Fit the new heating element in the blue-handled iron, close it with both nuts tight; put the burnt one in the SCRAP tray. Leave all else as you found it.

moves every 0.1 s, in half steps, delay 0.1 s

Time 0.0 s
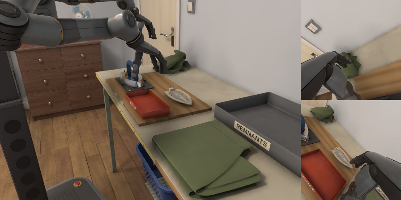C524 R495565474501600500579500561096t517487622i529606624m506607625r482607621e415511392 L491552585499600500420499440096t517513622i529394623m506393625r482393621e391496612

hold
Lm500502500
Lm500519499r501511502
Lm500544486r504542495
Li500501500m500555464r505563468
Lm500542457r504551450
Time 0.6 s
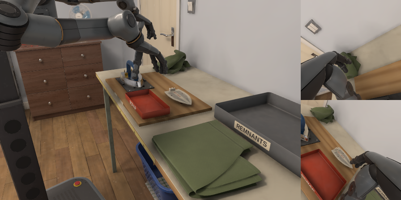C524 R495565474501600500579500561096t517487622i529606624m506607625r482607621e415511392 L491552585499600500420499440080t517513622i529394624m506438610r486437614e391496612

Lm500518469r501524457
hold
Lm500501494r500501493
Lm500501496r500500495
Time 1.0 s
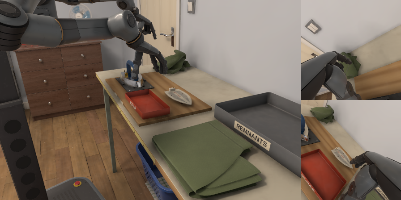C524 R495565474501600500579500561096t517487622i529606624m506607625r482607621e415511392 L491552585499600500420500440071t517513622i529395624m506456578r487461571e391496612

Lr500499496 B499500498
Lm500500498r500499497 B498500493
B496500486
B493500478
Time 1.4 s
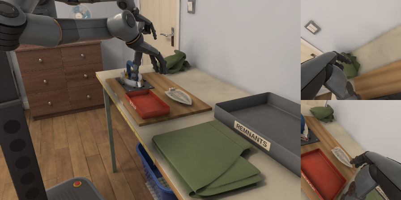C524 R494565471501600499580500560096t517487622i529606624m506607625r482607621e413511391 L492552583499600500419499441071t517513622i529395624m506456575r487460567e392496611

R499500496 B490500471
B488500465
L499498496 B486501459
B485501454
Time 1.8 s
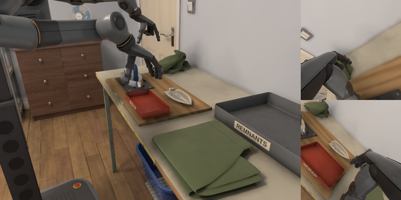C524 R486565455501600500586500551096t517487622i529606623m506607625r482607621e398510384 L496552567499600500414499449071t517513622i529395624m506456575r487460567e400496604

Re503492497 L499498498 B483501449
R499500498 B481501444
L499500498 B479501438
B477501434
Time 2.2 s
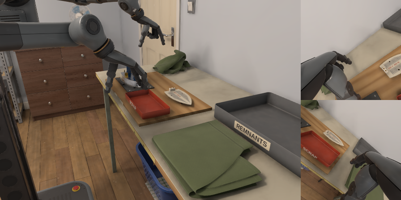C524 R471565431500600499593500536096t517487622i529606623m506607625r482607621e372509375 L499552540499600500407499465071t517513622i529395624m506456575r487460567e411496593

R497498499 B476502429
L497498499 B475502425
B474502422
B473502422
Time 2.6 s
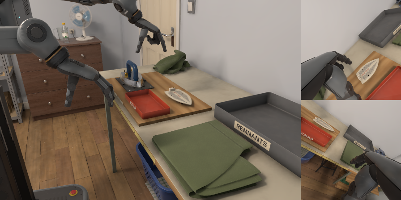C524 R445565404500600499599500515096t517487622i529606623m506607625r482607621e336509371 L497552503499600500401499486071t517513622i529395624m506456575r487460567e422496575

B472502418
B471502416
L497498499 B471503416
B471503415
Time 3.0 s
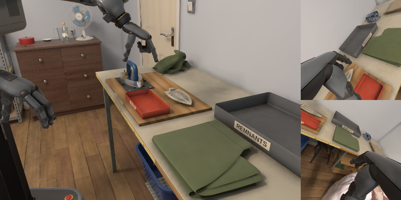C524 R414565383500600499600500493096t517487622i529606623m506607625r482607621e306509374 L486552469499600501400499508071t517513622i529395624m506456575r487460567e429496558

B472503416
B472503419
L501500504 B472503420
B472502421
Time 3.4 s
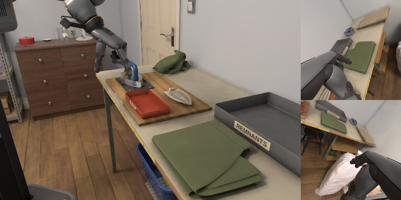C524 R373565368500600499595500467096t517487622i529606623m506607625r482607621e266509388 L464552433500600501406499533071t517513622i529395624m506456575r487460567e432496533

B473502423
B474502425
B476502427
B477502432
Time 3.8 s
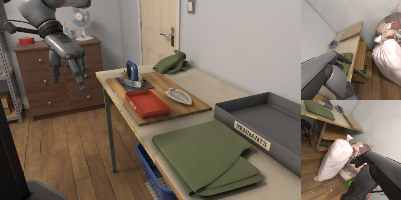C524 R329565365500600499583499444096t517487622i529606623m506607625r482607621e227509415 L434552404500600501418499557071t517513622i529395624m506456575r487460567e428496506

B479502437
B480502442
B482502447
L503500501 B483502452
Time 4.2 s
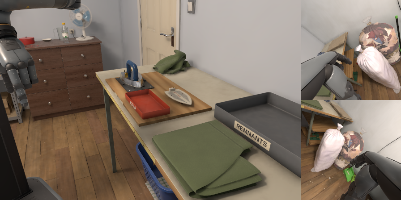C524 R298565369500600499571500430096t517487622i529606623m506607625r482607621e207509437 L409552388500600501429499571071t517513622i529395624m506456575r487460567e421496490

L503500501 B486502458
R503500501 B488501464
B490501470
L504502500 B492501475
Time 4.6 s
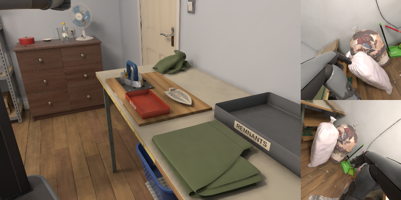C524 R282565374500600499564499423096t517487622i529606623m506607625r482607621e199509449 L393552382500600501437500577071t517513622i529395624m506456575r487460567e417496483

R502500499 B494501482
R504500499e503510501 L503500503 B497501489
L503500501
B504501504
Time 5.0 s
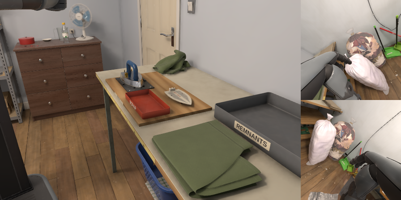C524 R275565377500600499561499420096t517487622i529606623m506607625r482607621e195511457 L387552380500600501440500580071t517513622i529395624m506456575r487460567e414496479

B510501513
B517501524
L506504498 B524502532
L508504499 B530502539
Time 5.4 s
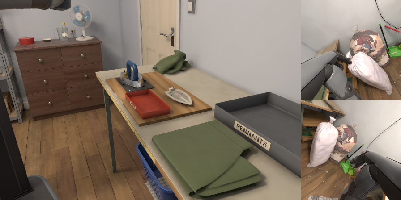C524 R286565372500600499565499424096t517487622i529606623m506607625r482607621e199511449 L398552382500600500435500576071t517513622i529395624m506456575r487460567e418496482

R507500497 B535502545
B539502552
B544503561
R503500501 L503500501 B547503567
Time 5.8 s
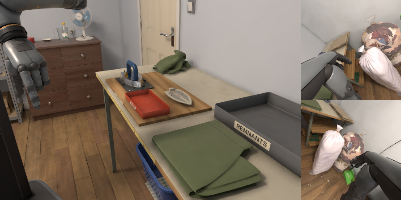C524 R319565360500600499577499436096t517487622i529606623m506607625r482607621e219511423 L428552388500600501424500565071t517513622i529395624m506456575r487460567e430496490

B549503571
L505502502 B551504575
B552504577
B552504576
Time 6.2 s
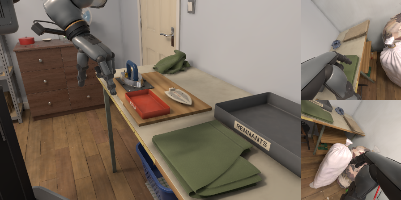C524 R375565353500600499591500459096t517487622i529606623m506607625r482607621e265511384 L472552409500600501409499542071t517513622i529395624m506456575r487460567e448496509

B551503573
B549503571
B546503568
B543503564
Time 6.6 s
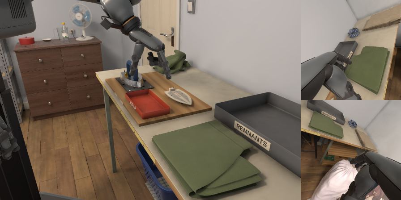C524 R422565358500600499598500480096t517487622i529606623m506607625r482607621e308511364 L504552435499600501402499521071t517513622i529395624m506456575r487460567e458496527

B539502557
B534502549
B528501541
L495496498 B523501532
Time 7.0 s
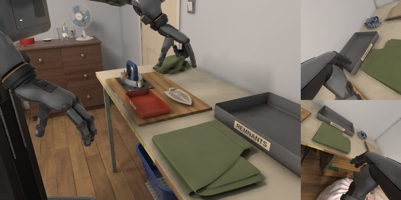C524 R455565369500600499600500497096t517487622i529606623m506607625r482607621e342511356 L523553459499600500400499504071t517513622i529395624m506456575r487460567e462496542

R493498498 B517501521
B510500512
R495500498 L494498496 B503500504
L494496496
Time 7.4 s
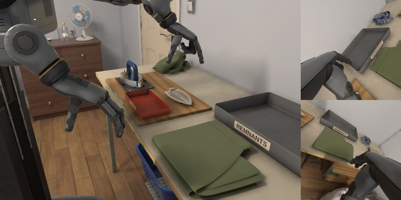C524 R464565373500600499600500501096t517487622i529606623m506607625r482607621e351511355 L528553464499600500400499500071t517513622i529395624m506456575r487460567e464496545

hold
L498498501
hold
hold
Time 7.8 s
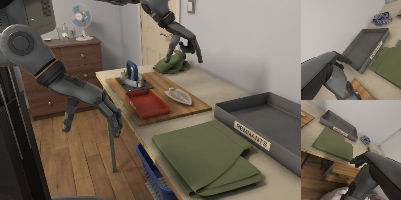C524 R463565373501600499600499501096t517487622i529606623m506607625r482607621e351511356 L527552464500600500400500500071t517513622i529395624m506456575r487460567e464496545

hold
hold
R497498499
hold
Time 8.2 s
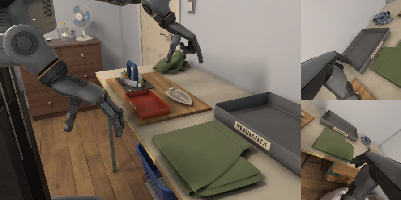C524 R463565373500600499600500501096t517487622i529606623m506607625r482607621e351511355 L527552465499600500400499500071t517513622i529395624m506456575r487460567e464496545

hold
L499502498498500501500
L495504493493500503500
L488504485488498507500
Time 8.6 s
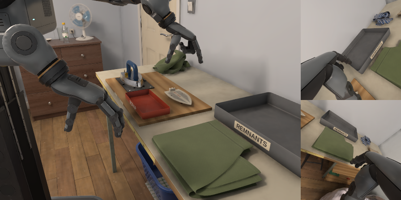C524 R464565373500600499600500501096t517487622i529606623m506607625r482607621e351511355 L527552464499600499400499499071t517513622i529395624m506456575r487460567e464496546

L482506477483496511500e498506501
L477506468475496514500e497508503
L474506461468494517500e495516504
L470502456463492521500e494516507
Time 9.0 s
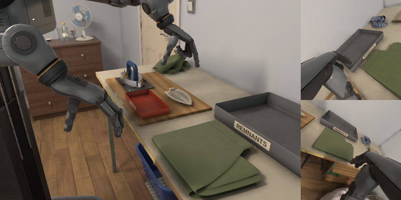C524 R464565373500600499600500501096t517487622i529606623m506607625r482607621e351511355 L522554457489597481401488497071t517513622i529395624m506456575r487460567e463499546

L468496450456490526500e492520507
L466488447451486528500e490524508
L467478444444482533500e488526509
L474466444439478537500e487528510
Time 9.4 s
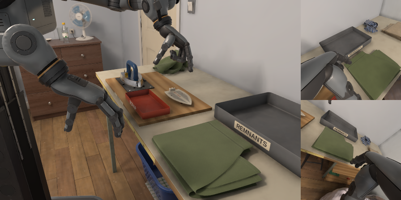C524 R463565373500600499600500501096t517487622i529606623m506607625r482607621e351511355 L514550444474580446406466495071t517513622i529395624m506456575r487460567e461503548

L481454447436472540500e485532510
L491442454432468546500e485532510
L506430466429464549500e481534512
L524424480427458554500e478538511
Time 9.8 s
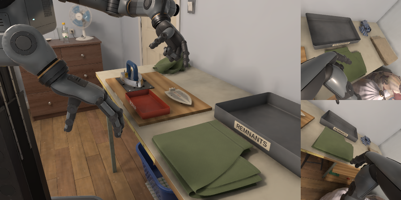C524 R464565373500600499600500501096t517487622i529606623m506607625r482607621e351511355 L512539433471541414421439498071t517513622i529395624m506456575r487460567e459508549

L542420498422454559500e477538511
L561420519419450562500e475540512
L582426545417444567500e472542511
L598440569414438570500e469544508
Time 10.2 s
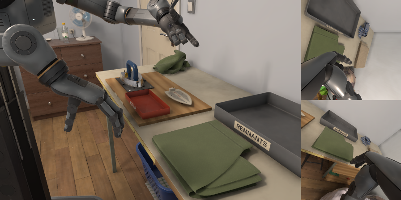C524 R464565373500600499600500501096t517487622i529606623m506607625r482607621e351511355 L524519434501478402452414519071t517513622i529395624m506456575r487460567e454515552

L608460595411432574500e466544507
L604490612413430573500e467544504
L591520617419430568500
L571544616430430564500
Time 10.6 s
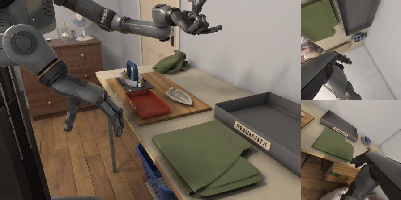C524 R464565373500600499600500501096t517487622i529606623m506607625r482607621e351511355 L551513460571446455481424562071t517513622i529395624m506456575r487460567e446526553

R500500500 L550562616438430561500e473530498
L532576621444430559500e473532496
L518588635448428559500e473528498
L506600663452424564500e475520508
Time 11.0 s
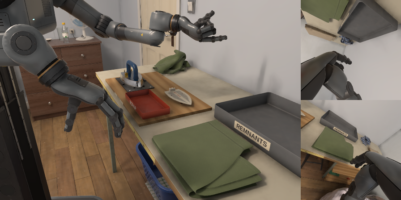C524 R464565373500600499600500501096t517487622i529606623m506607625r482607621e351511355 L560530489596480519473445579071t517513622i529395624m506456575r487460567e440532553

L491606697453418568500e473512519
L473606721456418569500e472504528
L455590724457426566500e472496537
L438568709459436559500e473490541
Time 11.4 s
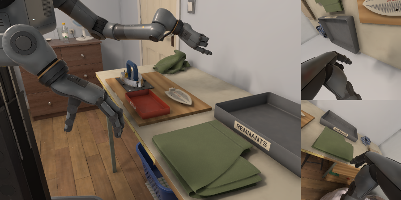C524 R464565373500600499600500501096t517487622i529606623m506607625r482607621e351511355 L554554536566538565453453575071t517513622i529395624m506456575r487460567e434533559

L427548686458444553500e474486543
L418532659459452548500
L412518631457460545500
L408508605456466541500
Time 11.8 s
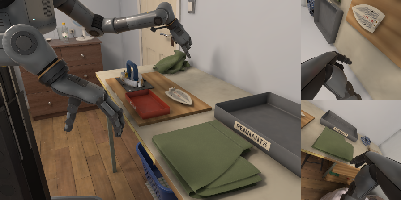C524 R464565373500600499600500501096t517487622i529606623m506607625r482607621e351511355 L538564567526571565444456570071t517513622i529395624m506456575r487460567e429531566

L407500581456472536500
L410492561457480534500
L412484545460486531500e474480532
L418476532461490526500e473480530
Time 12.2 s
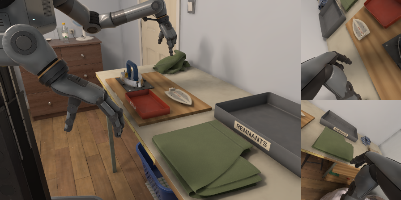C524 R464565373500600499600500501096t517487622i529606623m506607625r482607621e351511355 L514564583491593537442465574071t517513622i529395624m506456575r487460567e422527575

L424472525464494523500e475482525
L428470520468498521500e478486521
L435470515471500518500e479486519
L444470511474502515500e482488515
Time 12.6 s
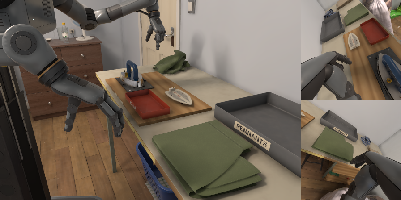C524 R464565373500600499600500501096t517487622i529606623m506607625r482607621e351511355 L498558586476596512445476580071t517513622i529395624m506456575r487460567e416524580

L452470508477502513500e485488512
L458472508480504510500e487490511
L466474507486504508500e488490509
L474480504490504506500e492494507
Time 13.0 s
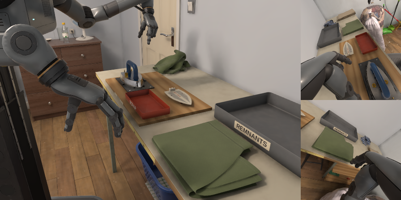C524 R464565373500600499600500501096t517487622i529606623m506607625r482607621e351511355 L488552587469595499449484584071t517513622i529395624m506456575r487460567e412522583

L482486503491502504500e495496504
L488492503e497498503
L496496500498500501500
hold
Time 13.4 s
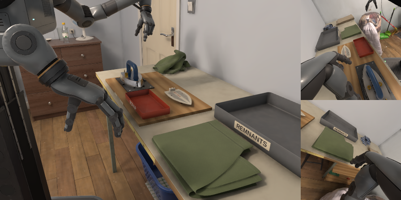C524 R464565373500600499600500501096t517487622i529606623m506607625r482607621e351511355 L485550588467594495450487585071t517513622i529395624m506456575r487460567e411521583

L500500500
hold
Lt500499500i500503501
L500522500498504505500t500494502i499512502e501492504
L502552499495508509500t500488502i498516501e506482509
L503572501495510510500t500486501i499513500e512476508
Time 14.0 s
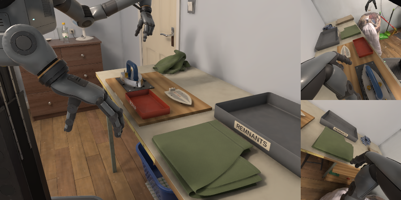C524 R463565373500600499600500501096t517487622i529606623m506607625r482607621e351511355 L485554587465593495452487587064t517510623i528403625m506456575r487460567e412520584

L503582501494510511500t500489500i499510500e522480502
L503586501494510511500t500491499i499512500e534498489
L503584501494510511500t500489500i499512500e542510475
L502576499495508509500t500487500i499511500e547516471
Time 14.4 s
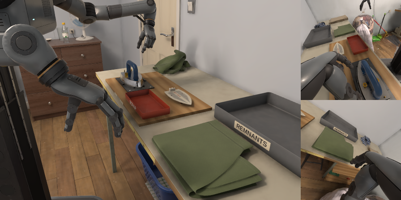C524 R464565373500600499600500501096t517487622i529606623m506607625r482607621e351511355 L485571588456590493460487591041t517495623i527419625m506456575r487460567e420518582

L502564499497508508500t500488500i499512500
L500542500498506505500t500491500i499510500
Lt500493500i500506500
Lt500492500i500503500
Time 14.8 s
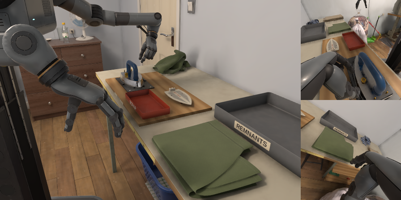C524 R464565373500600499600500501096t517487622i529606623m506607625r482607621e351511355 L486583588451587493465488593020t517481624i525433625m506456575r487460567e427520577

Lt500496499i499508498
Lt500501500i500501500
Lt500497500
L499506496t500490498i499507498m500500499r500500499
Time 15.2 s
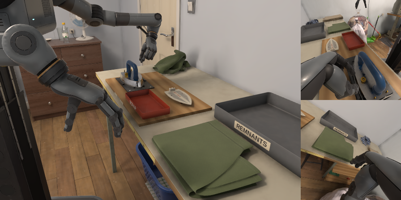C524 R463565373500600499600500501096t517487622i529606623m506607625r482607621e351511355 L485583588452587493465488593014t517477623i525437624m506456575r487460567e426520578

L492524490t500497500i500499500m500500501r500500501
L486540486500502500500t499499500m500500501r500500501
L483548483t500502501r500500501
L483548483502502499500
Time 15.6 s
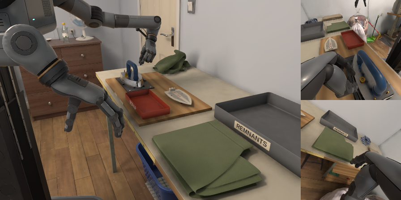C524 R464565373500600499600500501096t517487622i529606623m506607625r482607621e351511355 L483589586451587493465488593010t517472623i525436625m506456575r487460567e424523577

L485544484m500500499r500500499
L489534483
L500518472
L501506470
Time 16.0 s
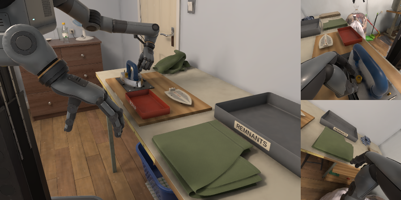C524 R464565373500600499600500501096t517487622i529606623m506607625r482607621e351511355 L481597582452587494466487593011t517473623i525435625m506456575r487460567e422527575

L487500488
L470500499
L460500492
L458500493
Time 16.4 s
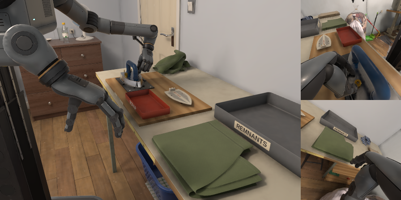C524 R464565373500600499600500501096t517487622i529606623m506607625r482607621e351511355 L478597579452588495466487593013t512476623i525435625m506456575r487460566e415528577

L469500525t506494500
L490498551t504494499
L516500535t501498500
L534502510t499501500
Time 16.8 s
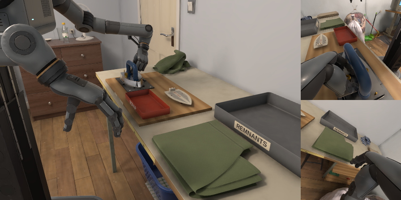C524 R463565373501600499600499501096t517487622i529606623m506607625r482607621e351511355 L473597585452587494466487593010t518471623i525434625m506456575r487460566e416527578

L543500511
L542500509t499501500
L529502476i499508498
L509500447i499507499
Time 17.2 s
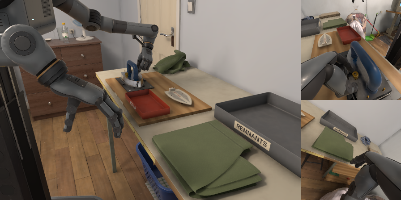C524 R464565373500600499600500501096t517487622i529606623m506607625r482607621e351511355 L481597585452587494466487593011t517472623i525433625m506456575r487460566e424526575

L482498466i500501500
L464496490499500498500
L458500491i500498500
L459502495t506499500e453500518
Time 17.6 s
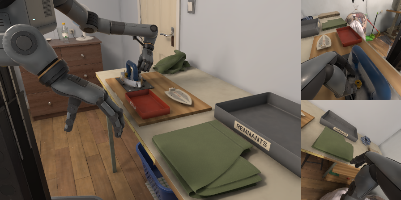C524 R464565373500600499600500501096t517487622i529606623m506607625r482607621e351511355 L479597579452588495466487593011t512473623i525436625m506456575r487460566e418528576

L469502525t508494500
L490498551t505493499
L515498533t501498500
L533502508t499501500
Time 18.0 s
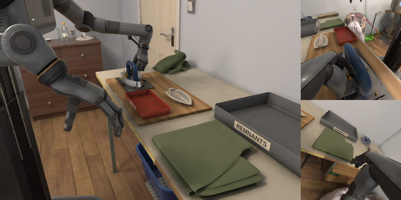C524 R463565373501600499600499501096t517487622i529606623m506607625r482607621e351511355 L473597585452588494466488593010t518471623i525433625m506456575r487460566e416527578

L543502511i500502500
L542500509i500504499
L529500476i499508499
L507502448i499506499
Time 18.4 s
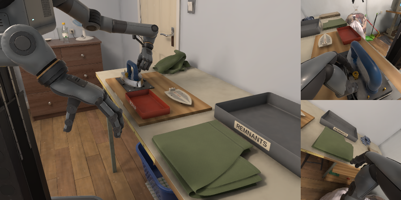C524 R464565373500600499600500501096t517487622i529606623m506607625r482607621e351511355 L481597585452587494466488593011t517472623i525433625m506456575r487460566e424526575

L480500465i500501500
L465496492i500499500
L460500490
L460502492
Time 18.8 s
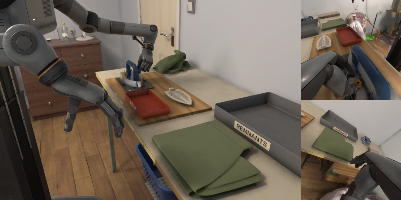C524 R464565373500600499600500501096t517487622i529606623m506607625r482607621e351511355 L478597579452588495466487593013t512475623i525435625m506456575r487460566e415528578

L469502525t507494500
L490498551t505493500
L517498532t501498500
L533502508
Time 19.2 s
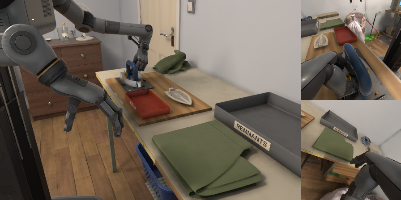C524 R463565373501600499600499501096t517487622i529606623m506607625r482607621e351511355 L473597585452588494466488593010t518472624i525433625m506456575r487460566e416527578

L543502511t499501500
L540500510t499501500
L528500474i499507499
L509500445i499505499
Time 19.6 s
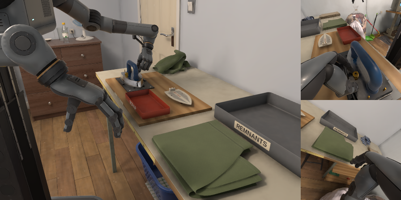C524 R464565373500600499600500501096t517487622i529606623m506607625r482607621e351511355 L481597585452587494466488593011t517472624i525433625m506456575r487460566e424526575

L482498464i500501500
L465498492
L458500491i500499500
L458502493t506499500
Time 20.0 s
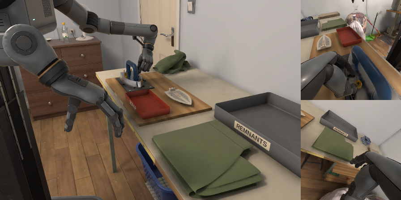C524 R464565373500600499600500501096t517487622i529606623m506607625r482607621e351511355 L479597579453588495466488593011t512474623i525435625m506456575r487460566e418528576

L467502526t509494500
L488498552t506492499
L517498532t501497500
L535502508t499500500
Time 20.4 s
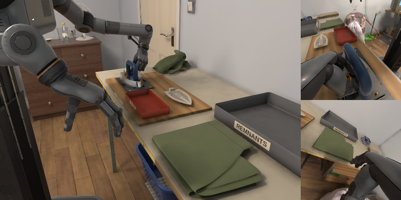C524 R463565373501600499600499501096t517487622i529606623m506607625r482607621e351511355 L473597585452588494466488593010t519472623i525434625m506456575r487460566e416527578

L543502511t498501500
L538502520
L521502515i499507499
L507500508i499507499
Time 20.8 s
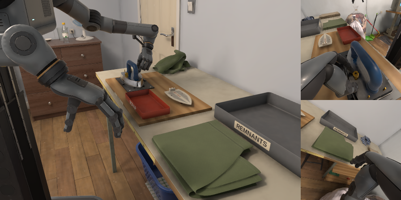C524 R464565373500600499600500501096t517487622i529606623m506607625r482607621e351511355 L481597587452587494466488593011t517472623i525433625m506456575r487460566e426525574

L499498503i500501500
hold
L500500489
L505502457i500499500
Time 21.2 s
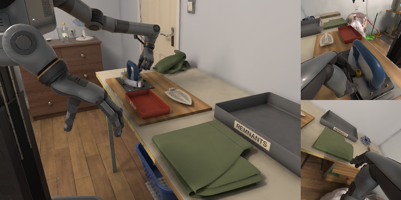C524 R463565373500600499600500501096t517487622i529606623m506607625r482607621e351511355 L481597587452588494466488593010t517472623i525436625m506456575r487460566e426525574

L503500441
L485498467e462508513
L469498493
L460502490
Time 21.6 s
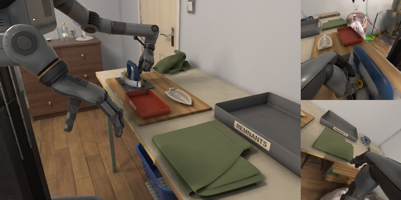C524 R464565373500600499600500501096t517487622i529606623m506607625r482607621e351511355 L481597579452588495466487593012t514473623i525435625m506456575r487460566e420528576

L458502493t505500501
L465502526t508495500
L487498550t507493500
L515498533t501497500
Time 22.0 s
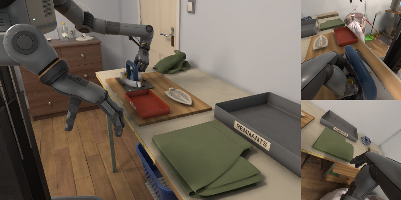C524 R463565373501600499600499501096t517487622i529606623m506607625r482607621e351511355 L473597583452588494466488593012t518474624i525435625m506456575r487460566e414527579

L535502508t499500500
L545502510
L540500510i500505499
L527500475i499507499
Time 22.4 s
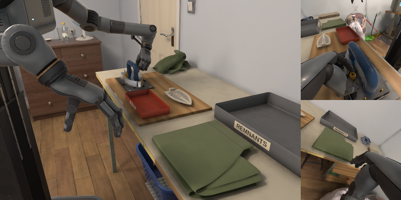C524 R463565373500600499600500501096t517487622i529606623m506607625r482607621e351511355 L479597586452588494466488593013t517472624i526430626m506456575r487460566e425525575

L507500446
L482498466i500501500
L467498492i500499500
L458500491
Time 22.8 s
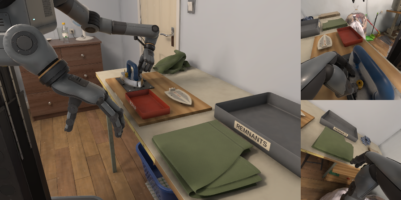C524 R464565373500600499600500501096t517487622i529606623m506607625r482607621e351511355 L480597579452588495466488593010t514473623i525436625m506456575r487460566e418528576

L459502495
L467504526t508495500
L487498550t506493499
L515498533t501498500
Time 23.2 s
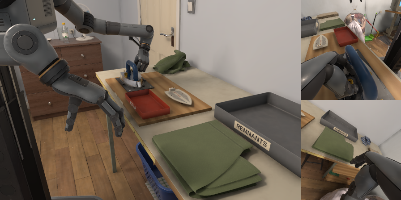C524 R464565373500600499600500501096t517487622i529606623m506607625r482607621e351511355 L473598581452588494466488593012t516474624i525435625m506456575r487460566e413528578

L535502508
L545502510
L540500510t499500500i500505499
L527500475i499507499
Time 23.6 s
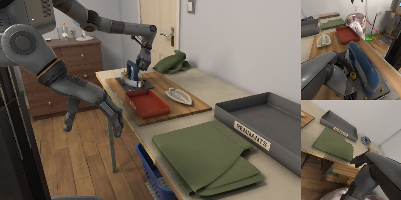C524 R463565373500600499600500501096t517487622i529606623m506607625r482607621e351511355 L479597586452588494466488593013t518473624i526430626m506456575r487460566e425525575

L507500446
L482498464i500500501
L465496492i500499500
L458500493
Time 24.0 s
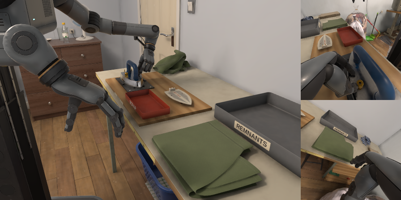C524 R464565373500600499600500501096t517487622i529606623m506607625r482607621e351511355 L480597579453588495466488593010t513472623i525435625m506456575r487460566e418528576

L459502495t506501501
L463504527t510498500
R495500498 L483500550t509493499
L514498531t502497499
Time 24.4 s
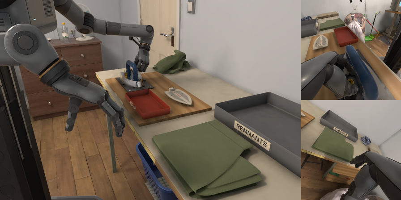C524 R463565373500600499600500501096t517487622i529606623m506607625r482607621e351511355 L473597583452588494466488593012t518474624i525435625m506456575r487460566e414528578

L535500508t499500500
L546502512
L540500510
L526500473i499508499
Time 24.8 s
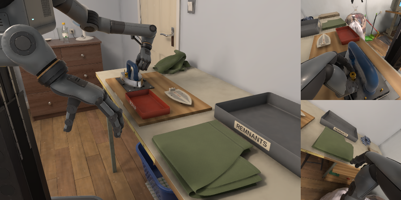C524 R463565373500600499600500501096t517487622i529606623m506607625r482607621e351511355 L479597586452588494466488593013t518472623i526430626m506456575r487460566e425526575

L507500446i500504499
L482498464t499500500i500501500e458512514
L467498492i500499500
L460500492
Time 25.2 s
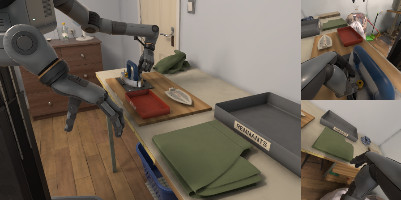C524 R464565373500600499600500501096t517487622i529606623m506607625r482607621e351511355 L480597579452588495466487593010t513472623i525436625m506456575r487460566e418528576

L459502495t506501501i500499500
L463504527t509497501
L483500550t509493500
L514498531t502497500
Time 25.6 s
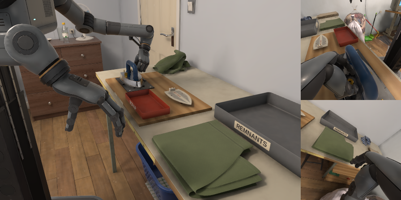C524 R464565373500600499600500501096t517487622i529606623m506607625r482607621e351511355 L473598581452588494466488593013t516475624i525435625m506456575r487460566e413528578

L534502506t499500500
L545502510
L540500510
L527500475i499507499
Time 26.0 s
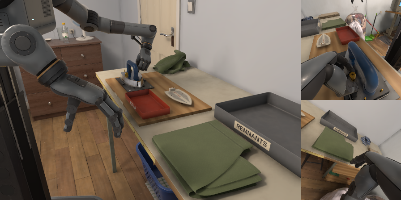C524 R463565373500600499600500501096t517487622i529606623m506607625r482607621e351511355 L479597586452587494466488593013t517472624i526430626m506456575r487460566e425525575

L507500446
L482498466i500501500
L467496492i500499500
L460500490
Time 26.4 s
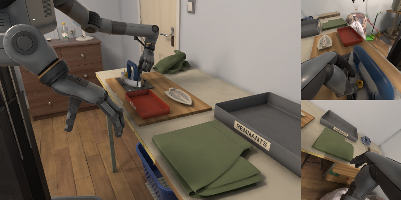C524 R464565373500600499600500501096t517487622i529606623m506607625r482607621e351511355 L480597579452588495466488593011t513473624i525436625m506456575r487460566e418528576

L459502495t505499500i500499500
L467502526t508495500
L487498550t506492499
L515498533t501498500
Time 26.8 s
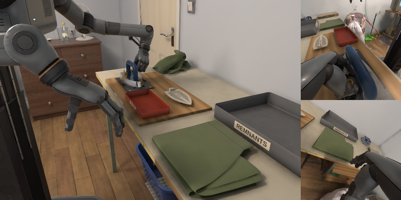C524 R463565373501600499600500501096t517487622i529606623m506607625r482607621e351511355 L473597583452588494466488593012t517474624i525435625m506456575r487460566e414528578

L535502508
L545502510
L540500521t499501500i500504499
L522500517i499507499
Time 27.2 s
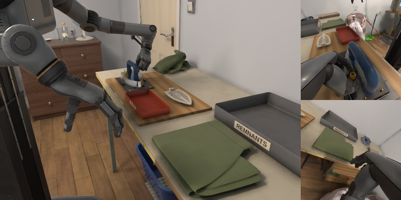C524 R463565373500600499600500501096t517487622i529606623m506607625r482607621e351511355 L479597586452588494466488593013t518472624i526430626m506456575r487460566e425525575

Lt499500500
Li500501500
Li500499500
hold
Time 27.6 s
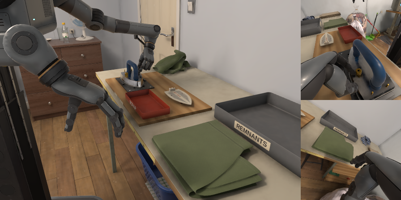C524 R463565373500600499600500501096t517487622i529606623m506607625r482607621e351511355 L481597588452588494466488593010t517473624i525436625m506456575r487460566e427525574

L501500497
L503500475
L505500442
L493500449
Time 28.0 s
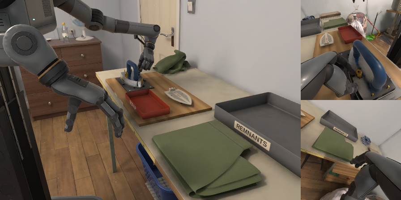C524 R464565373500600499600500501096t517487622i529606623m506607625r482607621e351511355 L481597584452587494466488593011t517473624i525435625m506456575r487460566e423527574

L474498482
L464500495
L458502486t504500500e447504519
L460502507t507498500
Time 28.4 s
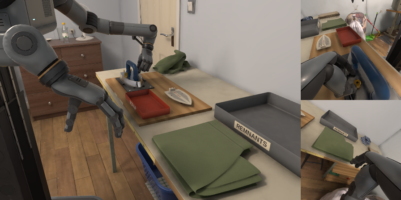C524 R464565373500600499600500501096t517487622i529606623m506607625r482607621e351511355 L478597579453588495466487593015t510477624i525435625m506456575r487460566e414529578

L472502543t509493499
L501498547
L528500517t500499500
L541502505
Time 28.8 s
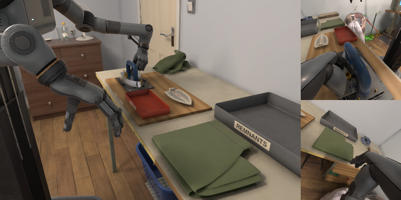C524 R463565373501600499600499501096t517487622i529606623m506607625r482607621e351511355 L473597585452588494466488593010t519472623i525434625m506456575r487460566e415527578

L543500517t498501500
L530500495t499500500i500506499
L517500450
L493500449i500501500
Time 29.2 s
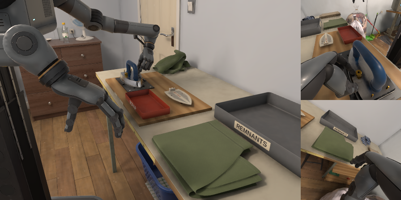C524 R464565373500600499600500501096t517487622i529606623m506607625r482607621e351511355 L482598584452587494466488593011t517473623i525435625m506456575r487460566e423527575

L471498481
L462498496i500499500
L459502488
L464504508t507497500
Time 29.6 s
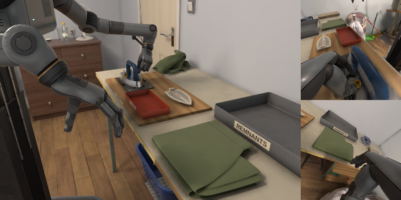C524 R464565373500600499600500501096t517487622i529606623m506607625r482607621e351511355 L477597579452588495467487593016t511478624i525435625m506456575r487460566e414529578

L479500545t505492500
L503498546t502496500
L527500515t499499500
L539502506t499501500
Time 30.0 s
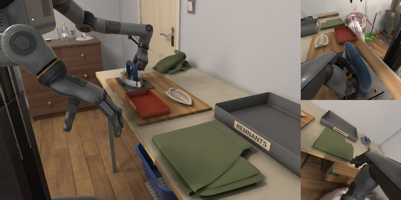C524 R463565373501600499600499501096t517487622i529606623m506607625r482607621e351511355 L474597585452587494466488593011t518472624i525432625m506456575r487460566e417527577

L540500519
L527500520i499506499
hold
Li500501500
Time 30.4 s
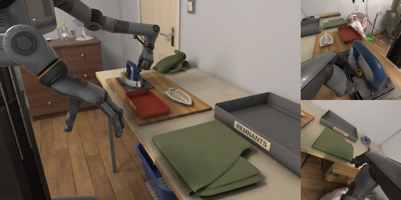C524 R464565373500600499600500501096t517487622i529606623m506607625r482607621e351511355 L481597587452587494466488593011t517473624i525434625m506456575r487460566e426525574

hold
Li500499500
L500502485500506500500
L499502464500514500500
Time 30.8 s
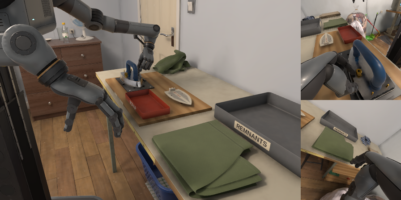C524 R463565373500600499600500501096t517487622i529606623m506607625r482607621e351511355 L481597587452588494466488593011t517473624i525435625m506456575r487460566e426525574

L492502464500514500500
L486500482500512500500
L481500497500510500500
L481500501500508500500
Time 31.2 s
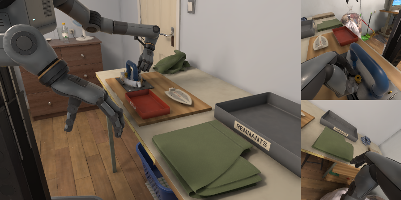C524 R463565373500600499600500501096t517487622i529606623m506607625r482607621e351511355 L479597582452588499476488596011t517473624i525435625m506456575r487460566e422527575

L487500501500506500500
hold
hold
Lt500498500
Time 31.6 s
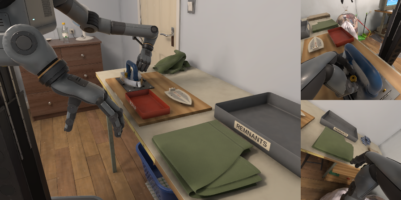C524 R464565373500600499600500501096t517487622i529606623m506607625r482607621e351511355 L476598582452588501480487597011t517473624i525435625m506456575r487460566e420528576

Lt500495500i500504500
Lt500495500
Lt500495500i500504500
Lt499500500i500505500
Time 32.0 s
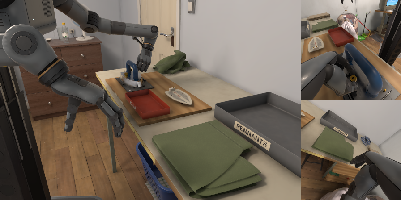C524 R464565373500600499600500501096t517487622i529606623m506607625r482607621e351511355 L477598582452588501480487597006t517470624i525437625m506456575r487460566e420528576

Lt500501500
Lt501494499i500504499
Lt501486496i499508496m500500498r500500498
Lt502479493i499514494m500500497r500500497
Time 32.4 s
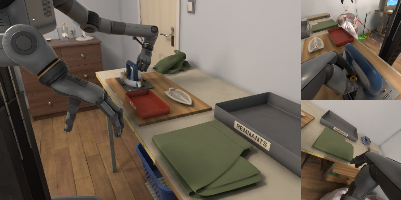C524 R464565373500600499600500501096t517487622i529606623m506607625r482607621e351511355 L477597582452588501480487597004t517469624i525440625m506456574r487460566e420528576

Lt502480493i499516493m500500497r500500497
Lm500500497r500500497
Lt504482494m500500497r500500497
Lt505482494m500500497r500500497
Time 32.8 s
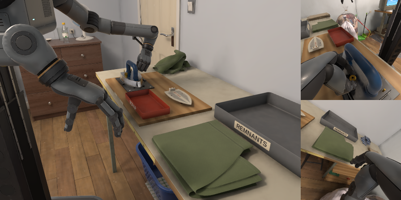C524 R463565373500600499600500501096t517487622i529606623m506607625r482607621e351511355 L476598582452588501480487597001t515466623i525441624m506456571r487460562e420528576

Lm500500497r500500497
L500500500500488500500
L501498502500474500500m500500497r500499497
L501498504500466500500
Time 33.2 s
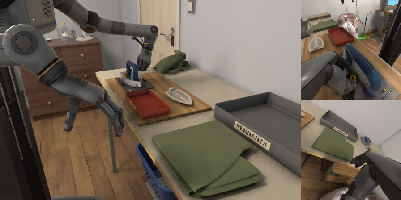C524 R464565373500600499600500501096t517487622i529606623m506607625r482607621e351511355 L476598582452588498474487596002t515467623i525441624m506456567r487460559e418528576

L500498504500462500500
L500498504499462498500t505482494m500499498r500499499
L500498504499464498500e462500513
L499496503500474500500
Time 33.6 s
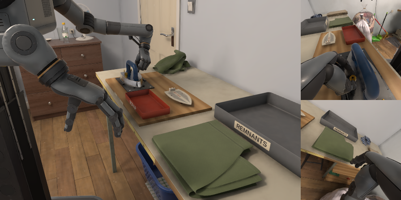C524 R463565373500600499600500501096t517487622i529606623m506607625r482607621e351511355 L476597582454588487452487587002t515467623i525441624m506456565r487459557e412529578

L501492502
L500488500
L499484498
L502482499
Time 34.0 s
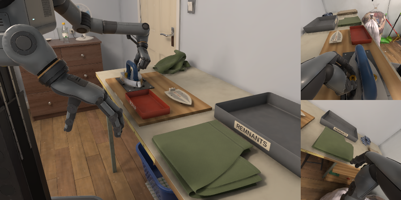C524 R464565373500600499600500501096t517487622i529606623m506607625r482607621e351511355 L476595583456588482442487580002t516467623i525441624m506455564r487458557e408528580

L507480502
L517480506515496490500
L531482514537492475500
L531484518551492465500
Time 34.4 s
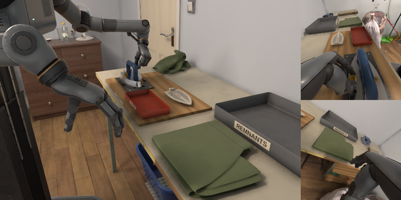C524 R464565373500600499600500501096t517487622i529606623m506607625r482607621e351511355 L480592584460591488440484578002t516467623i525441624m506455564r487458557e403527582

L525484520556490463500
L513488523543472472500
L499492530522448485500
L485498538508432493500
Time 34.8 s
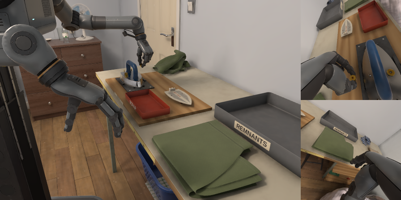C524 R463565373500600499600500501096t517487622i529606623m506607625r482607621e351511355 L484589589480597517424474559002t516467623i525441624m506455564r487458557e390526584

L473502541504428494500t506482494r500499500
L467502541504428494500
L464500540504430494500
R499500498 L463500538504430494500
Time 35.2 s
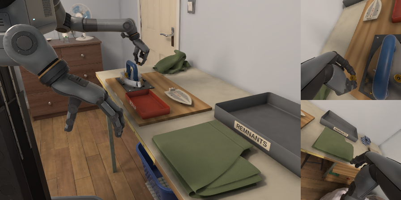C524 R464565373500600499600500501096t517487622i529606623m506607625r482607621e351511355 L479589598477597508403476510003t517467623i525441624m506455564r486457557e378529580

L463500538505430496500
L463502532504428494500
L461502526503428492500
L452502515503430490500
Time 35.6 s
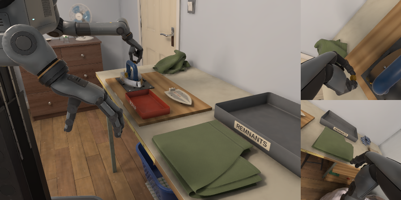C524 R464565373500600499600500501096t517487622i529606623m506607625r482607621e351511355 L472589605479598501408480465003t517467624i525441624m506455564r486457557e372533575

L446504504501430487500
L441504493502430484500
L439504487502432482500
L443506481502432482500
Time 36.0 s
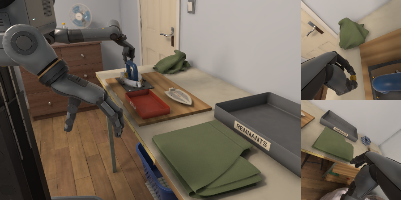C524 R464565373500600499600500501096t517487622i529606623m506607625r482607621e351511355 L459589606493599493442490419003t517467624i525441624m506455564r486457557e361542558

L447508475502432482500
L456508464501432480500
L459508451501434474500e479520407
L467510442501436470500e466502430
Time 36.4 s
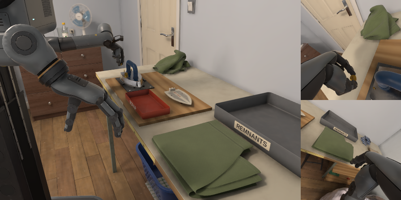C524 R464565373500600499600500501096t517487622i529606623m506607625r482607621e351511355 L449591599512599494489496401003t517467624i525441624m506455564r486457557e356548538

L471512436503438469500e464490452
L474512433503436469500e467486466
L476512432500436468500e474488472
L479520440499442470500e481492479
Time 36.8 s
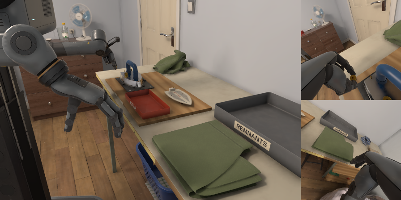C524 R463565373500600499600500501096t517487622i529606623m506607625r482607621e351511355 L443593586535593508535495406003t517467624i525441624m506455564r486457557e349546529

L483532446501450474500e491494488
L489542466500466483500e497496508
L495548487e500496528
L500538500e502498527
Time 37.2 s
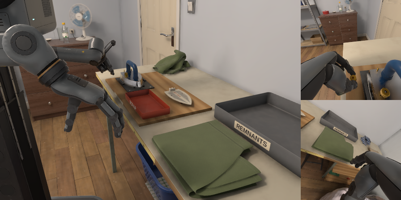C524 R464565373500600499600500501096t517487622i529606623m506607625r482607621e351511355 L440599577544587521561488422003t517467624i525441624m506455564r486457557e348545530

Le501498514
L500502500
hold
hold
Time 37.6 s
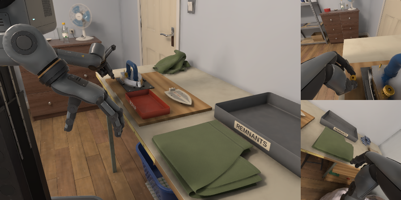C524 R464565373500600499600500501096t517487622i529606623m506607625r482607621e351511355 L440603577544587521561488421003t517467624i525441624m506455564r486457557e348545532

hold
L500512500
L500524500
L502526499
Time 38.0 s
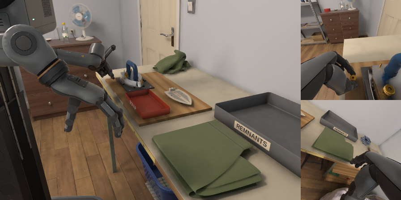C524 R464565373500600499600500501096t517487622i529606623m506607625r482607621e351511355 L440604577544587520561488421003t517467624i525441624m506455564r486457557e348545532

L502520499t503486496i499512496
L502510499t501495499i500504499
Lt500501500i500499500
L500500500t500501500
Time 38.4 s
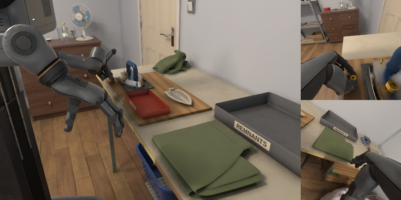C524 R464565373500600499600500501096t517487622i529606623m506607625r482607621e351511355 L440608577544587521561488421004t517467624i525440625m506455564r486457557e349545532

Lt500502500i500499500
Lt500502500i500498500
Lt500506500i500495500m500500502r500501501
Lt500506500i500494500m500501505r500501505
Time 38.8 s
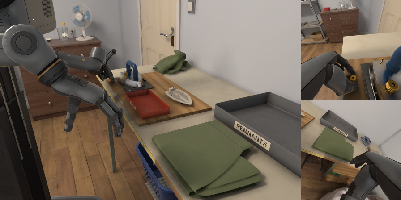C524 R464565373500600499600500501096t517487622i529606623m506607625r482607621e351511355 L440608577544587520561488421007t517470624i525437625m506455564r486457557e349545532

Lt500504500m500500506r500503507
Lm500500506r500502507
Li500498500m500500506r500501505
hold
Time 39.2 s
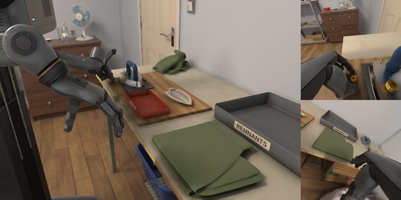C524 R464565373500600499600500501096t517487622i529606623m506607625r482607621e351511355 L440608577544587520561488421014t517475624i525433625m506456571r487460564e349545532

Lr500500502
Li500498501m500500501
hold
L500496500
L500470500i500499500
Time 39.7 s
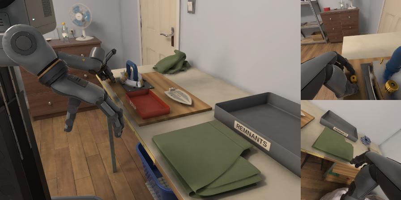C524 R464565373500600499600500501096t517487622i529606623m506607625r482607621e351511355 L440608577544587521561488421015t517475624i525431625m506456574r487460567e349545532

L504440499t500498500i500503500e493496503
L520424492t500495499i499507499r500500499e511506506
L544424485t500498500i500503500r500499500e535522508
L561440480i500501500r500499500e555530515
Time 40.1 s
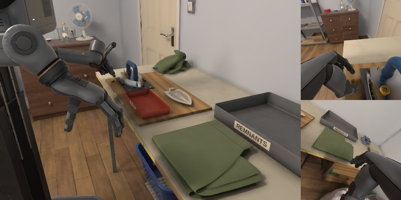C524 R463565373501600499600500501096t517487622i529606623m506607625r482607621e351511355 L443595575544587520561488421010t517472623i525435625m506456574r487460566e351547532

L565464479500498500500r500500501e562528521
L542484488
hold
hold
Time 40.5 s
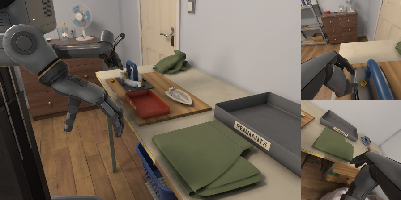C524 R464565373500600499600500501096t517487622i529606623m506607625r482607621e351511355 L454588572544587521561488422011t517473624i525435625m506456574r487460567e360551535

hold
hold
hold
L503502501
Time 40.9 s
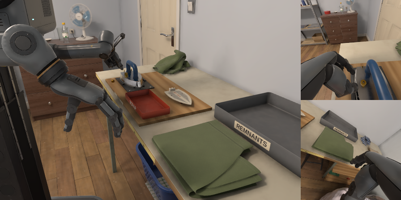C524 R463565373500600499600500501096t517487622i529606623m506607625r482607621e351511355 L454588572544587521561488422011t517473624i525435625m506456574r487460567e360551535

hold
hold
L500500500
hold
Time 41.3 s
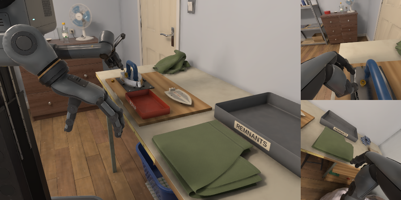C524 R464565373500600499600500501096t517487622i529606623m506607625r482607621e351511355 L454588572544587521561488422011t517473624i525435625m506456574r487460567e360551535

hold
L508520503
L516538507499502503500
L516542509
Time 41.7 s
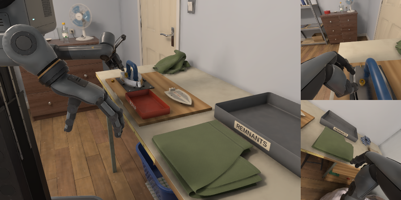C524 R463565373500600499600500501096t517487622i529606623m506607625r482607621e351511355 L456593573544588520561488422011t517473624i525435625m506456574r487460567e362552535

L512534508
L498520518
L487506527e488492513
L502500521e501498514
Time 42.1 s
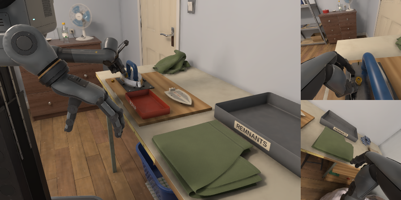C524 R464565373500600499600500501096t517487622i529606623m506607625r482607621e351511355 L456598577543588520561488421011t516473624i525435625m506456574r487460567e362551537

L525500509e525508509
L536500516e535510512
L537500522t504500500
L539502495t507497500
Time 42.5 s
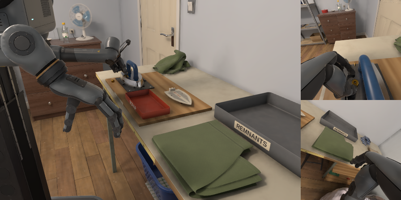C524 R463565373501600499600499501096t517487622i529606623m506607625r482607621e351511355 L460597578544588520560488421015t512477624i525435625m506456574r487460567e366552538

L531502460t506494499
L501500459t501498500
L472498479
L463498478t498500500
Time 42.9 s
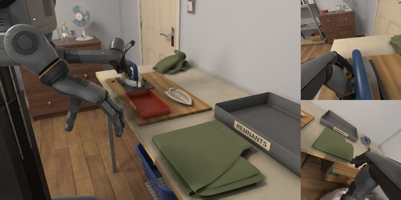C524 R464565373500600499600500501096t517487622i529606623m506607625r482607621e351511355 L463597573543588520561488421013t518473624i525431626m506456574r487460567e369554536

L465500475i500504499e465490492
L467500509i499508498e466488507
L471500548e472486517
L497500542i500501500e498496516
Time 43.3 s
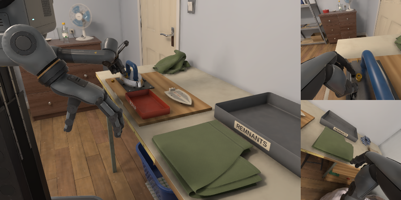C524 R463565373500600499600500501096t517487622i529606623m506607625r482607621e351511355 L456597575543588520561488421010t517472623i525436624m506456574r487460567e362551537

L525500520i500499500
L536500520t502500500
L537500522i500499500
L539502495
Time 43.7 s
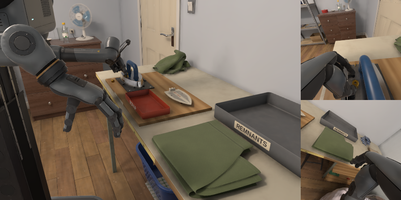C524 R463565373501600499600499501096t517487622i529606623m506607625r482607621e351511355 L460597578544588519560488421015t511477623i525435625m506456574r487460567e365552538

L533504459t507494500
L504502460t503497500e504504488
L472498479t500499500
L462498479
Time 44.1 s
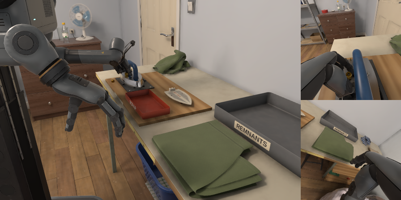C524 R464565373500600499600500501096t517487622i529606623m506607625r482607621e351511355 L463598573543588520561488421012t518472624i525431625m506456574r487460567e369554537

L465498475i500504499
L469500508i499507499
L473500547
L498500544i500501500e497494520
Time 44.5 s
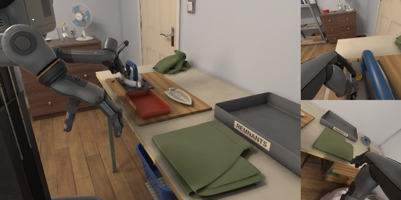C524 R463565373500600499600500501096t517487622i529606623m506607625r482607621e351511355 L456597575543588520561488421010t517472624i525436625m506456574r487460567e362552536

L525500520i500499500e524506517
L535500518t502500500e534510515
L537502522
L538502494t506496500
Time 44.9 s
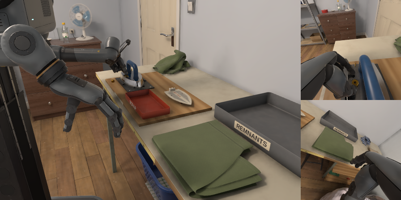C524 R463565372501600499600499501096t517487622i529606623m506607625r482607621e351511355 L461597579544588520560488421016t513478624i525435625m506456574r487460567e367553539

L531502460t506494499
L504500460t502498500
L472498479t499500500
L462500479
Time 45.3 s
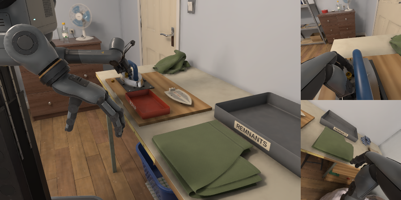C524 R464565373500600499600500501096t517487622i529606623m506607625r482607621e351511355 L463597573543588520561488421013t518473624i526431626m506456574r487460567e369554536

L465500475i500504499e467490493
L469500508i499507499e468486506
L473500547e472486517
L497502542i500501500e498496516
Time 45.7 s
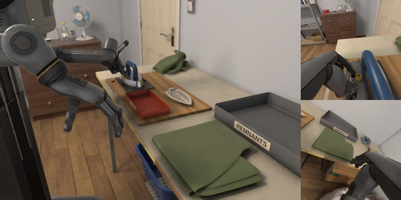C524 R463565373500600499600500501096t517487622i529606623m506607625r482607621e351511355 L456597575543588520561488421011t517473623i525436625m506456574r487460567e362551537

L525500520i500499500e524508512
L536498520
L537500522t504500500
L536502494t507495500
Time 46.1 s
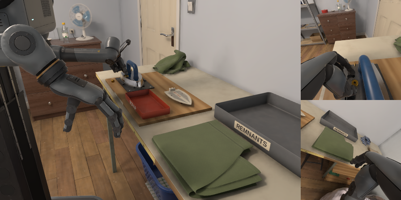C524 R463565373501600499600499501096t517487622i529606623m506607625r482607621e351511355 L460597578544588520560488421017t512478624i525435625m506456574r487460567e366553539

L531502458t506493500
L503500458t501497500
L474498478t499500500
L462500479e464488495
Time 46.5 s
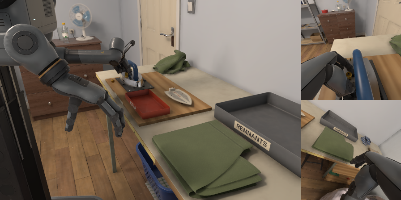C524 R464565373500600499600500501096t517487622i529606623m506607625r482607621e351511355 L464597573543588520561488421011t518472624i525432625m506456574r487460567e370554537

L467500470i500504499
L482500477i499508499
L496500489
Li500501500
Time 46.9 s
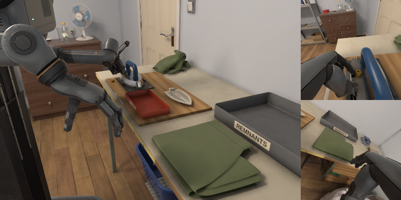C524 R463565373500600499600500501096t517487622i529606623m506607625r482607621e351511355 L458597569544588520561488421010t517473624i525436625m506456574r487460567e364553535

Li500499500
hold
Li500498500
hold
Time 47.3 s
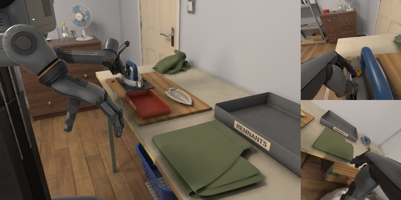C524 R463565373500600499600500501096t517487622i529606623m506607625r482607621e351511355 L458597569543588520561488421011t517473624i525435625m506456574r487460567e364553535

L501500502
hold
L498500501
hold
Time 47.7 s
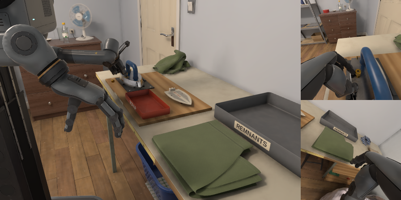C524 R464565373500600499600500501096t517487622i529606623m506607625r482607621e351511355 L458597569543588520561488421011t517473624i525434625m506456574r487460567e364553535

hold
L485500532
L476500559
L496500545
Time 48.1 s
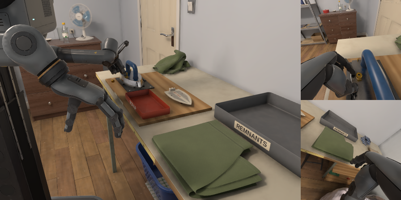C524 R464565373500600499600500501096t517487622i529606623m506607625r482607621e351511355 L456597575543588520561488422011t517473624i525434625m506456574r487460567e362551537

L524498518e524506517
L535498518
L537500522
L538502494t507497500
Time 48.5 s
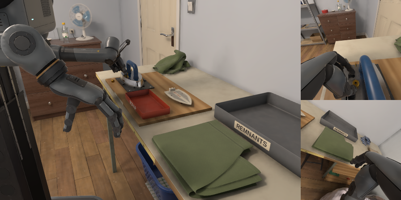C524 R463565372501600499600499501096t517487622i529606623m506607625r482607621e351511355 L461597579544588520560488421017t512478624i525434625m506456574r487460567e367553540

L531504460t507493499
L504502460t503496500
L475498480t500499500
L463498478i500503500e466490494
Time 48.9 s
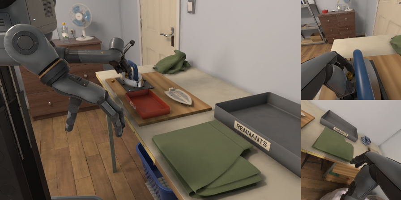C524 R464565373500600499600500501096t517487622i529606623m506607625r482607621e351511355 L464598574543588520561488421012t519472623i525432625m506456574r487460567e370554537

L465498475e466490494
L467500509t499501500i500507499e467488504
L473502547e474486515
L500500543i500501500
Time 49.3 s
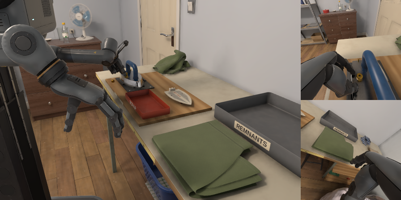C524 R464565373500600499600500501096t517487622i529606623m506607625r482607621e351511355 L455597575543588520561488421010t517473623i525436625m506456574r487460567e362551538

L525500520i500499500
L535500518
L537500522i500499500
L539502495t507497500
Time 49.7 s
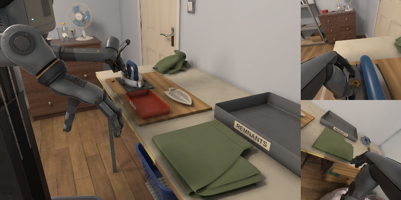C524 R463565372501600500600499501096t517487622i529606623m506607625r482607621e351511355 L461597579544588520560488421017t512478624i525435625m506456574r487460567e367553539

L532504462t507493500e528512489
L504502460t503496500e502504489
L472498479t500499500e476494492
L461498477t498500500
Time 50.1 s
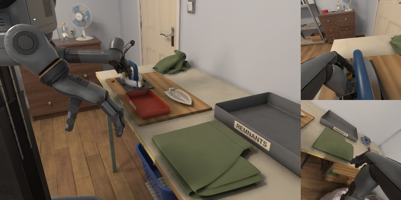C524 R464565373500600499600500501096t517487622i529606623m506607625r482607621e351511355 L464597574543588520561488421011t519472624i525433625m506456574r487460567e370554538

L466498475
L469500510i499506499
L473502547
L498502544i500501500
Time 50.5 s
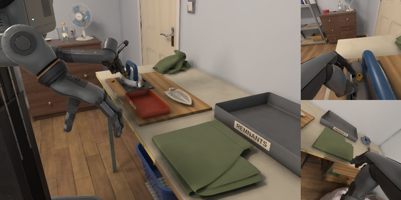C524 R464565373500600499600500501096t517487622i529606623m506607625r482607621e351511355 L455597575543588520561488422010t517472624i525435625m506456574r487460567e362551537

L525500520i500499500e524506517
L535498518t502500500
L537500522
L539502495
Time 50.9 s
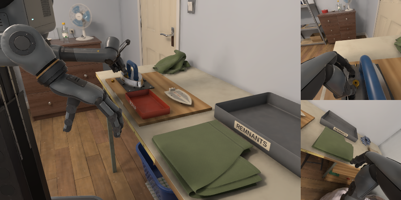C524 R463565373501600499600499501096t517487622i529606623m506607625r482607621e351511355 L460597578544588519560488421015t510477624i525435625m506456574r487460567e365552539

L532504462t508494500
L504502460t503497500
L472498479t500499500
L461498477e464490495
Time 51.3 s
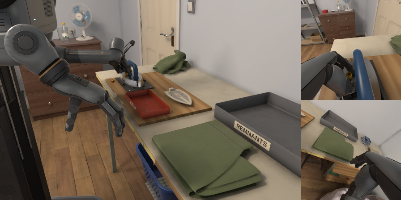C524 R464565373500600499600500501096t517487622i529606623m506607625r482607621e351511355 L463597573543588520561488421012t518472624i525431626m506456574r487460567e368554537

L466498475i500504499
L469500510i499507499
L474502549
L498500544i500501500
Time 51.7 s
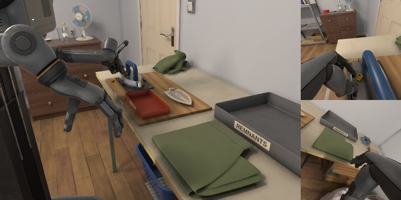C524 R464565373500600499600500501096t517487622i529606623m506607625r482607621e351511355 L456597575543588520561488422010t517472624i525436625m506456574r487460567e362551538

L525500520i500499500
L535500518e534508517
L537500522i500499500
L539502495t507497500
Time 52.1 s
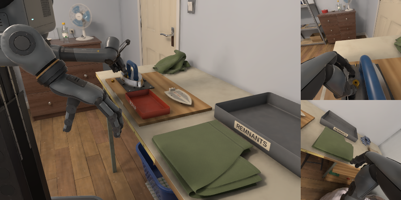C524 R463565372501600500600499501096t517487622i529606623m506607625r482607621e351511355 L461597579544588519560488421016t512478624i525435625m506456574r487460567e367552540

L532504462t507494499
L504502460t503497499
L474498478t500499500
L461498477t498500500e464490495
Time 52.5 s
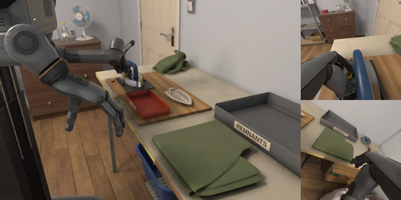C524 R464565373500600499600500501096t517487622i529606623m506607625r482607621e351511355 L463597573543588520561488421012t519472623i525431626m506456574r487460567e368554537

L465498475
L468500511i499507498
L473500547i500504499
L500500543i500501500
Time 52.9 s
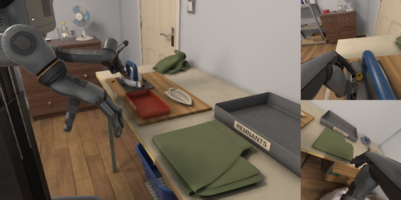C524 R463565373500600499600500501096t517487622i529606623m506607625r482607621e351511355 L456597574543588520561488421010t517472623i525435624m506456574r487460567e363552537

L525500520i500499500
L535500518i500499500e533508517
L537502522t504502501
L541502495
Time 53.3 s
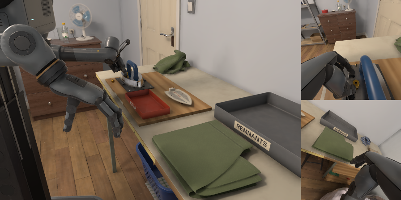C524 R463565373501600499600499501096t517487622i529606623m506607625r482607621e351511355 L459597578543588519560488421014t510476623i525435624m506456574r487460567e365552540

L534504461t508495500
L504502462
L473498480t500498500
L461498477t499499500i500502500
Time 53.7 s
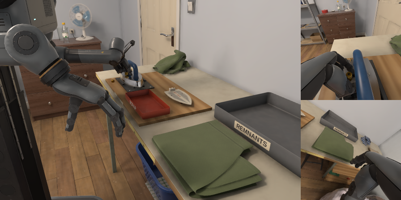C524 R464565373500600499600500501096t517487622i529606623m506607625r482607621e351511355 L463597573543588520561488421013t518473624i525432625m506456574r487460567e368553538

L466500468e468492491
L482500477i499506499
Li500504499
Li500501500
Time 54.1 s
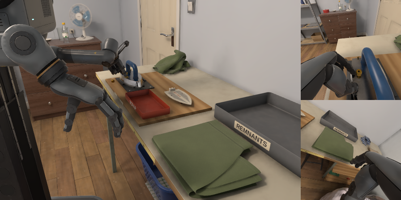C524 R463565373500600499600500501096t517487622i529606623m506607625r482607621e351511355 L458597569544588520561488421011t517473624i525435625m506456574r487460567e364552536

hold
L496500506i500499500
L485500532
L479500556
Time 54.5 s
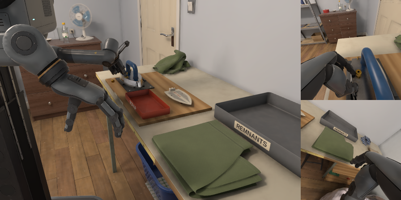C524 R464565373500600499600500501096t517487622i529606623m506607625r482607621e351511355 L457597572543588520561488422011t517473624i525435625m506456574r487460567e363552537

L500500543
L524500518
L535500518e533508517
L537500522
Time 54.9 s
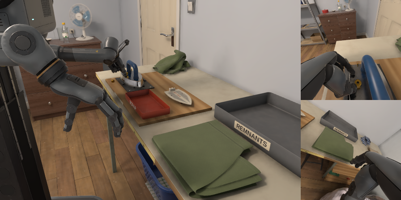C524 R463565373501600499600499501096t517487622i529606623m506607625r482607621e351511355 L459597578543588519560488421014t512476624i525435625m506456574r487460567e365552540

L539502495t507497500
L531504460t506493499
L504500460t502497499
L474498478t499499500
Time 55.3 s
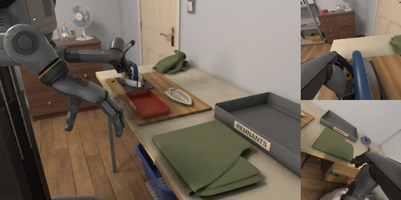C524 R464565373500600499600500501096t517487622i529606623m506607625r482607621e351511355 L465597574543588520561488421011t518472623i525433625m506456574r487460567e370554538

L463498476
L465498475t499501500i500504499e467490493
L467500509i499507499e467486509
L473500547
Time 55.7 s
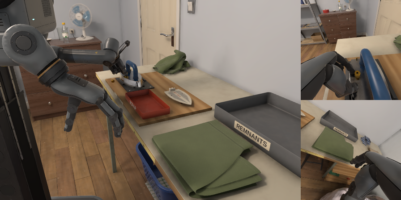C524 R463565373500600499600500501096t517487622i529606623m506607625r482607621e351511355 L457597572543588520561488421011t517473623i525434625m506456574r487460567e363552538

L500500543i500501500
L525500520i500499500
L536500520
L537502522t503500501
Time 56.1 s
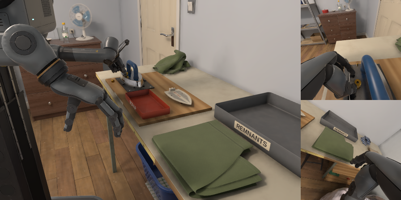C524 R463565373501600499600499501096t517487622i529606623m506607625r482607621e351511355 L458597578543588519560488421012t513474623i525435625m506456574r487460567e364552539

L536502494t506496501
L529502459t504494500e526510490
L501500459t501498500
L474498478
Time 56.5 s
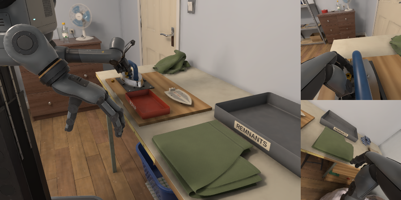C524 R464565373500600499600500501096t517487622i529606623m506607625r482607621e351511355 L465597574543588520561488421012t518472624i525432625m506456574r487460567e370554539

L463500478t499500500
L467500476i500505500
L470500512i499506499
L474500549e471486520
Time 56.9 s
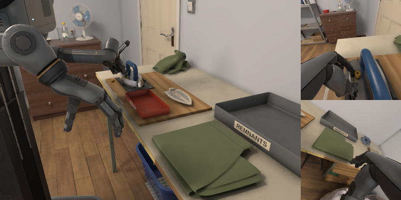C524 R463565373501600499600499501096t517487622i529606623m506607625r482607621e351511355 L458597571544588520561488421011t517472624i525434625m506456574r487460567e365552537

L498500544i500500499
L524500518i500499500
L535500518
L538502521
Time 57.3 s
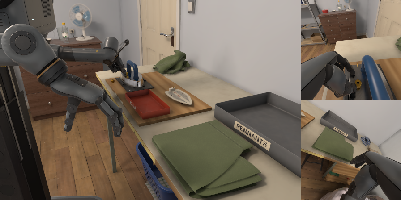C524 R463565373501600499600499501096t517487622i529606623m506607625r482607621e351511355 L458597578543588520561488421009t512471623i525435624m506456574r487460567e364551540

L545502493t506501500
L546504463t510500501e537514490
L517508467t511500500
L478502483t503500500
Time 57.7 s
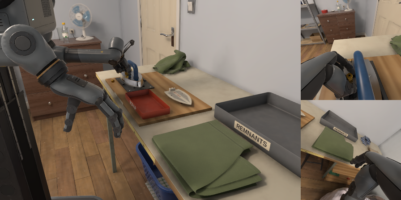C524 R464565373500600499600500501096t517487622i529606623m506607625r482607621e351511355 L465598574543588520560488421012t517473623i525433625m506456574r487460567e370554539

L461498477
L463496467
L478498472t499500500i500507499
Li499506499
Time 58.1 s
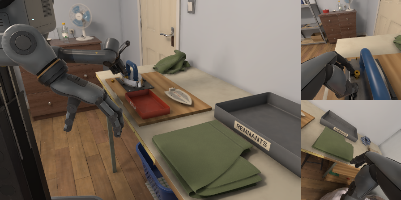C524 R463565373501600499600499501096t517487622i529606623m506607625r482607621e351511355 L458597569544588520561488421012t518473623i525433625m506456574r487460567e365553537

Li500501500
hold
L497500503500502500500i500499500
L494500513500510500500
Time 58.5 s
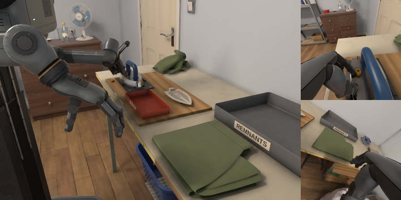C524 R464565373500600499600500501096t517487622i529606623m506607625r482607621e351511355 L458597569543588520561488421011t517473623i525436625m506456574r487460567e364552536

L492500523500518500500i500499500
L490502530500522500500e464474534
L492502529500524500500e464472535
L501500519500524500500e475478529
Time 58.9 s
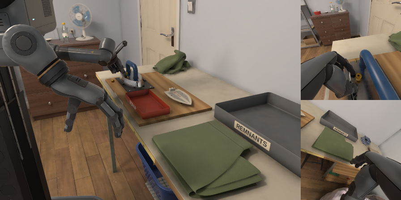C524 R464565373500600499600500501096t517487622i529606623m506607625r482607621e351511355 L457598574545588514550488414011t517473623i525435625m506456574r487460567e359549541

L512500508499524498500e486486525
L519498503500524500500e492488524
L516500502500522500500e496488523
L511500502
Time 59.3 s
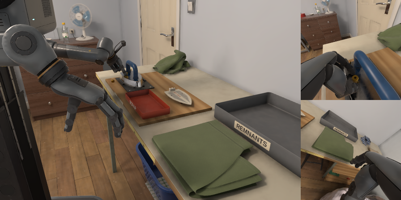C524 R464565373500600499600500501096t517487622i529606623m506607625r482607621e351511355 L460598576548588505532488406011t517473623i525435625m506456574r487460567e356545548

L503500501500504500500
hold
Lt500498500i500502500
Lt500496500i500504500
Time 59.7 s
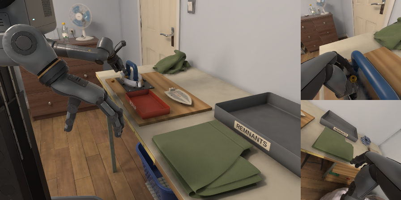C524 R464565373500600499600500501096t517487622i529606623m506607625r482607621e351511355 L460598576548588504530488405011t517473623i525435625m506456574r487460567e356545549

Li500505500
Lt500497500i500505500
Lt500497500i500505500
Lt500501500i500501500
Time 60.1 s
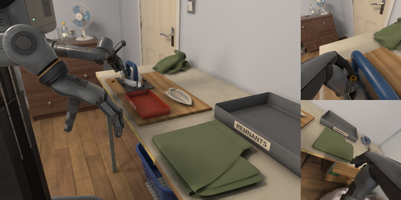C524 R464565373500600499600500501096t517487622i529606623m506607625r482607621e351511355 L460597576548588504530488405006t517470623i525439625m506456574r487460567e356545549

Lt500495499i499506498r500500499
Lt501488496i499513494m500500497r500500497
Lt502483494i499517492
Li499516493m500500497r500500497
Lt503484495i499516494m500500497r500500497
Lm500500497r500500497
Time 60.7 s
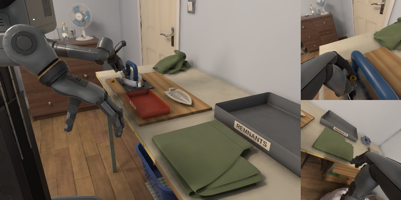C524 R464565373500600499600500501096t517487622i529606623m506607625r482607621e351511355 L460598576548588504530488405002t516467622i525441624m506456572r487460564e356545549

Li499517493m500500497r500500497
L500500500m500500497r500500497
hold
L500500500500492500500m500500497r500499497
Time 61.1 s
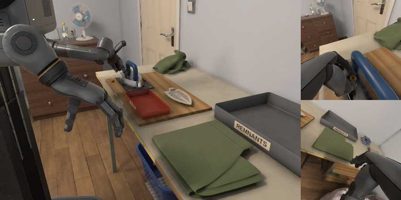C524 R464565373500600499600500501096t517487622i529606623m506607625r482607621e351511355 L460598576548588504530488405002t516467623i525441624m506456567r487460559e356545549

L499500498500476500500
L500500496500466500500
L500498496500464500500m500499498r500499499
L500498496500462500500e540526471
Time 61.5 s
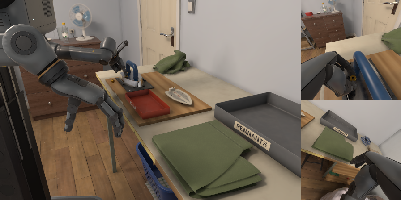C524 R464565373500600499600500501096t517487622i529606623m506607625r482607621e351511355 L460597575546588514549488414002t515467622i525441624m506455564r487458557e362550542

L500498496500462500500
L500496496500472500500
L499492498500486500500
L497486499t508486496r500499499
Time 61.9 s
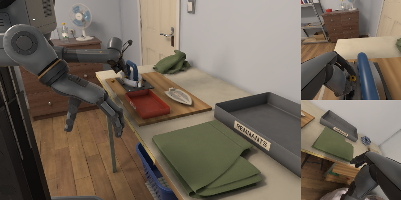C524 R464565373500600499600500501096t517487622i529606623m506607625r482607621e351511355 L461597575542588522566488426002t513466622i525441624m506455563r487458557e369554538

L497480499
L497474499
L492478497
L483484496
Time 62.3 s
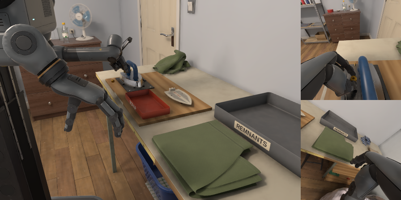C524 R463565373500600499600500501096t517487622i529606623m506607625r482607621e351511355 L460593575542588523566488426003t517468623i525441624m506455563r486457556e368554538

L467488493
L455496479500502500500e453482495
L449506453500508500500e440476489
L453520441500510500500e444476483
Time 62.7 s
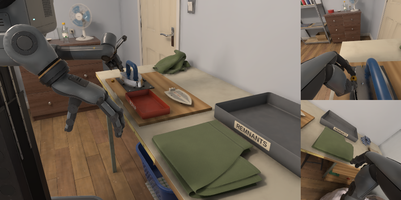C524 R464565373500600499600500501096t517487622i529606623m506607625r482607621e351511355 L451592570543588522564488424003t517468623i525441624m506455563r486457556e358550536

L464534446500508500500e457482484
L478544466500506500500
L490546487
L497536499
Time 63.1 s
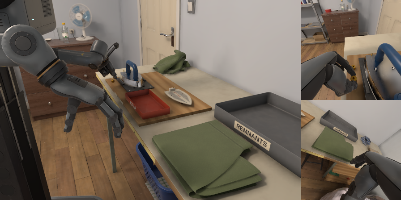C524 R464565373500600499600500501096t517487622i529606623m506607625r482607621e351511355 L446600562544588520560488421003t517468623i525441624m506455563r486457556e352547533

hold
hold
hold
L500500500
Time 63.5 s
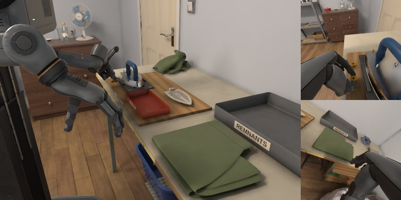C524 R464565373500600499600500501096t517487622i529606623m506607625r482607621e351511355 L446602562544588520560488421003t517468623i525441624m506455563r486457556e352547533

L500502500t504483494
L502512499
L501524497
L501526497
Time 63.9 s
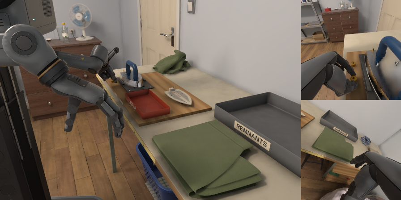C524 R464565373500600499600500501096t517487622i529606623m506607625r482607621e351511355 L446604562544588520561488421003t517468623i525441624m506455563r486457556e352548533

L501522497t503487496i499512495
L501512497t501496499i500504499
Lt500501500i500499500
Lt500501500i500499500
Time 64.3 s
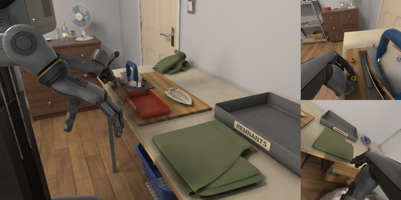C524 R464565373500600499600500501096t517487622i529606623m506607625r482607621e351511355 L446608561544588520561488421005t516469623i525440625m506455563r486457556e353548533

Lt500502500i500499500
Lt500502500i500498500
Lt501505500i501495500m500501502r500501502
Lm500501505r500501505
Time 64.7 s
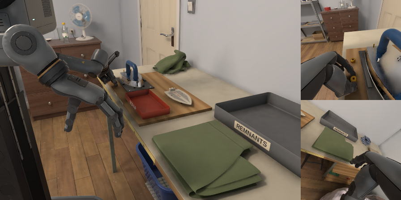C524 R464565373500600499600500501096t517487622i529606623m506607625r482607621e351511355 L446608561544588520560488421009t516472623i525437625m506455564r486457556e353548533

Li500496500m500500506r500501505
Lm500500506r500501505
Lm500500506r500501505
Lm500501505r500501505
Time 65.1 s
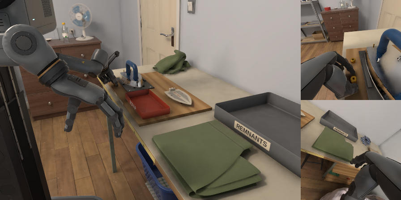C524 R464565373500600499600500501096t517487622i529606623m506607625r482607621e351511355 L446608561544588520560488421013t517474623i525433625m506456571r487459563e353548533

hold
hold
L501472502e498498507
L503444503499504503500e495494510
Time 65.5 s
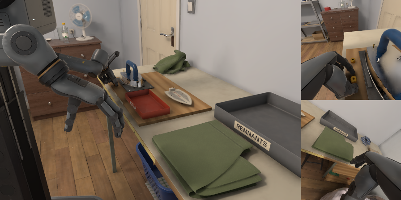C524 R464565373500600499600500501096t517487622i529606623m506607625r482607621e351511355 L446606561544588520560488421013t517475623i525433625m506457574r487459566e353548533

L507438506497520510500e491488527
L513444512493538516500t500504500i501496500e492484546
L519450516487550522500t500509500i501490500e497482559
L523452519483556528500t500514500i502486500e508484564
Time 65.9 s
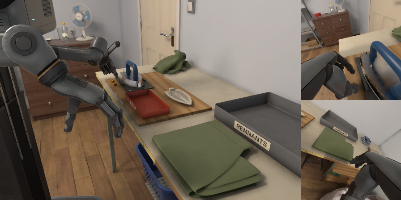C524 R464565373500600499600500501096t517487622i529606623m506607625r482607621e351511355 L448595562539592508545489411016t517476623i526431625m506457574r487459566e352546539

L524454518478556532500t500517500i502483500e524488566
L526456518475556534500t500518500i502483500e536492565
L526454518474558532500t500518500i502483500e546492563
L526454516473558530500t500518499i502484499e551492559
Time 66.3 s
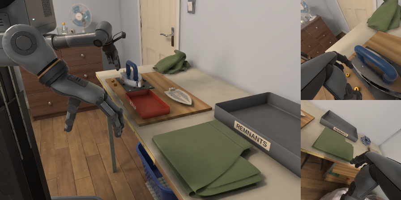C524 R464565373500600499600500501096t517487622i529606623m506607625r482607621e351511355 L453584566510597477504477403051t517499623i528407625m506457574r487459566e359543556

L526458516476558527500t500514499i501487499
L527464515482558520500
L529470512493558505500
L530476510505558491500t500501500
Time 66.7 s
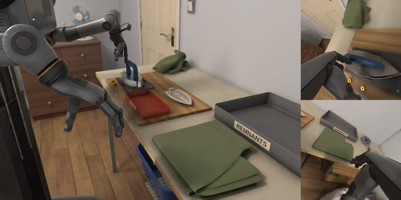C524 R464565373500600499600500501096t517487622i529606623m506607625r482607621e351511355 L458576569484593467467463413069t517513622i529398625m506457574r487459566e367539566

L529482508517558478500
L533488507522558470500i501493498
L533498508523558472500i501492497
L533500508521558477500i500498499e466460518
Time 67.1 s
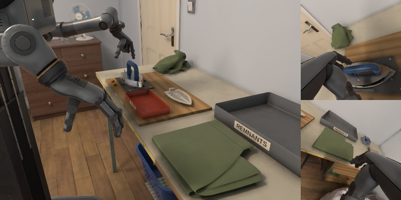C524 R464565373500600499600500501096t517487622i529606623m506607625r482607621e351511355 L464573571491599486428484432071t517513622i529394623m506457574r487459566e361533570

L532500509521558481500i500501500
L528500511518554485500
L516502507509534490500
L505502502
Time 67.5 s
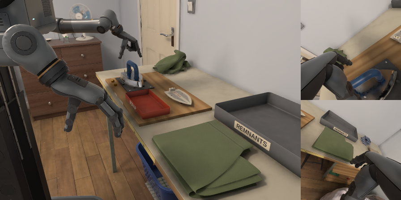C524 R463565373500600499600500501096t517487622i529606623m506607625r482607621e351511355 L470573574499600500408499461069t517513622i529399625m506457574r487459566e358526575

hold
hold
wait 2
L499500498
hold
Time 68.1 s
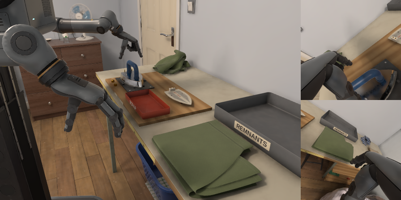C524 R464565373500600499600500501096t517487622i529606623m506607625r482607621e351511355 L470573574499600500408499462069t517513622i529399625m506457574r487459566e358526575

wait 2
Lm500500501
Lm500499512
Li501495499m500485535
Lm500462545
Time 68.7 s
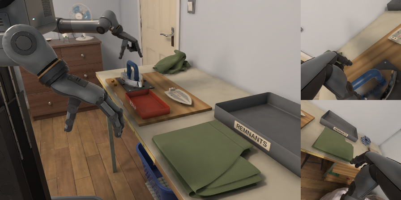C524 R464565373500600499600500501096t517487622i529606623m506607625r482607621e351511355 L470573574499600500408499462070t517513622i529398625m506455590r487459566e358526575

Lm500442535
Lm500457517
Li500499500m500473502
Lm500488499
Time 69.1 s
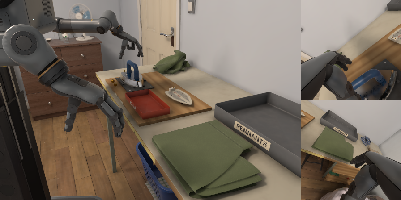C524 R464565373500600499600500501096t517487622i529606623m506607625r482607621e351511355 L470573574499600500408499462096t517513622i529394623m506400626r487459566e358526575

hold
L501508502t500495502i499510502m500506500
L501522504501502502500t500490502i499511502m500511500
L501532504t500488502i499511501m500511500
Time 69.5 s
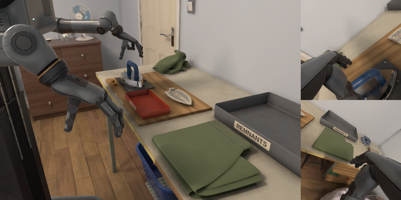C524 R464565373500600499600500501096t517487622i529606623m506607625r482607621e351511355 L471575574499600500407499462091t517509623i528402625m506401625r487459566e358526574

L503534503t500489501i499510500m500511500
L503532503i499509499m500512500
L501530502i499509500m500512500
L498524501t500496498i499510499m500512499
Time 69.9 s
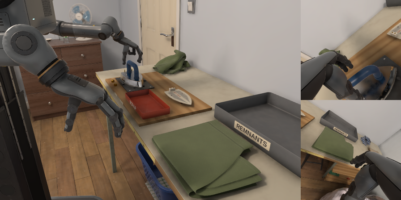C524 R464565373500600499600500501096t517487622i529606623m506607625r482607621e351511355 L471582575499600500407499462066t517497625i527414625m506415625r487459566e359528573

Lt500493499i499510500m500505500
L500502500t500491500i500504500m500505500
Lt500489500i500503500m500503500
Lt500489500i499507500m500509500
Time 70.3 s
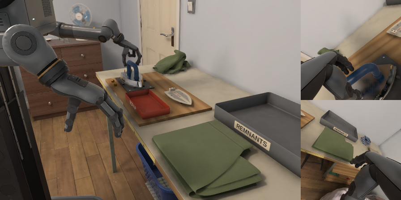C524 R464565373500600499600500501096t517487622i529606623m506607625r482607621e351511355 L471584574499600500407499462049t517488624i526422625m506422625r487459566e359529572

Lt500490500i499512500m500512500
Lt500490500i499512500m500512500
Lt500489500i499513500m500512500
Lt500489500i500504500m500501500
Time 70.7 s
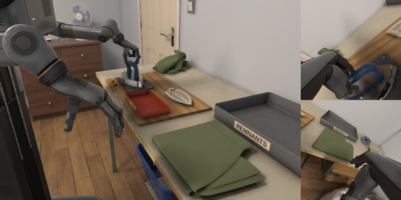C524 R464565373500600499600500501096t517487622i529606623m506607625r482607621e351511355 L471584575499600500407499462027t517477624i525434625m506434625r487459566e359529572

Lt500491500m500501500
Lt501491497i499506497m500506497r500500499
Lt502482493i499513496m500512495r500500497
Lt503474490i499518494m500516493
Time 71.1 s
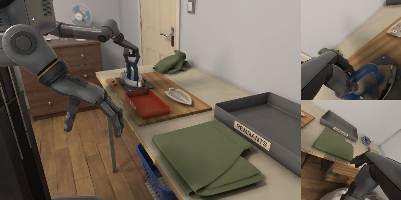C524 R463565373500600499600500501096t517487622i529606623m506607625r482607621e351511355 L471584574499600500407499462021t517473624i525436625m506436625r487459566e359529572

Lt503474490i499516495m500514494r500500497
Lt503472490i499516495m500515494r500500497
Lm500514494
Lr500500497
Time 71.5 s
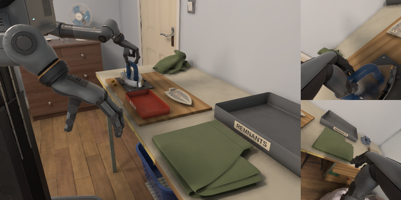C524 R464565373500600499600500501096t517487622i529606623m506607625r482607621e351511355 L471584575499600500407499462019t517473623i525437625m506438625r487459562e359529572

hold
Lr500499497
hold
hold
L499498498i499516494r500499498
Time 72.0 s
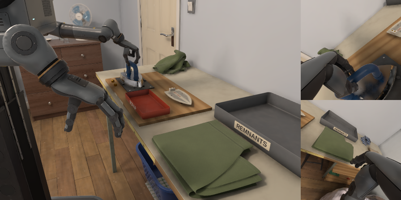C524 R464565373500600499600500501096t517487622i529606623m506607625r482607621e351511355 L471584575499600500407499462019t517473624i525438625m506438625r487458557e359529572

hold
hold
L500492500
L500488500
L498480501
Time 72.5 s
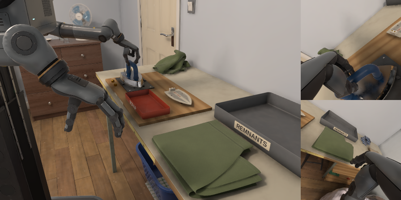C524 R464565373500600499600500501096t517487622i529606623m506607625r482607621e351511355 L471583575499600500407499462019t517473624i525438625m506438625r486457556e359529573

L497474499
L499466498
L499464498
L502462499
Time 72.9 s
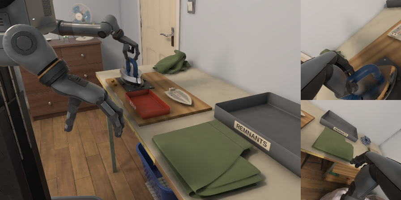C524 R464565373500600499600500501096t517487622i529606623m506607625r482607621e351511355 L471577574499600500407499462019t517473624i525438625m506438625r486457556e359527574

L503460501
L516458502e516488519
L532464505e535494525
L565480511e567506528
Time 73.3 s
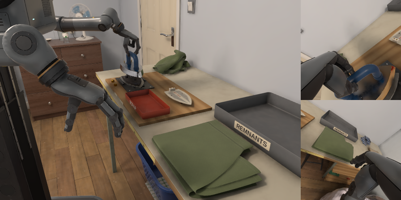C524 R463565373501600499600500501096t517487622i529606623m506607625r482607621e351511355 L474569575499600500407499462019t517473624i525438625m506438625r486457556e362525578

L595500517e594514526
L609508520
L609510520499500498500
L609508520
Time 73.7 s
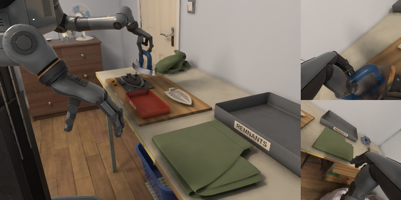C524 R464565373500600499600500501096t517487622i529606623m506607625r482607621e351511355 L496570579498600500407498462019t517473624i525438625m506438625r486457556e384528582

L608508518
L608508518
L608510518501500497500
L609510520
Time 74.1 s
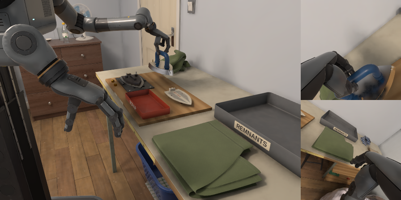C524 R464565373500600499600500501096t517487622i529606623m506607625r482607621e351511355 L519572583499600500407499462019t517473624i525438625m506438625r486457556e407529579

L606512519
L596522516
L580536512501500497500
L545548506
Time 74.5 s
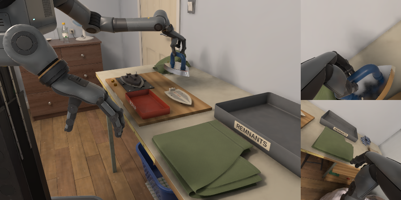C524 R464565373500600499600500501096t517487622i529606623m506607625r482607621e351511355 L540577587499600500407499462019t517473624i525438625m506438625r486457556e428528571

L515552500
L499536498
hold
hold
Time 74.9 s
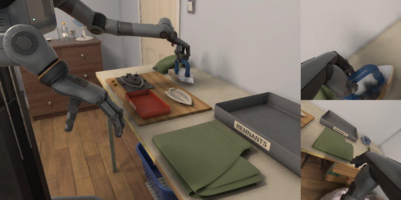C524 R464565373500600499600500501096t517487622i529606623m506607625r482607621e351511355 L542585587500600500407500462019t517473624i525438625m506438625r486457556e430529568

hold
Lt505472490
hold
L498502501499500498500
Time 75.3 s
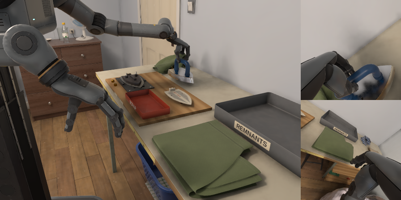C524 R464565373500600499600500501096t517487622i529606623m506607625r482607621e351511355 L542585587500600500407500462019t518473624i525438625m506438624r486457556e430529568

L499510503
L499518503499500498500
L501520502
L499518503499500498500
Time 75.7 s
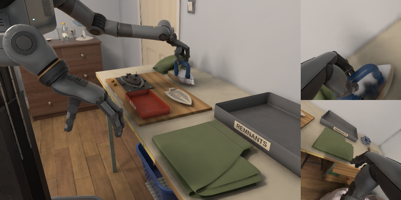C524 R464565373500600499600500501096t517487622i529606623m506607625r482607621e351511355 L542589588501600500407501462019t518473624i525438625m506438624r486457556e430530567

L501514502
L498510501t501485496i499508497m500507497
Lt500501500i500501500m500501500
L497502499i500499500m500499500
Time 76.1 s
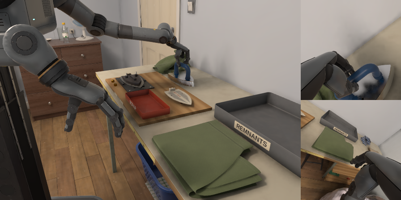C524 R464565373500600499600500501096t517487622i529606623m506607625r482607621e351511355 L543591588502600500407502463020t518474624i525437625m506438625r486457556e431530566

Lt500501500i500499500m500499500
Lt500501500i500498500m500498500
Lt500502500i500497500m500497500
Lt500507500i501491500m500490500r500501504
Lt499509500i501489500m500489500r500501505
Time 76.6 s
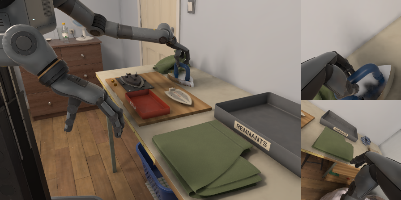C524 R464565373500600499600500501096t517487622i529606623m506607625r482607621e351511355 L542591588502600500407502462026t518477624i525434625m506434625r486457556e431531566

Lt499505500r500500506
Lr500501506
Lr500501505
Lt500499500
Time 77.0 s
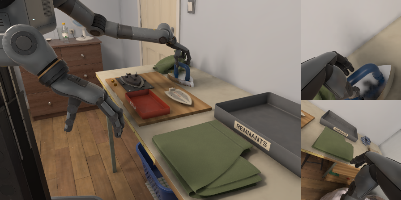C524 R464565373500600499600500501096t517487622i529606623m506607625r482607621e351511355 L542591588502600500407502462043t517483624i526424625m506424625r487459565e431531566

hold
Lr500500501
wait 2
L500468500t500494500i499506500m500506500
L496440500
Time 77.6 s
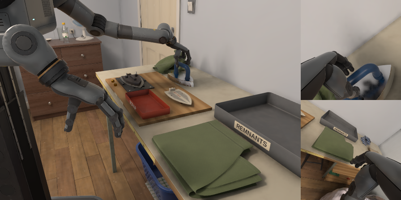C524 R464565373500600499600500501096t517487622i529606623m506607625r482607621e351511355 L542589588502600500407501462040t517481624i526425625m506426625r487459567e430530567

L467438493t500498500i500502500m500502500
L434458485498500501500t500493499i500505499m500504499r500500499e427504544
L412482483t500499500i500501500m500501500r500501500e409508542
L399504479i500501500e401512532
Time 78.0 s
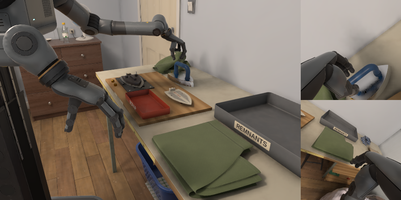C524 R464565373500600499600500501096t517487622i529606623m506607625r482607621e351511355 L531579585502600499407502462028t517475623i526431625m506431624r487460566e416531575

L397516478501500502500m500499500r500500501e399512522
L396518476e399508516
L398518476e401502511
L396520476
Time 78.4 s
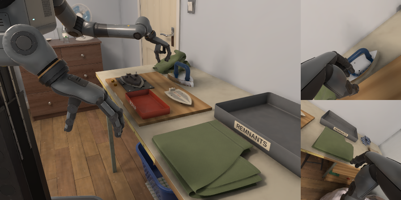C524 R464565373500600499600500501096t517487622i529606623m506607625r482607621e351511355 L508583580502600500407502462030t517477624i526430625m506430625r487460567e394533578

L397518478
L397518478
L399518477499500503500
L401518479
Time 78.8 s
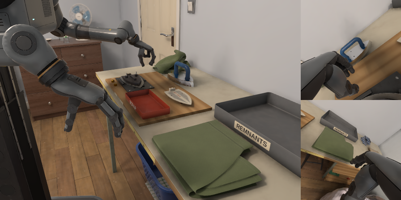C524 R464565373500600499600500501096t517487622i529606623m506607625r482607621e351511355 L486586576501600500407501462030t517477624i526430625m506430625r487460567e373531577

L415516480501500502500
L431512484e438482485
L460508490
hold
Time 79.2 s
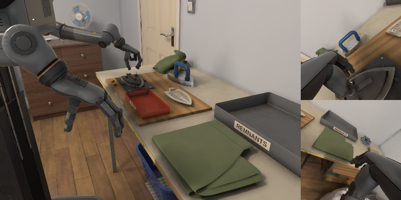C524 R463565373500600499600500501096t517487622i529606623m506607625r482607621e351511355 L471589572501600500408501462030t517477624i526430625m506430625r487460567e359528574

hold
hold
hold
hold
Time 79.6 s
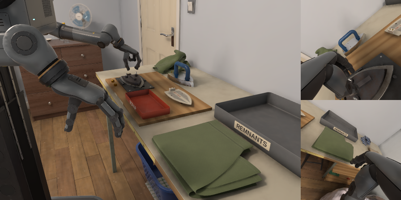C524 R464565373500600499600500501096t517487622i529606623m506607625r482607621e351511355 L471589572501600500407501462030t517477624i526430625m506430625r487460567e359528574

L498518501499500503500
L497538503500500504500
L499548503500500504500
L501544502
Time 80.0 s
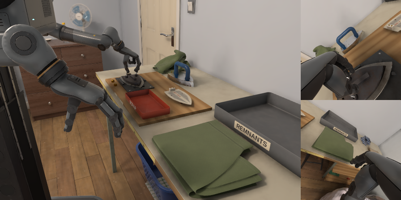C524 R464565373500600499600500501096t517487622i529606623m506607625r482607621e351511355 L471595573498600500408498462030t517477624i526430625m506430625r487460567e361530573

L500536500
L497526499
L499514498
L500504500
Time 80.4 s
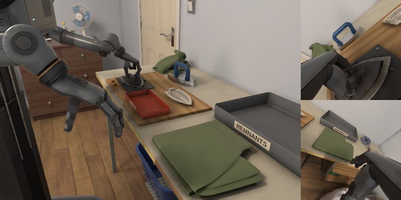C524 R463565373500600499600500501096t517487622i529606623m506607625r482607621e351511355 L471601573498600500407498462030t517477624i526430625m506430625r487460567e361532571

hold
Lt500496500i500504500m500503500
Lt500494500i499506500m500505500
Lt500494500i499506500m500505500
Lt500495500i499507500m500505500
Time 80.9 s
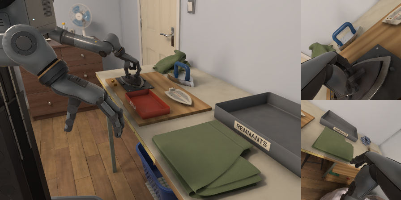C524 R464565373500600499600500501096t517487622i529606623m506607625r482607621e351511355 L471601573498600500407498462025t517474624i525433625m506432625r487460567e361532571

Lt500495500i499507500m500505500
Lt500495500i499507500m500505500
Lt500495500i500502499m500505500
Lt500495500m500499500
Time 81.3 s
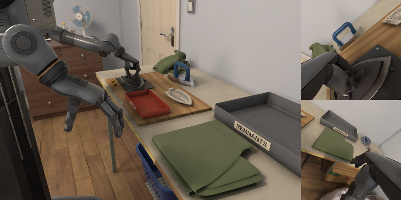C524 R464565373500600499600500501096t517487622i529606623m506607625r482607621e351511355 L471601573498600500407498462012t517467624i525439626m506438625r487460567e361532571

Lt500494498i499508498m500503498r500500499
Lt501484494i499514496m500509496r500500497
Lt503475489i498519494m500514494
Lt504473488i498519493m500514494r500500497
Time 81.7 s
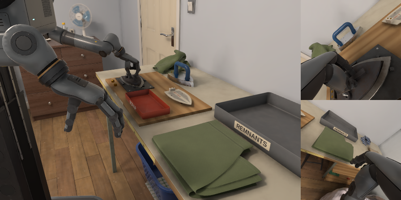C524 R464565373500600499600500501096t517487622i529606623m506607625r482607621e351511355 L471601573498600500407498462009t517465624i525440626m506439624r487460565e361532571

Lt504472488r500500497
Lm500513494r500500497
Lr500500497
Lr500500497
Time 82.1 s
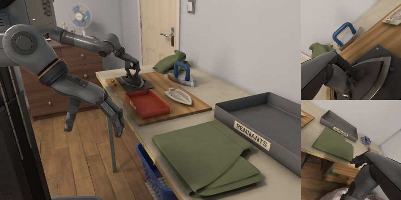C524 R464565373500600499600500501096t517487622i529606623m506607625r482607621e351511355 L471601573498600500407498462008t517465624i525440626m506440624r487460562e361532571

hold
Lr500499497
L498496501
L498492501
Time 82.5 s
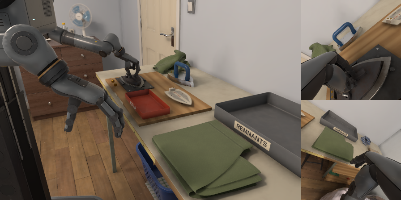C524 R464565373500600499600500501096t517487622i529606623m506607625r482607621e351511355 L471601573498600499408498462008t517465624i525440626m506440624r487459558e361532571

L500482500r500499499
L500472500
L501464497
L499456498
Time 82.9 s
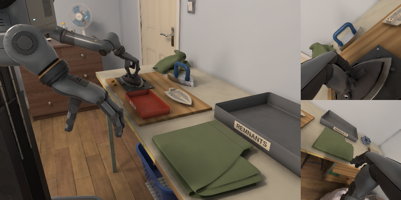C524 R464565373500600499600500501096t517487622i529606623m506607625r482607621e351511355 L471598573498600499408498462008t517465624i525441626m506440625r487458557e361531572

L500454500
L504456499e500480517
L515458500e514484520
L534458504
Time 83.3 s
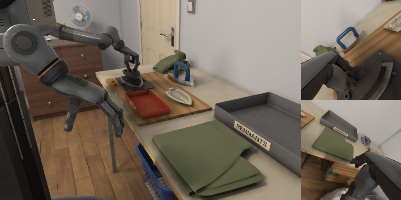C524 R464565373500600499600500501096t517487622i529606623m506607625r482607621e351511355 L471590573498600499408498462008t516465624i525441626m506440625r487458557e361527575

L565476511
L592498516
L607508516501502497500
L607510516
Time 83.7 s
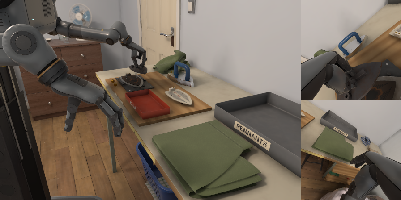C524 R464565373500600499600500501096t517487622i529606623m506607625r482607621e351511355 L487588575498600499407498462008t516465624i525441626m506440625r487458557e378532578

L594518515
L575530511501500497500
L541542505
L513546501
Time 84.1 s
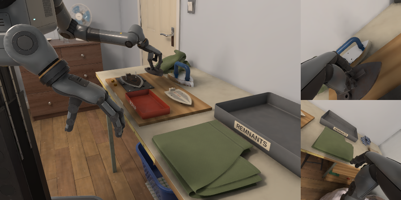C524 R464565373500600499600500501096t517487622i529606623m506607625r482607621e351511355 L506594579499600500407499463008t516465624i525441626m506440625r487458557e394536575

L497530499
hold
L497494499
hold
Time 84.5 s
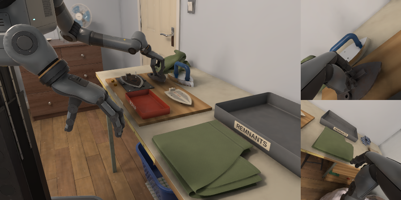C524 R464565373500600499600500501096t517487622i529606623m506607625r482607621e351511355 L506600579499600500407499463008t516465624i525441626m506440625r487458557e394538574

L499496498t505472488r500499500
L499506498501498497500
L499516498502498495500
L499520498502498495500
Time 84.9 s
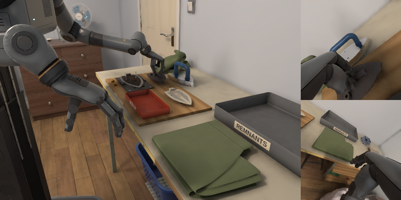C524 R464565373500600499600500501096t517487622i529606623m506607625r482607621e351511355 L506601579500600500407500463008t517465624i525441626m506440625r486457557e394538573

L499520498502498495500t504478491i499514495m500510495
L499512498t501492498i500505499m500503499
Lt500501500i500499500m500499500
Lt500501500i500499500m500499500
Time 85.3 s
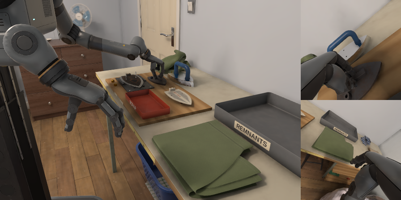C524 R464565373500600499600500501096t517487622i529606623m506607625r482607621e351511355 L507605578503600502408504461010t517466624i525440626m506439625r486457557e394541570

Lt500502500i500499500m500499500
Lt500502500i500498500m500498500
Lt500505499i501494499m500495499r500501501
Lt500511499i501490498m500490499r500501505
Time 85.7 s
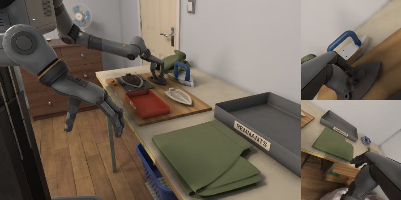C524 R464565373500600499600500501096t517487622i529606623m506607625r482607621e351511355 L507605578503600502408504461016t516469624i525437626m506436625r486457557e394541570

Li501492499m500493500
Lt500505500i500496499m500497500r500501505
Lr500501505
Li500501500r500501504
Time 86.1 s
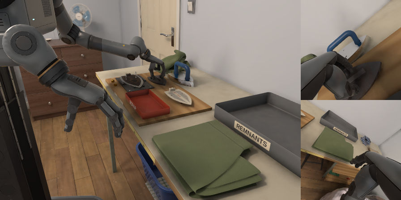C524 R464565373500600499600500501096t517487622i529606623m506607625r482607621e351511355 L506606578503600502408504461032t516478623i526429624m506430624r487459563e394541570

Lr500501503
Lt501499500
hold
Lt501498501
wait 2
L501502502t500499500
hold
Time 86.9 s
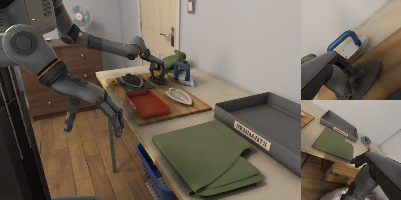C524 R463565373500600499600500501096t517487622i529606623m506607625r482607621e351511355 L506605578503600502408504461030t517476624i526430624m506430624r487460566e394541570

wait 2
L500470500e497488514
L498436501e491476527
L489422504500510500500t500500499
L473432508501526502500
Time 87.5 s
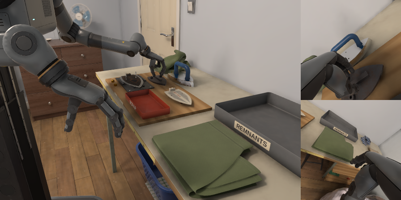C524 R464565373500600499600500501096t517487622i529606623m506607625r482607621e351511355 L506597579503600502408504462029t517476624i526430624m506430624r487460566e392536575

L458458512496544506500t500501500
L450484515489558511500
L448498520483562517500e490414551
L449500524479562519500e501450525
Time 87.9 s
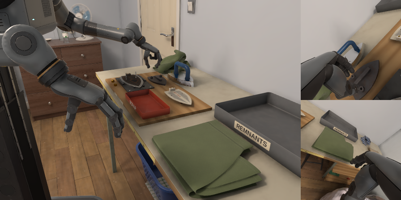C524 R463565373500600499600500501096t517487622i529606623m506607625r482607621e351511355 L496589581497600497400497496030t517477624i526430624m506430624r487460566e386519587

L446500521478562515500e507476512
L443500518478564511500e511488506
L440500517485566500500
L438498518493568488500
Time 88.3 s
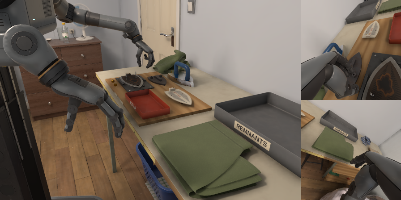C524 R464565373500600499600500501096t517487622i529606623m506607625r482607621e351511355 L484589585484598487410491542030t517477624i526430624m506430624r487460566e387515589

L434502517503568480500
L436502517510566477500
L436502517511566479500
L437500516509564486500
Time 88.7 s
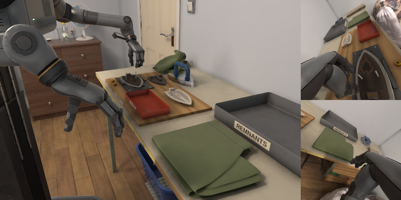C524 R464565373500600499600500501096t517487622i529606623m506607625r482607621e351511355 L471589589496600496441500581030t517477624i526430624m506430624r487460566e380515589

L458502512506544493500
hold
hold
hold
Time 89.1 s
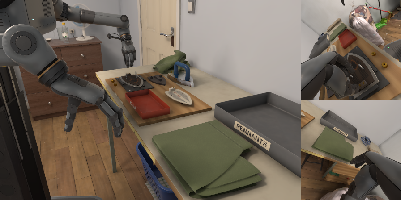C524 R464565373500600499600500501096t517487622i529606623m506607625r482607621e351511355 L464589591501600500463500593030t517477624i526430624m506430624r487460566e379514589

L497520503
L495542504
L497552503
L499550503
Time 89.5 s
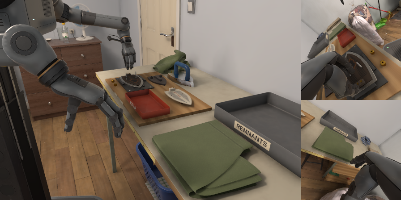C524 R463565373500600499600500501096t517487622i529606623m506607625r482607621e351511355 L463594592500600500463500593030t517477624i526430624m506430624r487460566e380516588

L501542502
L500530500
L499516498
hold
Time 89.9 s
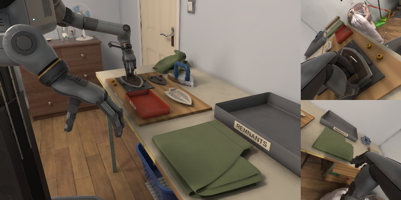C524 R464565373500600499600500501096t517487622i529606623m506607625r482607621e351511355 L463603592500600500463500593030t517477624i526430624m506430624r487460566e383521586

hold
Lt500497500i500502500m500502500
Lt500494500i500504500m500505500
hold
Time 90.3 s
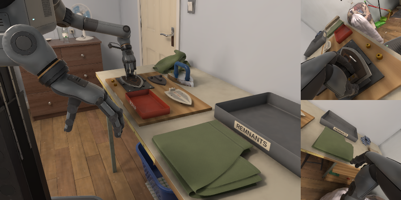C524 R464565373500600499600500501096t517487622i529606623m506607625r482607621e351511355 L463604592500600500463500593026t517474624i525432624m506432624r487460566e383521586

Lt500495500i500504500m500505500
Lt500495500i500504500m500505500
Lt500495500i500504500m500505500
Lt500495500i500505500m500505500
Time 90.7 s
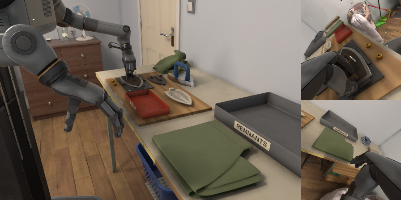C524 R464565373500600499600500501096t517487622i529606623m506607625r482607621e351511355 L463604592500600500463500593016t517469624i525436625m506437625r487460566e383521586

Lt500495500i500505500m500500499
Lt500500499i500505500m500499500
Lt500493498i500503499m500504499
Lt502481493i499508496m500510496r500500498
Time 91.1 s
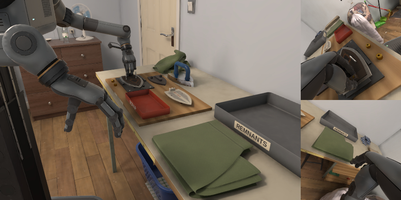C524 R464565373500600499600500501096t517487622i529606623m506607625r482607621e351511355 L463603592500600500463500593011t517467624i525439625m506438625r487460566e383521586

Lt503471487i499513494m500515493r500500497
Lt504469486i499515494m500516493
Lr500500497
Lr500500497
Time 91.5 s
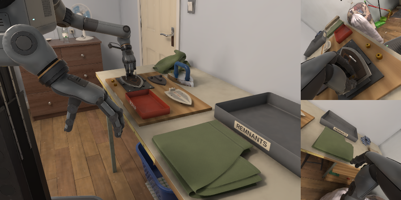C524 R464565373500600499600500501096t517487622i529606623m506607625r482607621e351511355 L463604592500600500463500593008t516464623i525440624m506440624r487460563e383521586

hold
Lt505470486m500515492r500500497
hold
L500496500
L500490500r500499498
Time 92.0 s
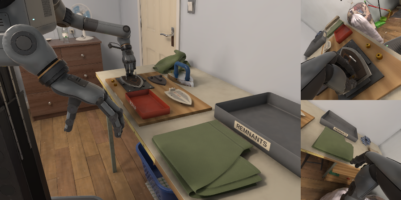C524 R464565373500600499600500501096t517487622i529606623m506607625r482607621e351511355 L463604592500600500463500593008t516464623i525440624m506440624r487460559e382521586

L500480500e497484508
L500474500
L498468501r500499499
L498464501
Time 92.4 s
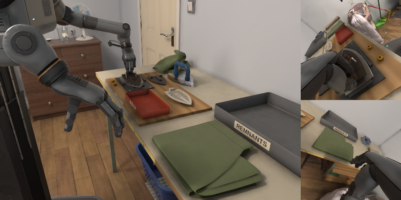C524 R464565373500600499600500501096t517487622i529606623m506607625r482607621e351511355 L463599592500600500463500593008t517464623i525439624m506440624r487459557e381518587

L500460500
L501458497
L502456489
L505460474
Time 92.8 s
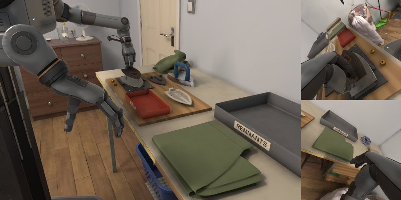C524 R464565373500600499600500501096t517487622i529606623m506607625r482607621e351511355 L463592592500600501463500593008t517464623i525439624m506440624r487458557e379514589

L512476444
L521492417e498498501
L521502401e504502500
L521502401
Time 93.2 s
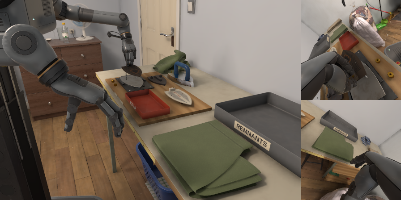C524 R464565373500600499600500501096t517487622i529606623m506607625r482607621e351511355 L466586578500600501463499593008t517464623i525439624m506440624r487458557e378512589

L521502399
L523500401
L523500401
L521500401
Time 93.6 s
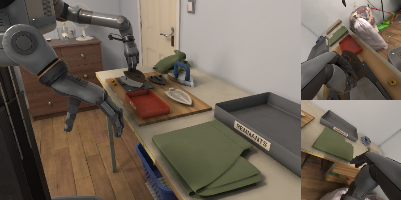C524 R464565373500600499600500501096t517487622i529606623m506607625r482607621e351511355 L471587556500600501463499593008t517464623i525439624m506440624r487458557e382516588

L521500401
L523500401
L521502401
L521506401
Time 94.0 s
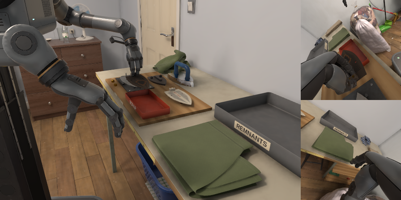C524 R464565373500600499600500501096t517487622i529606623m506607625r482607621e351511355 L476587535500600501463499593008t517464623i525439624m506440624r487458557e389522586

L525516411
L527524421
L523526437
L518522452
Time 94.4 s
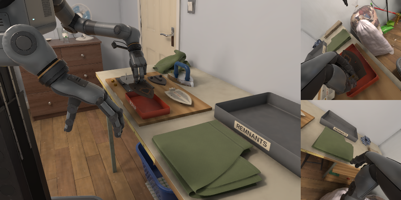C524 R464565373500600499600500501096t517487622i529606623m506607625r482607621e351511355 L481591516499600501463499593008t517464623i525439624m506440624r487458557e398531579

L509514475t505471487i499516494m500516492r500499499
hold
hold
hold
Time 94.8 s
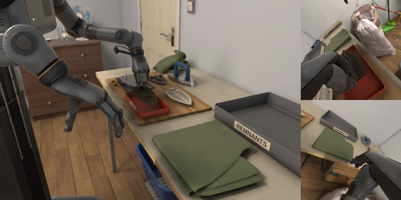C524 R464565373500600499600500501096t517487622i529606623m506607625r482607621e351511355 L483593511500600501463499593008t517464623i525439624m506440624r486457556e400533577

L500514504495502498500
L498528507490504495500
L498534507490504497500
L500534504
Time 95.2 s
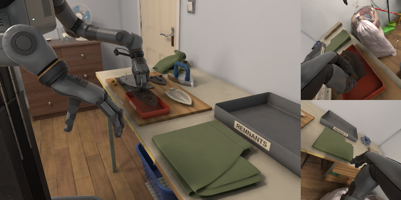C524 R464565373500600499600500501096t517487622i529606623m506607625r482607621e351511355 L483597512502600496465504593008t517464623i525439624m506440624r486457556e399534577

L501534502
L500532500
L500526500
L499520498t503478491i499512495m500512494
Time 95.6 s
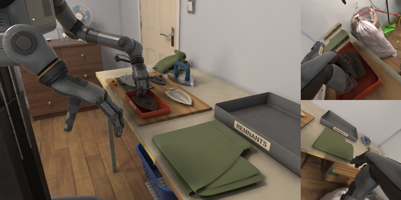C524 R464565373500600499600500501096t517487622i529606623m506607625r482607621e351511355 L483605513502600495465505594008t517464623i525439624m506440624r486457556e399536575

L500510500t501492498i500504499m500504499
L500502500t500501500i500499500m500499500
Lt500501500i500499500m500499500
Lt500502500i500498500m500498500
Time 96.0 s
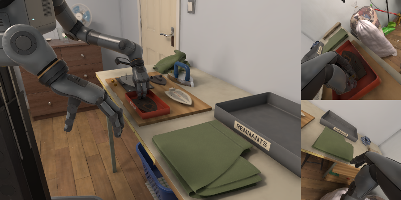C524 R463565373500600499600500501096t517487622i529606623m506607625r482607621e351511355 L483606513502600495465505594010t517465623i525438625m506439625r486457556e399536575

Lt500502500i500498500m500498500
Lt500507500i501494500m500494500r500501502
Lt500508500i501492500m500492500r500501505
Lt500506500i501491500m500492500r500501506
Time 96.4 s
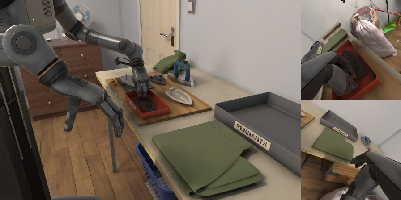C524 R464565373500600499600500501096t517487622i529606623m506607625r482607621e351511355 L483606513502600495465505594019t517470623i525434624m506435624r486458557e399536575

Lr500501505
Li500496500m500497500r500501505
Li500501500r500501504
Li500503500r500501503
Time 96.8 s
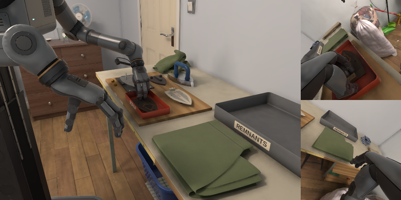C524 R464565373500600499600500501096t517487622i529606623m506607625r482607621e351511355 L483606512502600495465505594030t517474623i526427624m506428624r487459564e399536575

Li500504500m500501500
Lm500503500r500500501
Lm500504500
hold
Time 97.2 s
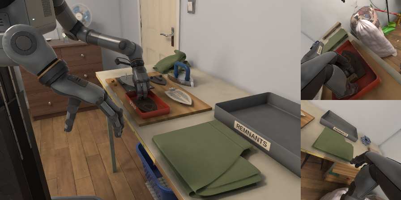C524 R464565373500600499600500501096t517487622i529606623m506607625r482607621e351511355 L483606512502600495465505594028t517474623i526430624m506429624r487460566e399536575

L500486500t500502500i500499500m500499500
L500462500i500498500
L510442505i500499500m500499500
L526432511
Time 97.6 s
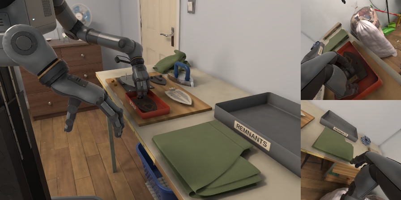C524 R464565373500600499600500501096t517487622i529606623m506607625r482607621e351511355 L483601513502600495465505594030t517476623i526429624m506430624r487460567e399534577

L549444522
L573470532503498501500
L587488535
L591494535503498501500
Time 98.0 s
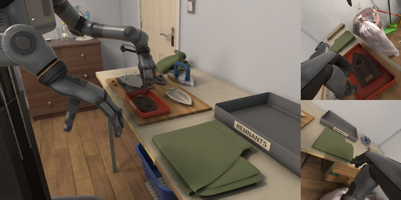C524 R463565373501600499600499501096t517487622i529606623m506607625r482607621e351511355 L493592517502600496465505593030t517476623i526429624m506430624r487459567e406532577

L587494535504498500500
L582492534504498500500
L574492531504498500500
L567494528
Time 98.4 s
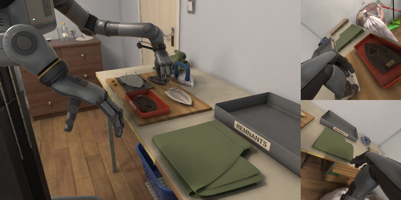C524 R464565373500600499600500501096t517487622i529606623m506607625r482607621e351511355 L514590526501600498464502593030t517476623i526429624m506430624r487460567e425530571

L546496519502498499500
L521498509
hold
L498498501
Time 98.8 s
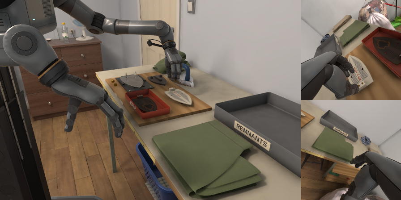C524 R464565373500600499600500501096t517487622i529606623m506607625r482607621e351511355 L522590529500600500463501593030t517476623i526429624m506430624r487459567e430529568

hold
hold
L503524501501500502500
L505546502
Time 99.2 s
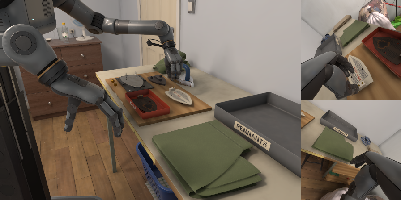C524 R464565373500600499600500501096t517487622i529606623m506607625r482607621e351511355 L522590529501600500463500593030t517476623i526429624m506430624r487459567e430529568

L505554502503502501500
L503550501
L500542500
L500532500
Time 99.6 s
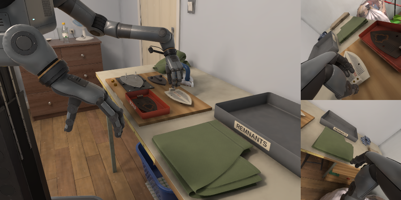C524 R464565373500600499600500501096t517487622i529606623m506607625r482607621e351511355 L523600529499600501463499593030t517476623i526429624m506430624r487459567e432531564

L501518502
hold
hold
Lt500498500i500501500m500502500
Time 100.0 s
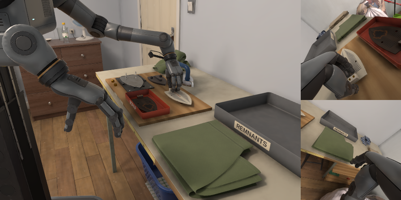C524 R463565373500600499600500501096t517487622i529606623m506607625r482607621e351511355 L523604529500600501463499593030t517476623i526430624m506430624r487459567e433532562

Lt500495500i500503500m500505500
hold
L498500501t500496500i500503500m500505500
Lt500497500i500504500m500505500
Lt500497500m500505500
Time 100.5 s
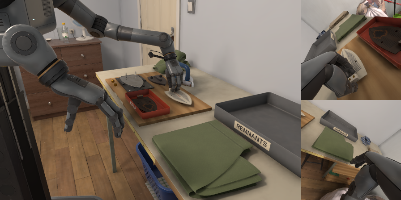C524 R464565373500600499600500501096t517487622i529606623m506607625r482607621e351511355 L523604529500600501463499593020t517471623i525433624m506436624r487459567e433532562

Lt500497500i500504500m500505500
Lt500496500i500504500m500505500
Lt500499500i500504500m500502500
Lt500501500i500504500m500499500
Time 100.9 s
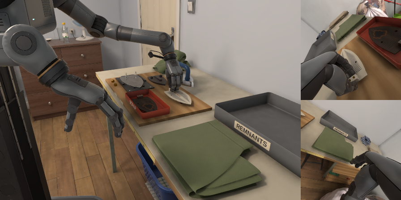C524 R464565373500600499600500501096t517487622i529606623m506607625r482607621e351511355 L523604529500600501463499593013t517469624i525437624m506441625r487459567e433532562

Li500504501
Li500504500
Li500505500
Lt501493498i500504498m500504498
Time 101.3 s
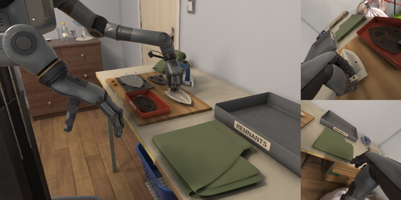C524 R464565373500600499600500501096t517487622i529606623m506607625r482607621e351511355 L523604529500600501463499593013t517470624i525441625m506440625r487459567e433532562

Lt502480494i499508497m500509496r500500498
Lt503470488i499513494m500514493r500500497
Lt504469487i499515494m500514494
Li499516493m500514493r500500497
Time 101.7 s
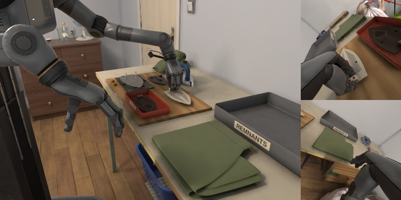C524 R464565373500600499600500501096t517487622i529606623m506607625r482607621e351511355 L523604529500600501463499593008t516467623i524442624m506442624r487459564e433532562

Lr500500497
hold
Lr500500497
hold
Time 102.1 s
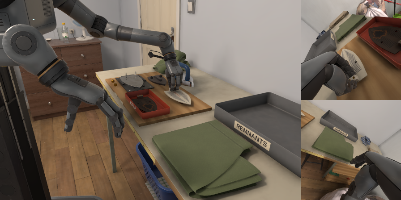C524 R464565373500600499600500501096t517487622i529606623m506607625r482607621e351511355 L523604529500600501463499593008t516467623i524443624m506442624r487459561e433532562

L500496500
L500490500r500499498
L500472500
L497456503
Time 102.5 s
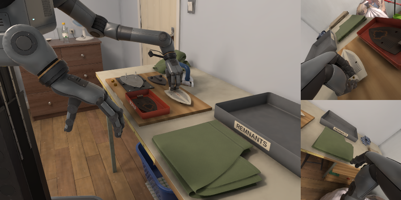C524 R464565373500600499600500501096t517487622i529606623m506607625r482607621e351511355 L523601529500600501463499593008t516467623i524443624m506442624r487459558e432531564

L479450523r500499498
L455454545
L438466565
L429482575
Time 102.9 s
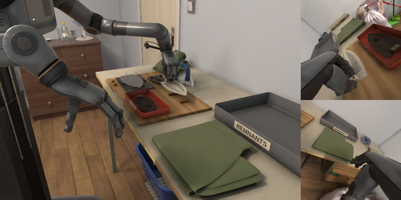C524 R464565373500600499600500501096t517487622i529606623m506607625r482607621e351511355 L515592538500600501463499593008t516467623i524443624m506442624r486458556e423529573

L427488578
L427490576
L427490576
L427490576
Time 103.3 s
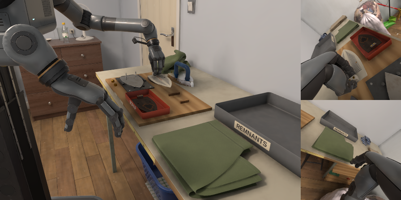C524 R464565373500600499600500501096t517487622i529606623m506607625r482607621e351511355 L499590555500600501463499593008t516467623i524443624m506442624r486458556e406524583

L427490578
L427490578
L426490579
L427490578
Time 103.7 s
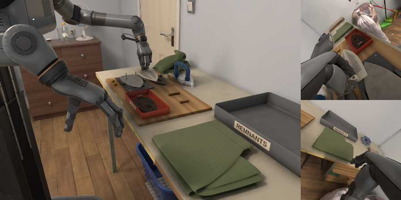C524 R464565373500600499600500501096t517487622i529606623m506607625r482607621e351511355 L483587572500600501463499593008t516467623i524443624m506442624r486458556e392517589

L427490576
L429490575
L436500568e464476506
L448512555499500503500e477486502
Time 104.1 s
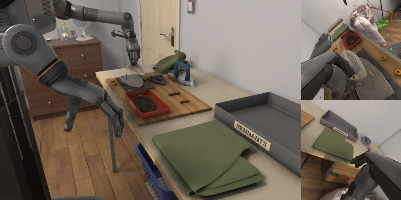C524 R464565373500600499600500501096t517487622i529606623m506607625r482607621e351511355 L469586586500600501463499593008t516467623i524443624m506442624r486458556e383512590

L471526531
L491534510
L500526500
hold
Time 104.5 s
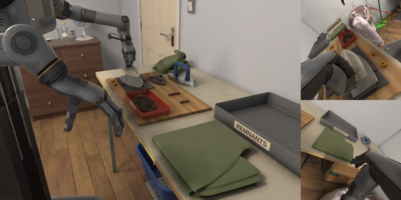C524 R464565373500600499600500501096t517487622i529606623m506607625r482607621e351511355 L464592592499600500463500593008t516467623i524443624m506442624r486458556e380513590

hold
hold
hold
L500504500497500499500
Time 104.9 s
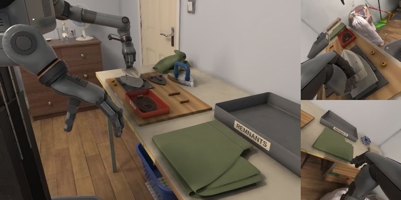C524 R463565373500600499600500501096t517487622i529606623m506607625r482607621e351511355 L464592591499600500463500593008t516467623i524443624m506442624r486458556e380513590

L500508500497500497500
L497510499
L498510501
L500510500
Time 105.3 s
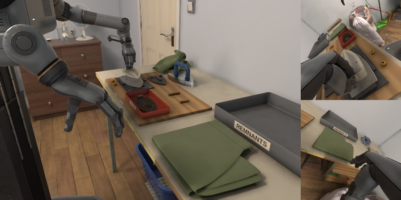C524 R464565373500600499600500501096t517487622i529606623m506607625r482607621e351511355 L463593591501600499463501593008t516467623i524443624m506442624r486458556e380514589

L500510500
hold
hold
hold
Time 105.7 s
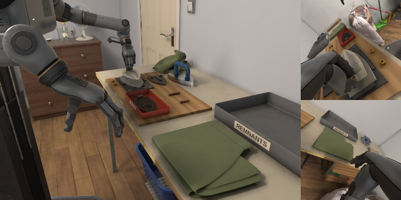C524 R464565373500600499600500501096t517487622i529606623m506607625r482607621e351511355 L463595591500600499463501593008t516467623i524442624m506442624r486458556e381515589

hold
hold
L500512500
L500522500
L500528500
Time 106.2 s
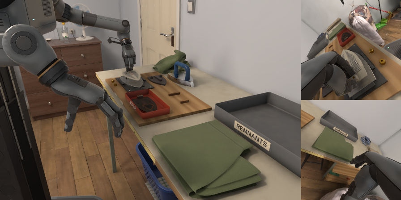C524 R464565373500600499600500501096t517487622i529606623m506607625r482607621e351511355 L463597591500600499463501593008t516467623i524443624m506442624r486458556e381515589

L500528500498500501500
L500526500
L500522500t504477491i499512495m500511494
Lt501492498i500504499m500504499
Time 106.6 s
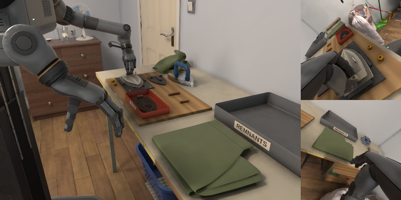C524 R464565373500600499600500501096t517487622i529606623m506607625r482607621e351511355 L463603591500600498463502593008t517467623i524442624m506442624r486458556e384519587

L500502500t500501500i500499500m500499500
Li500499500m500499500
Lt500501500i500498500m500498500
Lt500502500i500498500m500498500
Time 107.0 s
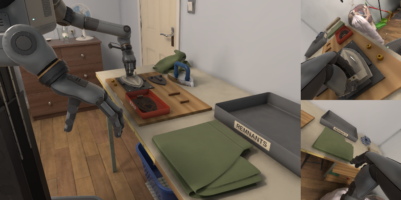C524 R464565373500600499600500501096t517487622i529606623m506607625r482607621e351511355 L463604591500600498463502593013t517469623i525440625m506440624r486458556e384520587

Lt500505500i501494500m500494500r500501502
Lt500508500i501492500m500492500r500501505
Lt500505500r500501505
Lm500496500r500501506
Lr500501505
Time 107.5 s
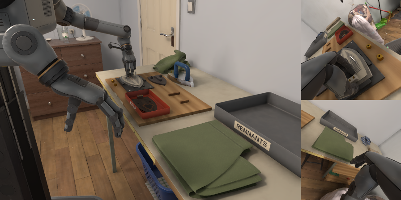C524 R464565373500600499600500501096t517487622i529606623m506607625r482607621e351511355 L463604591500600498463502593027t517476623i525432625m506432624r487459561e384520587

Li500499500r500501505
hold
hold
L500468500t500501500i500499500m500499500
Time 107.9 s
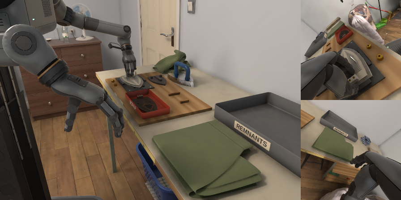C524 R464565373500600499600500501096t517487622i529606623m506607625r482607621e351511355 L463604591500600498463502593029t517476623i526431625m506431624r487460566e384520587

L502436499500498500500
L511428496500488500500e481458516
L526438490500474500500
L542466486506456500500
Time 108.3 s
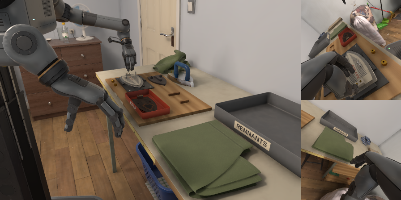C524 R463565373500600499600500501096t517487622i529606623m506607625r482607621e351510355 L465591591500600498457502590030t516477623i526430625m506430624r487460567e380512590

L554492483514442497500
L555506483521440494500
L555508481524442491500
L555506476523442487500e495516493
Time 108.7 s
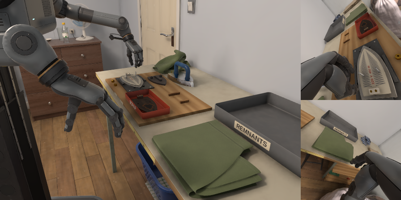C524 R464565373500600499600500501096t517487622i529606623m506607625r482607621e351511355 L476590588500599511425493565030t516477623i526430625m506430624r487460567e377509591

L557506476518442485500e494566472
L561506476507440484500e501600454
L564506482494436485500
L564508483483434489500
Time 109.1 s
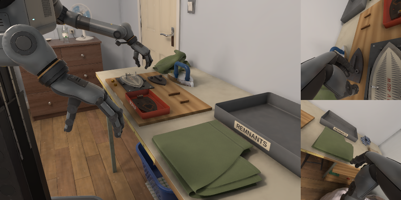C524 R463565373500600499600500501096t517487622i529606623m506607625r482607621e351511355 L489591584502598520404497526030t516477623i526430625m506430624r487460567e379526582

L563510486476436492500
L563510486474436495500
L561508485480436499500
L546506486489452500500
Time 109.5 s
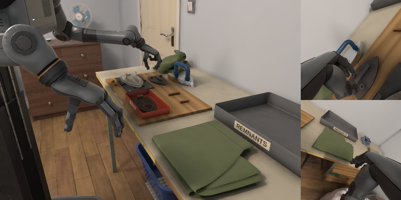C524 R464565373500600499600500501096t517487622i529606623m506607625r482607621e351511355 L502592580501600503402502478030t516477623i526430625m506430624r487460567e390542569

L520504492496478500500
hold
L498500501
hold
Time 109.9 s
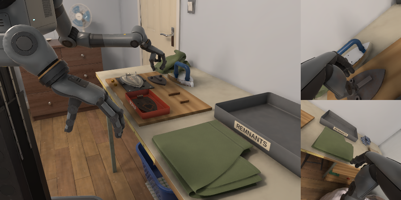C524 R464565373500600499600500501096t517487622i529606623m506607625r482607621e351511355 L507593579501600500407500463030t516477623i526430625m506430624r487460567e394544566

L500514500501500502500
L499534498
L499544498501500502500
L498546501501500502500
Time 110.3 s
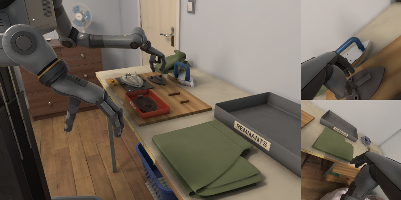C524 R464565373500600499600500501096t517487622i529606623m506607625r482607621e351511355 L506597578500600500407500463030t516477623i526430625m506430624r487460567e394545565

L498540501
L498532501
L500520500
hold
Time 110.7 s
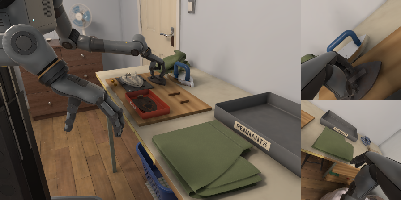C524 R464565373500600499600500501096t517487622i529606623m506607625r482607621e351511355 L506605579499600500407499463030t516477623i526430625m506430624r487460567e395547563

hold
Lt500497500i500504500m500503500
Lt500495500i500505500m500504500
Li499506500m500504500
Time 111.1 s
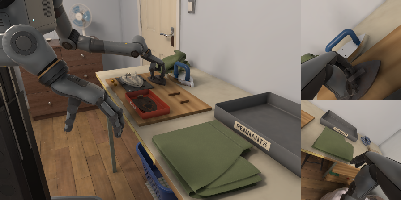C524 R464565373500600499600500501096t517487622i529606623m506607625r482607621e351511355 L506606579499600500407499463025t517474623i525433625m506433624r487460567e395547563

Lt500496500i499506500m500504500
Lt500497500i499506500m500504500
Lt500497500i499506499m500504500
Lt500497500i500501499m500504500
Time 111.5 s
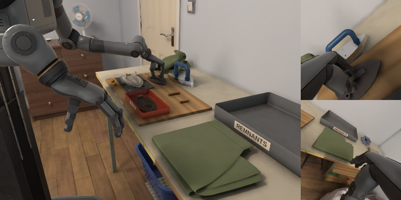C524 R464565373500600499600500501096t517487622i529606623m506607625r482607621e351511355 L506606579499600500407499463016t517470623i525438625m506437624r487460567e395547563

Lt500496500m500499500
Lt500496500m500499500
Lt500496500
Lt500496500i500500501
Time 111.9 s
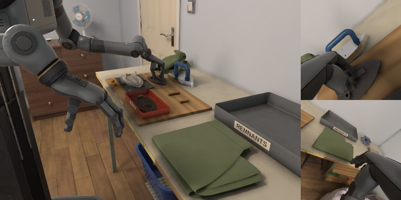C524 R464565373500600499600500501096t517487622i529606623m506607625r482607621e351511355 L506606578499600500407499463013t517466623i525437625m506436625r487460567e395547563

Lt500496500
Lt500499500i500501500
Lt501489497i500506498m500506498r500500498
Lt503479491i499511495m500511495r500500497
Lt504473488i499514495m500513494
Lr500500497
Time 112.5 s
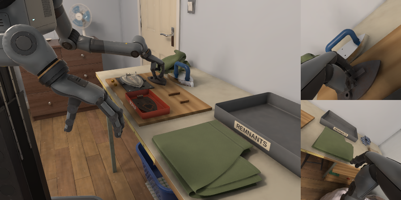C524 R464565373500600499600500501096t517487622i529606623m506607625r482607621e351511355 L506606578499600500407499463009t517463623i525438624m506438624r487460564e395547563

Li499514495m500513494r500500497
Lr500500497
Lr500500497
hold
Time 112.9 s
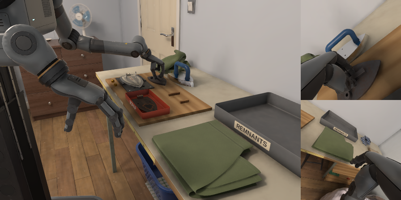C524 R464565373500600499600500501096t517487622i529606623m506607625r482607621e351511355 L506606578499600500407499463008t517463623i525438624m506438624r487460560e395547563

Lm500513495r500499497
L500496500
L500488500
L500468500m500513494r500499499
L497444499
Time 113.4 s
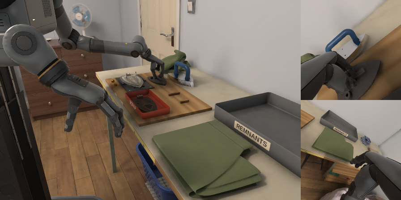C524 R464565373500600499600500501096t517487622i529606623m506607625r482607621e351511355 L506605578498600500407498463008t517463623i525438624m506438625r487459558e394546564

L481426495
L456418492r500499499
L427434488
L404456486e407480509
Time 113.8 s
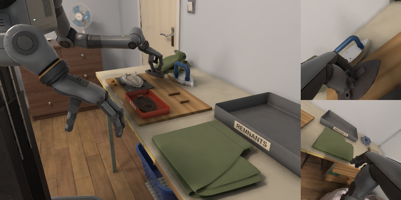C524 R464565373500600499600500501096t517487622i529606623m506607625r482607621e351511355 L500591577499600500407499463008t517463623i525438624m506438624r486458557e385544567

L395470483e399476501
L401472483498502501500e403474493
L412484483e416476488
L430498487e431480484
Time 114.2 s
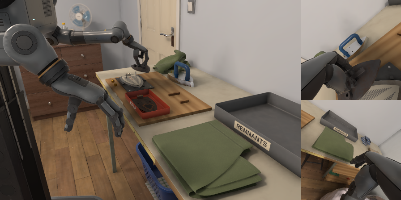C524 R464565373500600499600500501096t517487622i529606623m506607625r482607621e351511355 L481586575499600500407499463008t517463623i525438624m506438624r486457556e368540566

L460518492e463492487
L487530499
L500522500
L502504499
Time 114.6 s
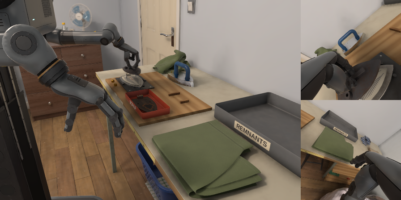C524 R464565373500600499600500501096t517487622i529606623m506607625r482607621e351511355 L471590573498600499407498463008t517463623i525438624m506438624r486457556e359538563

hold
hold
hold
hold
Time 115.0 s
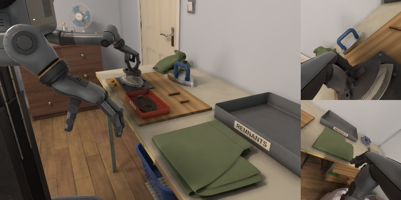C524 R464565373500600499600500501096t517487622i529606623m506607625r482607621e351511355 L471590573498600499407498464008t517463623i525438624m506438624r486457556e359538563

hold
L499494498
hold
hold
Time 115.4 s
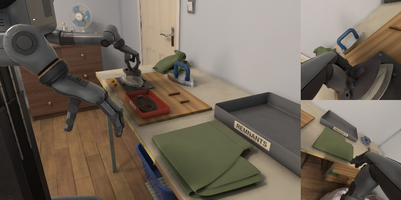C524 R464565373500600499600500501096t517487622i529606623m506607625r482607621e351511355 L471590573498600499407498464008t517463623i525438624m506438624r486457556e359538563

hold
hold
L496498500504502499500
L493502498506502498500
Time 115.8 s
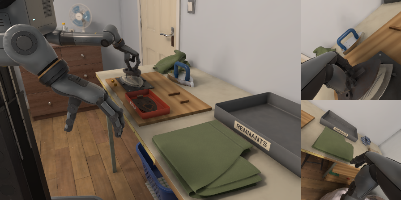C524 R464565373500600499600500501096t517487622i529606623m506607625r482607621e351511355 L471591573499600500407499464008t517463623i525438624m506438624r486457556e359538562

L493504498506502498500
L496504500
L497506499
L499506498
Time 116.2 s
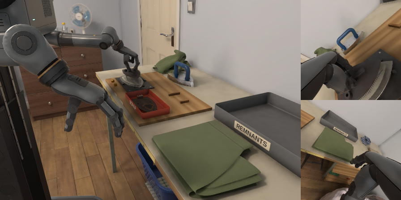C524 R464565373500600499600500501096t517487622i529606623m506607625r482607621e351511355 L470592573500600503406501465008t517463623i525438624m506438624r486457556e357538561

hold
hold
hold
L499504498
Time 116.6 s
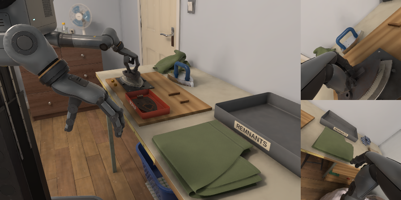C524 R464565373500600499600500501096t517487622i529606623m506607625r482607621e351511355 L470594573500600503406501465008t517463623i525438624m506438624r486457556e358539561

L499516498
L500522500
L500522500
L497520499
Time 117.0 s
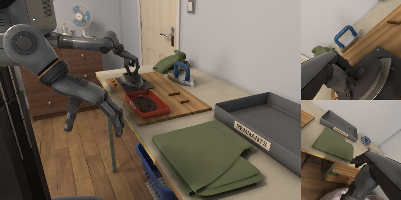C524 R464565373500600499600500501096t517487622i529606623m506607625r482607621e351511355 L470599573499600502406500465008t517463623i525438624m506438624r486457556e358540559

L499518498t502480492i499511496m500510495
L499510498t501493498i500504499m500503499
Lt500501500i500499500m500499500
Lt500501500i500499500m500499500
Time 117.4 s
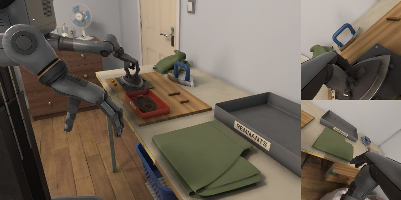C524 R463565373500600499600500501096t517487622i529606623m506607625r482607621e351511355 L470601573500600503406501465010t516464623i525437625m506437625r486457556e359541559

Lt500502500i500498500m500499500
Lt500502500i500498500m500498500
Lt500508500i501494500m500495500r500501502
Lt501512500i501494500m500493500r500501505
Lt501513500i500496500m500496500r500502506
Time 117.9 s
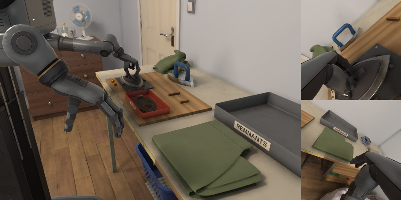C524 R464565373500600499600500501096t517487622i529606623m506607625r482607621e351511355 L470601573500600503406501465016t516467623i525434625m506434625r486458557e358541559

Lt501510500i500499500m500499500r500502506
Li500501500r500501505
Lr500500504
Lt500501500m500501500
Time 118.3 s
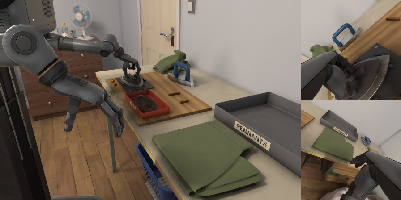C524 R464565373500600499600500501096t517487622i529606623m506607625r482607621e351511355 L470601573500600503406501465033t517479623i526430625m506431625r487460565e358541559

Lt500490499i500504499m500505498r500499500
Lt501481496i499508498m500509497r500500497
Lt502476494i499510497m500510496
Lt499504501i500497501m500495501r500500502
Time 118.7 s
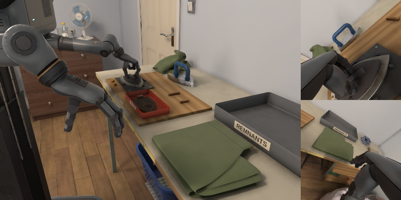C524 R464565373500600499600500501096t517487622i529606623m506607625r482607621e351511355 L470601573500600503406501465020t517471622i525434624m506435623r487459565e358541559

Lt499512503i501493501m500493502r500500503
L501500502t499514504i501493502m500492503
Lt500506502i500497501m500498501
Lt500503501
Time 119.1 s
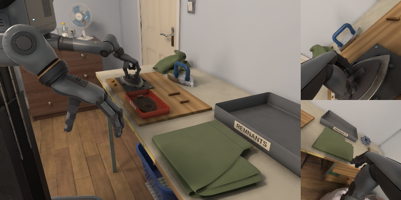C524 R463565373500600499600500501096t517487622i529606623m506607625r482607621e351511355 L470601573500600503406501465029t517475624i526430625m506430625r487460567e359541559

Li500501499
Lt499502500i500501500
L498486501t499507500i500496500m500496500
L499454498t499511500i501493500m500493500
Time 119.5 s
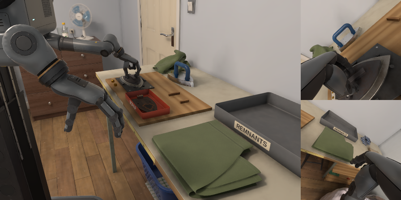C524 R464565373500600499600500501096t517487622i529606623m506607625r482607621e351511355 L470600573500600502406501465031t517478624i526430625m506430625r487460567e358541559

L515430500t500506500m500494500
L539424506t501502500i500497500
L569438512t501499500
L594462515
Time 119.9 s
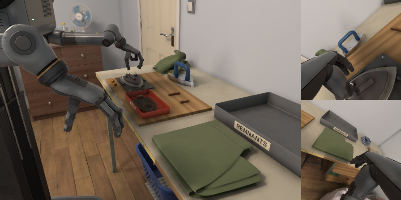C524 R463565373501600499600499501096t517487622i529606623m506607625r482607621e351511355 L478586574500600503406501465043t517484624i526424625m506424625r487460567e365540565

L606478519497498499500e603510528
L609482520
L606482519
L605480517500498500500
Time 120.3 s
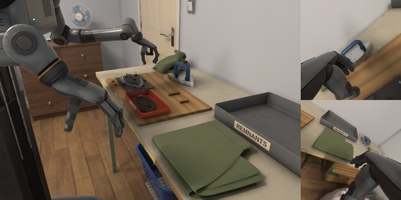C524 R464565373500600499600500501096t517487622i529606623m506607625r482607621e351511355 L501582578500600501407500464043t517483624i526424625m506424625r487460567e389542570

L605480517
L606480519
L606488519499498498500
L604494524
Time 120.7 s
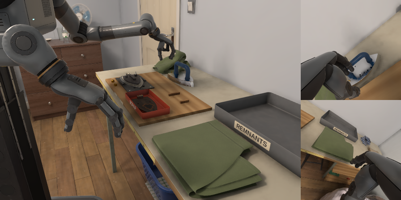C524 R464565373500600499600500501096t517487622i529606623m506607625r482607621e351511355 L524578582499600501407500463043t517483624i526424625m506424625r487460567e412539569

L594504526
L579514527
L553516520499498498500
L523508508
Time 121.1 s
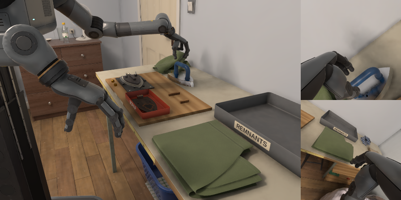C524 R464565373500600499600500501096t517487622i529606623m506607625r482607621e351511355 L542579587500600500408500462043t517483624i526424625m506424625r487460567e430532564

hold
hold
hold
hold
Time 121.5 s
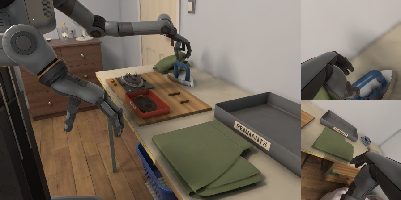C524 R463565373500600499600500501096t517487622i529606623m506607625r482607621e351511355 L542580587500600500408500462043t517483624i526424625m506424625r487460567e431532564

L501504502
L500504500
hold
hold
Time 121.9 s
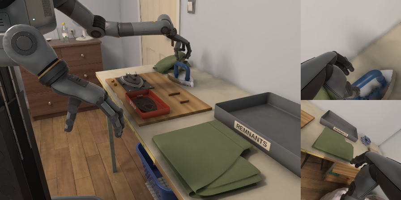C524 R464565373500600499600500501096t517487622i529606623m506607625r482607621e351511355 L542580587500600500408500462043t517483624i526424625m506424625r487460567e431533564

hold
hold
L500526500499498503500
L501550502500494504500
L500552500
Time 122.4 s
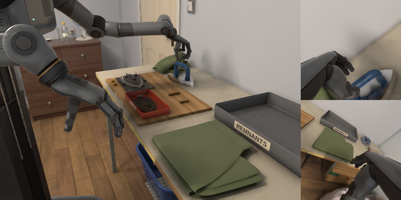C524 R464565373500600499600500501096t517487622i529606623m506607625r482607621e351511355 L542584588499600500408499461043t517483624i526424625m506424625r487460567e432533562

L500540500
L498522501
hold
hold
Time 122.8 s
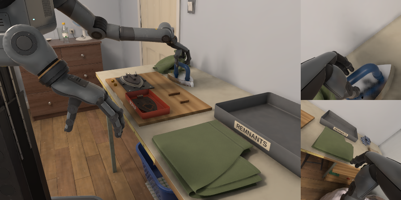C524 R464565373500600499600500501096t517487622i529606623m506607625r482607621e351511355 L542591588498600500409498459043t517483624i526424625m506424625r487460567e432534561

Lt500496500i500503500m500503500
Lt500491500i499509500m500509500
Lt500487500i499512500m500513500
Lt500488500i499513500m500513500
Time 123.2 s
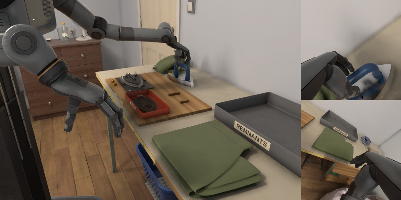C524 R464565373500600499600500501096t517487622i529606623m506607625r482607621e351511355 L542591588498600500409498459032t517477624i526430625m506429625r487460567e432534561

Lt500494500i500504500m500505500
Lt501493498i500503499m500502498r500500499
Lt502482493i500507496m500506495r500500497
Lt503473489i499513495m500512494
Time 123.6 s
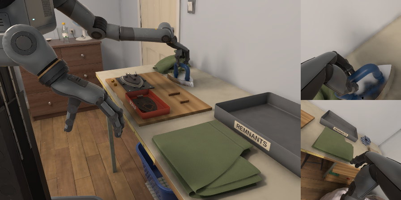C524 R464565373500600499600500501096t517487622i529606623m506607625r482607621e351511355 L542591588498600500409499459022t517473625i525435625m506435626r487460567e432534561

Lr500500497
Lt503474491i499515496m500514495r500500497
Lr500500497
Lt503474490r500500497
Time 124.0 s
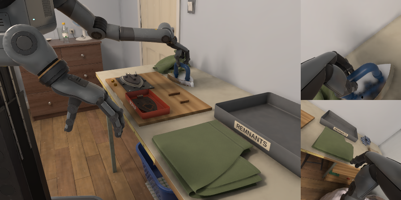C524 R464565373500600499600500501096t517487622i529606623m506607625r482607621e351511355 L542591588498600500409498459019t517471623i525435624m506435624r487460563e432534561

hold
Lr500499497
hold
L500496500
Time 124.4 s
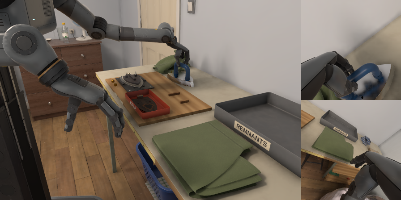C524 R464565373500600499600500501096t517487622i529606623m506607625r482607621e351511355 L542591588498600500409499459019t517471623i525435625m506436624r487459559e432534561

L500494500r500499498
hold
hold
hold
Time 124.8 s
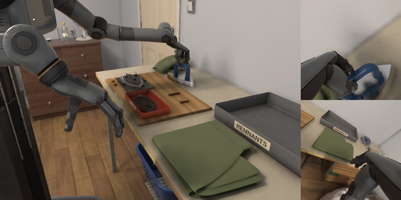C524 R464565373500600499600500501096t517487622i529606623m506607625r482607621e351511355 L542591588498600500409498459019t517471623i525435625m506436625r487458557e432534561

L499492498
L499486498
L500472500
L497454499
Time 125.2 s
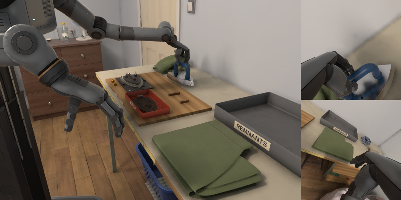C524 R464565373500600499600500501096t517487622i529606623m506607625r482607621e351511355 L542588588498600500409498459019t517471623i525435625m506436625r486458556e432533561

L493428498
L480416497
L449432490e449506535
L417460485
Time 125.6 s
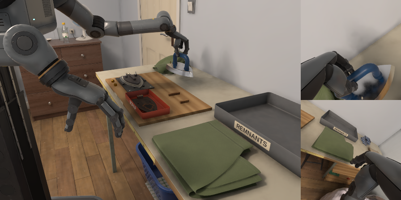C524 R464565373500600499600500501096t517487622i529606623m506607625r482607621e351511355 L537573586499600500409499459019t517471623i525435625m506435625r486458556e426533567

L399480484498502501500
L395486483
L397490483499502503500
L396492481499502503500
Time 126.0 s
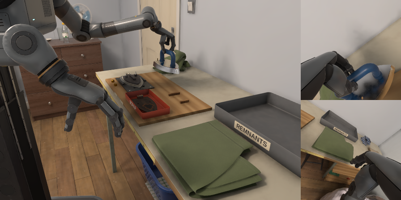C524 R464565373500600499600500501096t517487622i529606623m506607625r482607621e351511355 L518570583499600500408499460019t517471623i525435625m506435625r486458556e410538571

L398492480
L396492481500502500500
L395490483
L395490483499502503500
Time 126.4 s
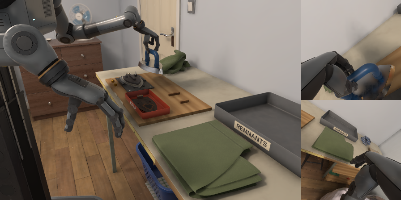C524 R464565373500600499600500501096t517487622i529606623m506607625r482607621e351511355 L496568579499600500408499461019t517471623i525435625m506435625r486458556e388540572

L397492483499502503500e399484488
L403498482
L424520487500502500500
L451542491
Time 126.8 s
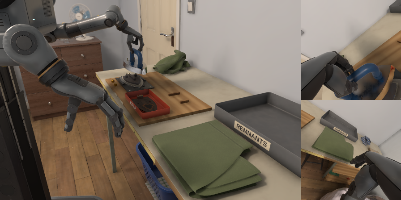C524 R464565373500600499600500501096t517487622i529606623m506607625r482607621e351511355 L475568576499600500407499462019t517471623i525435625m506435625r486458556e366537568

L477550496499502503500
L494544500
L500526500
hold
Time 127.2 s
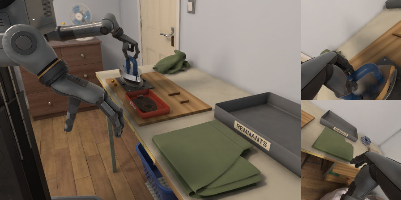C524 R464565373500600499600500501096t517487622i529606623m506607625r482607621e351511355 L470578575498600499407498463019t517471623i525435625m506435625r486458556e359537563

hold
hold
L498502501499502498500
L498506501500502496500
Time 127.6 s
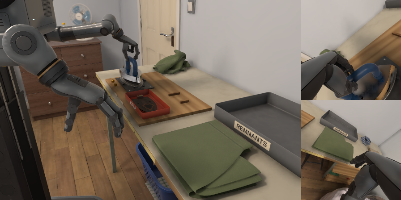C524 R464565373500600499600500501096t517487622i529606623m506607625r482607621e351511355 L470578575499600499407498464019t517471623i525435625m506435625r486458556e358537563

L497510499500502496500
L497508499
L497508499499502498500
L499508498
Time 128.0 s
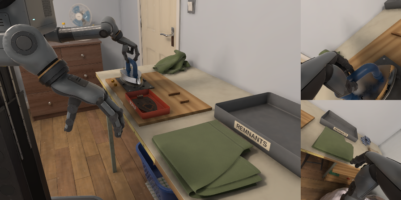C524 R464565373500600499600500501096t517487622i529606623m506607625r482607621e351511355 L470580575501600499406500465019t517471623i525435625m506435625r486458556e357537562

hold
L500500500
hold
hold
L498504501
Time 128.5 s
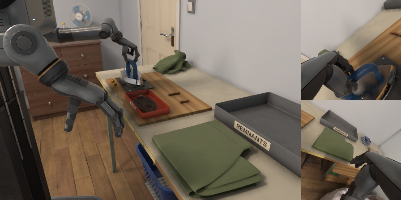C524 R464565373500600499600500501096t517487622i529606623m506607625r482607621e351511355 L470581575501600499406501465019t517471623i525435625m506435625r486458556e357538562

L500510500
L500510500
L500508500t502480494i499511496m500510496
L500506500t500493498i500504499m500503499
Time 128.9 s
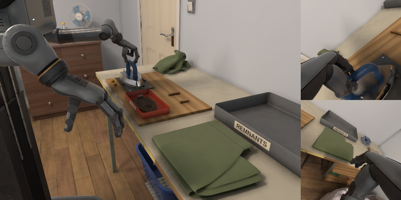C524 R464565373500600499600500501096t517487622i529606623m506607625r482607621e351511355 L470583575501600499406500465019t517471623i525435625m506435625r486458556e357538561

Lt500501500i500499500m500499500
Lt500501500i500499500m500499500
Lt500501500i500498500m500498500
Lt500502500i500498500m500498500
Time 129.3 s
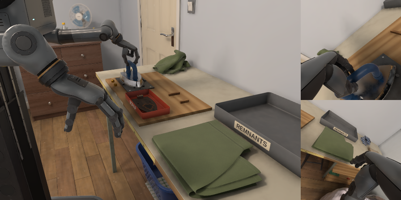C524 R464565373500600499600500501096t517487622i529606623m506607625r482607621e351511355 L470584575501600499406501465024t517473623i525433625m506433625r486458556e357538561

Lt500505500i501495500m500494500r500501502
Lt500509500i501492500m500492500r500501505
Lt500507500r500502507
Lr500501506
Lt500501500i500499500r500501505
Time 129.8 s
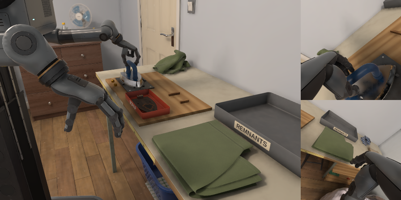C524 R464565373500600499600500501096t517487622i529606623m506607625r482607621e351511355 L470584575501600499406501465039t517481623i526425625m506425625r487460562e357538561

Lr500500503
Lr500500502
hold
Lr500500501
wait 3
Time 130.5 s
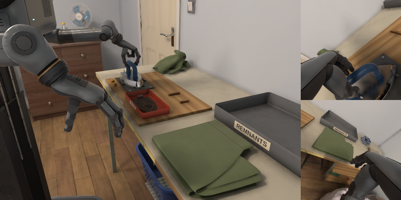C524 R464565373500600499600500501096t517487622i529606623m506607625r482607621e351511355 L470584575501600499406501465040t517482623i526425625m506425625r487460567e357538561

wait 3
L500480500t500505500i500495500m500495500
L500458500t500511500i501489500m500489500
L500450500t500516500i501485500m500484500
L498456501t500518500i502483500m500483500
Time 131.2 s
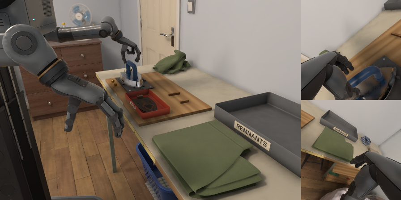C524 R464565373500600499600500501096t517487622i529606623m506607625r482607621e351511355 L470577575501600499406501465060t517491624i527414625m506414625r487460567e357537563

L498474501t500518500i502483500m500483500
L499492498t500516498i501486498m500484499
Li501491498
hold
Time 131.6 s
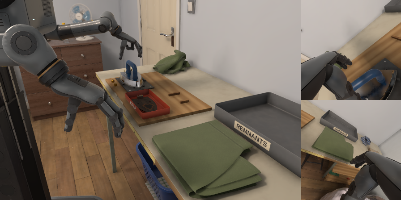C524 R464565373500600499600500501096t517487622i529606623m506607625r482607621e351511355 L470574575501600499406501465096t517511622i529396624m506394624r487460567e357536564

hold
hold
Lm500503501
Lm500519498
Li500501500m500547484
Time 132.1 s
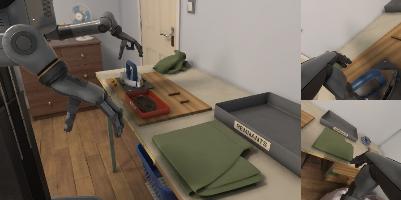C524 R464565373500600499600500501096t517487622i529606623m506607625r482607621e351511355 L470574575501600499406501465096t516513622i529394623m506399625r487460567e357536564

Lm500556461
Lm500540456
Lm500516468
hold
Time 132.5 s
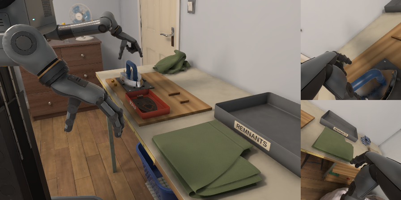C524 R464565373500600499600500501096t517487622i529606623m506607625r482607621e351511355 L470574575501600499406501465072t516513622i529395623m506455580r487460567e357536564

Lm500501495
hold
hold
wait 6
L488498496493478505500t500493502i499505502
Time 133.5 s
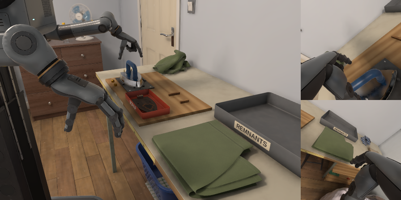C524 R464565373500600499600500501096t517487622i529606623m506607625r482607621e351511355 L470574575501600499406501465071t516513622i529395623m506456575r487460567e357536564

L476498492487456510500t501486502i499513502
L470500490485448512500t500483501i498516501
L470500490486448514500t500487500i499512500
L470502490486450514500t500490500i499510500e516522481
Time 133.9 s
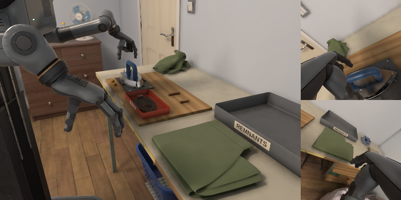C524 R464565373500600499600500501096t517487622i529606623m506607625r482607621e351511355 L463573573495599488425488435046t517496624i527411625m506456575r487460567e359542557

L470502490486450514500t500488500i499512500e518520480
L471506492486448514500t500485500i499512500e523522476
L472508489487448511500i499511500
L469514486494450500500t500492500i499511500
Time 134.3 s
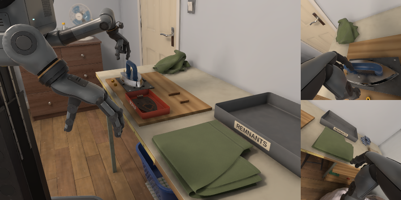C524 R464565373500600499600500501096t517487622i529606623m506607625r482607621e351511355 L457575570493597475456475414024t517481624i526424625m506456575r487460567e362547552

L467516483502450489500t500494500i500506500
L467520481508450482500t500499500i500505500
L469524480510450481500t500497500
L470528479510450481500t500498499i500505499e457490446
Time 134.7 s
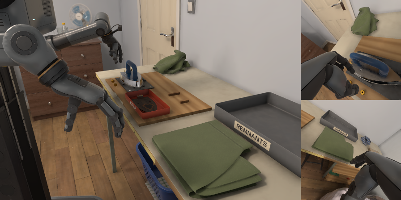C524 R463565373500600499600500501096t517487622i529606623m506607625r482607621e351511355 L451579566513597480489482402017t517477624i525432625m506456575r487460567e354548537

L473530480509450479500t501489498i499512497m500500498r500500498e457480472
L473530480509450479500t500499500i500502500m500499500r500499500e461478487
L471530481509450479500i500496501m500500501r500500501e471484481
L470530479509450479500r500500501e480488482
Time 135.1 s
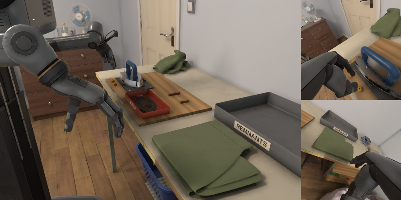C524 R464565373500600499600500501096t517487622i529606623m506607625r482607621e351511355 L445585563533594496524488404010t517473623i525436625m506456574r487459566e346544532

L472530479507450480500e486492492
L475530480507450480500e496496501
L478534483508452482500e504502505
L485544489506468489500e507504502
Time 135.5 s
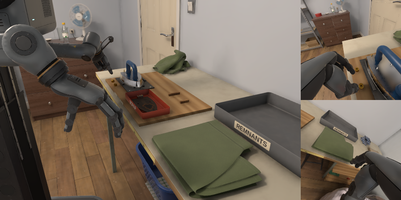C524 R464565373500600499600500501096t517487622i529606623m506607625r482607621e351511355 L441590559543589514552488415014t517475624i525433625m506456575r487460567e344542531

L491550495502486495500e506504498
L497532499
hold
L500500500
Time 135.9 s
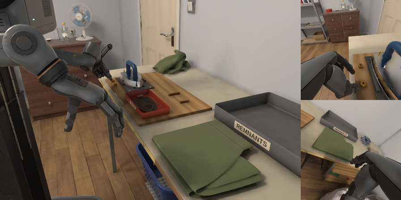C524 R464565373500600499600500501096t517487622i529606623m506607625r482607621e351511355 L439598558545587520560487421014t517475624i525433625m506456575r487460567e345543531

hold
L503502501
L515514505
L527526509
L530534510499502503500
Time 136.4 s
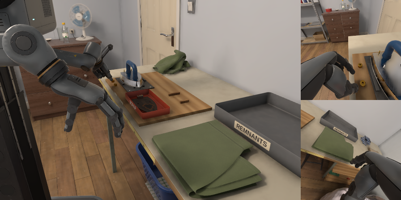C524 R463565373500600499600500501096t517487622i529606623m506607625r482607621e351511355 L441600559545587520560487421014t517475624i525433625m506456575r487460567e348545531

L524536508
L516530507
L508522503
L503512501
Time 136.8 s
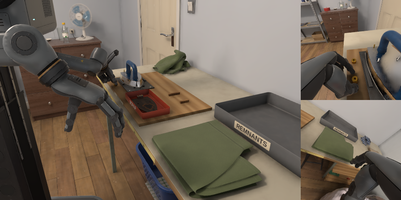C524 R464565373500600499600500501096t517487622i529606623m506607625r482607621e351511355 L446607560544588519560488421014t517475624i525433625m506456575r487460567e353548532

hold
hold
Lt500497500i500503500
Lt500494500i500505500
Li500506500
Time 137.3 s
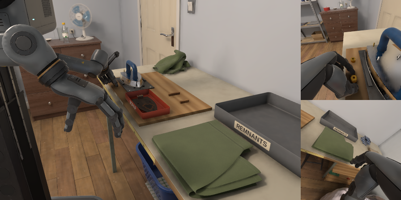C524 R464565373500600499600500501096t517487622i529606623m506607625r482607621e351511355 L446608560544588519560488421012t517473624i525434625m506456575r487460567e353548532

Lt500495500i500506500
Lt500496500i500506500
Lt500496500i500507499
Lt500498499i499505498m500500499
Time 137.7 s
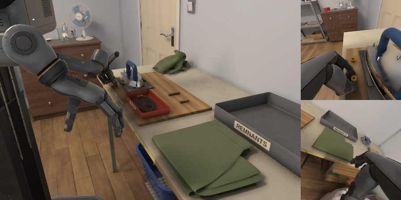C524 R463565373500600499600500501096t517487622i529606623m506607625r482607621e351511355 L446608560544588519560488421004t517468624i525439626m506456575r487460567e353548532

Lt501492497i499509496m500500497r500500498
Lt501490497i499510496r500500497
Lt501493498i500506498m500500497r500500497
Lm500500497r500500497
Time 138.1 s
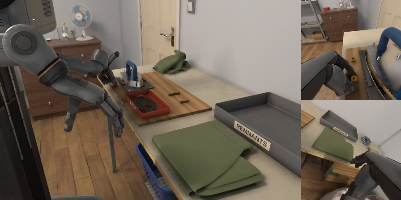C524 R464565373500600499600500501096t517487622i529606623m506607625r482607621e351511355 L446608560544588519560488421003t516468623i525441625m506456573r487460565e353548532

Lm500500497r500500497
Lm500500497r500500497
hold
L500496500m500500497r500499497
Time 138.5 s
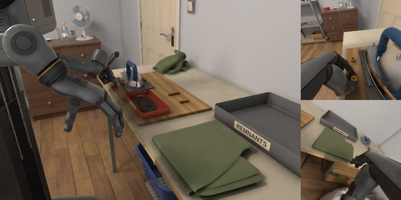C524 R464565373500600499600500501096t517487622i529606623m506607625r482607621e351511355 L446608560544588519560488421003t516468623i525441625m506456569r487460561e353548532

L500490500
L500472500e496496506
L501456502m500499498r500499499e494496507
L506444510e498498507
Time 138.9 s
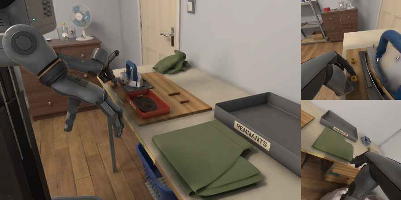C524 R464565373500600499600500501096t517487622i529606623m506607625r482607621e351511355 L446605560544588519560488421003t516468623i525440625m506456566r487459559e353548532

L514440520e507504508
L527456537e523510515
L537476550e534514521
L538490552e537514522
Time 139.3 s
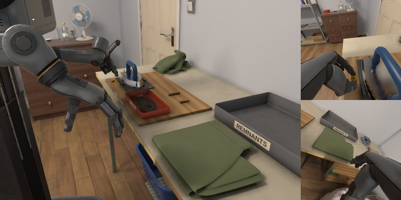C524 R463565373500600499600500501096t517487622i529606623m506607625r482607621e351511355 L449594565544588519559488421004t516468623i525440625m506455565r487458558e355548534

L532496543e531510518
L518498523e517506511
L505498507
hold
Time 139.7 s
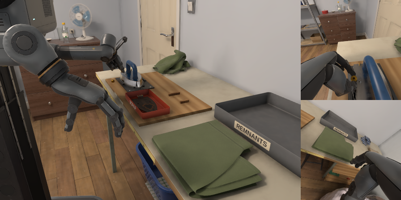C524 R464565373500600499600500501096t517487622i529606623m506607625r482607621e351511355 L456593574544588519559488421004t516468623i525440625m506455565r487458558e361551538

hold
L508502503
L518506508
L521508509
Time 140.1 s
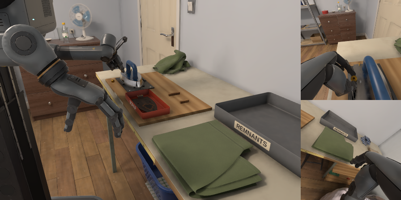C524 R463565373500600499600500501096t517487622i529606623m506607625r482607621e351511355 L457593574544588519560488421004t516468623i525440625m506455565r487458558e363551538

L518506508
L510504505501500497500
L503506501t503494498
L498506501
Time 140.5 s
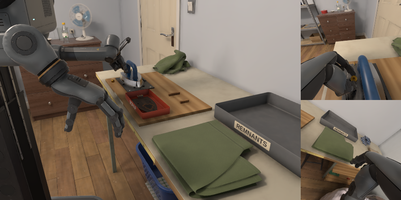C524 R464565373500600499600500501096t517487622i529606623m506607625r482607621e351511355 L460594575544588519559487421004t516468623i525440625m506455565r487458558e365552539

L498506501
L500506500
L500506500
L500504500
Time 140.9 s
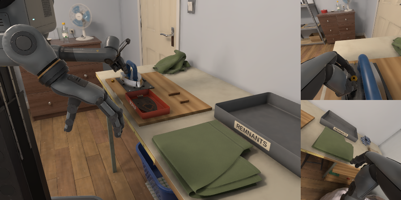C524 R464565373500600499600500501096t517487622i529606623m506607625r482607621e351511355 L460596575545587520559487421004t517468623i525440625m506455565r487458558e365552539

hold
hold
L500504500
L500506500t501495499i500504499
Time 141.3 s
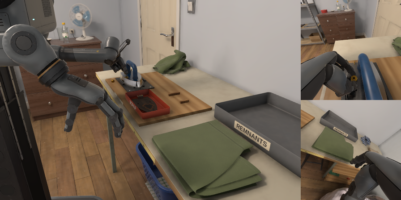C524 R464565373500600499600500501096t517487622i529606623m506607625r482607621e351511355 L460596576545587520559487421004t517468623i525440625m506455565r487458558e365552538

L502504499t500498500i500501500
Lt500501500i500499500
L500500500t500501500i500499500
Lt500502500i500498500
Lt500503500i500498500
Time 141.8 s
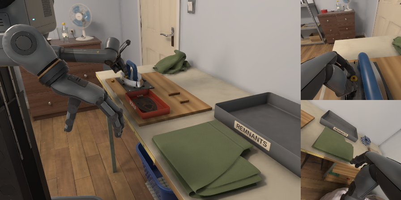C524 R464565373500600499600500501096t517487622i529606623m506607625r482607621e351511355 L460597575545587520559487421007t517470623i525438625m506455565r487458558e365552538

hold
Lt500501500i500497500m500501503r500501503
Lm500500506r500501505
Lm500501507r500502506
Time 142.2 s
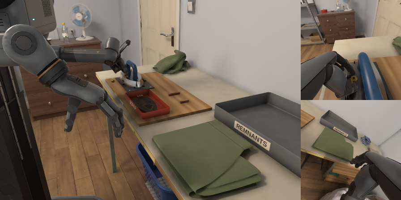C524 R464565373500600499600500501096t517487622i529606623m506607625r482607621e351511355 L460597575545587520559487421010t517472623i525435625m506456568r487459561e365552538

L497500499m500500506r500501505
L489500494t500501501m500500504
L484500487r500500502
L491500476e491498495
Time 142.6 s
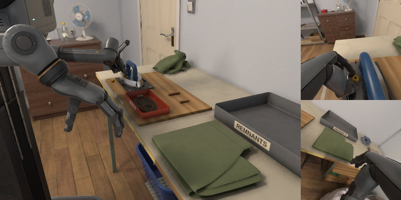C524 R464565373500600499600500501096t517487622i529606623m506607625r482607621e351511355 L458597574545587520559487421011t517473624i525435625m506456574r487460566e363552537

L504500471m500500501r500500501e504504494
L518500491e517506500
L525500514e525506509
L537500518500500500500
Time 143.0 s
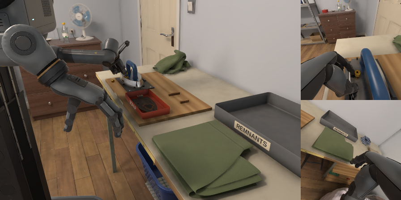C524 R463565373500600499600500501096t517487622i529606623m506607625r482607621e351511355 L459597571544587520560488421012t517473624i525434625m506456575r487460566e364552537

L542500514t500500499
L519500533i499506499
L487500550i499508498
L468500528i500503499
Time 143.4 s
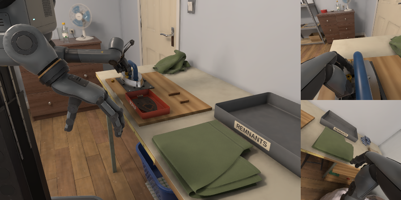C524 R464565373500600499600500501096t517487622i529606623m506607625r482607621e351511355 L463597579544588520560488421011t517473623i525435625m506456575r487460566e368553540

L467498492i500499500e470490499
L460498486t499497500
L460500490
L485500472t499493499
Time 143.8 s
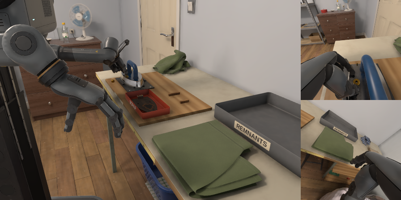C524 R464565373500600499600500501096t517487622i529606623m506607625r482607621e351511355 L456597577544587520560488421014t516476624i525435625m506456575r487460566e361551539

L519500450
L533500470t500499500
L534500506e532508511
L536500516t500501500e534508515
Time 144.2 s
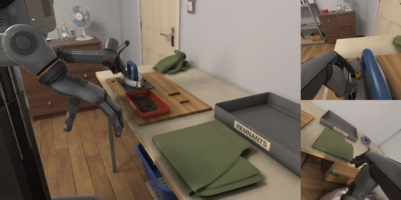C524 R464565373500600499600500501096t517487622i529606623m506607625r482607621e351511355 L460597571544587520560488421011t516472623i525434625m506456575r487460567e364553536

L539500513e537510511
L517502532i499506499e512502515
Re502486493 L487500550i499508499e484490519
L470500527i500503499
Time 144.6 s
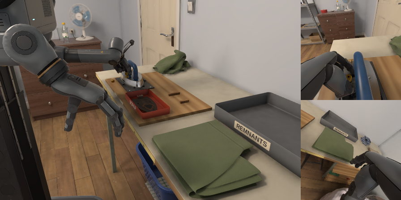C524 R464565373500600499600500501096t517487622i529606623m506607625r482607621e351510355 L463597579544588520560488421011t516473623i525435625m506456575r487460567e368553540

Re498508505 L467498492i500501500
L460500486i500499500
L460500490t499495499
Re503488492 L485500472t499493499
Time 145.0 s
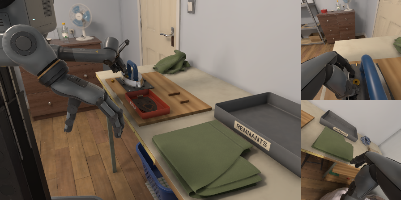C524 R463565373500600499600500501096t517487622i529606623m506607625r482607621e351511355 L456597577544587520560488421014t516476624i525435625m506456575r487460567e361551538

L517500450
L531500471t500499500
Re497512508 L534500504
L536500514
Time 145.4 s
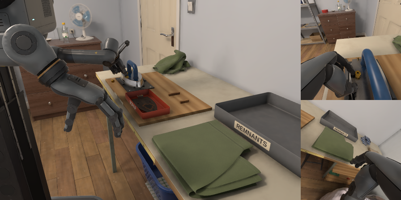C524 R464565373500600499600500501096t517487622i529606623m506607625r482607621e351510355 L460597572544588520560488421011t516472623i525433625m506456575r487460567e365553536

L541500512e537510513
L518502534e512500521
R504502499e502486493 L489500549i499508499e483490522
L470500527i500503499
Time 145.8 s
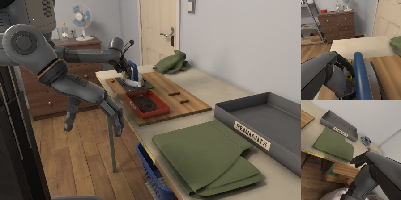C524 R464565373500600499600500501096t517487622i529606623m506607625r482607621e351511355 L464597578544587520560488421011t516472623i525434625m506456575r487460567e370554539

Re498508505 L467498492t500501500i500501500
L458500486i500499501
L458500491t499495499i500499500
R499498503e503488492 L485500472i500499500
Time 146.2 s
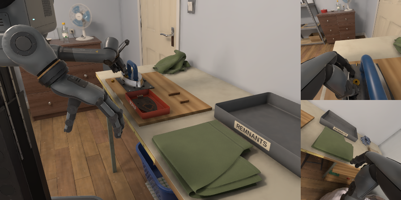C524 R463565373500600499600500501096t517487622i529606623m506607625r482607621e351511356 L456597577544587520560488421014t516476624i525435625m506456575r487460567e361551538

Re504492494 L519500450t500495500
L534500472t500499500
Re498510507 L534500504
L536500514t500501500
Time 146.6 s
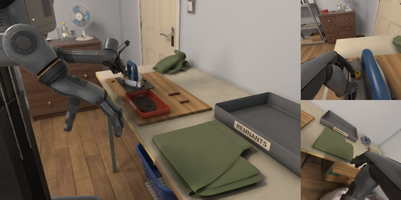C524 R464565373500600499600500501096t517487622i529606623m506607625r482607621e351510355 L460597572544588520560488421011t517472623i525432625m506456575r487460567e366553536

R498500501 L539500513
L517502532i499506499e512502519
Re502486493 L487502550i499508499e482490524
L470500527i500503499e469488510
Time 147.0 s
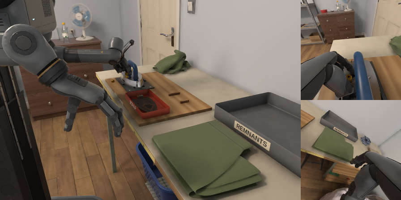C524 R464565373500600499600500501096t517487622i529606623m506607625r482607621e351510355 L463597579544588520560488421011t516473624i525435625m506456575r487460567e368553540

Re500508504 L467498492i500500499
L460498486i500499500
L455500496t499495499
R501500502e503488492 L469500503t499493499i500499501
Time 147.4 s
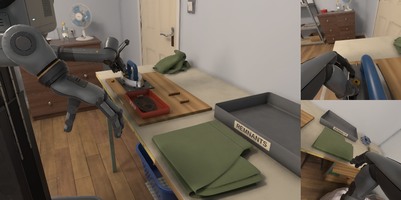C524 R463565373500600499600500501096t517487622i529606623m506607625r482607621e351511356 L456597577544587520560488421014t516476624i525435625m506456575r487460567e361551538

Re504492494 L488500503t500494499
Lt500499500
R500500500e496510506
hold
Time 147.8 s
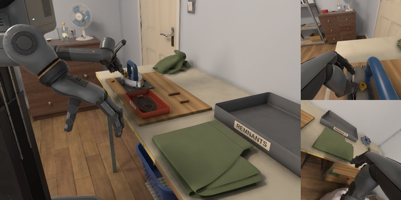C524 R464565373500600499600500501096t517487622i529606623m506607625r482607621e351510355 L454597578545587520560488421010t516472624i525434625m506456575r487460567e359550538

hold
L518500469
R500500500 L536500445
L539500468e535514497
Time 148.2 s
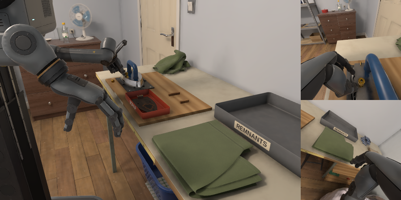C524 R463565373501600499600499501096t517487622i529606623m506607625r482607621e351511355 L458597572545587520560487421010t516472624i525434625m506456575r487460567e363552536

L533500507
L536500516
L543500516i500504499
L519502533i499508498
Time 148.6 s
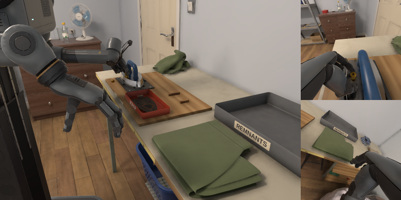C524 R463565373501600499600499501096t517487622i529606623m506607625r482607621e351511355 L464597574544587520560488421013t516472624i526429626m506456575r487460567e370554537

Re502488493 L487500550i499508498
Re500500500 L466498528i500502500
L465498492i500499501
L460500486
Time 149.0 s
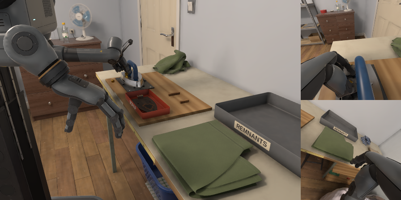C524 R463565373500600499600500501096t517487622i529606623m506607625r482607621e351511355 L461597578545587520559487421013t518475624i525436625m506456575r487460567e366553539

L461500489i500499500e462486496
R500500500e504490494 L484500470e484496493
R501498502e504494494 L515500451t500492499e516510485
Re500502500 L530500473t500497499e531514492
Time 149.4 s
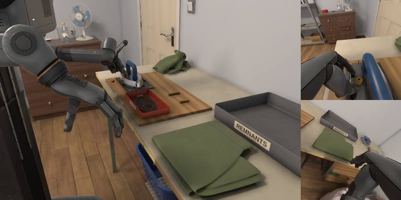C524 R463565373500600499600500501096t517487622i529606623m506607625r482607621e351510355 L458597572545587520560488421011t517473624i525435625m506456575r487460567e363552536

R502500499 L533500507e532510505
L540500514t500501500e536510510
L543500511e538510509
L517502532i499507499e512500515
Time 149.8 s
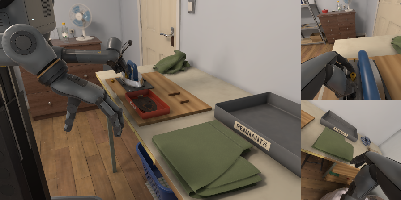C524 R463565373501600499600499501096t517487622i529606623m506607625r482607621e351510355 L463597574544587520560488421013t517472623i526429626m506456575r487460567e368554537

R501502497e501492497 L486500551i499507499e482490520
L468498528i500502500
R496498501e498512507 L465498492i500499500
L460500486
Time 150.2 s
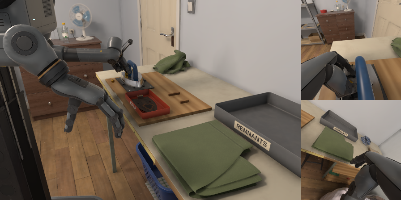C524 R463565373500600499600500501096t517487622i529606623m506607625r482607621e351509354 L462597579545587520559487421012t518475624i525436625m506456575r487460567e367553540

L461500489
L486500469t498493499
Re503488492 L515500451t499492499
R501500502 L530500473t500497499
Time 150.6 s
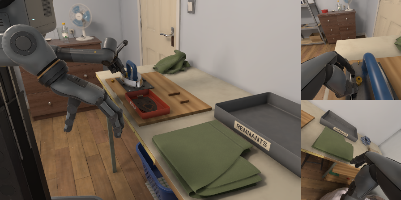C524 R463565373501600499600499501096t517487622i529606623m506607625r482607621e351510355 L458597572545587520560488421011t516472624i525435625m506456575r487460567e363552536

Re500508504 L534502506t501500500
L540500514
L542500514e538508515
L517502532i499507499e512500521
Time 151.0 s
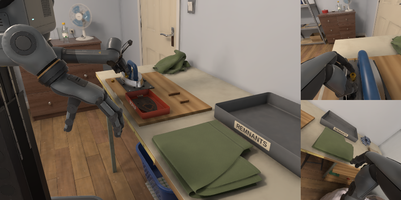C524 R463565373501600499600499501096t517487622i529606623m506607625r482607621e351511355 L464597574544587520560488421013t517472624i526430626m506456575r487460567e370554537

R501500497e501484491 L485500549i499507499e483490522
L468498528i500502500
Re498508505 L467498493i500499500
R498500501 L462500485
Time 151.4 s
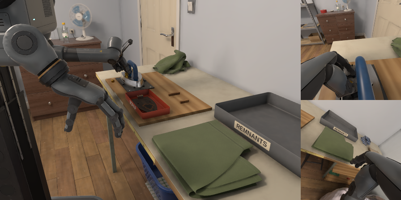C524 R463565373500600499600500501096t517487622i529606623m506607625r482607621e351510355 L461597579545587520559487421013t519475624i525436625m506456575r487460567e366552539

L461500487t498497499
L483500468t497494499
Re502488493 L513502452t498492498
R501498502 L531500475t500497499
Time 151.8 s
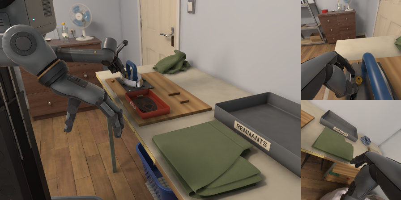C524 R463565373501600499600500501096t517487622i529606623m506607625r482607621e351511356 L457597573545587520560487421012t516473624i525435625m506456575r487460567e362551537

Re500508504 L533500507t501500500
L540500514
L541500512i500504500
L516502530i499507499e512500519
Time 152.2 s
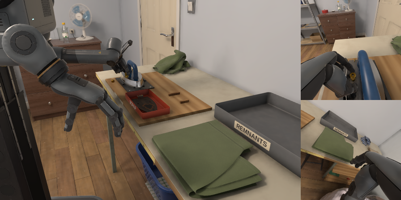C524 R464565373501600499600499501096t517487622i529606623m506607625r482607621e351511355 L464597574544587520560488421013t517472623i526430626m506456575r487460567e370554536

R501502497e502486493 L485500549i499507499e482490526
L469498529i500502499
Re498508505 L466498494i500499500
L462500485
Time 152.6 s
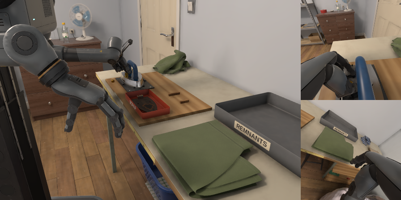C524 R464565373500600499600500501096t517487622i529606623m506607625r482607621e351510355 L461597579545587520559487421013t519475624i525436625m506456575r487460567e366552539

L461500487t498497499
L485500467t497493499
R499498503e503490492 L515500451t498492499
Re502492495 L531500475t500497500
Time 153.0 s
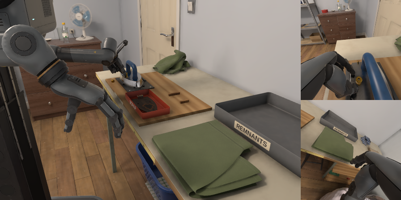C524 R463565373501600499600499501096t517487622i529606623m506607625r482607621e351510355 L458597572545587520560487421010t516472623i525435625m506456575r487460567e363552535

R502500499e497506503 L533502507t501500500
L540500514t501501500
L541500512
Re502486493 L518502529t500501500i499507499e514498518
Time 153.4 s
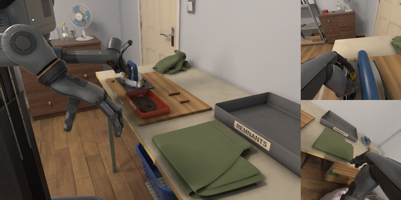C524 R463565373501600499600499501096t517487622i529606623m506607625r482607621e351511355 L463597574544587520560488421013t517472624i526429626m506456575r487460567e368554536

R501502497 L485500549i499507499e483488524
L469498529i500502499e469486510
R496498501e498514507 L466498494i500499500e467490493
L462500485e463490489
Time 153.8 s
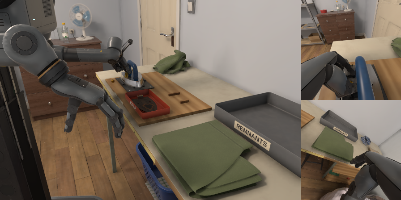C524 R463565373500600499600500501096t517487622i529606623m506607625r482607621e351510355 L461597579545587520559487421013t519476624i525436624m506456575r487460567e366552538

L457500495e460486492
L470502501t498494499
R499500503e503490492 L484502504t498491499
Re504494494 Lt500491499
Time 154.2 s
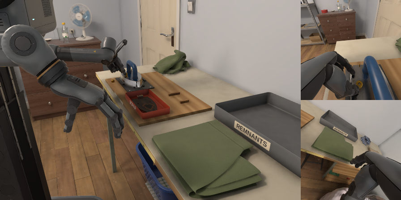C524 R463565373500600500600500501096t517487622i529606623m506607625r482607621e351511356 L455597577545587520559487421015t516477624i525435625m506456575r487460567e361551537

Lt500494499
R502500499e498508505 Lt501496499
hold
L508500482
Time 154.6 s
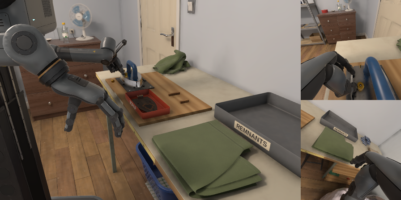C524 R464565373500600499600500501096t517487622i529606623m506607625r482607621e351511355 L455597578544587520560488421008t515470623i525435625m506456575r487460567e360551537

L520500451t502499500
L529502454t501502500
L531500490t500504501
L531500514e529506514
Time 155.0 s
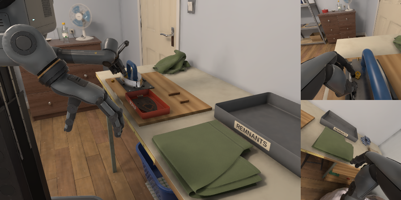C524 R464565373500600499600500501096t517487622i529606623m506607625r482607621e351511355 L459597571544587520560488421009t517470623i525433625m506456575r487460567e365553535

L541500512
L532500522
Re502488493 L503502546i499508499
L476500544
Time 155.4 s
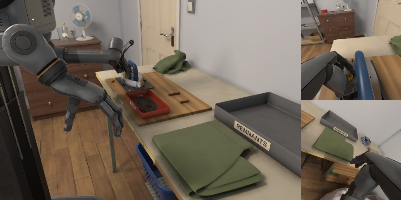C524 R464565373500600499600500501096t517487622i529606623m506607625r482607621e351510355 L464597577544587520560488421011t516473624i525434625m506456575r487460567e369554538

Re498510505 L466498507i500501500
L463498487i500499500
L457500489
L469500480t497494499
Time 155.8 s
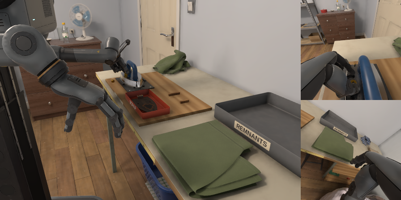C524 R464565373500600499600500501096t517487622i529606623m506607625r482607621e351511355 L457597577545587520559487421017t518479625i525435625m506456575r487460567e362552537

Re504490494 L500502455t498491498e499502487
R501498502 L524502458t500495499e523510493
R503500501 L532502494t500499500e529510504
Re496510506 L536500514t500501500e533510508
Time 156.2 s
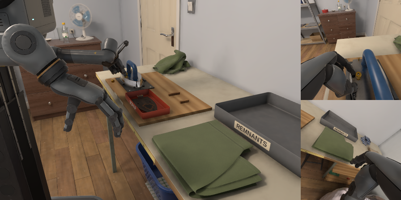C524 R464565373500600499600500501096t517487622i529606623m506607625r482607621e352509355 L459597572544587520560488421010t516471623i525434625m506456575r487460567e365553535

R500500500 L542498509e540512508
L531500518e526506511
Re502486493 L500500545i499507498e497496519
R499502498 L476500542
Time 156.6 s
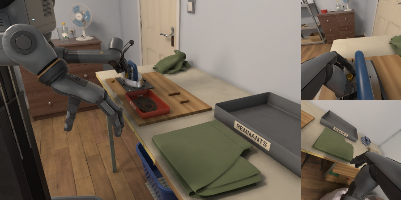C524 R464565373500600499600500501096t517487622i529606623m506607625r482607621e351510355 L464597577544587520560488421011t516472623i525434625m506456575r487460567e369554538

R497500499e498508505 L466498507i500501500
R498498501 L463498487i500499501
L456500492
L461502500t498494499
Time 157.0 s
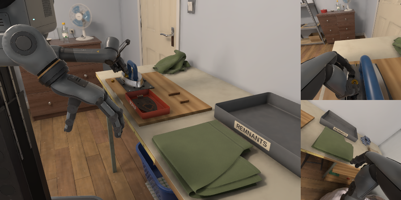C524 R463565373500600499600500501096t517487622i529606623m506607625r482607621e351511356 L457597577545587520559487421016t517477624i525435625m506456575r487460567e362551537

Re502488493 L480502504t500493499
R501498504 Lt500498500
R503500501e498510505
Re497514508 Lt500501501
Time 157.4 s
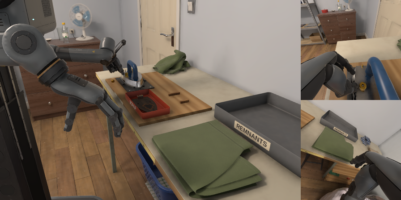C524 R464565373500600499600500501096t517487622i529606623m506607625r482607621e351510355 L454597578545587520560487421010t516472623i525435625m506456575r487460567e360551536

Lt500501500
hold
L488492496t500502500i500498500
L467480487
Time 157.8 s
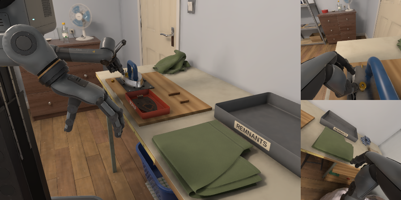C524 R464565373500600499600500501096t517487622i529606623m506607625r482607621e351511356 L453597577545587520560488421011t516473624i525434625m506456575r487460567e359550536

L444484483e444472490
R497500499 L427504484e431462488
L425518489e432458486
L434522491e442460484
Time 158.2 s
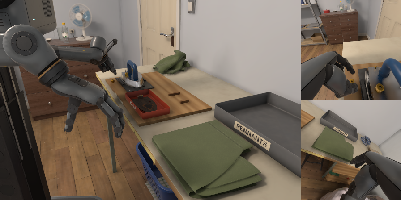C524 R463565373500600499600500501096t517487622i529606623m506607625r482607621e351511356 L439596574545587520560488421013t516474624i525433625m506456575r487460567e346543533

L455518494e461470487
L480508497
L497502499
hold
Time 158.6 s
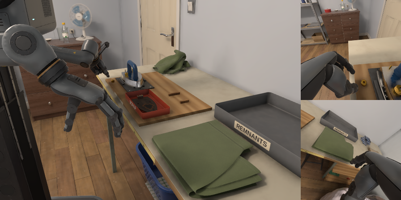C524 R463565373500600499600500501096t517487622i529606623m506607625r482607621e351511356 L433599573545587520560487421013t516474624i525433625m506456575r487460567e340539531

hold
L514512508
L529526512
L531534514
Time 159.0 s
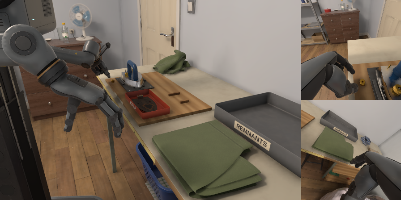C524 R463565373501600499600499501096t517487622i529606623m506607625r482607621e351511356 L436601575545587520560487421013t516474624i525433625m506456575r487460567e344542532

L526534511
L518530508
L510522503e513508510
L503512501
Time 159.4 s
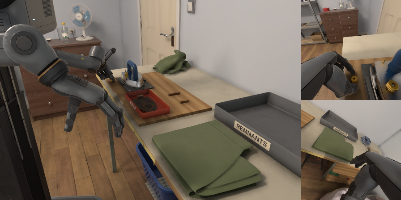C524 R464565373500600499600500501096t517487622i529606623m506607625r482607621e351511356 L440608576545587520560488421013t516474624i525433625m506456575r487460567e348545534

hold
hold
Lt501496500i500503500
Lt501494500i500505500
Li499506500
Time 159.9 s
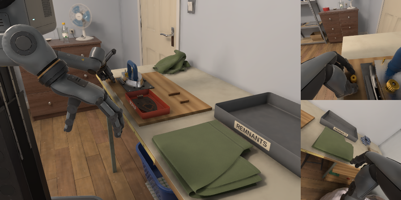C524 R463565373500600499600500501096t517487622i529606623m506607625r482607621e351511356 L440608576544587520560488421011t517472624i525434625m506456575r487460567e348545534

Lt500495500i499506500
Lt500495500i500506500
Lt500499499i500503499
Lt501495498i500507497m500500499r500500499
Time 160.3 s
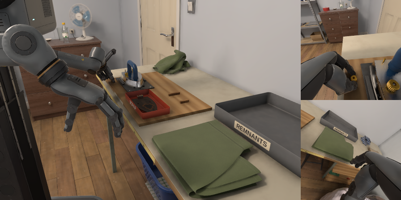C524 R463565373500600499600500501096t517487622i529606623m506607625r482607621e351511356 L440608576545587520560488421004t517468624i525438626m506456575r487460567e348545534

Lt501489496i499512495m500500497r500500497
Lt501491498i499508498
Lt501493498i499506498m500500497r500500497
Lm500500497r500500497
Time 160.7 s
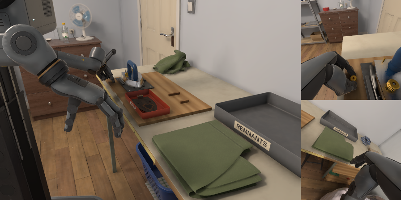C524 R463565373500600499600500501096t517487622i529606623m506607625r482607621e351511356 L440608576545587520560488421003t516467623i525440625m506456572r487460564e348545534

Lm500500497r500500497
Lm500500497r500500497
hold
L500496500m500500497r500499498
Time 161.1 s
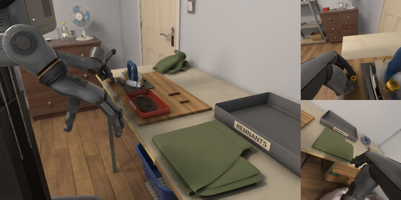C524 R463565373500600499600500501096t517487622i529606623m506607625r482607621e351511356 L440608576545587520560488421003t516468623i525440625m506456568r487460560e348545534

L500490500
L500472500
L501454502501502502500
L506442510500510504500
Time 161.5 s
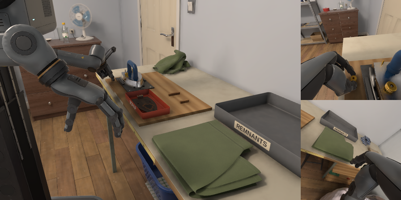C524 R463565373500600499600500501096t517487622i529606623m506607625r482607621e351511356 L440603576544588520559488420003t516467623i525440625m506456566r487459559e347544534

L510440520497522510500e490484536
L516454530496542517500e487472561
L519474538495556521500e488464578
L521484541496562523500e492458585
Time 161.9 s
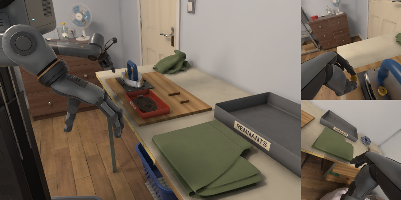C524 R463565373500600499600500501096t517487622i529606623m506607625r482607621e351511356 L443593582538592505536491407003t516467623i525440625m506456566r487459559e345539546

L523486543494564524500t503492498i500508497m500499499r500499499e499452584
L525486542494566524500t503491498i499509497m500499498e507448583
L525488542494564524500t503489497i499510496r500499498e515444582
L525490542495564526500t502488496i499512496e523442581
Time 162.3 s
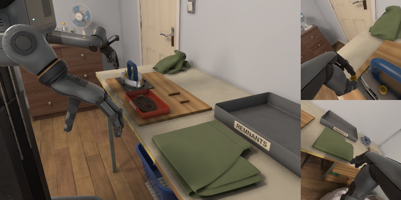C524 R463565373500600499600500501096t517487622i529606623m506607625r482607621e351511356 L448591590519597487490489401003t517467623i525440625m506455564r487458557e347528564

L527488541495564526500t503486496i499513495m500500499e531440578
L530490538494564524500i499514495e539440573
L533490534495564521500e545440566
L533492530498566518500
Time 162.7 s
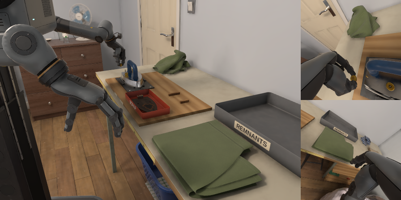C524 R463565373500600499600500501096t517487622i529606623m506607625r482607621e351511356 L452589598496598481453481414003t516467623i525440625m506455564r486458557e352518576

L535494523501566513500
L541496516501568508500
L543498511501568504500
L547498510503568501500
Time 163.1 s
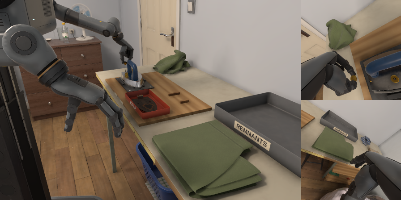C524 R463565373500600499600500501096t517487622i529606623m506607625r482607621e351511356 L461588603478597489416475452003t516467623i525440625m506455563r486458557e366506588

L546500508503568501500
L543500500503570501500
L541500495500568500500
L539502489492566501500
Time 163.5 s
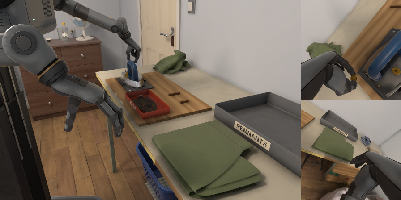C524 R464565373500600499600500501096t517487622i529606623m506607625r482607621e351511356 L471588604475597502403475500003t516467623i525440625m506455563r486458557e378500593

L537502484480564504500
L535502475472562505500
L534504467469564503500
L530506462469564503500
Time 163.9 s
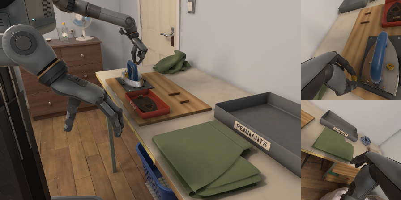C524 R463565373500600499600500501096t517487622i529606623m506607625r482607621e351511356 L477589600473596498412477542003t516467623i525440625m506455563r486458557e388504593

L527506459472562505500
L523510454475562512500
L517514450478560520500
L510516449481556523500
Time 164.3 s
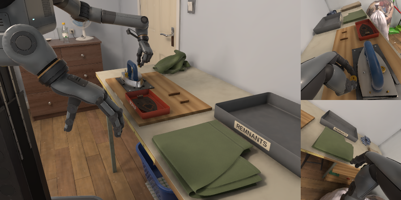C524 R463565373501600499600500501096t517487622i529606623m506607625r482607621e351511356 L483591590465593492443485581003t516467623i525440625m506455563r486458557e407515588

L503516454485550523500
L500510472493530516500
hold
Lt504488497i499512496
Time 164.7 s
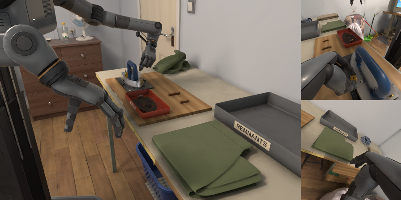C524 R464565373500600499600500501096t517487622i529606623m506607625r482607621e351511356 L483593583451587496471488595003t516467623i525440625m506455563r486458557e426519578

L498500501500500500500t503493498i499507498
L500500500t503494498i499506498
L499500498m500500501r500500501
L489502498
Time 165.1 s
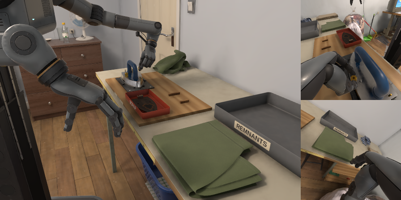C524 R464565373500600499600500501096t517487622i529606623m506607625r482607621e351511356 L483593583451587496471488595004t518468623i525440625m506455564r486458557e426519578

L478504498
L472504500
L474502499
L484504498499500498500
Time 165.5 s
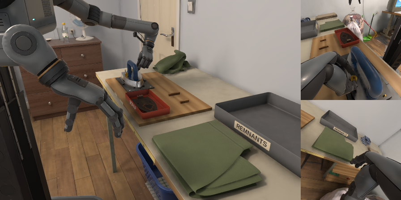C524 R463565373500600499600500501096t517487622i529606623m506607625r482607621e351511356 L478594582451587496471488595004t518468623i525440625m506455564r486458557e420520581

L495506498
L502506499
L502506499
L500506500
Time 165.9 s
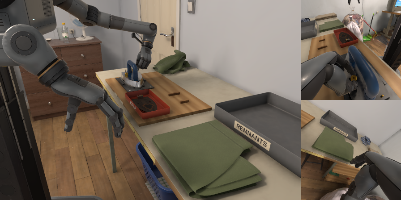C524 R464565373500600499600500501096t517487622i529606623m506607625r482607621e351511356 L477595582452588496470488595004t518468623i525440625m506455564r486458557e419520581

L500506500
hold
hold
L500500500
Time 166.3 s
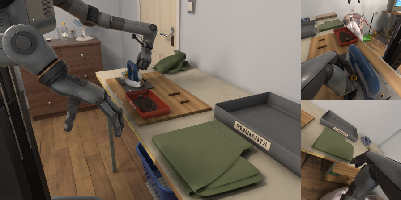C524 R463565373500600499600500501096t517487622i529606623m506607625r482607621e351511356 L477596582452588496470488595004t518468623i525440625m506455564r486458557e419521581

Lt500494499
hold
L500504500
L500506500t501495499i499505499
Lt501498500i500502500
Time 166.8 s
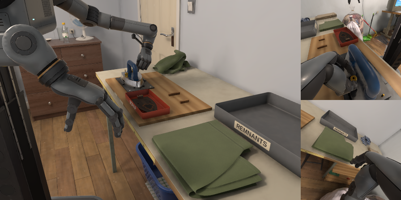C524 R463565373500600499600500501096t517487622i529606623m506607625r482607621e351511356 L477597582452588496471488595004t517468623i525440625m506455564r486458557e420521580

Lt501501500i500499500
Lt500502500
Lt500502500i500498500
Lt500503500i500498500
Li500497500
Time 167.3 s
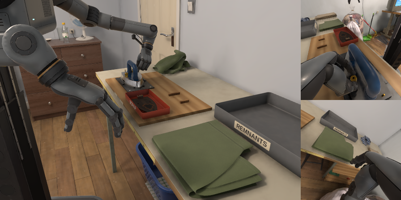C524 R463565373500600499600500501096t517487622i529606623m506607625r482607621e351511356 L477597582452588496471488595008t517470624i525437625m506455564r486458557e420521580

Lm500501503r500501503
Lm500501506r500501505
Li500499500m500501507r500502506
L502500499m500500506r500501505
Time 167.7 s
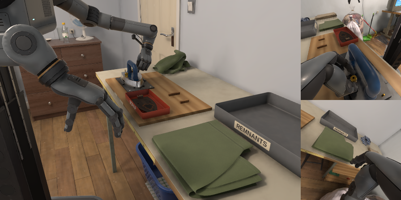C524 R463565373500600499600500501096t517487622i529606623m506607625r482607621e351511356 L477597582452588496470488595010t517472624i525435625m506456570r487459562e420521580

L513500501t500501500m500500504r500501504
L521500505500502500500m500500503
L518500519r500500502
L507502529
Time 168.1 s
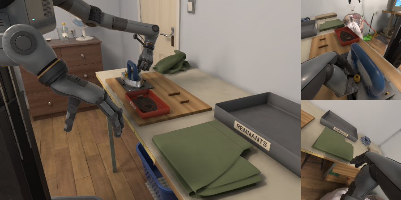C524 R463565373500600499600500501096t517487622i529606623m506607625r482607621e351511356 L481597584452588496471488595011t517473624i525435625m506456574r487460566e425521578

L489500515
L472500494
L458500497
L456500502
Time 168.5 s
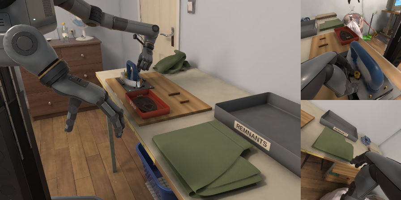C524 R464565373500600499600500501096t517487622i529606623m506607625r482607621e351511356 L477597585452588496471488595013t517473624i526430626m506456575r487460567e421521580

L470500478
R501498502e502492495 L495500448i499507498
L518500463i500503499
R502502499 L532500494i500501500
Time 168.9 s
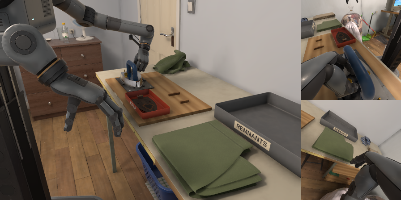C524 R463565373501600499600499501096t517487622i529606623m506607625r482607621e351510355 L474597579452588497471488595012t517474624i525435625m506456575r487460567e415521582

L542500498i500499500
L543500496t499495499i500499500
R499500498e500492496 L526498522t499492499
L501498553
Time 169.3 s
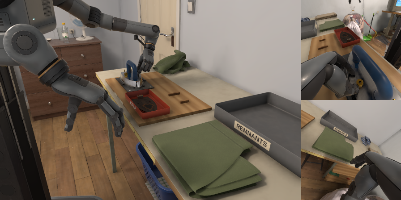C524 R464565373500600499600500501096t517487622i529606623m506607625r482607621e351509355 L482597581452588496471488595011t517473624i525435625m506456575r487460567e425522577

L480500538t500499500
R499498503e498514507 L467500504t500501500
L459500499e449494529
L457500504
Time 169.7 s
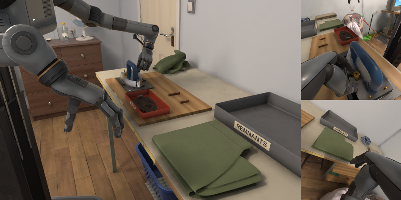C524 R464565373500600499600500501096t517487622i529606623m506607625r482607621e351511355 L477597585452588496471489595013t517472624i526430625m506456575r487460567e420521581

R500500500e503488492 L472500479i499505499
Re504494494 L496500450i499508499
L518500463i500503500
R502500499e497512508 L534500493i500500501
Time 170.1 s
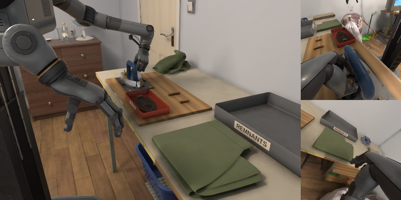C524 R463565373501600499600499501096t517487622i529606623m506607625r482607621e352510355 L474597579452588497471488595012t517475624i525436625m506456575r487460567e415521582

Re496508506 L544500498i500499500
L543500496
R499502498e502484493 L526500522t499493499
L501498553
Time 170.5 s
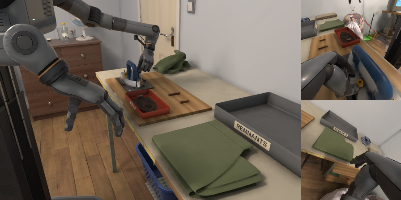C524 R464565373500600499600500501096t517487622i529606623m506607625r482607621e351510355 L482597581452588496471488595011t516473624i525435625m506456575r487460567e425521578

L480498538t500499500
R499498503e498516507 L466500507
L460500501
L456500502
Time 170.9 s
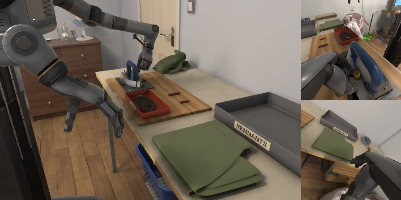C524 R464565373500600499600500501096t517487622i529606623m506607625r482607621e351510355 L478597585453588496471489595012t516472624i525432625m506456575r487460567e423520579

Re503486492 L472500477
L495500448i499508499
R501500502 L518500463i500503500
R502500499e497514508 L535500495i500501500
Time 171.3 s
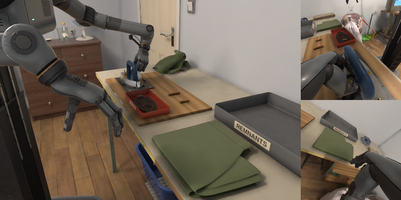C524 R463565373501600499600499501096t517487622i529606623m506607625r482607621e352509354 L474597579452588497471488595012t517474624i525436625m506456575r487460567e415521582

L544500498i500499500
L543500496
R501502497e503484492 L526500522t499493498
L501500553
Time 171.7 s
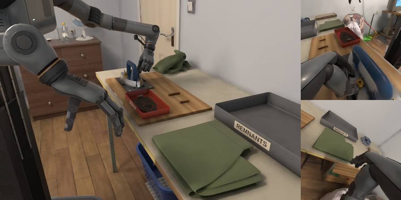C524 R464565373500600499600500501096t517487622i529606623m506607625r482607621e351510355 L482597581452588496471488595011t516473624i525435625m506456575r487460567e425521578

L480498538t500499500
R499498503e498516507 L465500505
L460500501
L457500504
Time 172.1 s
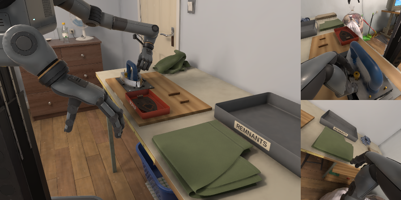C524 R464565373500600499600500501096t517487622i529606623m506607625r482607621e351511355 L477597585452588496471489595013t516472624i526430626m506456575r487460567e420521580

R498500501e502486493 L472500477
R499500503e504490494 L495500448i499508499
R501500502e500502500 L518500463i500503500
R502500499e497512508 L533500496i500501500
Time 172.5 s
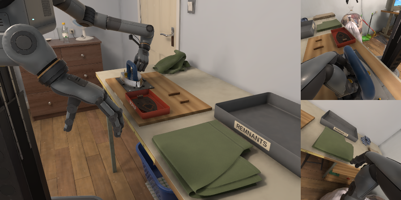C524 R463565373500600499600500501096t517487622i529606623m506607625r482607621e352510355 L474597579452588497471488595012t517475624i525436625m506456575r487460567e415521582

L544500498i500499500
L545500489
R501502497e501486491 L531500486t499493499
Re501484491 Lt500494499
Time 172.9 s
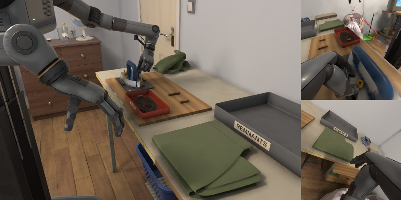C524 R464565374500600499600500501096t517487622i529606623m506607625r482607621e351511356 L482597578452588496471488595013t516475624i525435625m506456575r487460567e422522579

Lt500498500
Re498514507 L497498503t501500500
hold
Lt500501500
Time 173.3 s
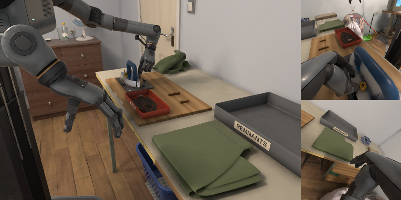C524 R463565373501600499600499501096t517487622i529606623m506607625r482607621e351511355 L482597578452588497471488595010t517472624i525435625m506456575r487460567e424522578

Lt500501500
hold
L496500517
L489500554
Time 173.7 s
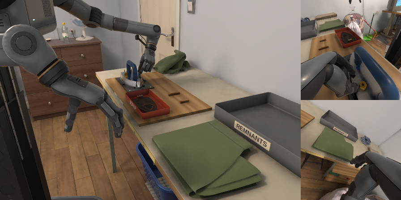C524 R463565373500600499600500501096t517487622i529606623m506607625r482607621e351511355 L482597579452588497471488595011t517473624i525435625m506456575r487460567e424522578

L481500555
L473500519
L464500497e455494526
L454500503
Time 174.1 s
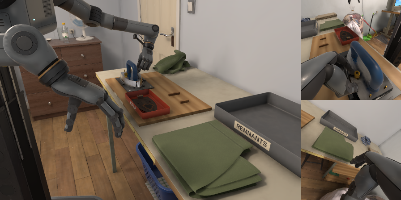C524 R464565373500600499600500501096t517487622i529606623m506607625r482607621e351511355 L478597585453588496471489595013t517473624i525431626m506456575r487460567e421520580

L460500492
R497498503e504490494 L481500458i499508499
Re502492495 L507502452
R502500499e498508505 L529502482i500501500
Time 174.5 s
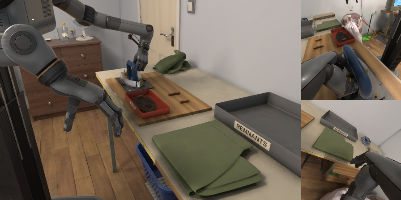C524 R463565374501600499600499501096t517487622i529606623m506607625r482607621e352509355 L473597579452588497471488595010t517473624i525436625m506456575r487460567e414520583

R503502497 L540500497i500499500
L543498494
Re503486492 L534498506t498496499
R499500498 L514500542t498493499
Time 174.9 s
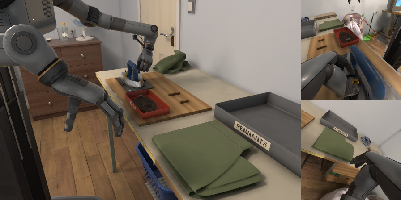C524 R464565373500600499600500501096t517487622i529606623m506607625r482607621e351510355 L481597580452588496471488595014t517476624i525435625m506456575r487460567e423521579

L491500549
R500500500 L473500519t500499500
R499498503e498514507 L462500502
L453500506
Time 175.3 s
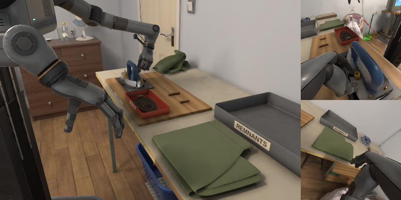C524 R464565373500600499600500501096t517487622i529606623m506607625r482607621e351510355 L478597585452588496471488595012t516472624i525431626m506456575r487460567e421520580

R499498503e502494495 L461500494i500504499
Re504492494 L482502460i499508498
L509500451
L529500480i500501500
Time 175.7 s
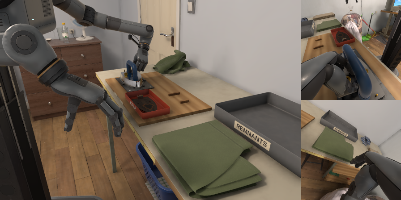C524 R464565373501600499600499501096t517487622i529606623m506607625r482607621e352510355 L473597579452588497471488595010t516472624i525436624m506456575r487460567e414521583

R501502497e496508506 L538500498i500499501
L545498493
R500500500 L535498508t498496499i500499500
R499500498e503486492 L517500543t499493499
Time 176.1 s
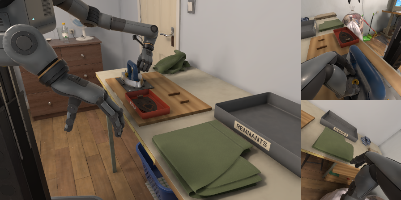C524 R464565373500600499600500501096t517487622i529606623m506607625r482607621e351511355 L480597580452588496471488595014t517476624i525435625m506456575r487460567e423521579

L491500549t500495499
L472498517t500499500
R499498503e498514507 L461500500
L453500506t500501500
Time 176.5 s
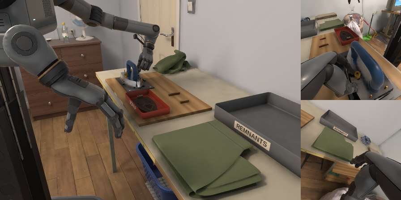C524 R464565373500600499600500501096t517487622i529606623m506607625r482607621e351510355 L478597585452588496471488595012t517472624i525431625m506456575r487460567e421521580

Re500492496 L460500496
L482502460i499508499
R503500501 L509500451
Re499508503 L526500479i500501500
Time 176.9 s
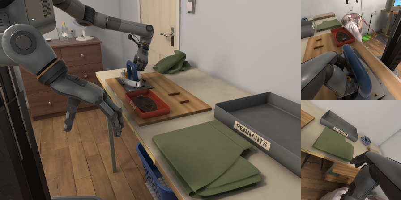C524 R463565373501600499600500501096t517487622i529606623m506607625r482607621e351509354 L473597580452588497471488595011t516473624i525435625m506456575r487460567e414521583

R501502497 L538500498i500499500
L545500493
L535498508t498495499
Re503494497 L515498544t499492499
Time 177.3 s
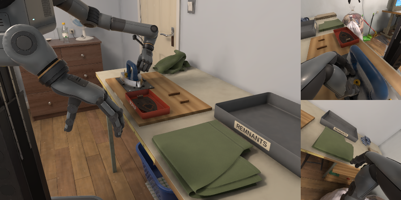C524 R464565373500600499600500501096t517487622i529606623m506607625r482607621e351510355 L480597580452588496471488595014t516476624i525435625m506456575r487460567e423522579

R499500498 L491500549
Re498510507 L473500519t500499500
L461500500t501501500
L455500505e451492528
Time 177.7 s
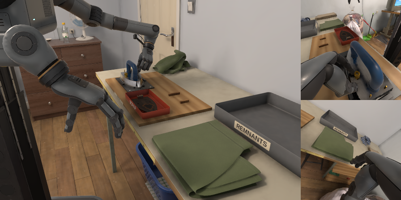C524 R464565373500600499600500501096t517487622i529606623m506607625r482607621e351511356 L478597585452588496471489595012t516472624i526430626m506456575r487460567e421521580

L461500494e457492523
R499498503e503490492 L482500460i499508499e465498514
Re504492494 L507500452i500506499
L527500481i500501500
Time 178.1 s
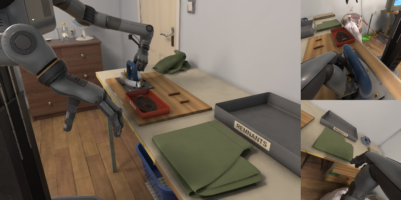C524 R463565373500600499600500501096t517487622i529606623m506607625r482607621e351510355 L473597579452588497471488595010t517473623i525435625m506456575r487460567e414520583

R503502497e498508505 L540500497
L545500493t498499500
L535500508i500499500
Re502486493 L514500542t498493499
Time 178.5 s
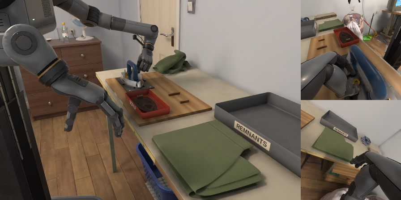C524 R464565373500600499600500501096t517487622i529606623m506607625r482607621e351511355 L481597580452588496471488595014t517476624i525435625m506456575r487460567e423521579

R499500498 L491500549
R498500501e498508505 L473500519t500499500
L461500500
L453500506
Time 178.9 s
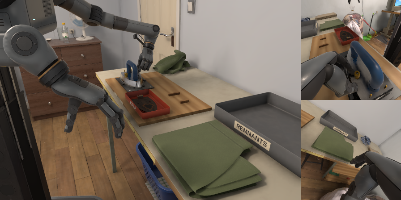C524 R464566373500600499600500501096t517487622i529606623m506607625r482607621e351510355 L479597585452588496471488595011t516472624i525432625m506456575r487460567e424520579

L459500495i500505499
R499498503e504492494 L482500460i499508499
Re502494495 L509500451i500505499
L527500481i500501500
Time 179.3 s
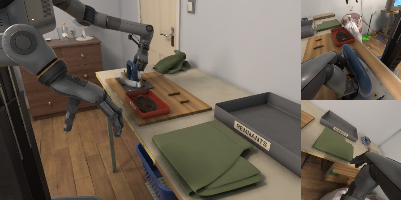C524 R463565374501600499600499501096t517487622i529606623m506607625r482607621e352510355 L473597579452588497471488595010t516472624i525435625m506456575r487460567e414520583

R503502497e496508506 L538500498i500499500
L545500493
L538498487t499496499
R499500498e502486493 L519500488t500493498
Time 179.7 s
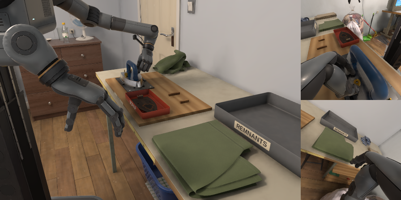C524 R464565373500600499600500501096t517487622i529606623m506607625r482607621e351511355 L481597578452588496471488595014t516476624i525435625m506456575r487460567e423521579

Re501484491
Lt500499500
Re499516509 L499498503
Lt500501501
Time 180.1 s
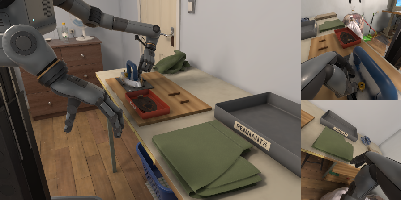C524 R463565373500600499600500501096t517487622i529606623m506607625r482607621e351510355 L481597578452588497471488595010t517472623i525435625m506456575r487460567e423521579

Lt500501500
hold
L498500518
L494500552
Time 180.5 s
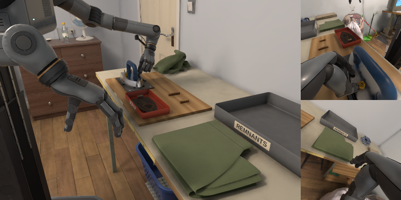C524 R464565373500600499600500501096t517487622i529606623m506607625r482607621e351511356 L482597578452588496471488595011t517473623i525435625m506456575r487460567e423521579

L486500551
R501500502 L474500517
L465500499
L454500503
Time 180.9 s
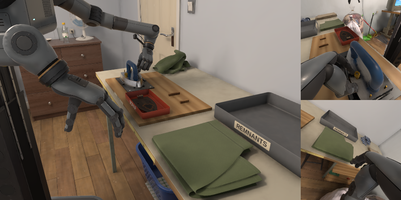C524 R464565373500600499600500501096t517487622i529606623m506607625r482607621e351511356 L478597585452588496471489595013t517473623i526431625m506456575r487460567e421520580

L460500492
Re503488492 L481500458i499508499
R501498504 L509500451
R503500501e498508505 L529500482i500501500
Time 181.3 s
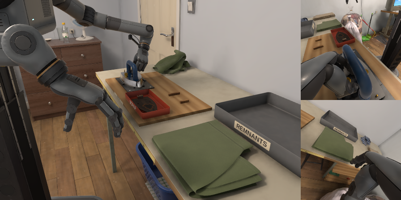C524 R463565373501600499600500501096t517487622i529606623m506607625r482607621e352509354 L473597579452588497471488595010t517473623i525436625m506456575r487460567e414521583

Re497510508 L539500500i500499500
L543500494
Re502488493 L535500508t497496499
R499502498 L519500542t497492499
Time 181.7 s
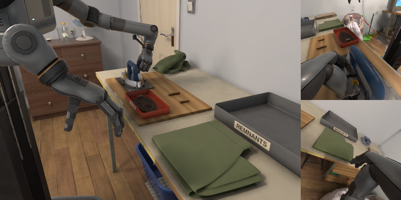C524 R463565373501600499600499501096t517487622i529606623m506607625r482607621e351510355 L480597580452588496471488595015t517477624i525435625m506456575r487460567e423521579

L493502548t499493499
L475500518t500498500
R499498503e500512506 L461498500t501500500
L451500506
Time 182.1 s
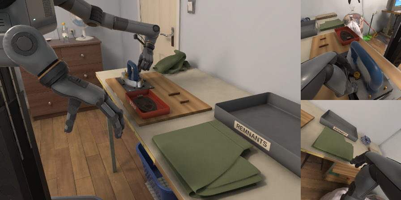C524 R464566373500600499600500501096t517487622i529606623m506607625r482607621e351510355 L478597584452588496471488595011t516472623i525432625m506456575r487460567e421521580

Re504492494 L459500495e456492524
R501498502 L482500460t500501500i499507499e466496518
L509500451
R502500499 L529500480i500501500
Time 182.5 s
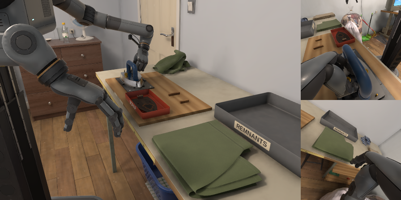C524 R464565373501600499600499501096t517487622i529606623m506607625r482607621e352509354 L473597579452588497471488595010t517472623i525435625m506456575r487460567e414520583

Re495510509 L538500498
L545500493i500499500
L536500510t496496499
R501502497e502486493 L519502542t495492499
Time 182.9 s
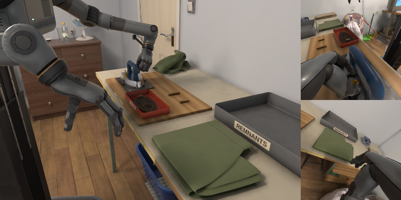C524 R463565373501600499600499502096t517487622i529606623m506607625r482607621e351510355 L480597580452588496471488595016t518478624i525435625m506456575r487460567e423521579

L495502547t497493499
L476500516t500498500
R499498503e498516507 L460498501t501500500
L451498506
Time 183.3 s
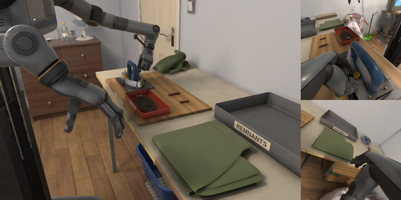C524 R464565373500600499600500501096t517487622i529606623m506607625r482607621e351510355 L478597584452588496471488595011t516472623i525432625m506456575r487460567e421520580

Re502492495 L464500495t501501500i500503499
L487500460i500506499
Re501502502 L510500449
L528500478i500501500
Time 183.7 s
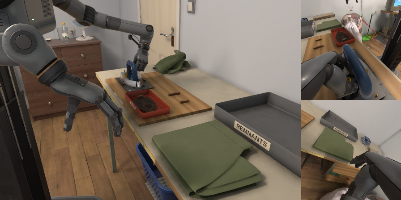C524 R463565373500600499600500501096t517487622i529606623m506607625r482607621e351510355 L473597579452588497471488595010t517473623i525435625m506456575r487460567e414520583

L538500498i500499500
L545500493
L539500491t496495499
R502502499e499492496 L529500491
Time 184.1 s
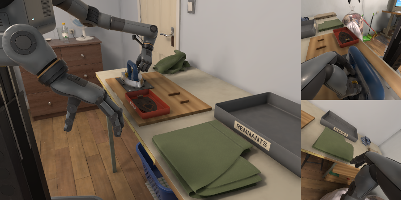C524 R463565373501600499600499502096t517487622i529606623m506607625r482607621e352510355 L480596579452588496471488595019t520481625i525435625m506456575r487460567e422521579

R503502497e500490496 L512504491t495488498
Lt498489498
Lt500495499
R499498503e498516507 Lt501501500
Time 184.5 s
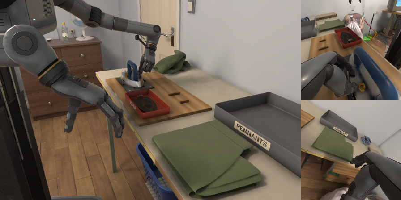C524 R463565373500600499600500501096t517487622i529606623m506607625r482607621e351509354 L482597577452588497471488595007t515469623i525434625m506456575r487460567e423521578

L497500503t502503501
Re503496497 L496500506t501503501
L496500506t502503501
Lt502504501
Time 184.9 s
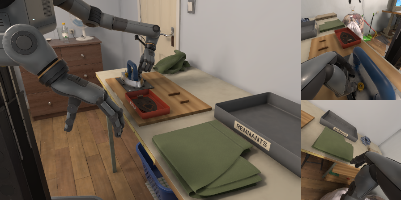C524 R464565373500600499600500501096t517487622i529606623m506607625r482607621e351509355 L482597578452588497471488595008t516470623i525434625m506456575r487460567e423521579

Lt502505501
hold
Lt502506501
L510484503
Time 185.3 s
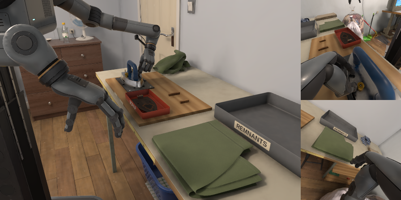C524 R464565373500600499600500501096t517487622i529606623m506607625r482607621e351509355 L482597578452588496471488595008t516470623i525434625m506456575r487460567e423521579

L527462504t503508501i500499500
R497500499e497510508 L540442504501496497500t502510500i501493500
L543430507502494495500t499511500i501488500
L537422511506488489500t499513499i502484500
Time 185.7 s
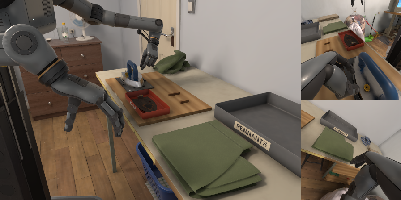C524 R464565373501600499600499501096t517487622i529606623m506607625r482607621e351510355 L488588579453588496469488594020t518480624i526431625m506456575r487460567e426519579

L527416515509480484500t499515500i502483500
L517416517510476481500t499517500i501483500e450460543
L515420516510478481500t500518500i502483500e453458538
L514430514509480484500t500517498i501485499
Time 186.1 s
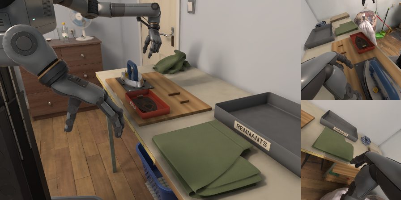C524 R463565373500600499600500501096t517487622i529606623m506607625r482607621e351511355 L494568583466594497453486587054t517502624i528406625m506456575r487460567e417509587

L513442510506484487500i501489499
L509464507503490492500
L503488503
hold
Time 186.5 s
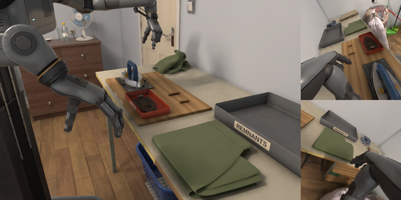C524 R464565373500600499600500501096t517487622i529606623m506607625r482607621e351511355 L496560584473596498445486583070t517512622i529395624m506456575r487460567e413505590

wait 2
R500500500
hold
L504500499
hold
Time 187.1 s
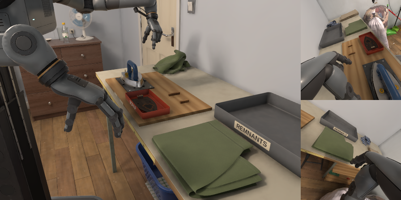C524 R463565373500600499600500501096t517487622i529606623m506607625r482607621e351511355 L496560584472596497445487583070t517512622i529395624m506456575r487460567e413505590

hold
L500500500
hold
hold
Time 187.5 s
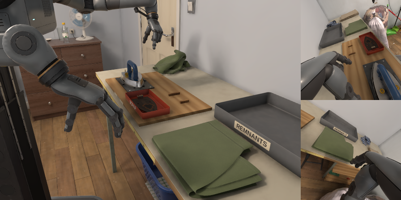C524 R464565373500600499600500501096t517487622i529606623m506607625r482607621e351511355 L497560584472596497445487583070t517512622i529395624m506456575r487460567e413505590

hold
hold
hold
hold
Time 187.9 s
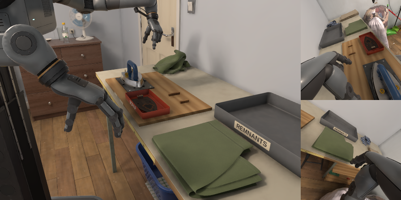C524 R464565373500600499600500501096t517487622i529606623m506607625r482607621e351511355 L497560584472596497445487583070t517512622i529395624m506456575r487460567e413505590

hold
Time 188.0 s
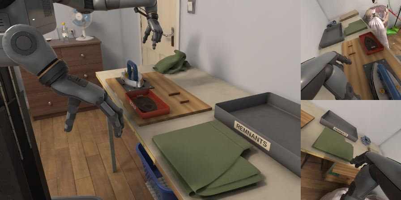C524 R464565373500600499600500501096t517487622i529606623m506607625r482607621e351511355 L497560584472596497445487583070t517512622i529395624m506456575r487460567e413505590

hold
hold
hold
hold
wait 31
done
